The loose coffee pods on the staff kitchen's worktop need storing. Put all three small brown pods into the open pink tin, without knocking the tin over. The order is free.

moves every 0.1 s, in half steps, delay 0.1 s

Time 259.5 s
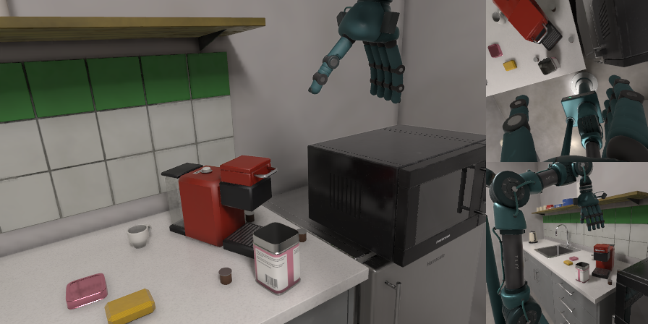C517 R551516406481598511595515525126t500424645i535574647m512574647r488574647l465574647

hold
Ri500503499l500503499
Ri500511495l500511495
Ri500517491l500517491
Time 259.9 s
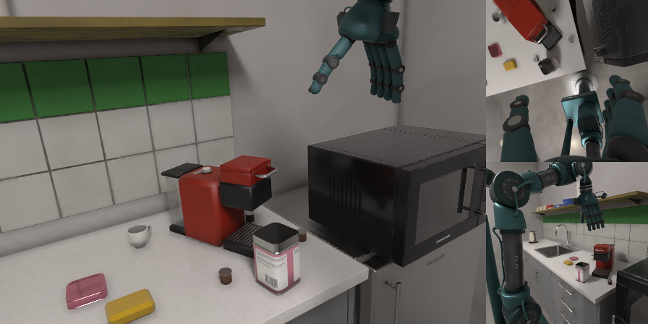C517 R551516406481598511595515525126t500424645i535575646m512574647r488574647l465575646

Ri500521487l500521487
Ri500517489l500517489
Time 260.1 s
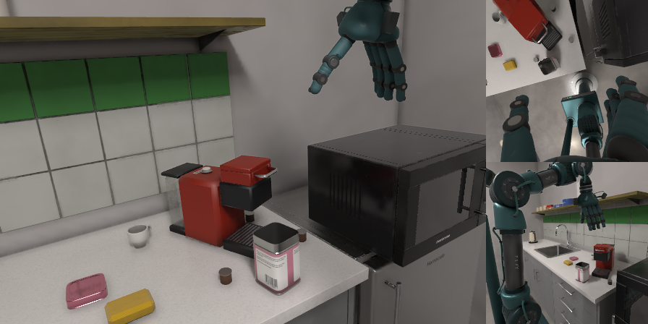C517 R551516406481598511595515525126t500424645i535586641m512574647r488574647l465586641

Ri500512492l500512492
Ri500508494l500508494
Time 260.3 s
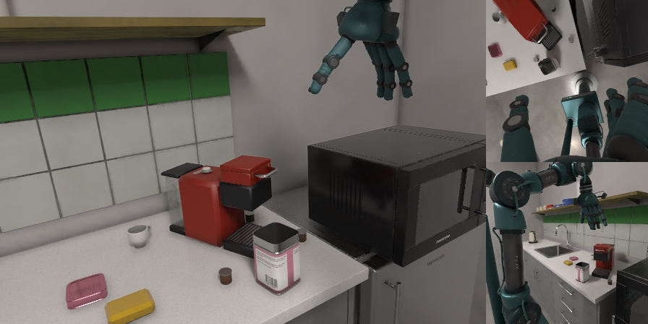C517 R551516406481598511595515525126t500424644i535597634m512574647r488574647l465597634

hold
hold
R497502499500498500500t500504500m500496500r500496500
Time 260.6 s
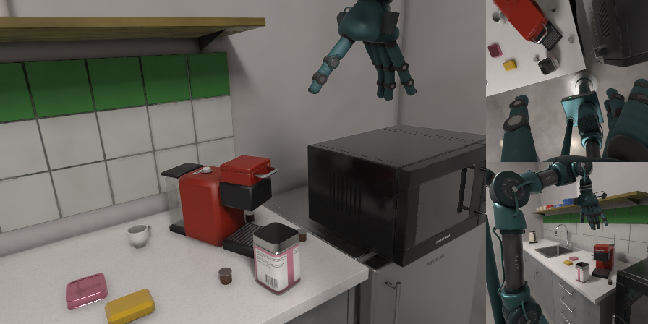C517 R551516406481598511595515525126t500424644i535602630m512574647r488574647l465602630

R493508499501494497500t500507500m500493500r500493500
R481518498502486495500t500510500m500490500r500490500
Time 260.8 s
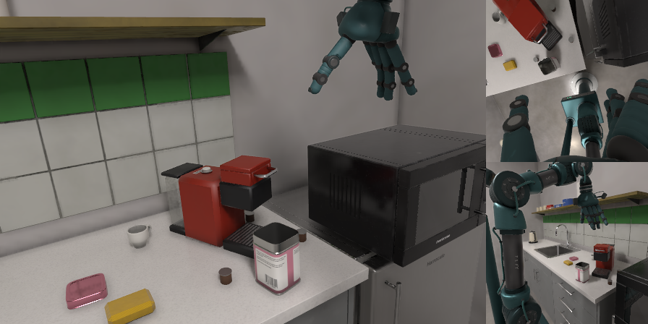C517 R551516406481598511595515526126t500425645i535602629m512573647r488573647l465602629

R470526495502476490500t500511500m500490500r500490500
R461534493501468488500t500510499m500490499r500490499
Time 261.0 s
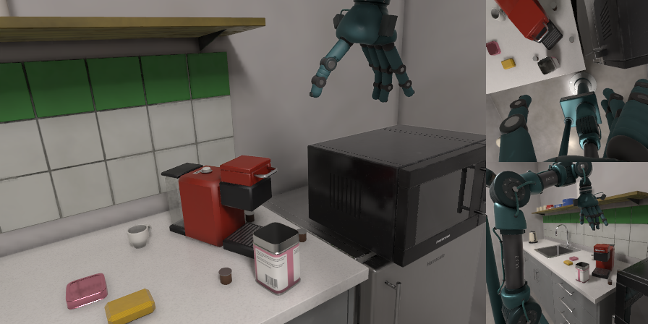C517 R550517406482598511595514528121t500429645i535602629m512568647r488568647l465602629

R457540491502464486500t500508499m500489499r500489499
R454542490502464486500t500506500m500489500r500489500
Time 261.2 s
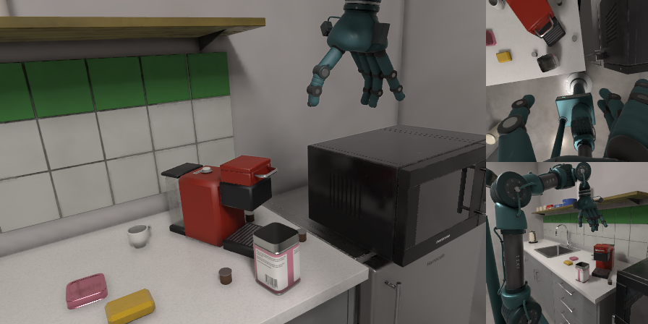C517 R545521405486598510591509540106t500436645i535602629m512560647r488560647l465602629

R457540486503462487500t500506499m500489500r500489500
R457538486501462488500t500507499m500489500r500489500
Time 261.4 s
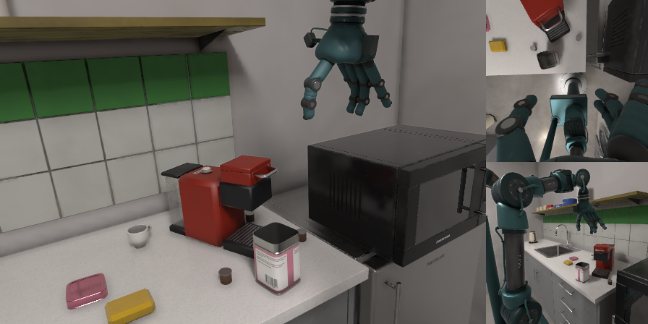C517 R541526404490599509586504552096t500439645i535602629m512553646r488553646l465602629

R457538486501462488500t500508499m500489500r500489500
R456538484503462487500t500509500m500488500r500488500
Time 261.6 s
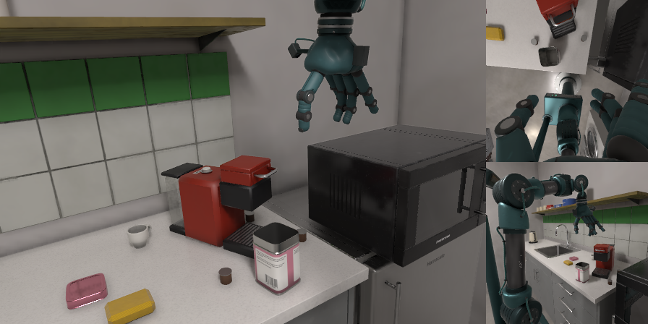C517 R536530403493599508578500563086t500442645i535602629m512547647r488547647l465602629

R455538482503462487500t500510500m500495500r500495500
R456538480503462487500t500511500m500495500r500495500
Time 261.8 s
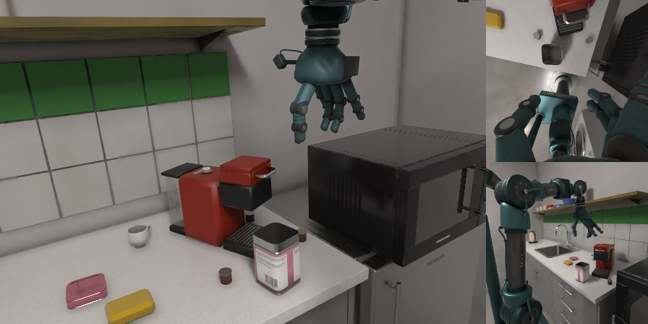C517 R532534402496600508569497573076t500446644i535602629m512541647r488541647l465602629

R459540481501462488500t500511500m500497500r500497500
R459540481501462488500t500511500
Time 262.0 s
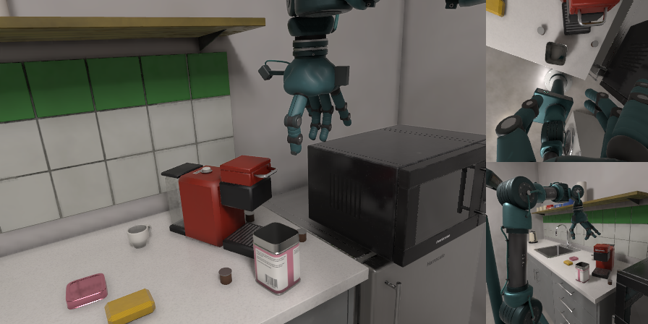C517 R528538400500600509558493581068t500451645i535602629m512538647r488538647l465602629

R460540478501462488500t500499500
R457540477503462487500t500505499i500499501m500493499r500493499l500499501
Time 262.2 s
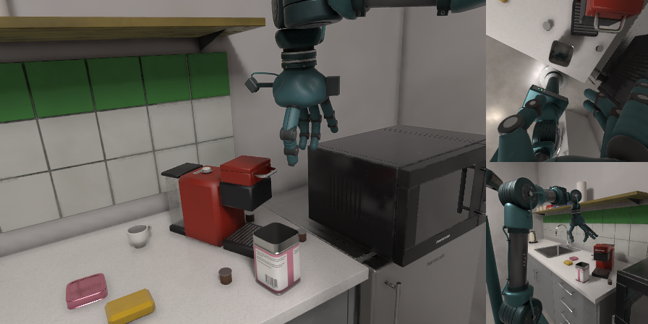C517 R524542398503600509546491588061t500456645i535602629m512536647r488536647l465602629

R460540478502462490500t500501500i500500499m500499500r500499500l500500499
R458540479502460490500t500505500m500501500r500501500
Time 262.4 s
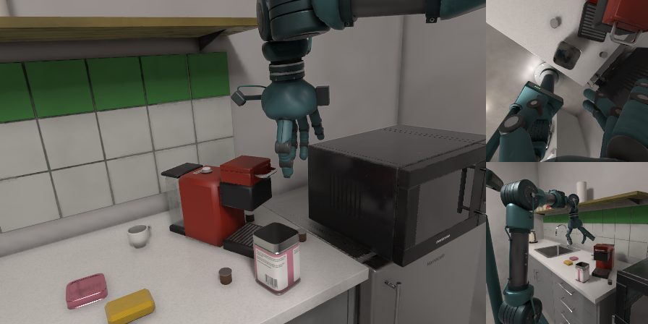C517 R519546395506599510533488594059t500457645i535602629m512534646r488534646l465602629

R460542478502462490500t500502500i500501499m500501500r500501500l500501499
R460542478501462488500t500509499i500500499m500494499r500494499l500500499
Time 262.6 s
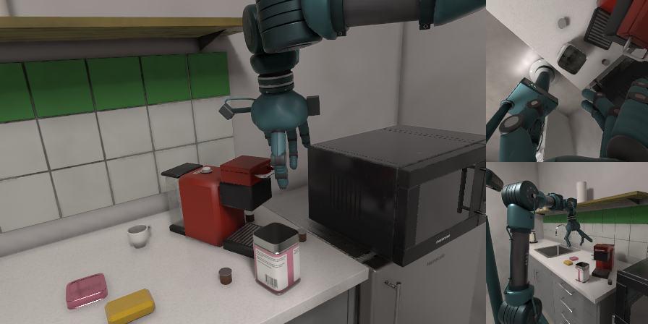C517 R515551393508599512519487597056t500459644i535600631m512533646r488533646l465600631

R462542479502462490500t500501500i500503497m500501500r500501500l500503497
R460542478502462490500t500502500m500501500r500501500
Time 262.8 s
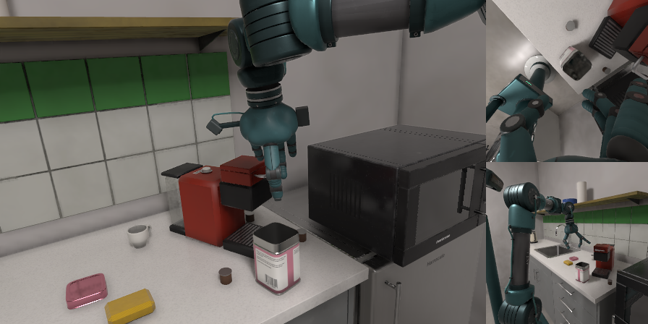C517 R511555391510598514506486599054t500461644i535599632m512533646r488533646l465599632

R458544479502462490500i500502498m500504501r500504501l500502498
R457546482501462488500
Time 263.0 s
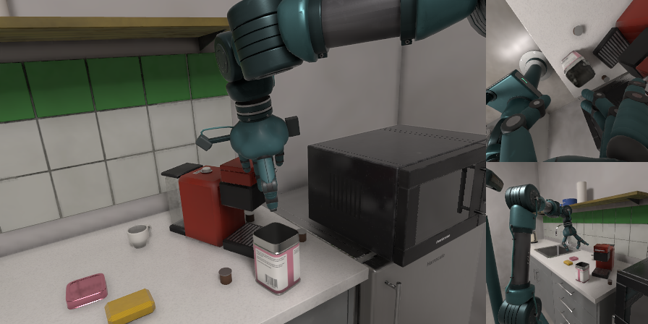C517 R507560389512598516491485598052t500462644i535598633m512533646r488533646l465598633

R458548483501462488500
R457548486502462490500i500503498l500503498
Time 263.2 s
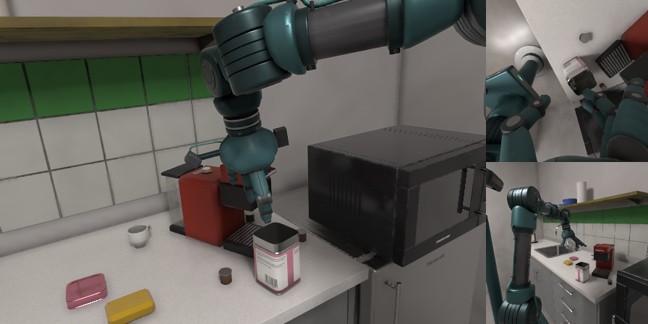C517 R503564387514597518478485596053t500462644i535597634m512534647r488534647l465597634

R453552488502460490500i500503498l500503498
R450556494499460489500i500504497l500504497
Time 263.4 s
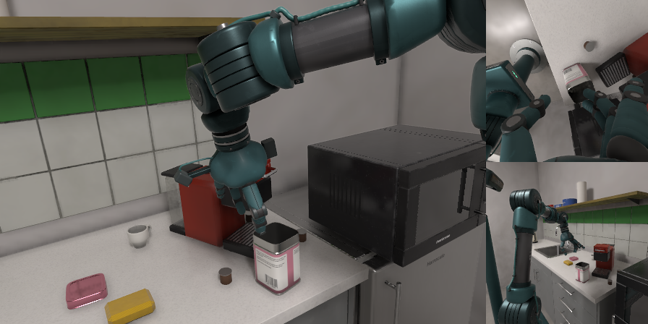C517 R498569386515597521464486592054t500462644i535597634m512535647r488535647l465597634

R446562505499462489500i500504496l500504496
R441566521500464491500
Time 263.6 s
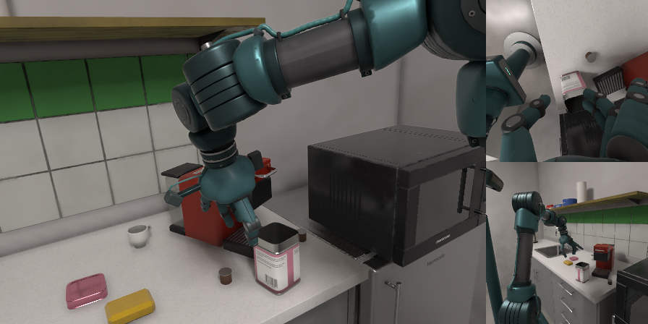C517 R493575385516596523451488586054t500462644i535599632m512535647r488535647l465599632

R439572538500468491500
R447566554499476494500
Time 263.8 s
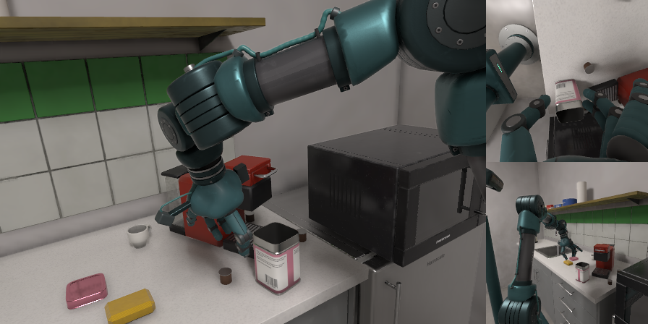C517 R487582386517595525440490579054t500462644i535601630m512535647r488535647l465601630

R458556559501484497500
R474538554
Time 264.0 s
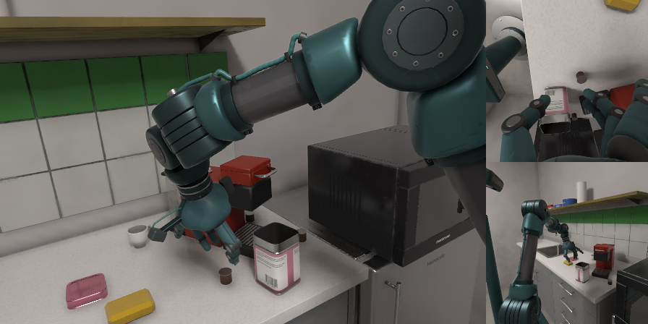C517 R482589392517595526432492573054t500462644i535602629m512535647r488535647l465602629

R484524539500496500500
R493512526
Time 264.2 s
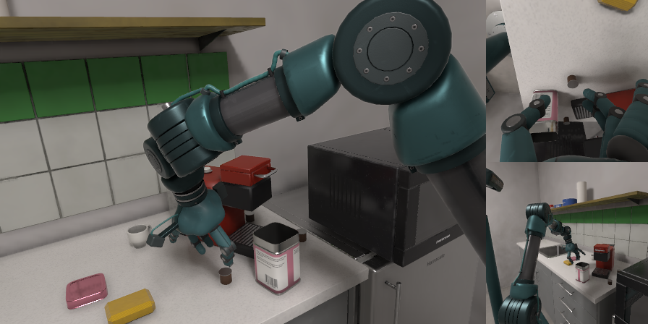C517 R479593397517595527430492571054t500462644i535602629m512535647r488535647l465602629

R496508513
hold
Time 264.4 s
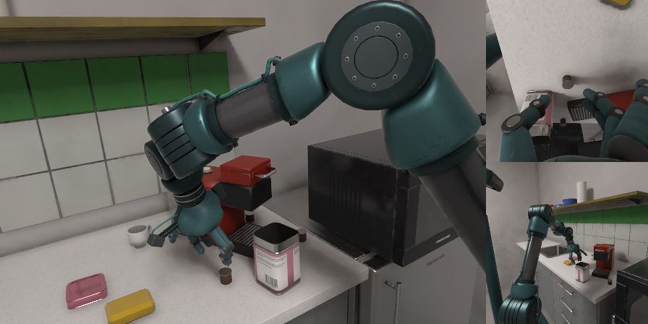C517 R478595400517595527429493570054t500462644i535602629m512535647r488535647l465602629

hold
R500500500
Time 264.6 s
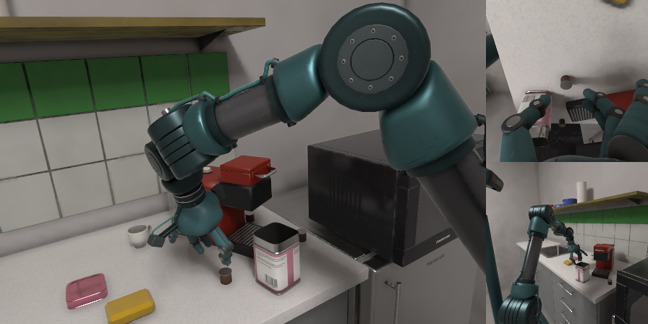C517 R477595401517595527429493570054t500462644i535602629m512535647r488535647l465602629

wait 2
R501502502
R504510503
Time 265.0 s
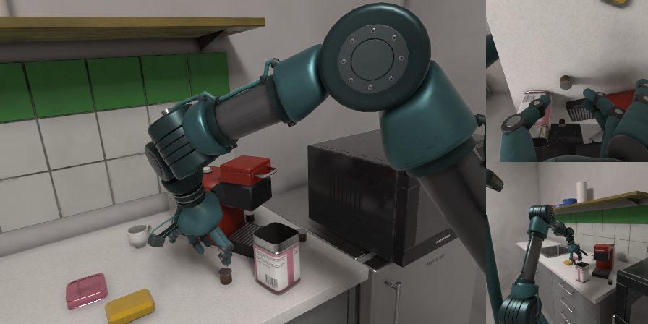C517 R477595401516595527429492570054t500462644i535602629m512535647r488535647l465602629

R508524507
R513546512
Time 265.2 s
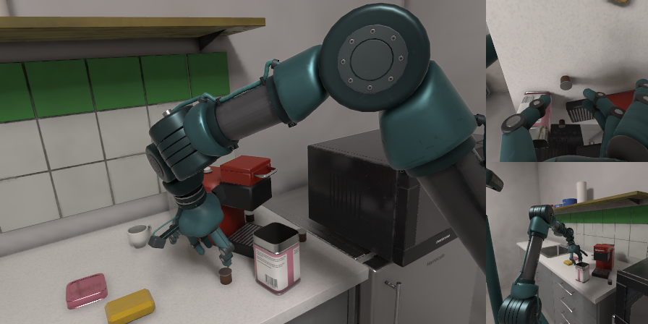C517 R478597402517595527429493570054t500462644i535602629m512535647r488535647l465602629

R514562518t500502500m500498500r500498500
R514566518t500505500m500495500r500495500
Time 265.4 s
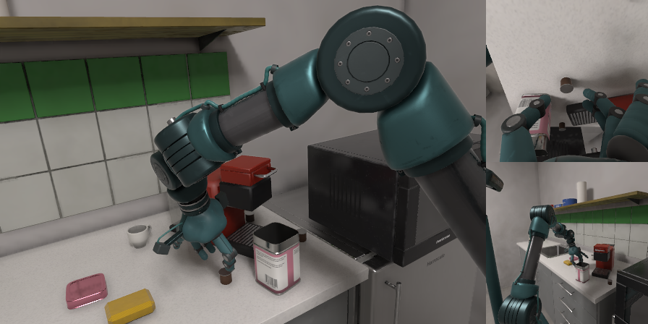C517 R479602403517595527429493570054t500463644i535603629m512535647r488535647l465603629

R510556515m500495500r500495500
R507538510t500505500m500495500r500495500
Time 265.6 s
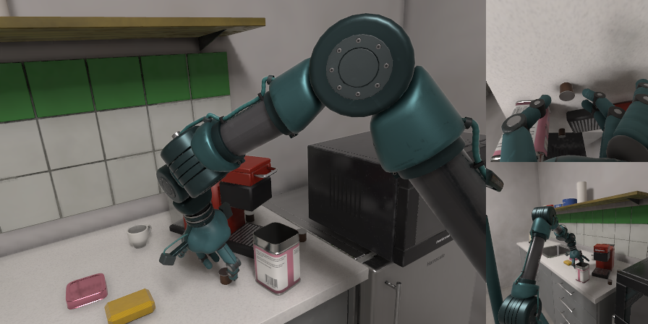C517 R481608405517595527429493570050t500464644i535603629m512532647r488532647l465603629

R504522507t500502500m500498500r500498500
R502512504t500509498i500497503m500493498r500493498l500497503
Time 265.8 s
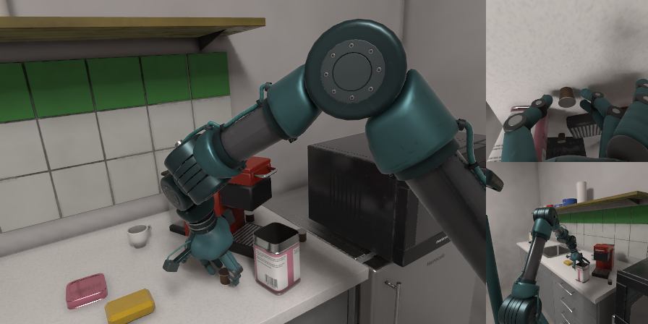C517 R481611406517595527429493570046t500466644i535603629m512530647r488530647l465603629

Rt500502500i500500501m500499500r500499500l500500501
Rt500505499i500499501m500496499r500496499l500499501
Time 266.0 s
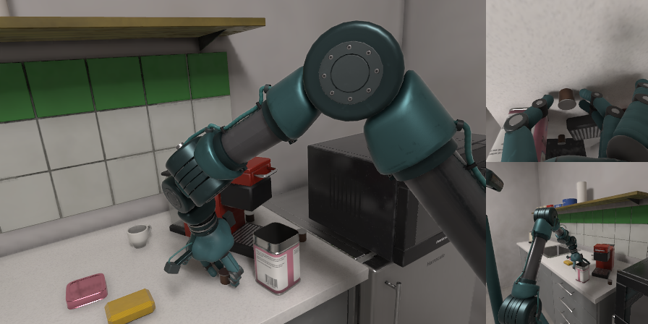C517 R481613406517595527429493570039t500469644i535602630m512527646r488527646l465602630

Rt500499501i500501499m500502501r500502501l500501499
Ri500501499
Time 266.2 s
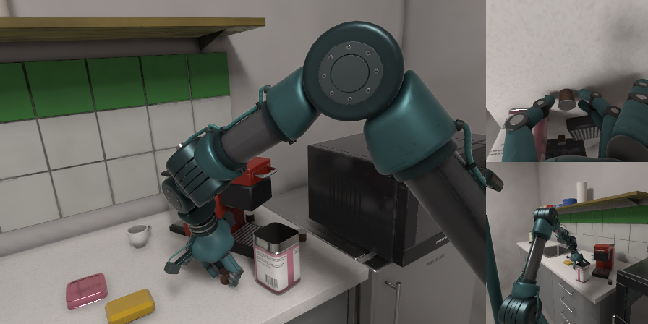C517 R481613406517595527429493570038t500470644i535601631m512526646r488526646l465601631

Ri500504497l500504497
hold
Rt500503500i500502498m500496500r500496500l500502498
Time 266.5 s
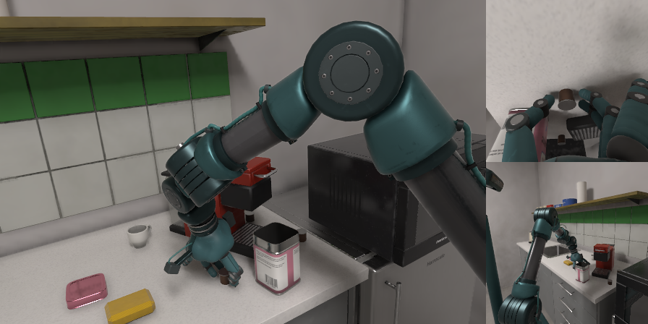C517 R481613406517595527429492570040t500469644i535601631m512528647r488528647l465601631

Rt500507500m500492500r500492500
Rt500510500m500489500r500489500
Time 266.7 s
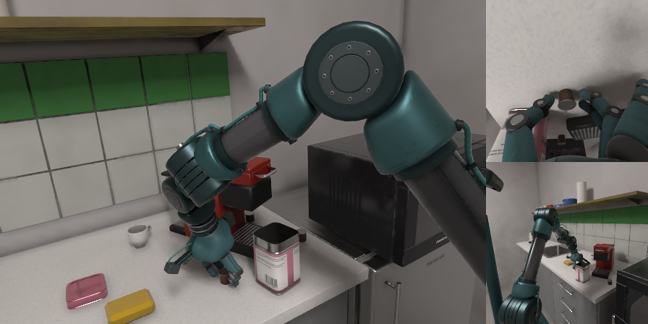C517 R481613406517595527429492570040t500469644i535603629m512527647r488527647l465603629

Rt500512500m500488500r500488500
Rt500511500m500494500r500494500
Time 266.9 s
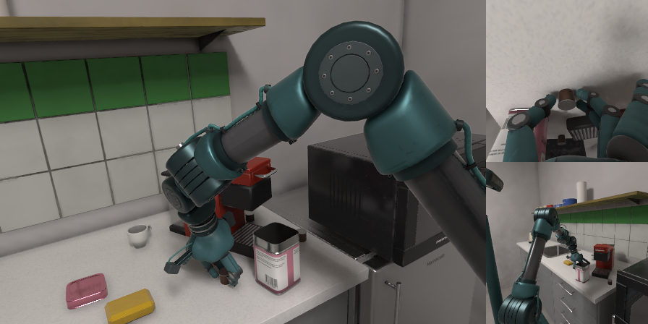C517 R481613406516595527429492570030t500473644i535603629m512522647r488522647l465603629

Rt500505500m500495500r500495500
Rt500502499i500499501m500498499r500497499l500499501
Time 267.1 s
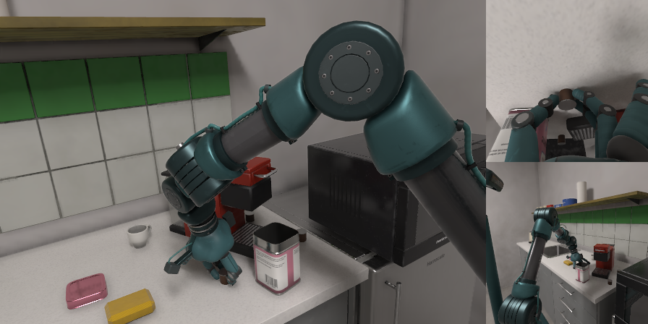C517 R481613406516595527429492570020t500478645i535603629m512516647r488517647l465603629

Rt500504498i500496504m500495498r500493497l500496504
Rt500508496i500494505m500493496r500491496l500494505
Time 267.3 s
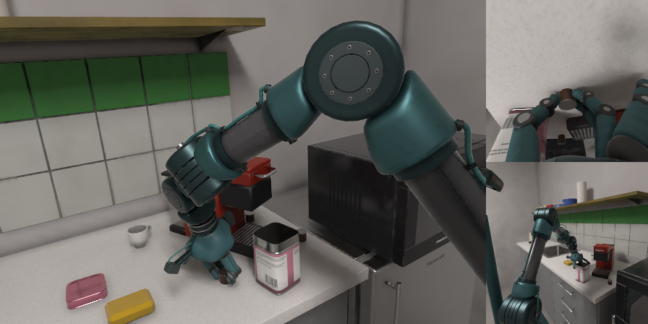C517 R481613406516595527429492570020t500479645i535603629m512516647r488517648l465603629

Ri500494505m500494498r500492497l500494505
R500496500t500510497i500494505m500494498r500492498l500494505
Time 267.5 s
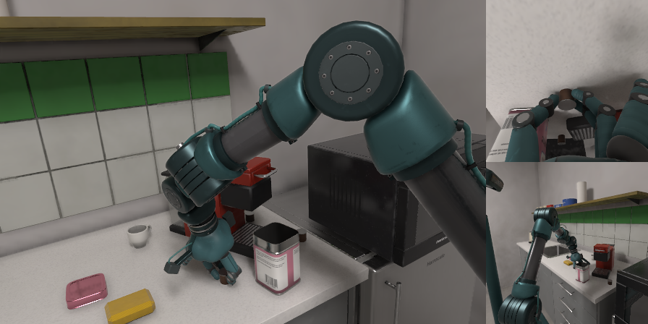C517 R481613406516595527429492570019t500478645i535600631m512515646r488516647l465600632

R499488498i500494505l500494505
R497472495500498500500t500509497i500494505l500493505
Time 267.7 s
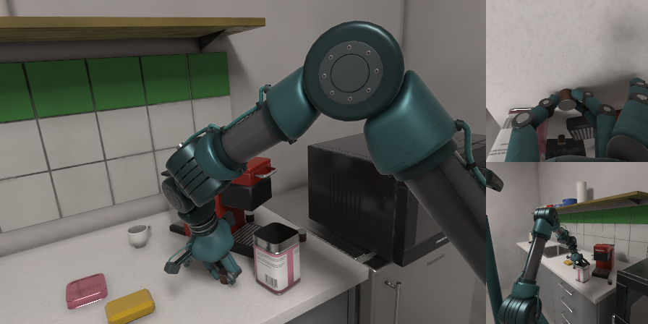C517 R481613406517595527429493570018t500479644i535597634m512515646r488516647l465597634

R495452491500494500500i500494504
R497430495498486501500
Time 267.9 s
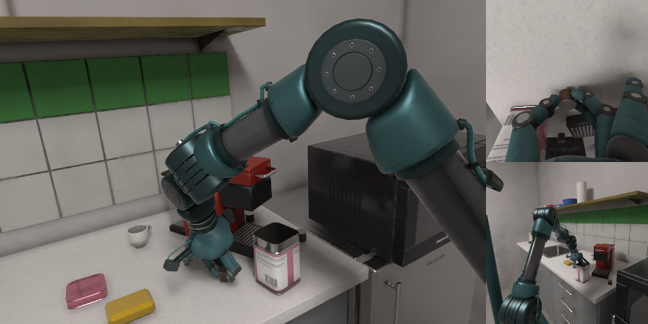C517 R481610406516595527429492570018t500479644i535593637m512515646r488516647l465593637

R502410499497476504500i500497502r500491497l500496503
R511404503497468504500i500496503l500495503
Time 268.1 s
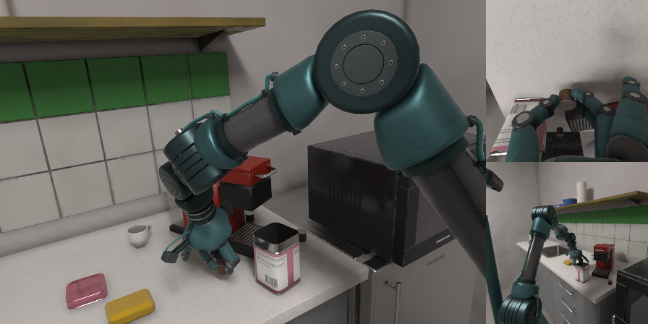C517 R481604405515595527426493567018t500479644i535589640m512515646r488516647l465590639

R521402505498464505500
R533410503498462505500i500498501l500499500
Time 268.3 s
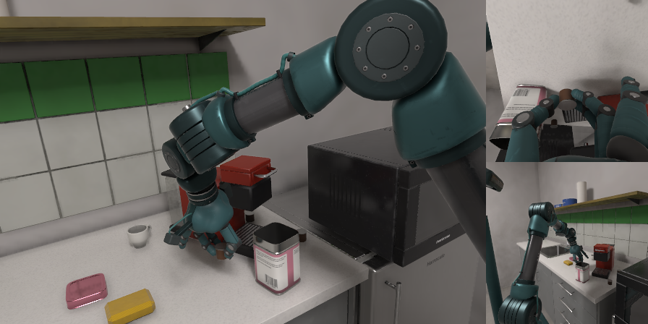C517 R481594405510596528419492559018t500479644i535589640m512515646r488516647l465588641

R547416500499462507500i500501499l500499500
R563436497501462506500l500498501
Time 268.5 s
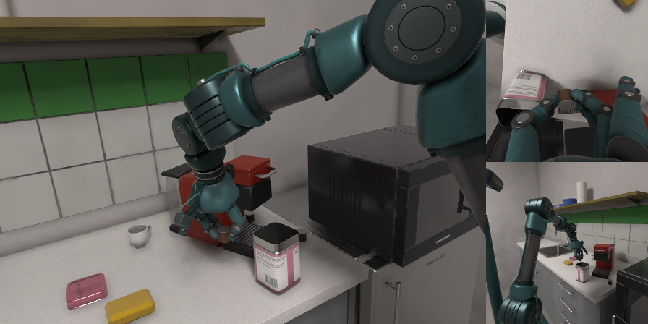C517 R484584406505596528412490547018t500479644i535586642m512515646r488516647l465585642

R586454497501462506500l500496502
R593476497501466506500
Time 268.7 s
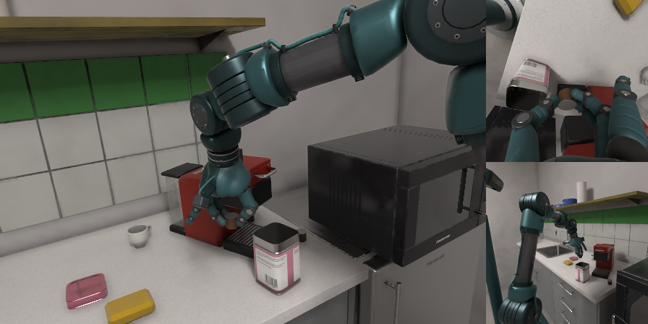C517 R490577405498596529407488535018t500479644i535584643m512515646r488516647l465584642

R586490501502474504500
R566500502501482502500i500505497l500497501
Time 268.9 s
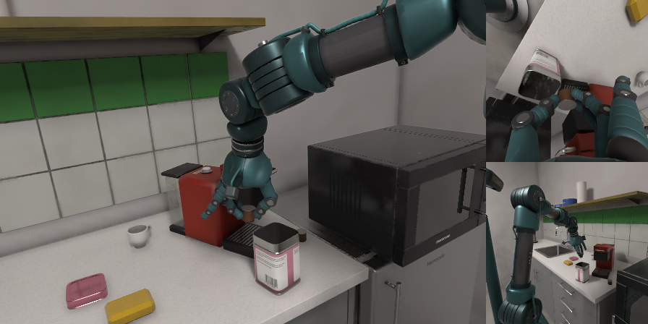C517 R500574405493596528404486523018t500479644i535584643m512515646r488516647l465582643

R548502502
R530502501500498500500
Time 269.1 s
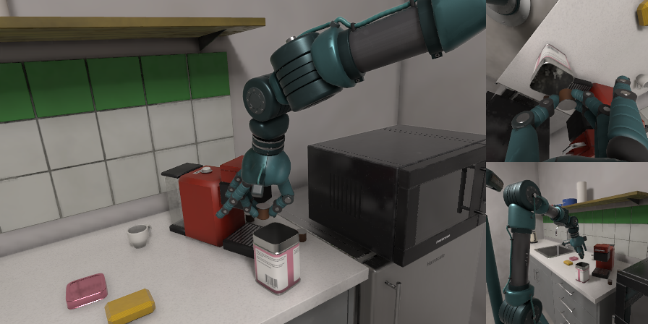C517 R507574405490595528402485516018t500479644i535584643m512515646r488516647l465581644

R515500499l500498501
R507500501
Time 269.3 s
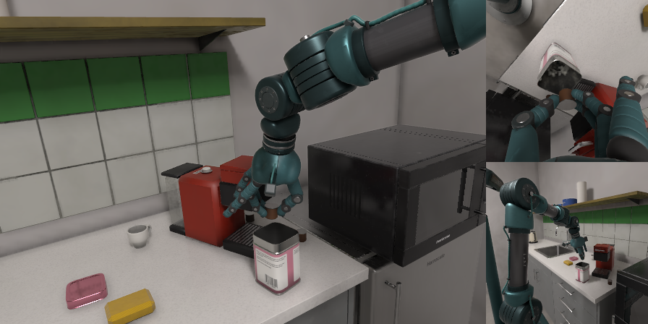C517 R510574405489595528402485515018t500479644i535588641m512515646r488516647l465579645

R503500501500500500500
hold
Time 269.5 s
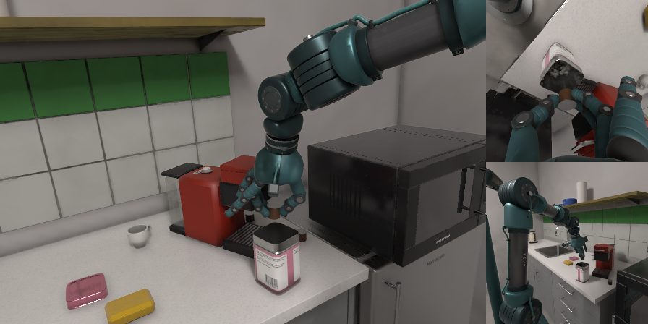C517 R511574405489595528402485515018t500479644i535589640m512515646r488516647l465578645

hold
R500512500
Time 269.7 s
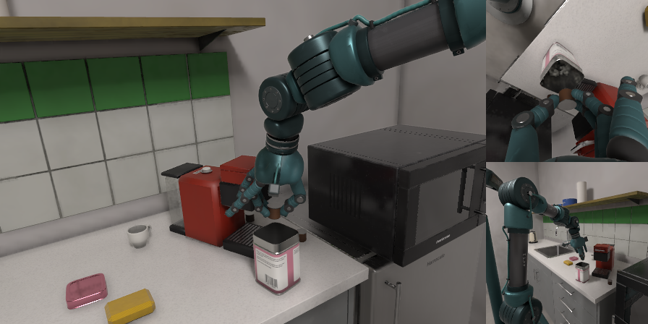C517 R511574405489595528402485515018t500479644i535589640m512515646r488516647l465578645

R502524499
R502542499
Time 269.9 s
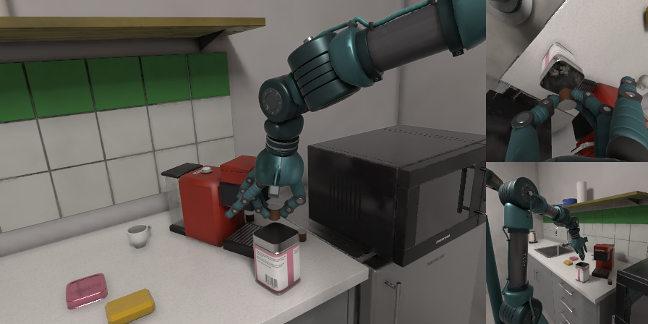C517 R511576405489595528402485515018t500479644i535589640m512515646r488516647l465578645

R500550500
R500546500
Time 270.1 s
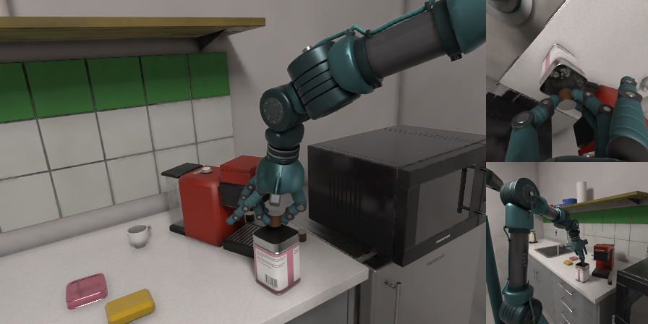C517 R511580405489595528402485515018t500479644i535589640m512515646r488516647l465578645

R500530500
R500518500
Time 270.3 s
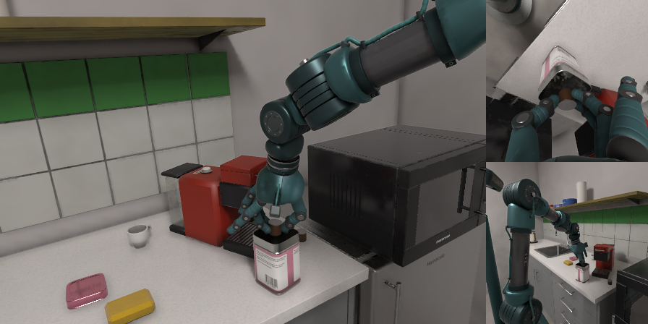C517 R511585405489595528402485515018t500479644i535589640m512515646r488516647l465578645

R500510500t500507498m500496499r500493497
Rt500502499m500499499r500498499
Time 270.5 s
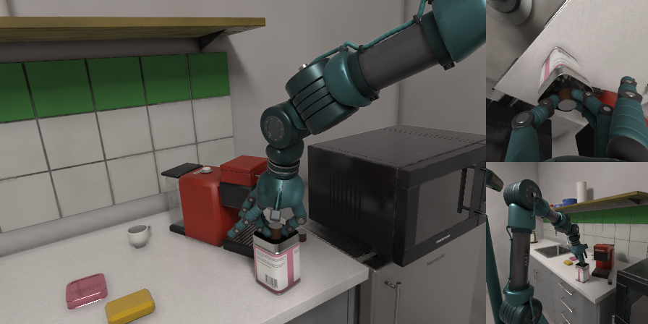C517 R511586405489595528402485515018t500479644i535589640m512515646r488516647l465578645

Rt500499500m500501500r500501500
hold
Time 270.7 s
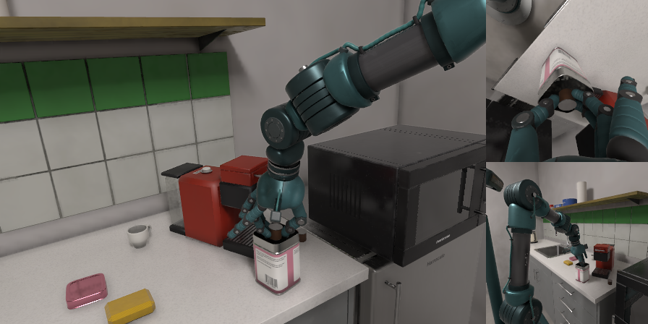C517 R511587405489595528402485515019t500479644i535589640m512516646r488517647l465578645

Rt500499500m500501500r500501500
Rt500499500m500501500r500501500
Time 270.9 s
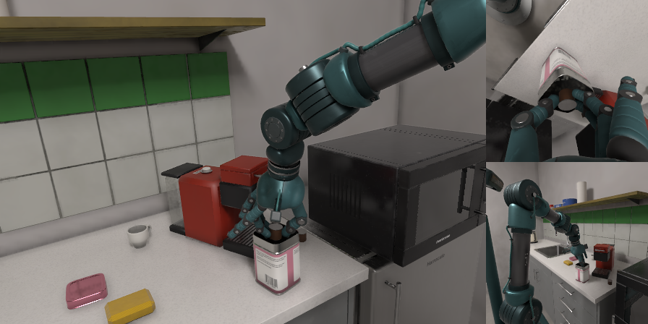C517 R511587405489595528402485515021t500478644i535589640m512516647r488517647l465578645

Rt500497500m500503500r500503500
Rt500496500m500503500r500503500
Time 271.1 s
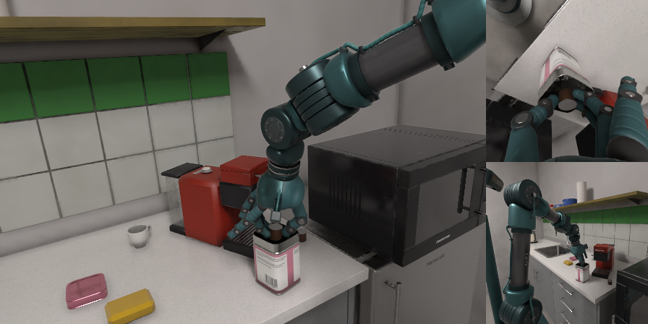C517 R511587405489595528402485515022t500477644i535589640m512517647r488518647l465578645

Rt500497500i500501499l500502499
Rt500499500i500506496m500503500r500503500l500511494
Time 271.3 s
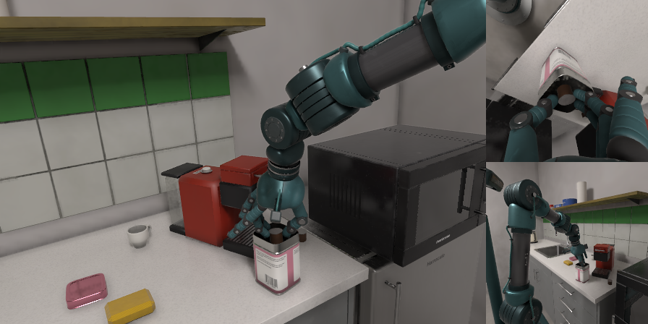C517 R511587405489595528402485515026t500475644i535589640m512519647r488520647l465578645

Rt500501500i500509493r500502500l500516491
Rt500502500i500509494r500501499l500516490
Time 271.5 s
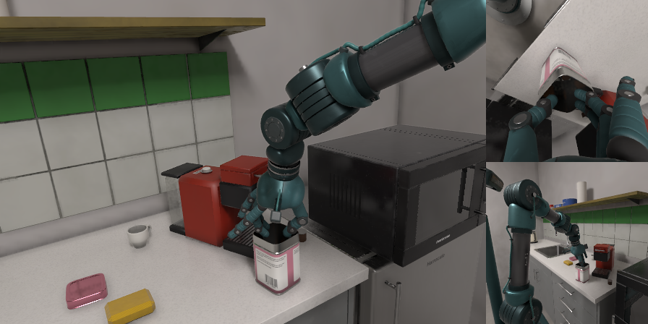C517 R511586405489595528402485515028t500474644i535589640m512520647r488521647l465583643

Rl500514490
Ri500509493l500510492
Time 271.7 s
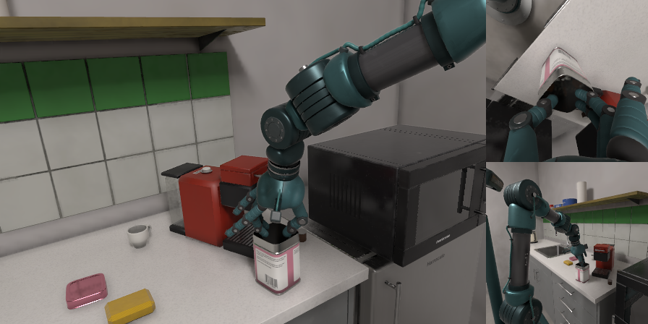C517 R511586405489595528402485515028t500475644i535594636m512521647r488522647l465593637

Rl500507494
Rl500504497
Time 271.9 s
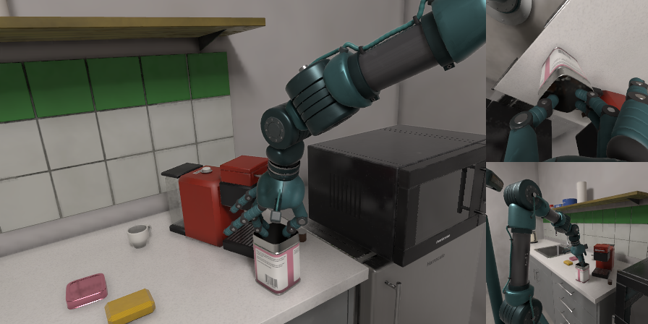C517 R511586405489595528402485515027t500476644i535598633m512521647r488522646l465599632

Ri500503497
R500494500t500498500m500503500r500502500l500501499
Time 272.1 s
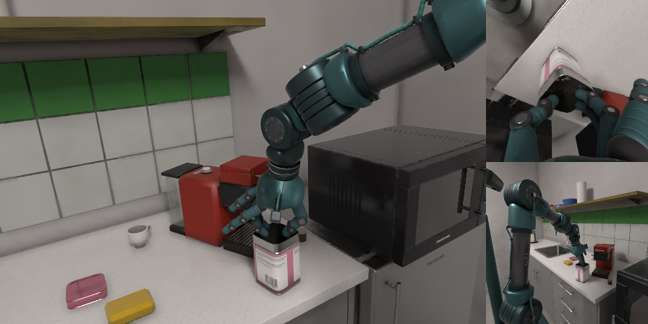C517 R511586405489595528402485515027t500476644i535601630m512521647r488522646l465602630

R503482501i500501499
R515466503500494500500t500496500m500503500r500503500
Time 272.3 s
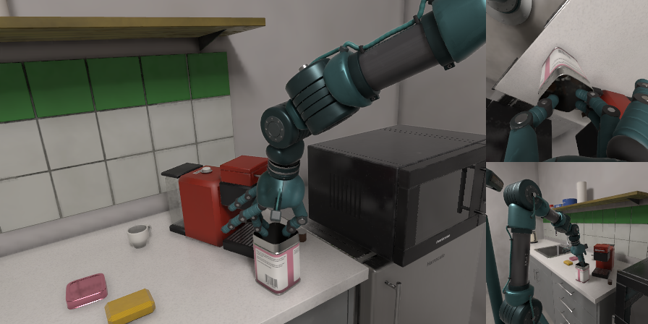C517 R511586405489595528402485515028t500476644i535602629m512523647r488523646l465602630

R534450510501484497500t500494500m500505500r500506500
R553450516500474496500t500491500m500508500r500508500
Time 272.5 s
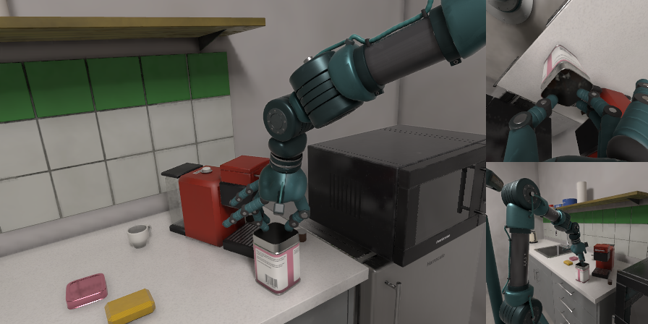C517 R513582406489595528402485512032t500474644i535603629m512524647r488524646l465602629

R565462521500466496500t500489500m500510500r500510500
R567478526500462496500
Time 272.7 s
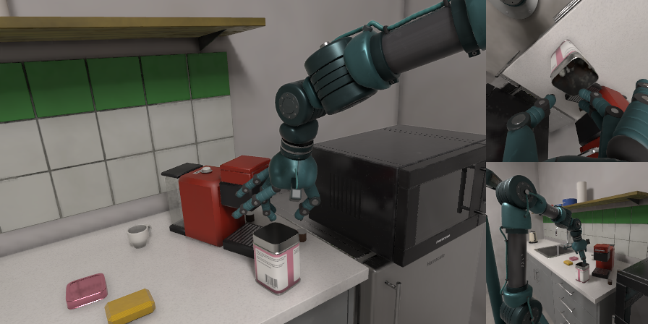C517 R519577407487595527401486502040t500470645i535603629m512529647r488529646l465602629

R566488532500460496500
R558496538500460496500
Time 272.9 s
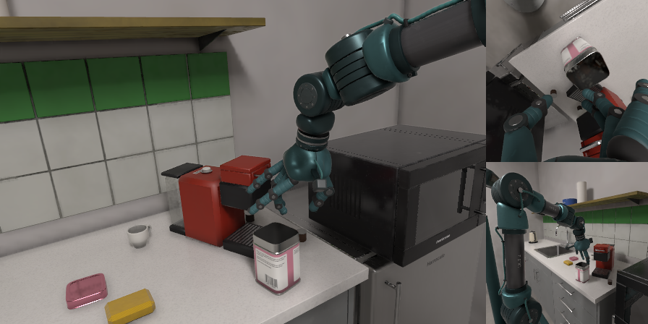C517 R526575410485596525401488488050t500465645i535603629m512534647r488534646l465602629

R552502541503462496500t500498500
R542510543503462496500
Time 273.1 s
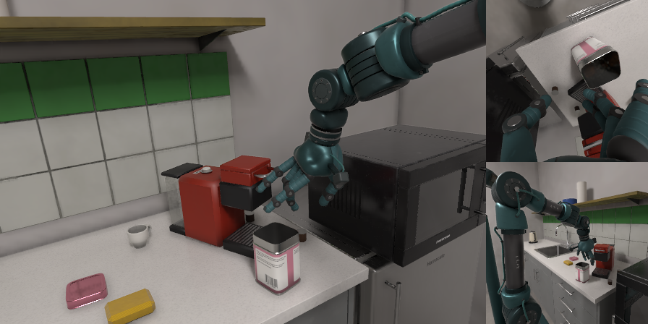C517 R532575414483596523404489474052t500464644i535603629m512534647r488535646l465602629

R536514549503462496500
R525518554503460496500
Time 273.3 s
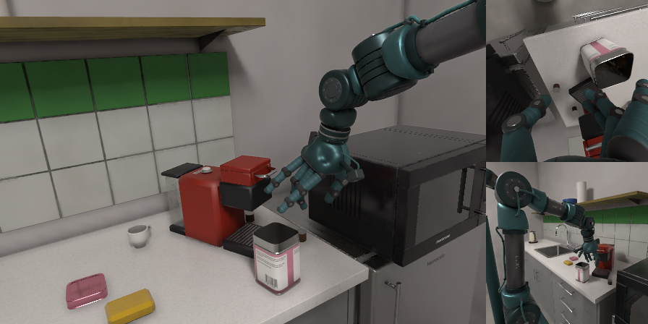C517 R536576418481596521408490461053t500463644i535603629m512535647r488535646l465602629

R518522558504460498500
R509526558504462498500
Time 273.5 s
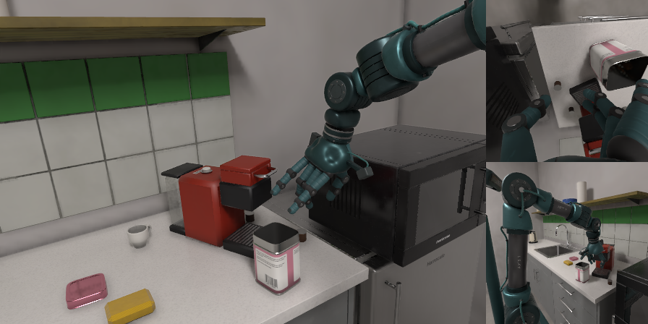C517 R538578424479596519415492448053t500463644i535603629m512535647r488535646l465602629

R501530560504462498500
R492536560504462500500
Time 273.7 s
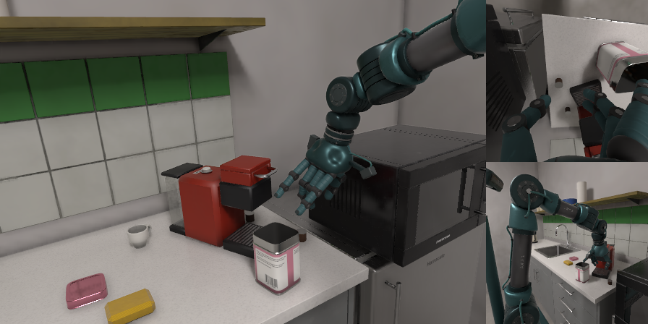C517 R539580430477596517423493437053t500463644i535603629m512535647r488535646l465602629

R489544557504462500500
R489550553504464500500
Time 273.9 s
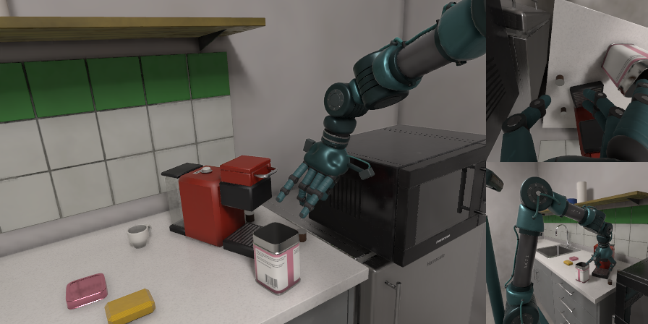C517 R538584436475596515432494427053t500463644i535603629m512535647r488535646l465602629

R488556542504468500500
R489552528503478501500
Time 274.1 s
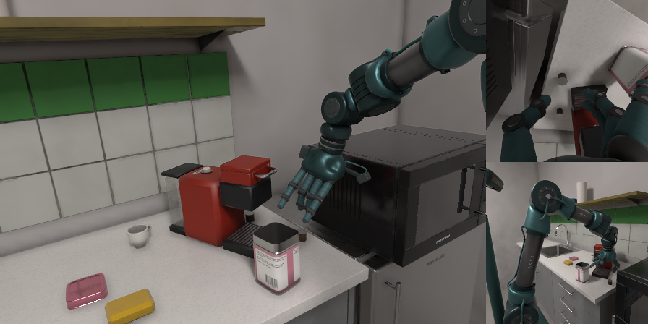C517 R537589441473595513442495419053t500463644i535603629m512535647r488535646l465602629

R492542515503490501500
R495526507
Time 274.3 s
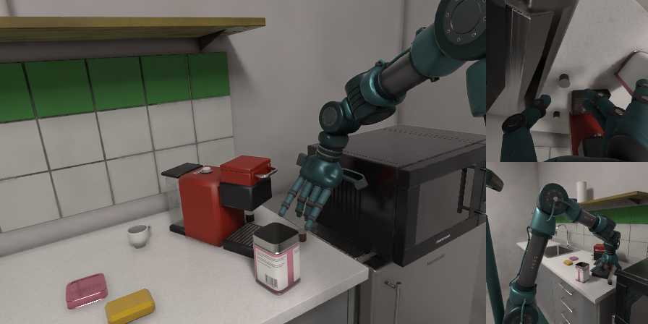C517 R536595443472595512447495415053t500463644i535603629m512535647r488535646l465602629

R496514502
R496506502
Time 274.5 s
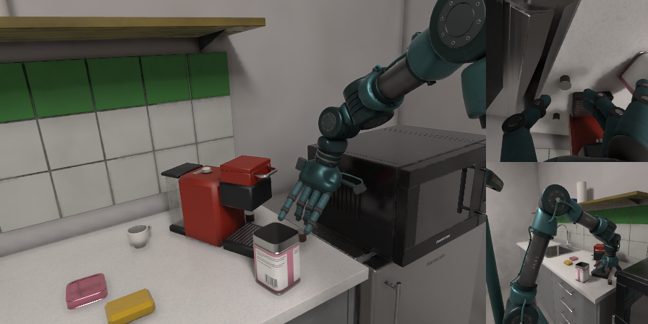C517 R536597444472595512448496415053t500463644i535603629m512535647r488535646l465602629

hold
R500500500
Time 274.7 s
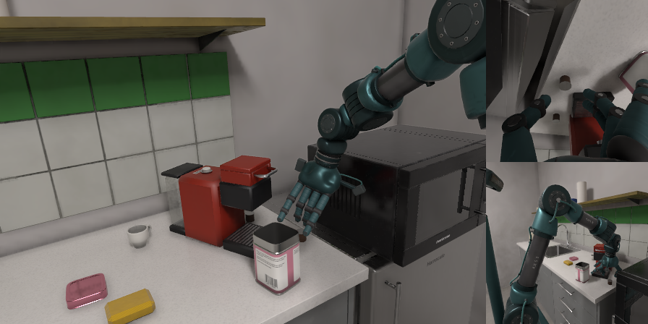C517 R535598444472595513447496415053t500463644i535603629m512535647r488535646l465602629

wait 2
R499510503
R496524506
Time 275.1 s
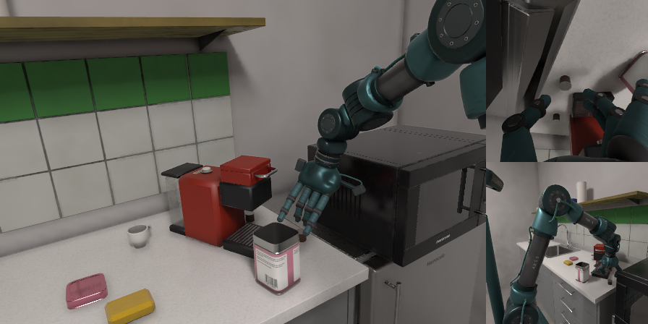C517 R535598444472595513447496415053t500463644i535603629m512535647r488535646l465602629

R491544509
R485556510t500502500m500498500r500499500
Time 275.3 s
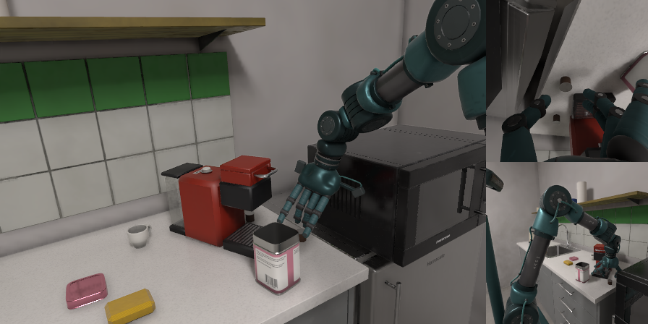C517 R535600445472595513447496415053t500463644i535603629m512535647r488535646l465602629

R484556508t500505500m500495500r500495500
R488548506
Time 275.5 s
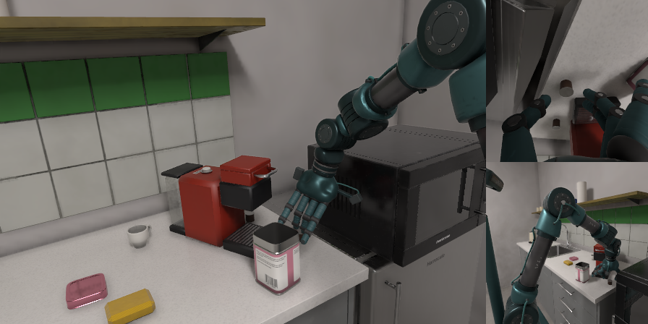C517 R534605446472595513447496415053t500463644i535603629m512534647r488535646l465602629

R491532505t500505500m500495500r500495500
R495518503t500503500m500498500r500499500l500500501
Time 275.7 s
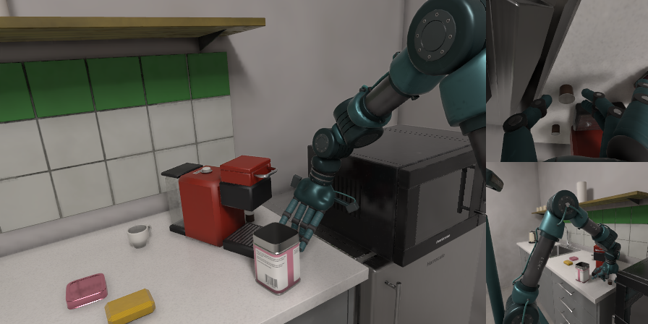C517 R532610446472595512447496415047t500466645i535603629m512531647r488532646l465602629

R496508500t500506499i500496503m500495499r500496499l500498502
Rt500501500i500500501m500499500r500499500l500500501
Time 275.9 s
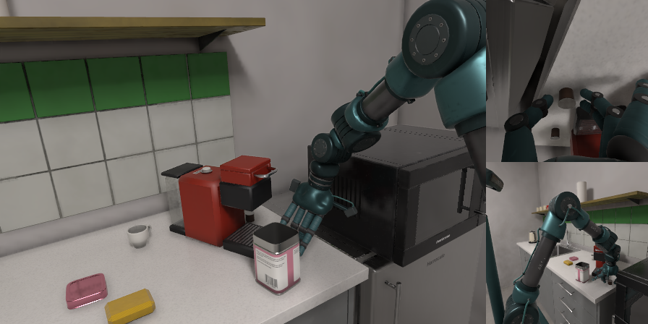C517 R532613447472595513447496415044t500467645i535603629m512529647r488530646l465602629

Rt500504499i500499501m500497499r500497500l500499501
Rt500499500i500502498m500501500r500500501l500501499
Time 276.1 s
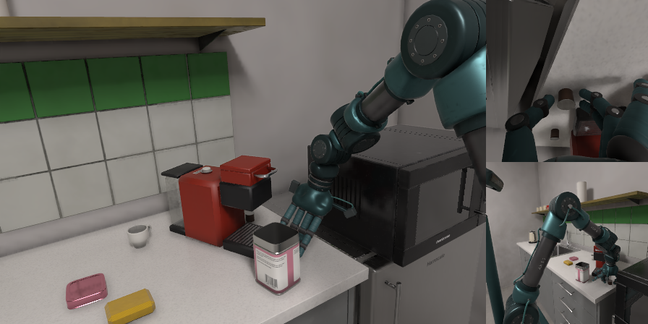C517 R531613447472595513447496415039t500470644i535601630m512527646r488528646l465602630

Rt500499500
Rt500499500
hold
Rt500503500m500497500r500496499
Rt500507500m500493500r500492499
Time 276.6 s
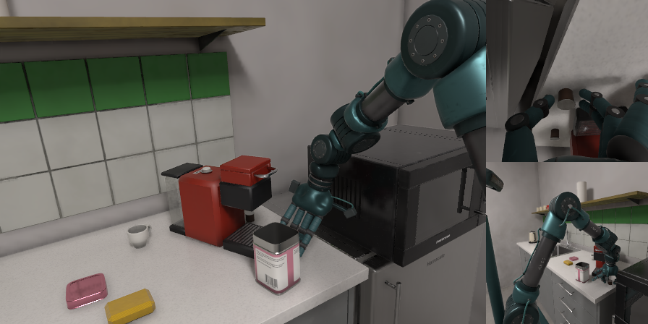C517 R531613447472595513447496415040t500469644i535602629m512528646r488528647l465602629

Rt500510500m500490500r500489500
Rt500511500m500489500r500489500
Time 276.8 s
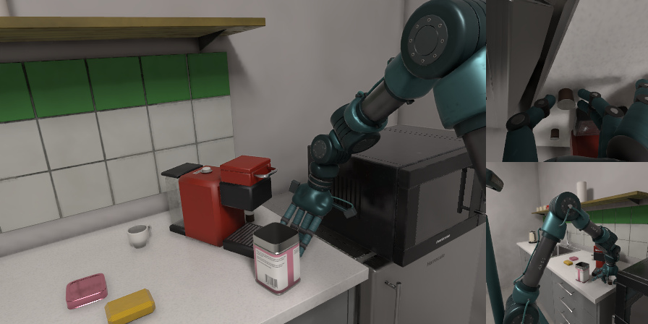C517 R531613447472595513447496415033t500472644i535602629m512524646r488524646l465602629

Rt500511500m500490500r500494500
Rt500503499i500500501m500498499r500498499l500499501
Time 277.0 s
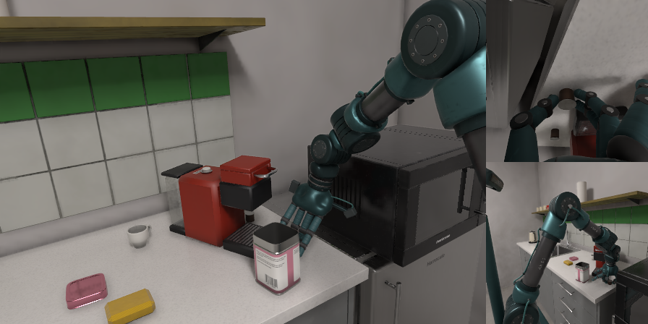C517 R531613447472595513447496415024t500476644i535602629m512519646r488519647l465602629

Rt500505498i500498502m500497498r500496498l500495504
Rt500507497i500494505m500495498r500493498l500494505
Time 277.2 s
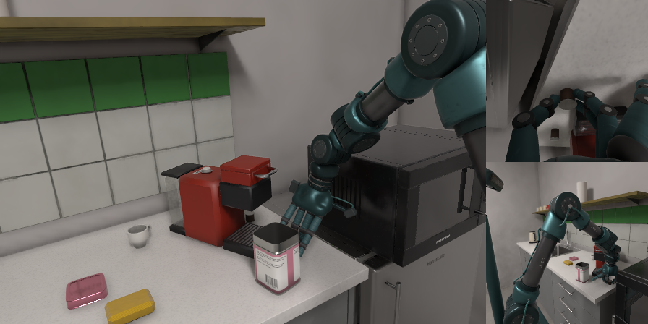C517 R531613447472595513447496415020t500479644i535603629m512517646r488518646l465602629

R502498499i500494505r500494498l500494505
R504490498t500507498i500494505m500494499l500494505
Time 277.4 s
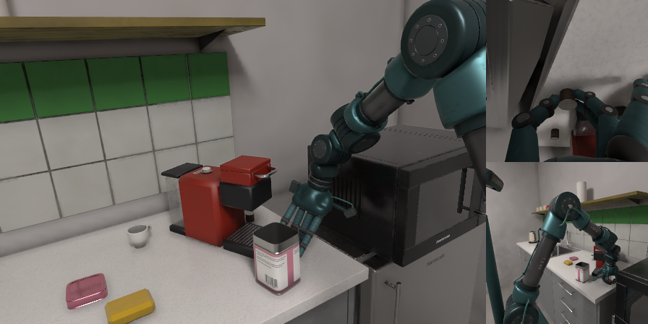C517 R531613447472595513447496415019t500479644i535600631m512517646r488517646l465599632

R511474495i500494505r500494498l500494505
R520456487498504501500i500493505m500494498l500493505
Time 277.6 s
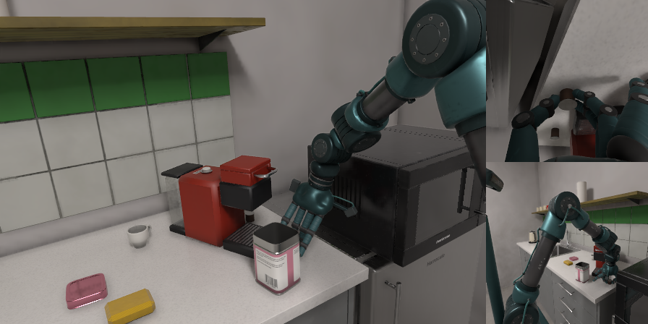C517 R532612446472595513447496415019t500480644i535596634m512517646r488517646l465595635

R531440477496512502500i500493504l500493504
R541430466493522504500i500493504l500494504
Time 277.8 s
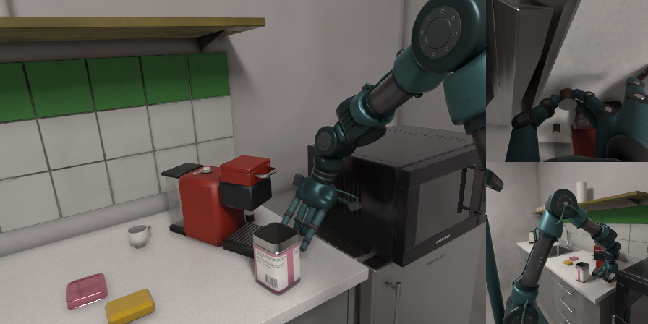C517 R534607445472595513446495416018t500480644i535592638m512516646r488517646l465591638

R544422455492530502500i500493504l500493504
R538422447492534502500i500493504l500493504
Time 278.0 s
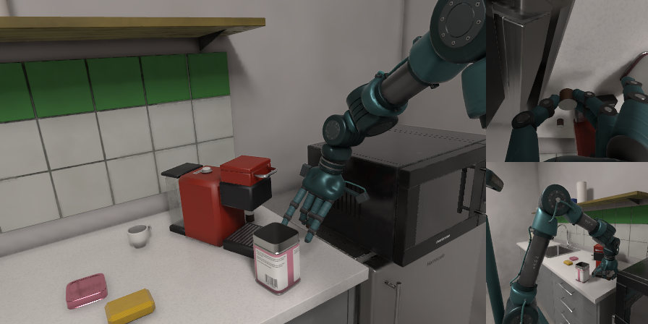C517 R539599441472595513438492422018t500480644i535588640m512516646r488517646l465587641

R528424445492538502500i500493504l500496502
R520428447494538501500i500493503l500497501
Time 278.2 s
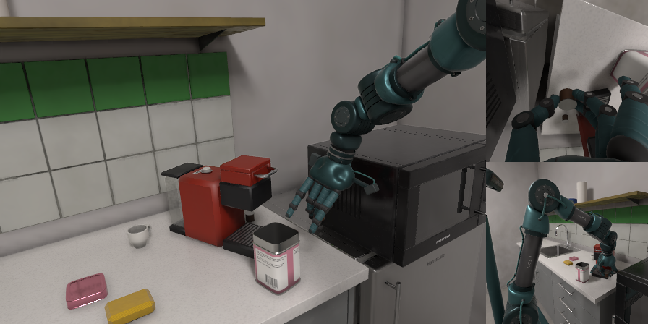C517 R542591436473595514429490430018t500480644i535584642m512516646r488517646l465583643

R511430447495538498500l500497501
R501434450495538498500
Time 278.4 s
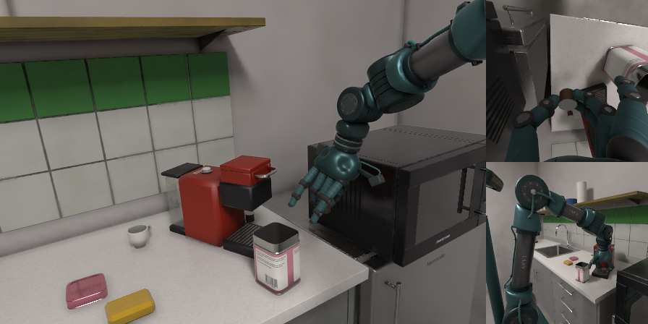C517 R544584430474595516420488441018t500480644i535580644m512516646r488517646l465581644

R491434451496538500500i500499501l500497501
R482436451497540499500
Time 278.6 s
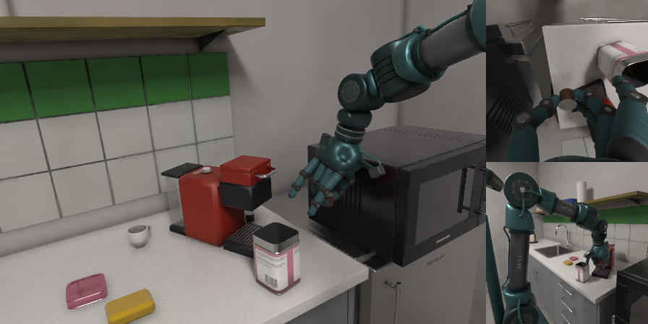C517 R544577425477596517413488452018t500480644i535578645m512516646r488517646l465580644

R471440452498540501500
R459444451498540501500
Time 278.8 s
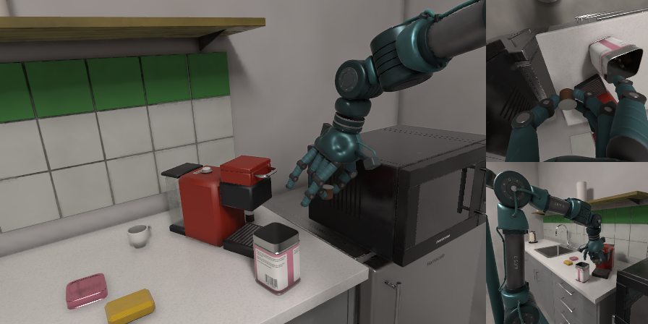C517 R542570420480596520407488465018t500480644i535578645m512516646r488517646l465578645

R444454457498538501500
R428468460500538500500
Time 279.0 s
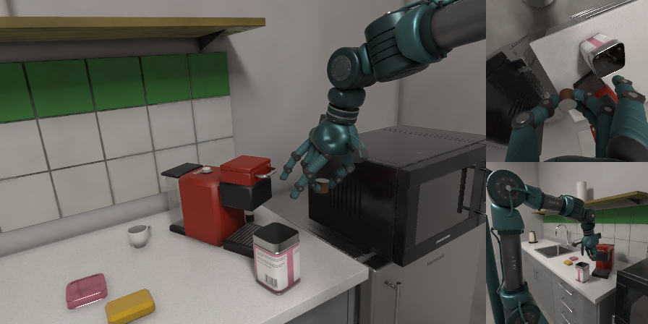C517 R538565415482596522403487479018t500480644i535578645m512516646r488517646l465578645

R415492465501538502500
R408516469501538502500
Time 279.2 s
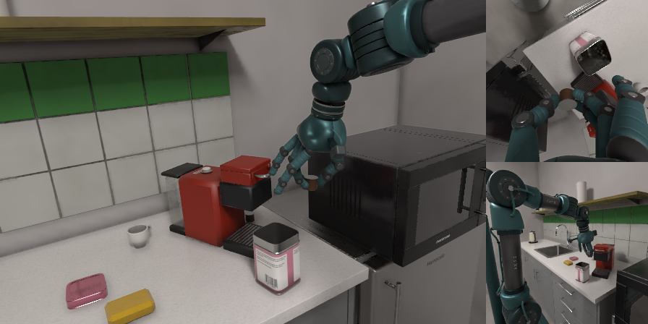C517 R530562412485596525401487492018t500480644i535578645m512516646r488517646l465578645

R416538476499532503500
R432548481500524504500
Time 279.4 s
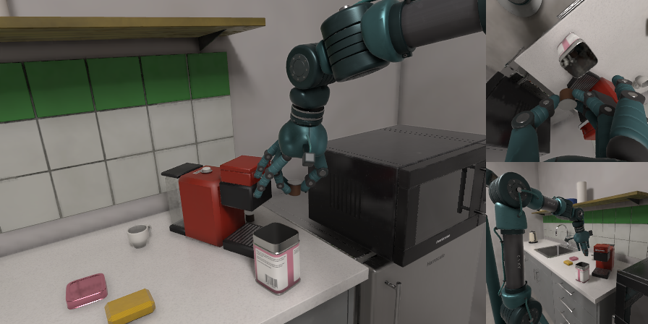C517 R520565409488596527401487505018t500480644i535578645m512516646r488517646l465578645

R454546485502514504500
R474538489501506502500
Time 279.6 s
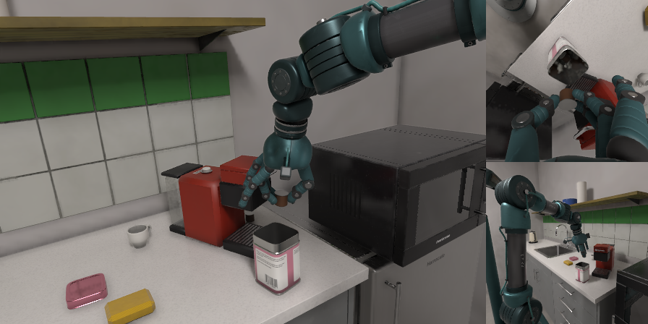C517 R514570407489595528402485513018t500480644i535578645m512516646r488517646l465578645

R489524492
R495514496
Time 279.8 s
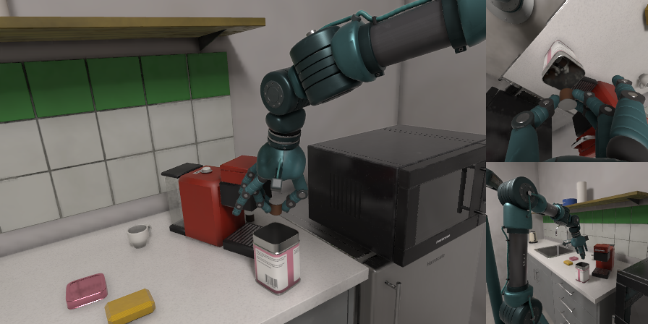C517 R512573406490595528402485514018t500480644i535578645m512516646r488517646l465578645

R496506497
R499502498500500500500
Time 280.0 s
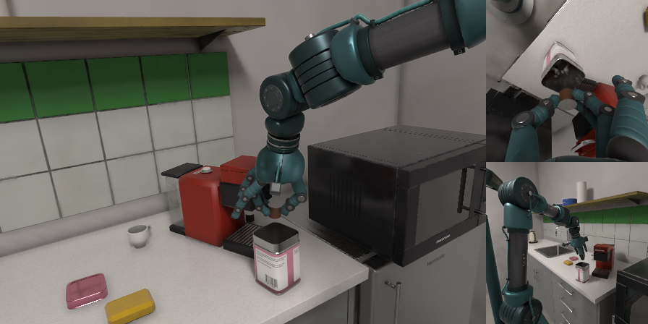C517 R512574405489595528402485514018t500480644i535578645m512516646r488517646l465578645

R500500500
hold
hold
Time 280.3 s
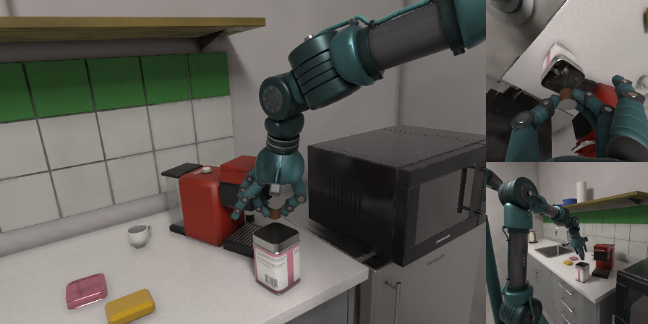C517 R512574405489595528402485514018t500480644i535578645m512516646r488517646l465578645

R500512500
R500526500
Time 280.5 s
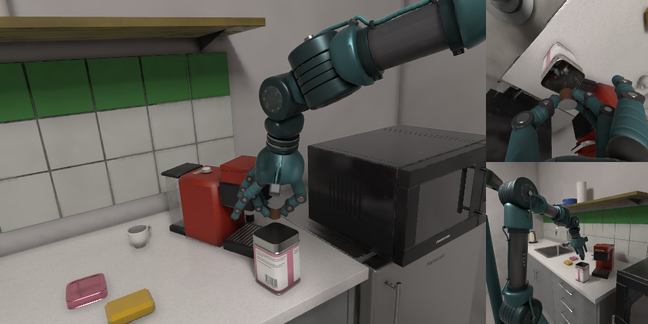C517 R511574405489595528402485514018t500480644i535578645m512516646r488517646l465578645

R500544500
R500552500
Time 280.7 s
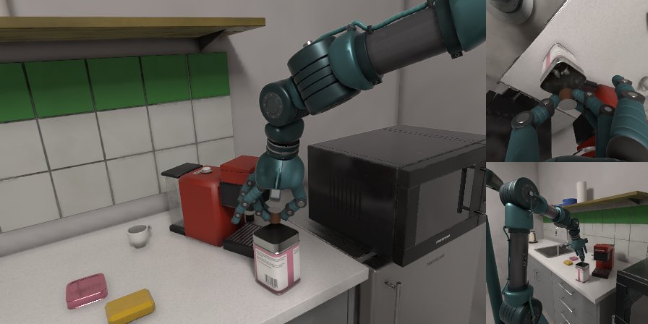C517 R512578405489595528402485514018t500480644i535578645m512516646r488517646l465578645

R500546500
R500532500
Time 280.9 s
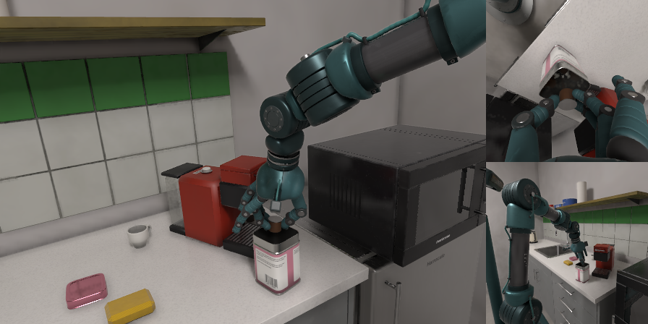C517 R511583405490595528402485514018t500480644i535578645m512516646r488517646l465578645

R500516500
R500508500t500506498m500496498r500496499
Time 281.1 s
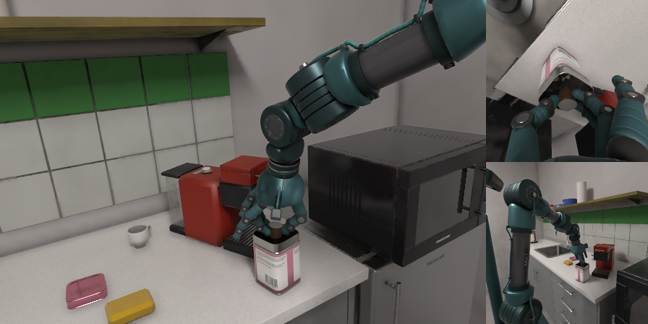C517 R511586405490595528402485514018t500480644i535578645m512516646r488517646l465578645

R500504500t500502500m500499500r500499500
Rt500499500m500501500r500501500
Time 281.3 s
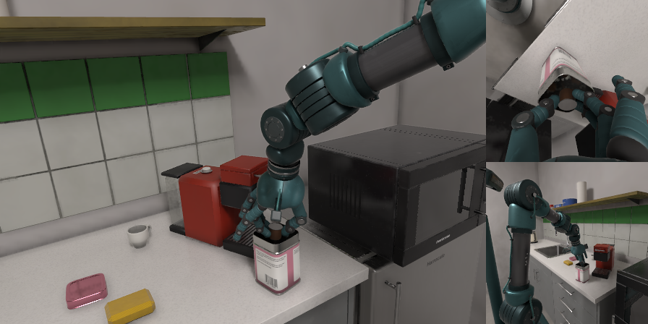C517 R511587405489595528402485514019t500480644i535578645m512517646r488517646l465578645

hold
Rt500499500m500501500r500501500
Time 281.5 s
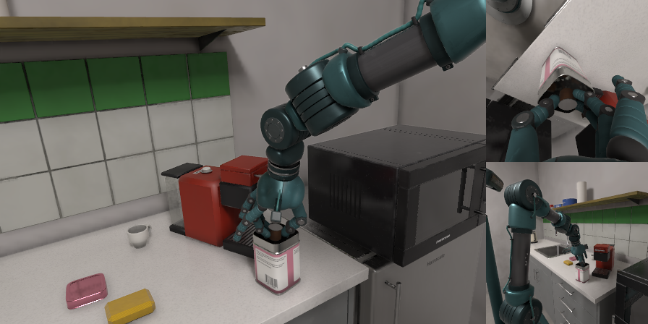C517 R511587405489595528402485514021t500479644i535578645m512518646r488518646l465578645

Rt500499500m500501500r500501500
Rt500498500m500501500r500502500
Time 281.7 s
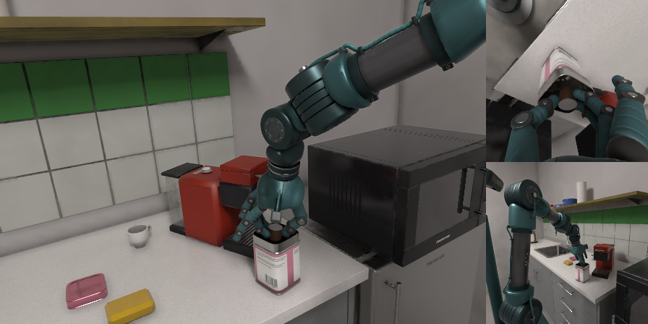C517 R511587405489595528402485514022t500478644i535578645m512518646r488518646l465578645

Rm500501500
Rr500501500
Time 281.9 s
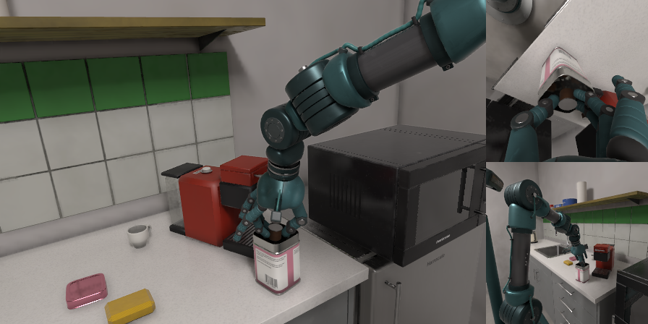C517 R511587405489595528402485514023t500477644i535578645m512519646r488519646l465578645

Ri500509495m500502500r500501500l500509495
Ri500514492m500502500r500501500l500517491
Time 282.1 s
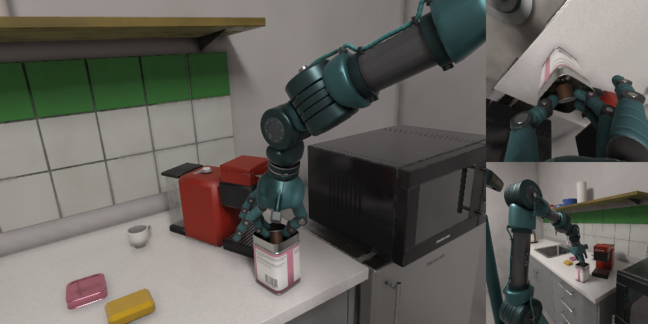C517 R511587405489595528402485514024t500477644i535578645m512519646r488520646l465578645

Ri500514492m500502500l500515491
Ri500513491r500501500l500513492
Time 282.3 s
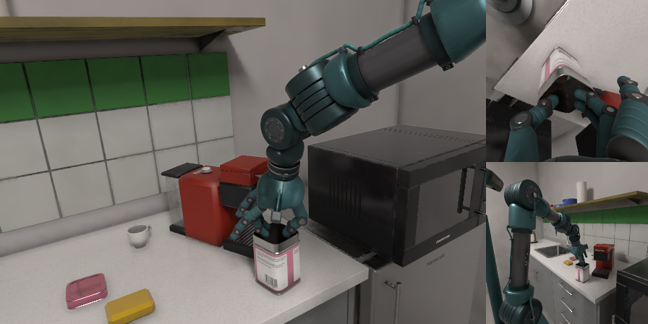C517 R511587405489595528402485514026t500476644i535587640m512520646r488520646l465589639

Ri500511492l500510492
Ri500510493r500501500l500508494
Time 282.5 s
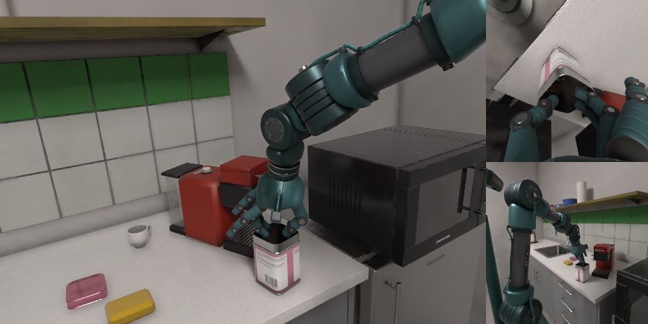C517 R511587405489595528402485514026t500476644i535594636m512521647r488521646l465596635

Rl500504496
Ri500504497l500504496
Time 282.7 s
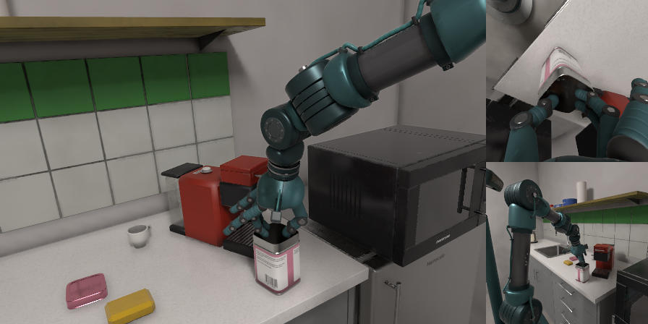C517 R511587405489595528402485514026t500476644i535600631m512521647r488521646l465599632

hold
hold
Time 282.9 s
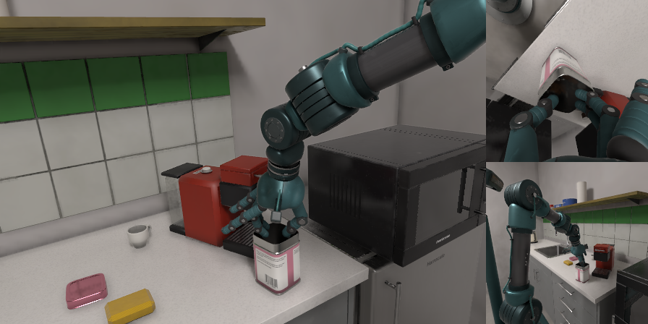C517 R511587405489595528402485514027t500476644i535603629m512521647r488521647l465599632

R500488500t500497500m500503500r500502500
R500472500t500498500m500502500
R502444504499500503500t500495500m500505500r500505500
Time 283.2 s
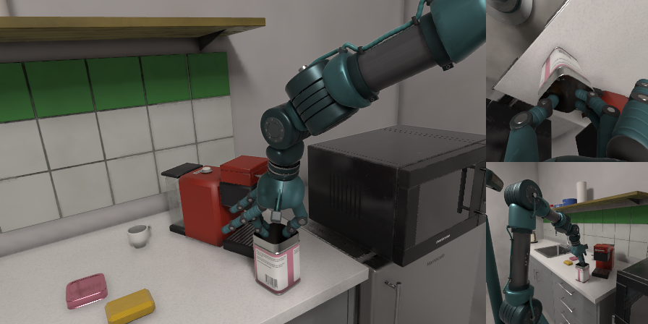C517 R511586405489595528402485514027t500476644i535603629m512522647r488522647l465599632

R502422508500502504500t500492500m500508500r500508500
R504402516497510508500t500489500m500510500r500510500
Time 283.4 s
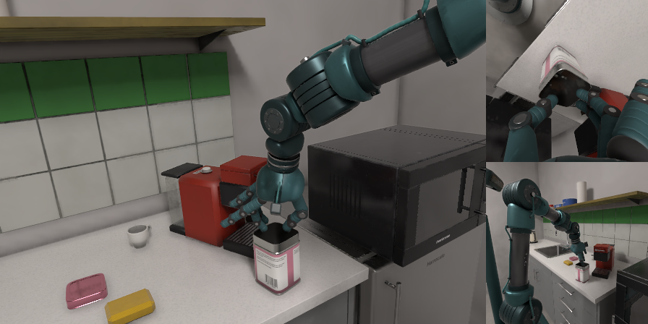C517 R511581406489595528402485514031t500474644i535603629m512524647r488524647l465599632

R504394525496518513500t500488500m500512500r500511500
R507394537496526518500t500487500m500512500r500512500
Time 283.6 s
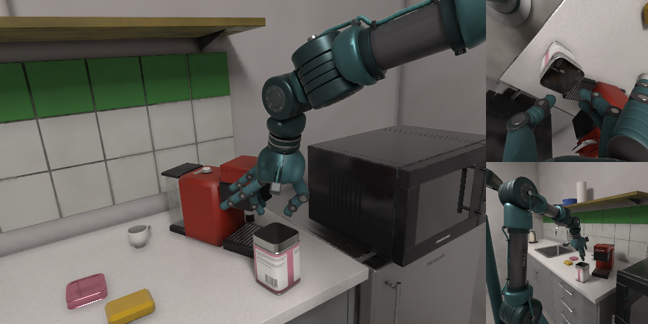C517 R512572407487595528403482517041t500470644i535603629m512529647r488529647l465599632

R512400546494530519500t500486500m500512500r500512500
R516416562494530519500t500486500m500512500r500512500
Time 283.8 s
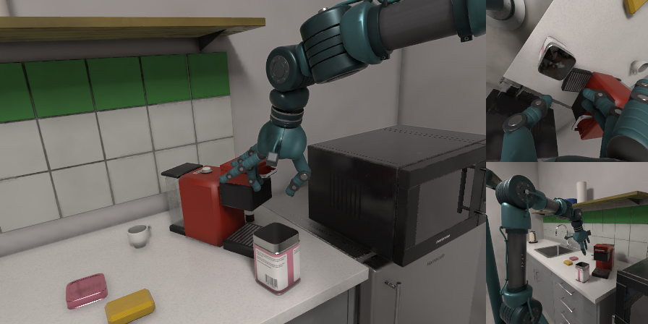C517 R512560410484595527406476525053t500464644i535603629m512536647r488535647l465599632

R521434577492532520500t500486500m500512500r500512500
R524462587492532520500t500486500m500512500r500512500
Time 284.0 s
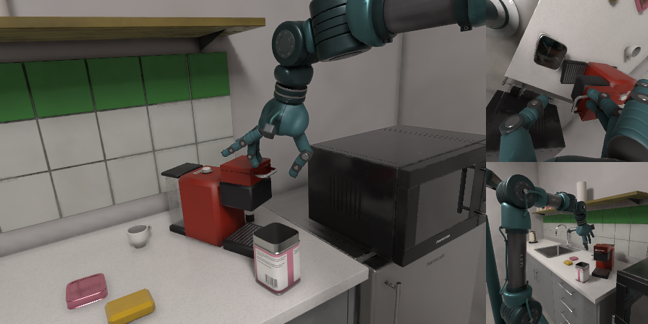C517 R514551416480594527411471536067t500457645i535603629m512543647r488543647l465599632

R525488593489534519500t500486500m500512500r500512500
R524514591489534517500t500489500
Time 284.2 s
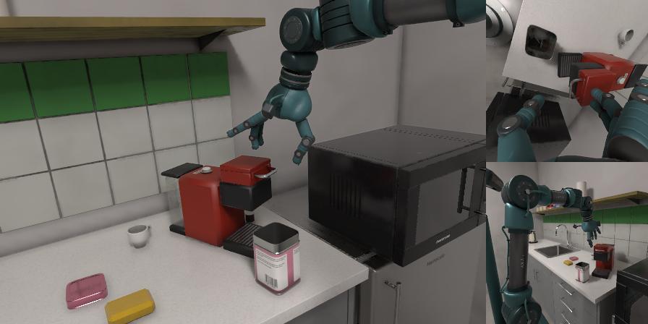C517 R516547425477594527418466547081t500450645i535603629m512550647r488550647l465599632

R520532588489532517500
R516542584486532516500
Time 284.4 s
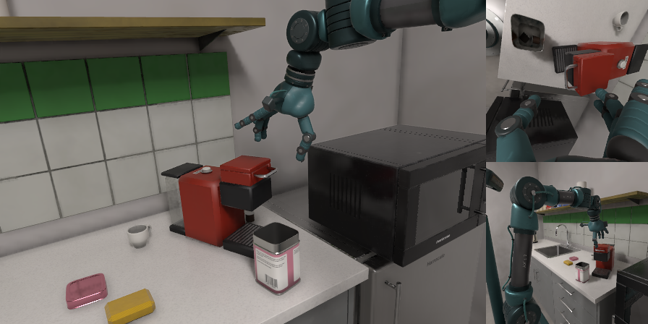C517 R519547434474593526427464557095t500443645i535603629m512557647r488556647l465599632

R511550580485532514500
R508556577484532513500
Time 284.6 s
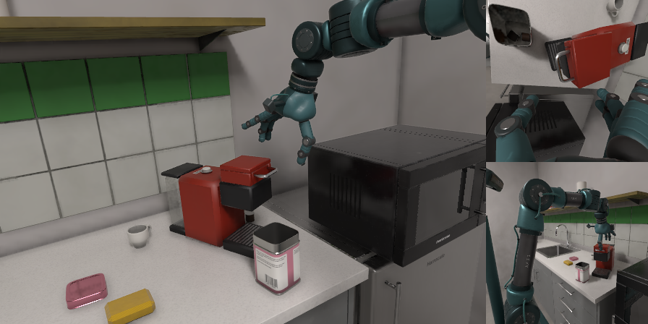C517 R521552443472593524436463567098t500441645i535603629m512558647r488558647l465599632

R505558576482532514500
R502560573481532512500
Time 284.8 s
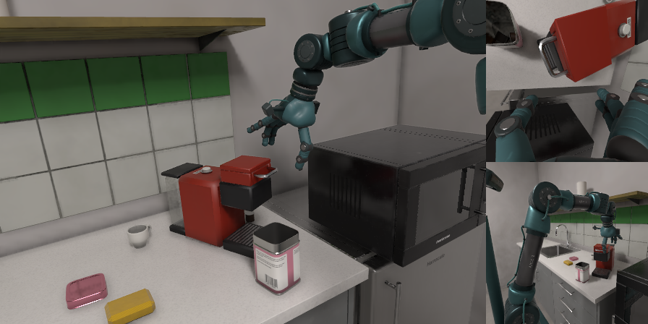C517 R521557451470593522446464576099t500440645i535603629m512558647r488558647l465599632

R498564575481532512500
R490566573480530510500
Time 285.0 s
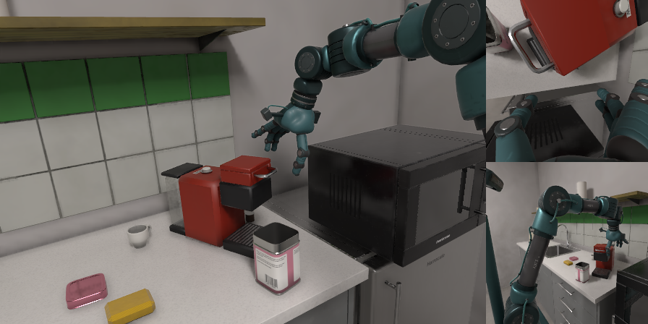C517 R522563458469593519456468584100t500440645i535603629m512558647r488558647l465599632

R485570575478530509500
R475568574477530507500
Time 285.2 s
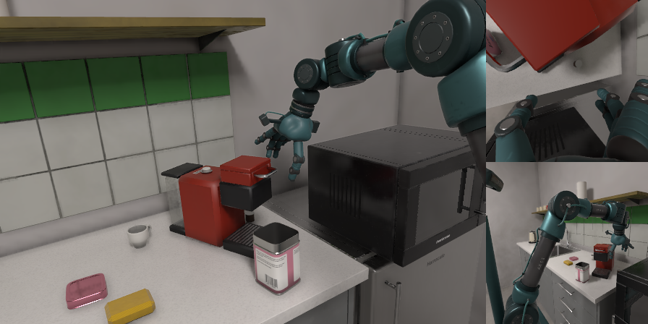C517 R521570466467593516467473590100t500440645i535603629m512558647r488558647l465599632

R465570576479530506500
R450570570480528506500
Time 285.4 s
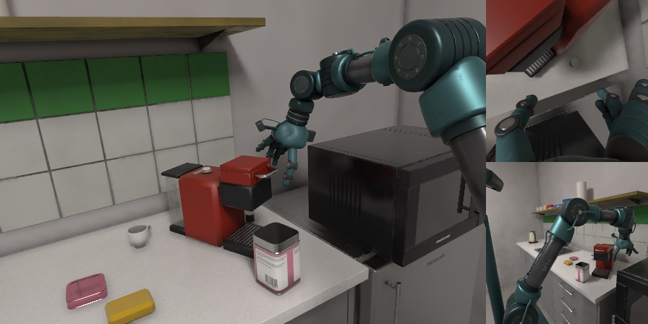C517 R519577473466593512478480595100t500440645i535603629m512558647r488558647l465599632

R441570560483526506500
R441564543488518504500
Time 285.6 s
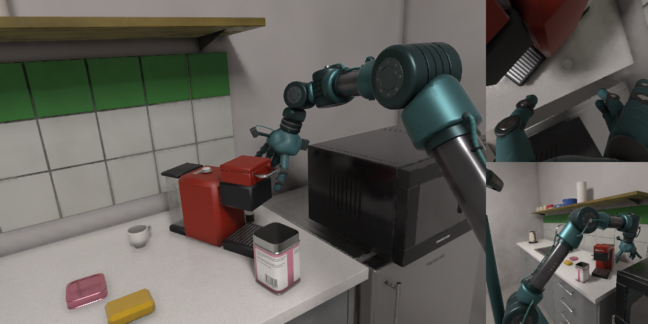C517 R514584480466594509488486598100t500440645i535603629m512558647r488558647l465599632

R452556529495512503500
R465542515498506501500
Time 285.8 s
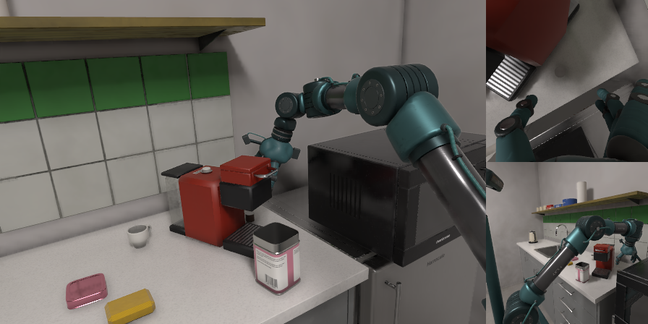C517 R508591485465593506495491599100t500440645i535603629m512558647r488558647l465599632

R479530508
R490516503
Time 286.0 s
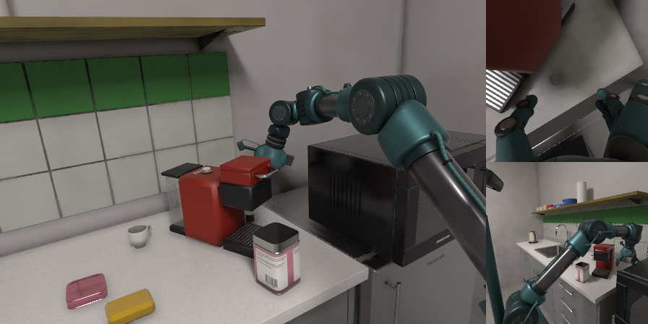C517 R504596487465593506498492600100t500440645i535603629m512558647r488558647l465599632

R496510500
hold
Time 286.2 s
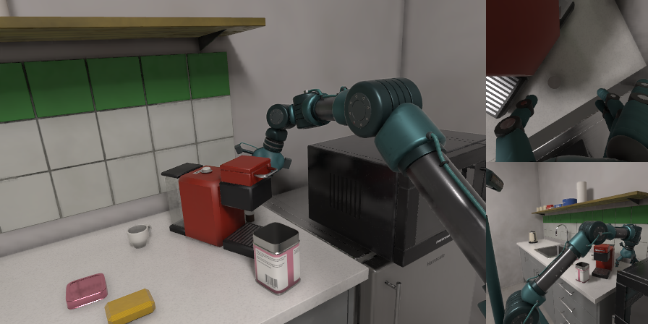C517 R503598487465593506498492600100t500440645i535603629m512558647r488558647l465599632

hold
hold
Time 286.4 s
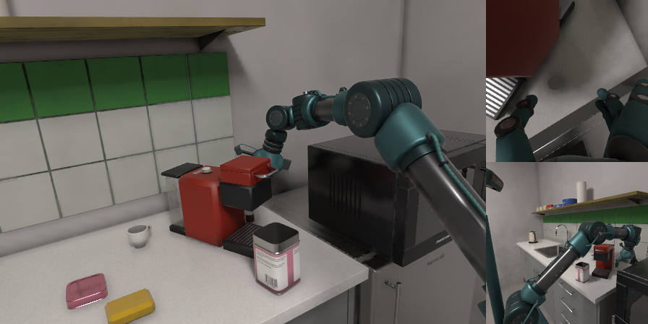C517 R503598487465593507498492600100t500440645i535603629m512558647r488558647l465599632

R496510502
R488522504
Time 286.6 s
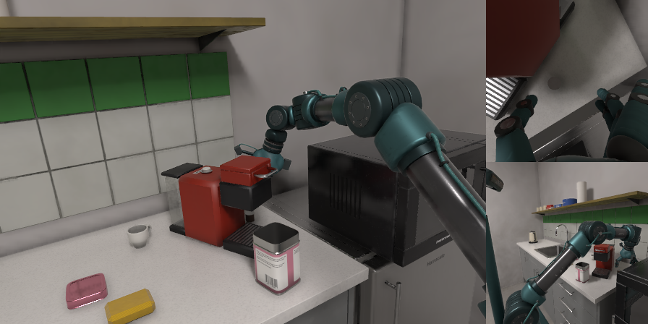C517 R503598487465593507498492600100t500440645i535603629m512558647r488558647l465599632

R479542504
R475554504
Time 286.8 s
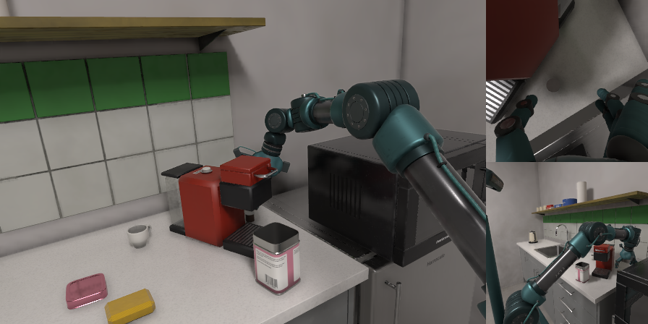C517 R501601488465593507498492600100t500440645i535603629m512558647r488558647l465599632

R475556504
R481546503
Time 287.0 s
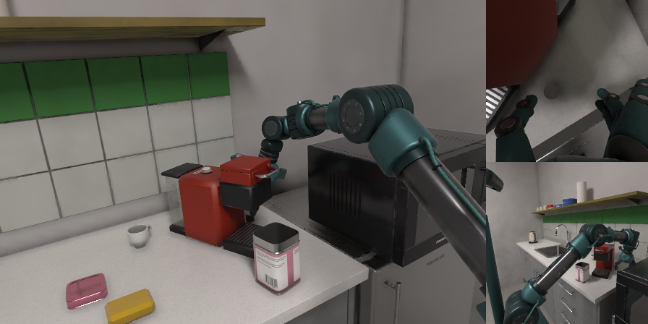C517 R499607488465593506498492600100t500440645i535603629m512558647r488558647l465599632

R487530502
R494520501
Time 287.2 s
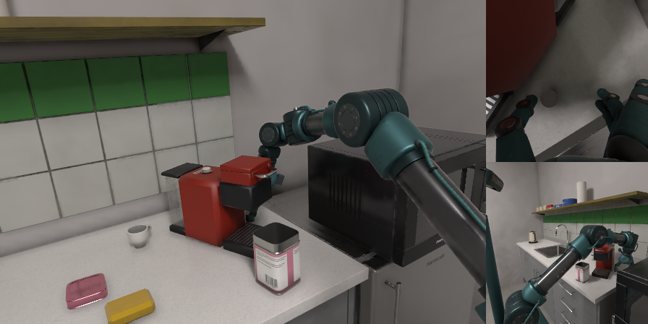C517 R497611488465593506498492600100t500440645i535603629m512558647r488558647l465599632

R496508500
hold
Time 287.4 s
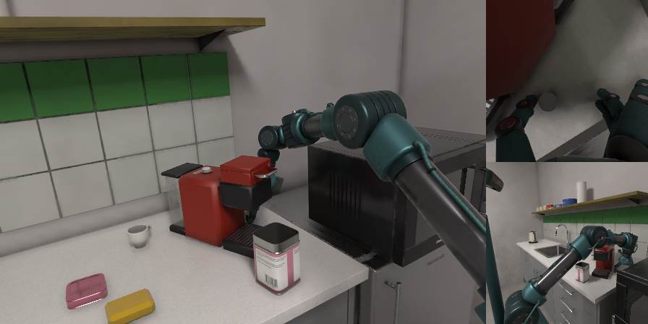C517 R496613489465593507498492600100t500440645i535603629m512558647r488558647l465599632

R498502501
hold
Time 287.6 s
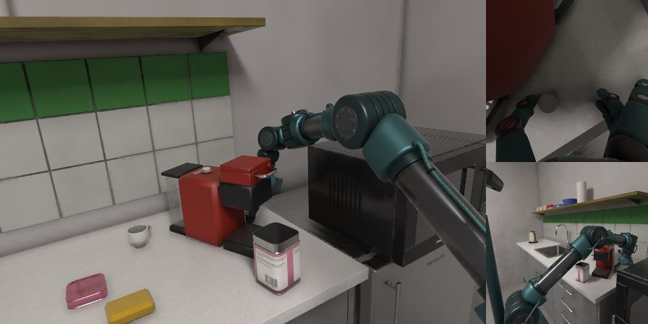C517 R496613489465593507498492600100t500440645i535603629m512558647r488558647l465599632

R500500500498498501500
hold
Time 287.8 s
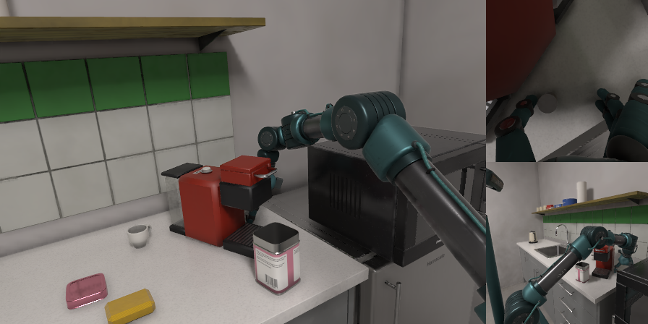C517 R496613489465593506498492600100t500439645i535603629m512558647r488558647l465599632

R500500500500500500500
Rt500504500m500497500r500497500l500503497
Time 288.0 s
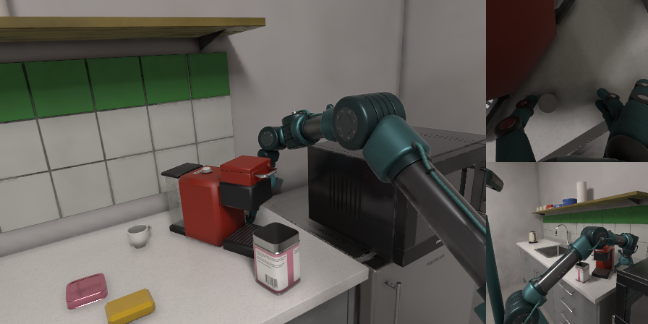C517 R496613489464593506497493600100t500439645i535603629m512558647r488558647l465599632

Rt500508500m500494500r500494500
Rt500511500m500491500r500491500
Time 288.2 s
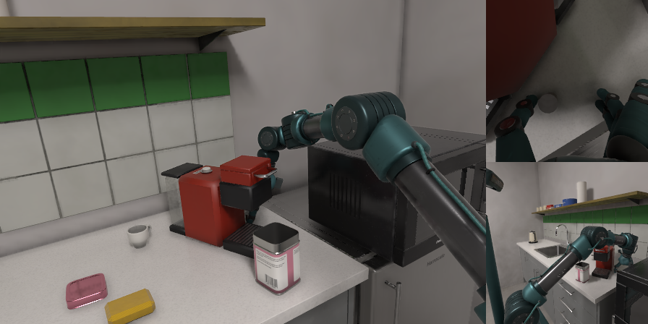C517 R496613489465593506497493600098t500441645i535603629m512557647r488557647l465599632

Rt500510500m500489500r500489500
Rm500489500r500489500
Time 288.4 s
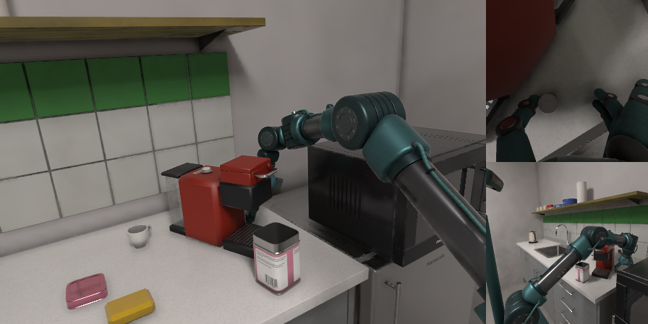C517 R496613489465593506497492600087t500446645i535603629m512551647r488551647l465598633

Rt500506500m500489500r500489500l500504496
Rt500506500m500489500r500488500
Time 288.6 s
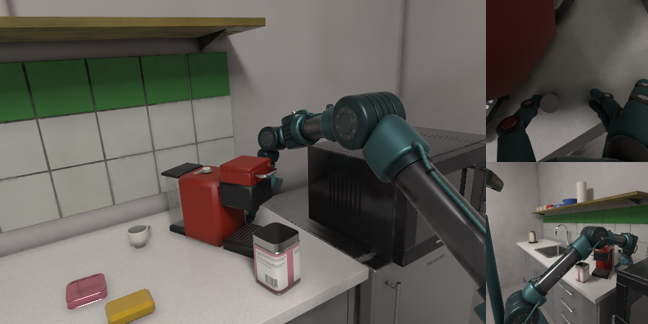C517 R496613489465593506497492600077t500450645i535603629m512545647r488545647l465598633

Rt500507500m500490500r500490500
Rt500508500m500495500r500495500
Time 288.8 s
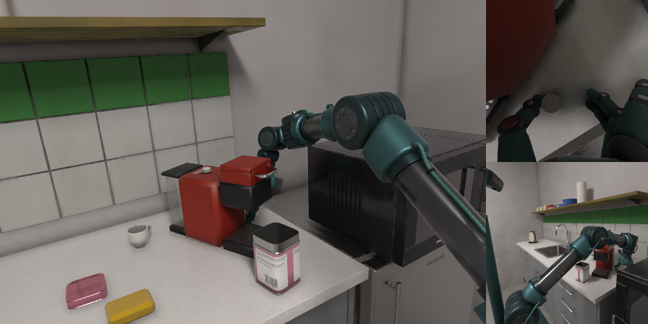C517 R496613489465593506497492600068t500452645i535603629m512539647r488538647l465598633

Rt500509500m500496500r500497500
Rt500509500
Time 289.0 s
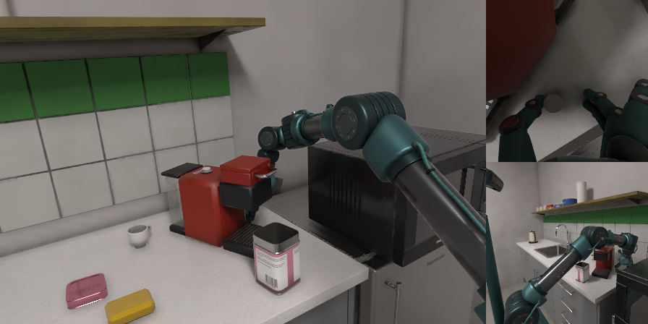C517 R496613489465593506497492600061t500456645i535603629m512535647r488535647l465598633

Rt500500499r500498499
Rt500503499i500498502m500495499r500495499l500503497
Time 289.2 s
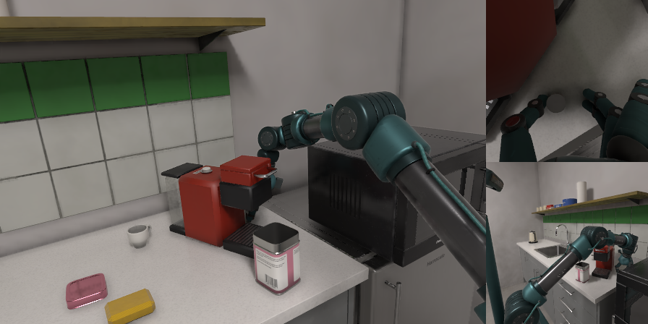C517 R496613489465593506497492600056t500460645i535603629m512534647r488534647l465598633

Ri500499500m500499500r500499500l500505496
Rt500505500
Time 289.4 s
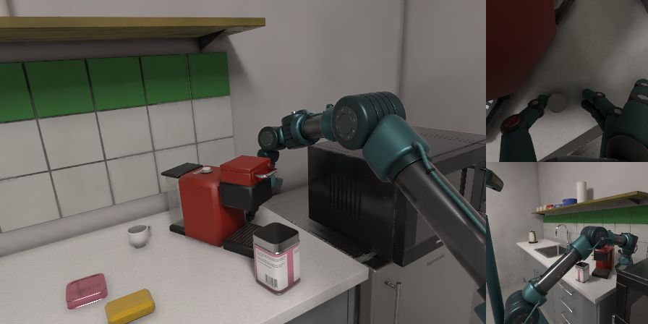C517 R496613489465593506497492600053t500460644i535602630m512532646r488532646l465598633

Rt500502500m500499500r500500501
Rt500505499i500501500m500495499r500495499l500501499
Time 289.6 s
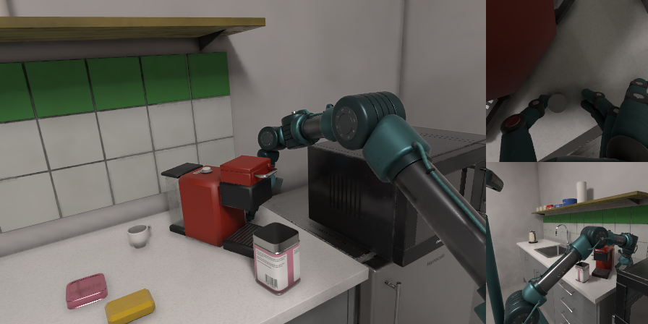C517 R496613489465593506497492600052t500462644i535599632m512532647r488532647l465600631

Rt500502500i500504496m500497500r500497500l500502498
Rt500505500m500494500r500494500
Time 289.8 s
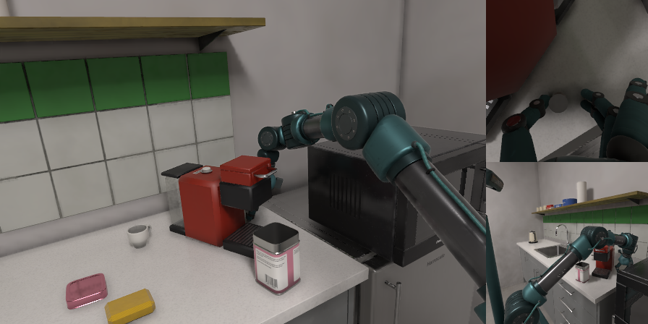C517 R496613489465593506497492600048t500463644i535599633m512530646r488530646l465600631

Rt500508500m500493500r500493500
Rt500511500m500490500r500490500
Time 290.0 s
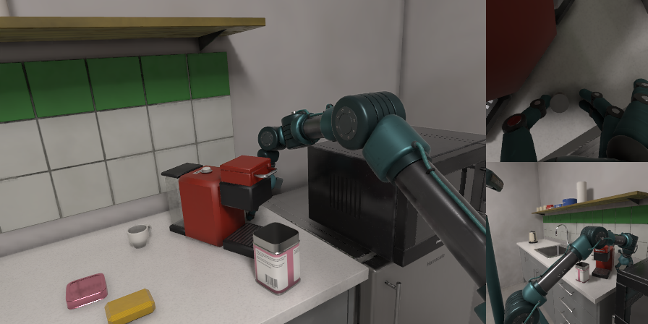C517 R496613489465593506497492600044t500465644i535601630m512527646r488528647l465600631

Rt500512500m500489500r500489500
Rt500512500m500490500r500490500
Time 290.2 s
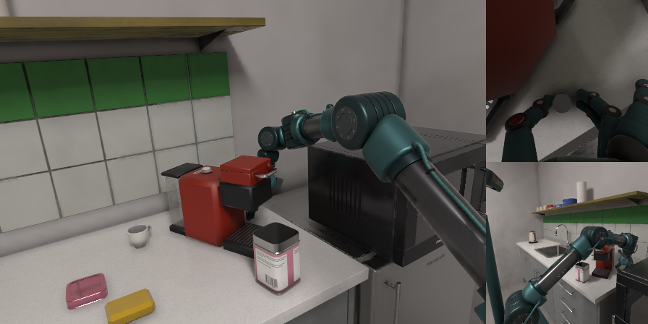C517 R496613489465593506497492600033t500470644i535602629m512522646r488522646l465600631

Rt500512500m500495500r500495500
Rt500505500m500499500r500499500
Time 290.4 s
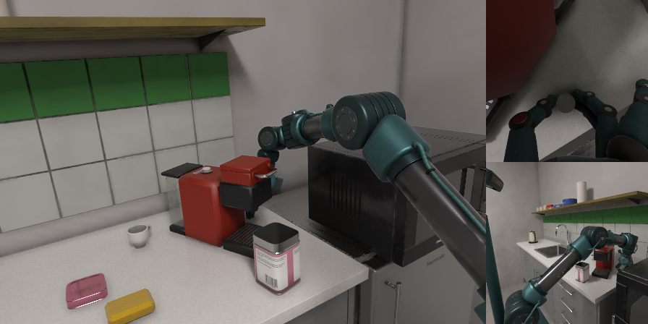C517 R496613489465593506497492600022t500476644i535602629m512516647r488517647l465600631

Rt500501499i500499502m500499499r500497498l500501499
Rt500503498i500497503m500496498r500492497l500498501
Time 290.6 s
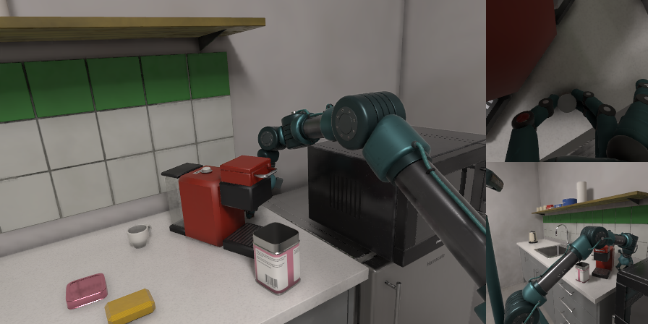C517 R496613489465593506497492600021t500478645i535602629m512516647r488518647l465600631

Rt500505497i500494505m500495498r500491497l500495504
R502496499i500494505l500494505
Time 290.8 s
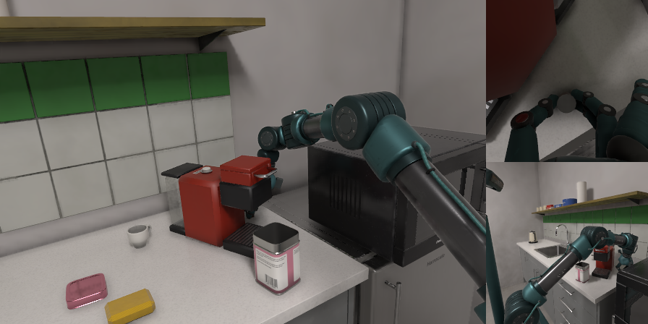C517 R496613489465593506497492600020t500477644i535601631m512514646r488517646l465598634

R506488499t500508498i500494505m500496499r500492498l500495504
R517476494i500494505l500496502
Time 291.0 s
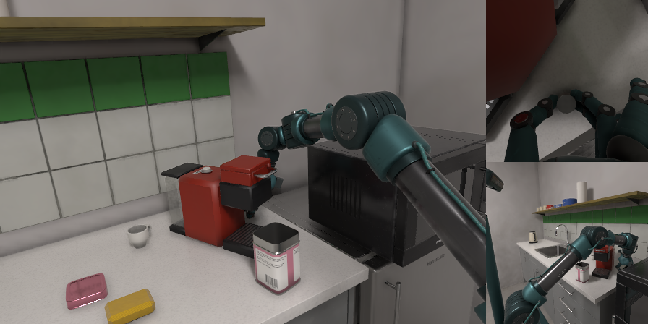C517 R496613489465593506497493600019t500477644i535598633m512513645r488516646l465594637

R530462485500502500500i500493505l500497502
R545450470498508501500t500504499i500493505m500498500r500494498l500498501
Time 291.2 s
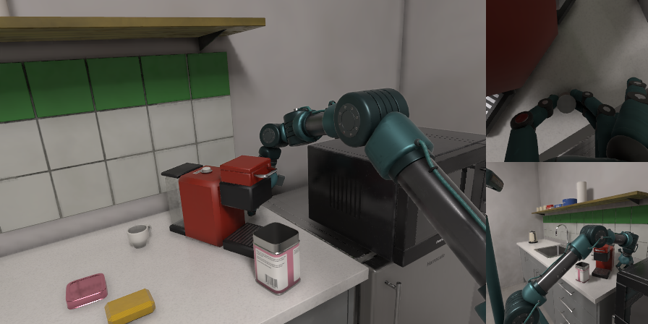C517 R498610488465593506497492600019t500478644i535594636m512513645r488516647l465590639

R562444459494514501500i500494504l500495503
R572444448491520500500i500495503r500493498l500496502
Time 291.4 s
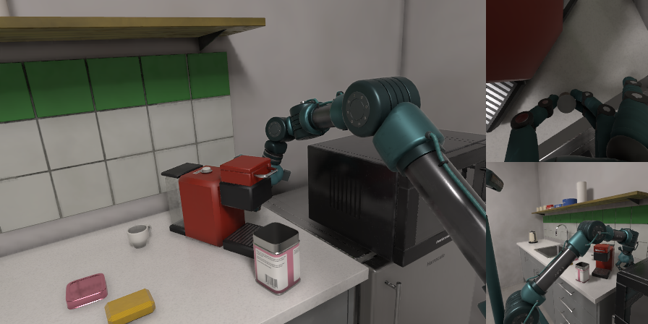C517 R503604484464593507501493600019t500477644i535590639m512513646r488516647l465589640

R578444438489524501500l500496502
R575446431491528500500t500506498i500497501m500497499l500496502
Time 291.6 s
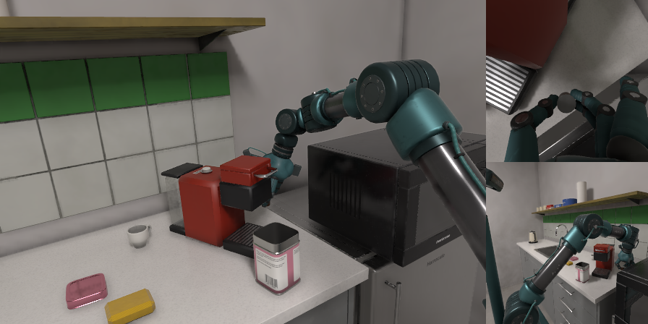C517 R511599479465593507508496600019t500477644i535587641m512513646r488516647l465586642

R575450426492532497500t500507498i500497502r500492498l500496502
R566452419494534496500i500496502m500496498r500492497l500495502
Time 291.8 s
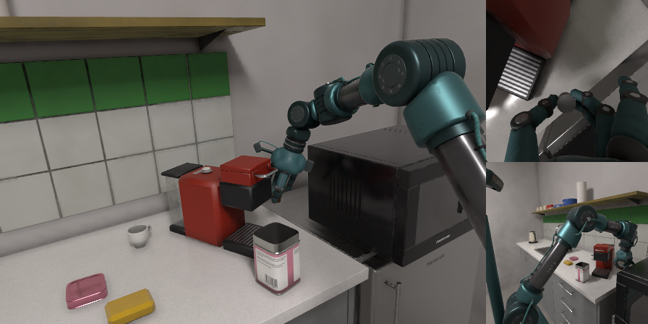C517 R519593471465593508519499598019t500477644i535585642m512513646r488516647l465584642

R558456412495536494500i500496502l500496502
R544456406496536493500t500508498i500498501m500496499r500491497l500496502
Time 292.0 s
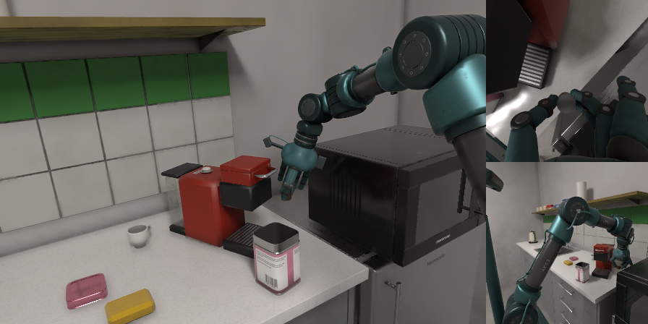C517 R525589463467594510531501595019t500477644i535583643m512513646r488516647l465581644

R527458399497536495500i500498501
R508458393499536494500
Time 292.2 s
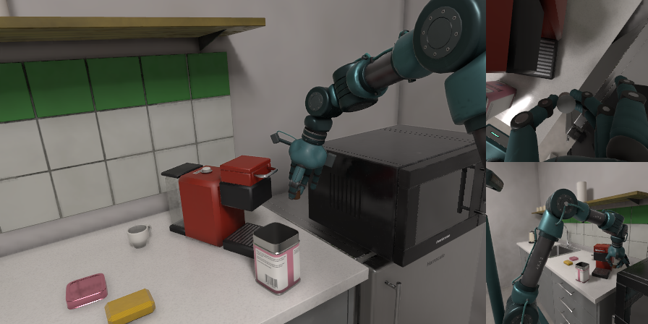C517 R529584453470595513543501590019t500477644i535581644m512513646r488516647l465579645

R490462393501534493500
R470464394501532493500
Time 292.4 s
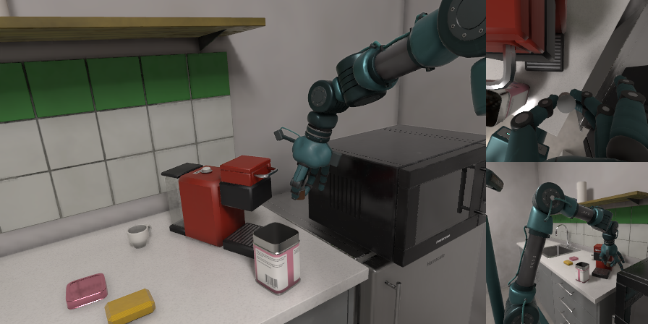C517 R530580442474595517554500584019t500477644i535581644m512513646r488516647l465578645

R457468398502528495500
R446470399504522494500
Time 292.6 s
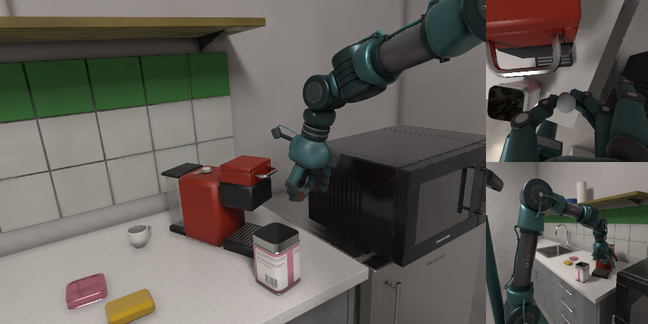C517 R527577432478595520563498577019t500477644i535580644m512513646r488516647l465578645

R442474404505512493500
R442480408506506495500
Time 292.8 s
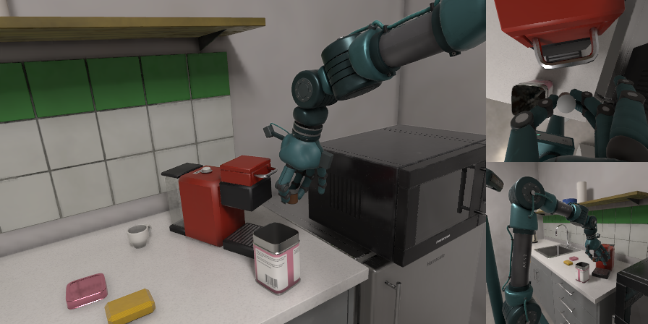C517 R521574422482596523569496573019t500477644i535580644m512513646r488516647l465578645

R451488422
R464496438501500497500t500505498i500499500m500498499r500493498
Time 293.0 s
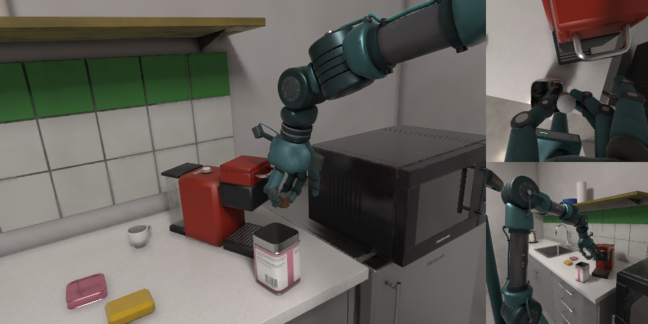C517 R515572413484595526570493571019t500477644i535580644m512513646r488516647l465578645

R480502456
R491506473l500501499
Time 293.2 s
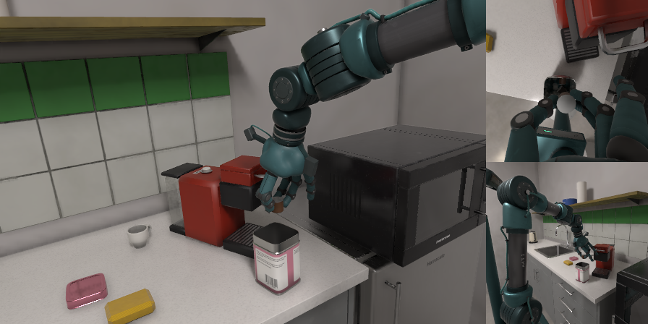C517 R512572407485595526570492571019t500477644i535579645m512513646r488516647l465578645

R497506486
R499504494
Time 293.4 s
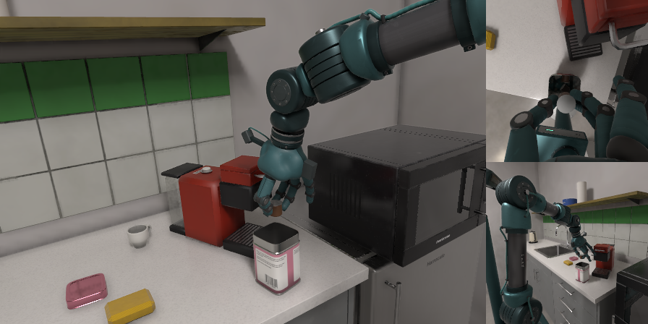C517 R512572405485595526570492571019t500477644i535579645m512513646r488516647l465578645

R501502497
hold
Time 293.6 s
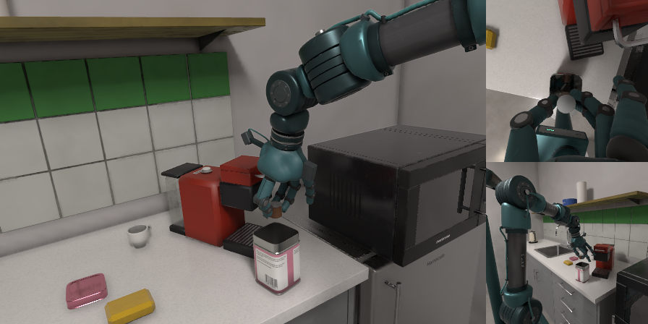C517 R512573404485595526569492571019t500477644i535579645m512513646r488516647l465579644

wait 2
R499512503
R499526503
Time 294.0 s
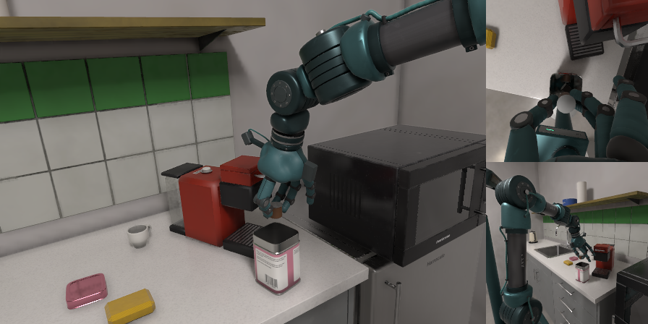C517 R512573404484595526569492572019t500477644i535579645m512513646r488516647l465579644

R499542503
R499552503
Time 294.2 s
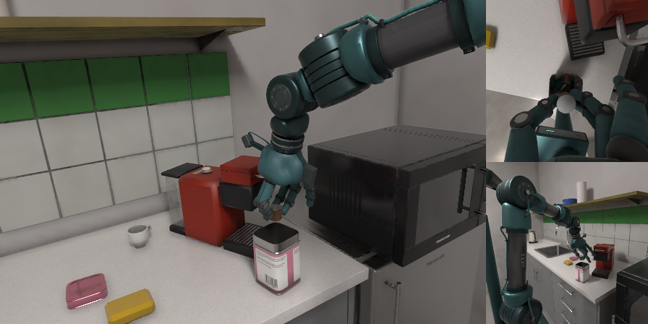C517 R512575404485595526569492572019t500477644i535579645m512513646r488516647l465579644

R498548501
R500532500
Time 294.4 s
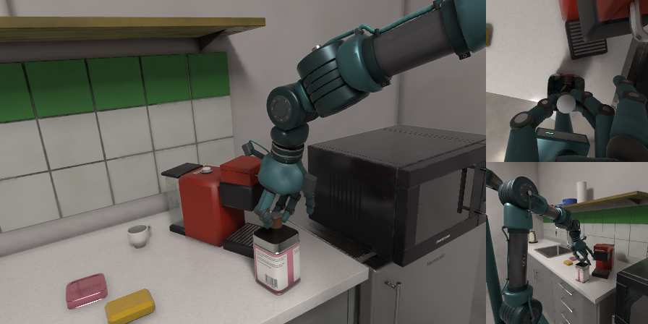C517 R511580405485595526569492572019t500477644i535579645m512513646r488516647l465579644

R499516498
R500510500t500504499r500495498
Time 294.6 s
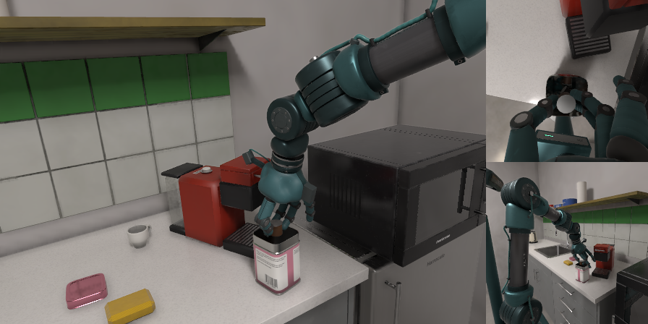C517 R511583405485595526569492571019t500477644i535579645m512513646r488516647l465579644

Rt500501500m500499500r500498500
Rt500499500m500501500r500501500
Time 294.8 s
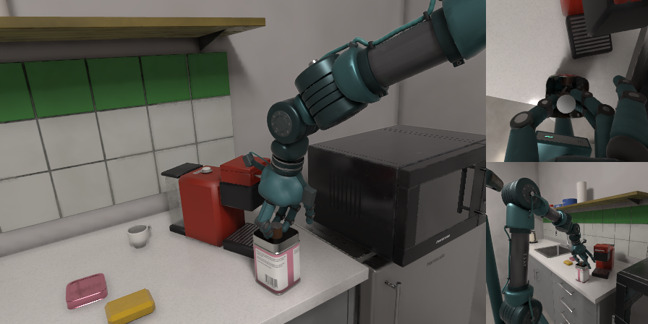C517 R511585405484595526569492572019t500477644i535579645m512513646r488516647l465579644

hold
Rt500499500m500501500r500501500
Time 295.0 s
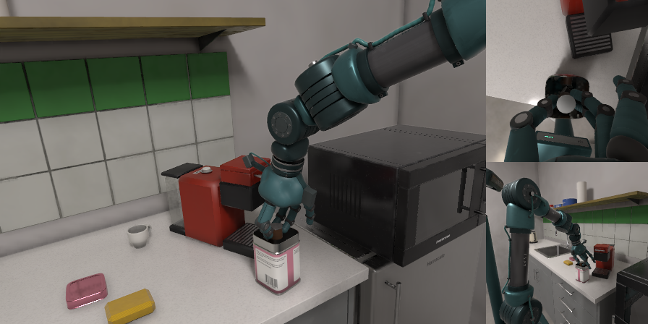C517 R511585405484595526569492572020t500476644i535579645m512513646r488517647l465579644

Rt500499500m500502500r500501500
Rt500498500r500502500
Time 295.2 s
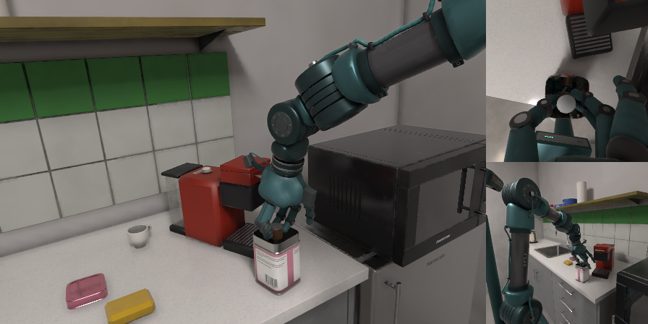C517 R511585405484595526569492572022t500476644i535579645m512514646r488518647l465579644

hold
Ri500503499m500502500l500503499
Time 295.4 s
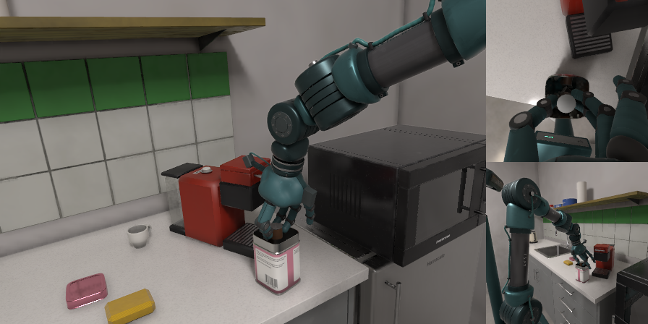C517 R511585405484595526569492572023t500475644i535579645m512515646r488518647l465579644

Ri500511494m500505500r500503499l500511494
Rt500501500i500515491m500505500l500514492
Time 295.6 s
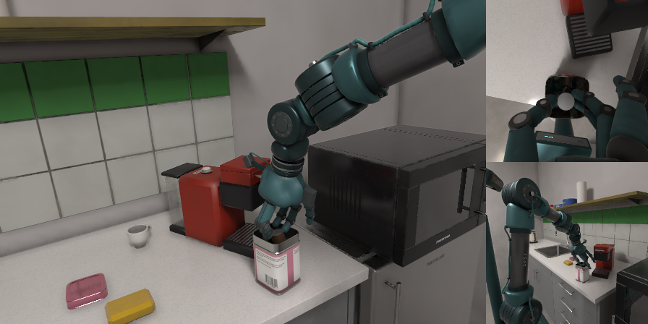C517 R511585405484595526569492572025t500474644i535580644m512516646r488519647l465579644

Ri500516489l500513492
Rt500502500i500513491m500503500r500501500l500512492
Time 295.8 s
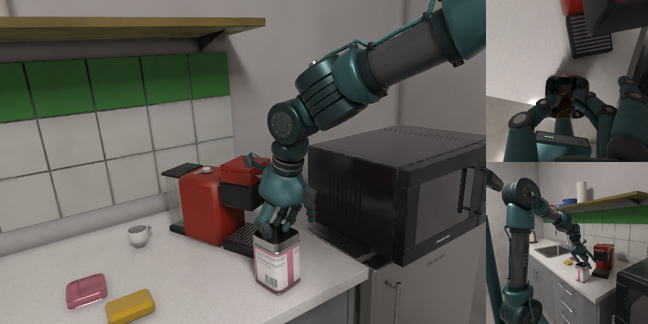C517 R511585405484595526569492572027t500474644i535588640m512519646r488521646l465587640

Rt500502500i500509493l500510493
Ri500505496l500507494
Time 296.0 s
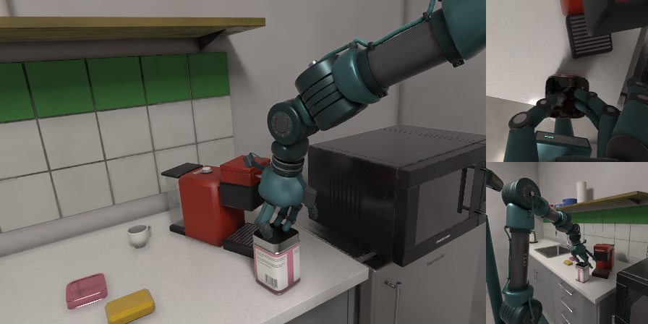C517 R511585405484595526569492572028t500475644i535597634m512520646r488522646l465595635

Ri500502498l500504496
Ri500503497l500502498
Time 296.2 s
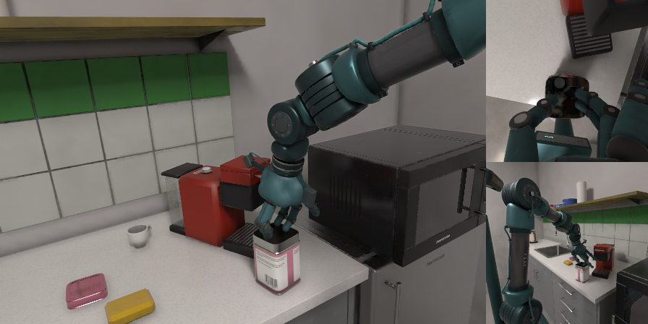C517 R511585405484595526569492572028t500476644i535600631m512521646r488522646l465601631

Rl500502498
R500494500t500498500m500502500r500502500
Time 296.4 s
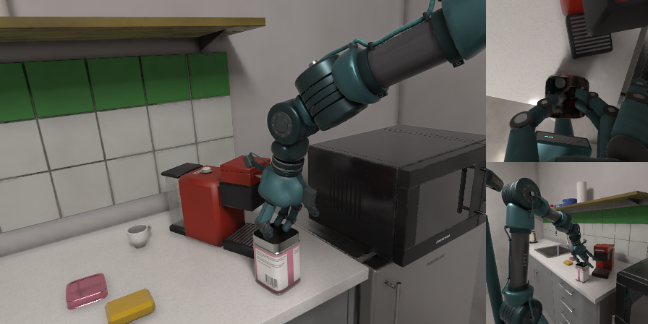C517 R511585405484595526569492572027t500476644i535600632m512522646r488522646l465599632

R502484499i500504496
R507464492501500502500t500496500m500504500r500504500
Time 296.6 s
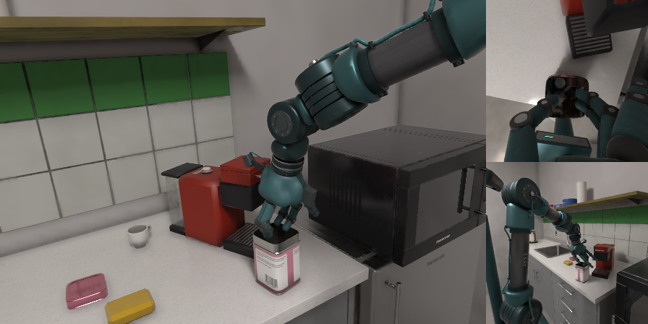C517 R511584405484595526569492572028t500476644i535600632m512522646r488522646l465598633

R516442483505500504500t500493500i500503498m500506500r500506500l500503498
R528426472505500506500t500491500m500509500r500509500
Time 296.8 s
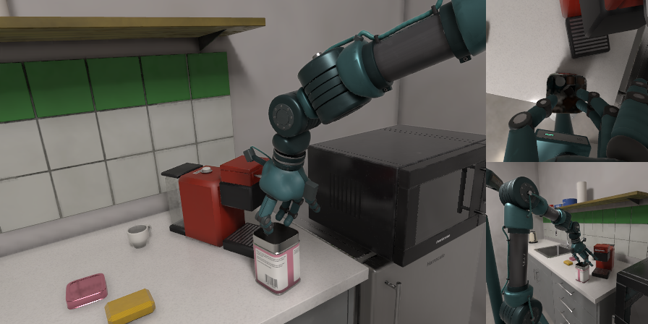C517 R512580404484595526570492571032t500474644i535600631m512524646r488524646l465598633

R539422462506500508500t500492500l500504496
R543428460505500506500r500505500l500503497
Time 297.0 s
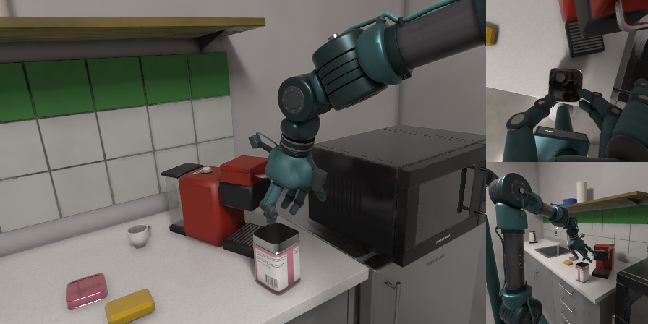C517 R515573400481594528570492571041t500470644i535602630m512529646r488529647l465600632

R542440463505500504500
R531460473504500503500
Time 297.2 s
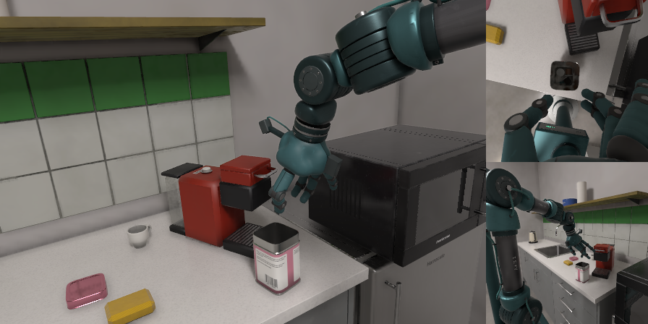C517 R520565396479593530570492571047t500467644i535602629m512532646r488532647l465602630

R521476480
R512488487
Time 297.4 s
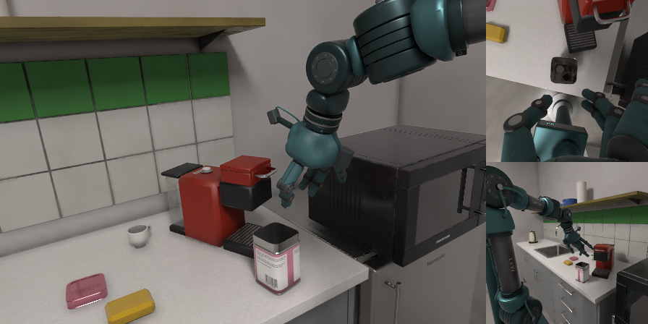C517 R523562394478592532570492571048t500466644i535602629m512532646r488533647l465602629

R507494492
hold
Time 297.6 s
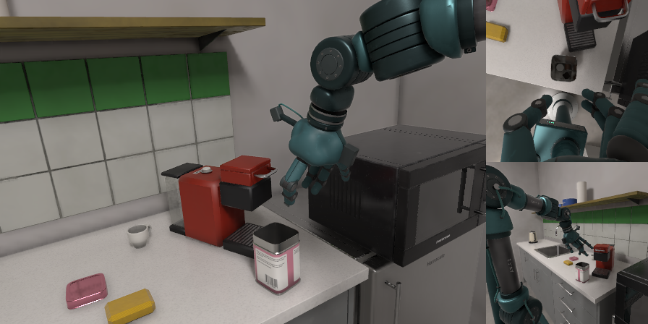C517 R524560393478592532570492571049t500466644i535602629m512532646r488533647l465602629

R502498499
hold
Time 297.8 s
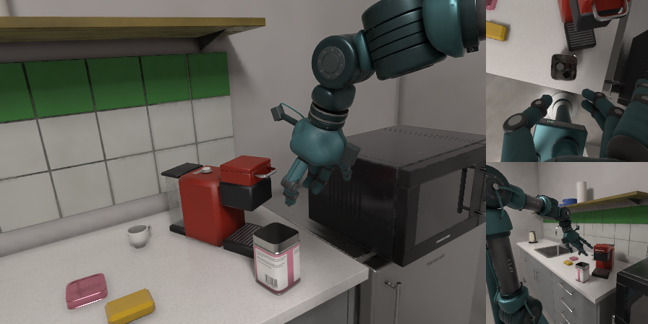C517 R524560392478592531570492571049t500466644i535602629m512532646r488533647l465602629

hold
hold
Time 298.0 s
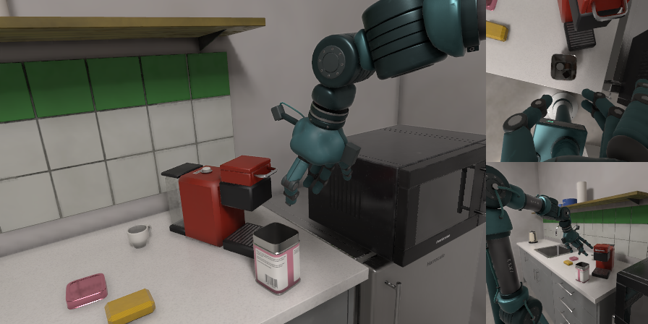C517 R524560392478592531570492571049t500466644i535602629m512532646r488533647l465602629

hold
hold
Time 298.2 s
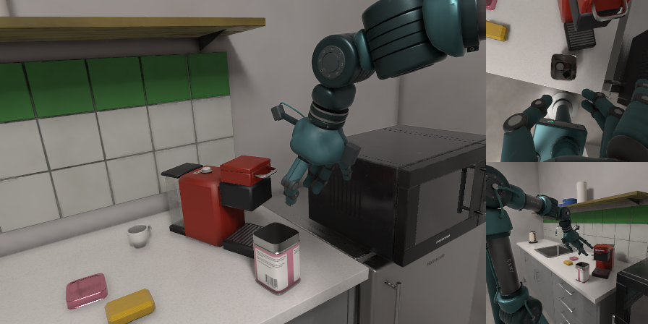C517 R524560392478592531570492571049t500466644i535602629m512532646r488533647l465602629

hold
hold
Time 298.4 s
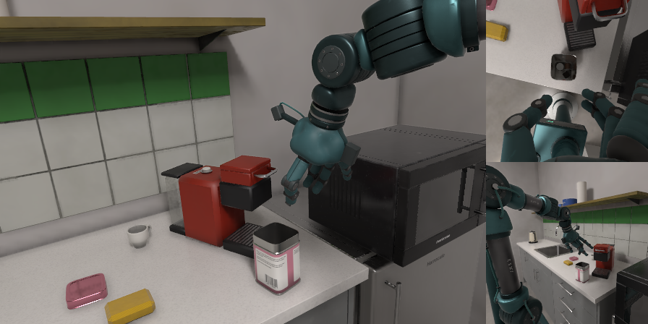C517 R524560392478592531570492571049t500466644i535602629m512532646r488533647l465602629

hold
hold
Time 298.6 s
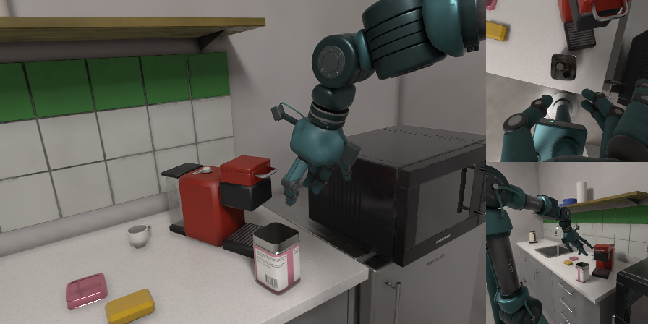C517 R524560392478592531570492571049t500466644i535602629m512532646r488533647l465602629

done
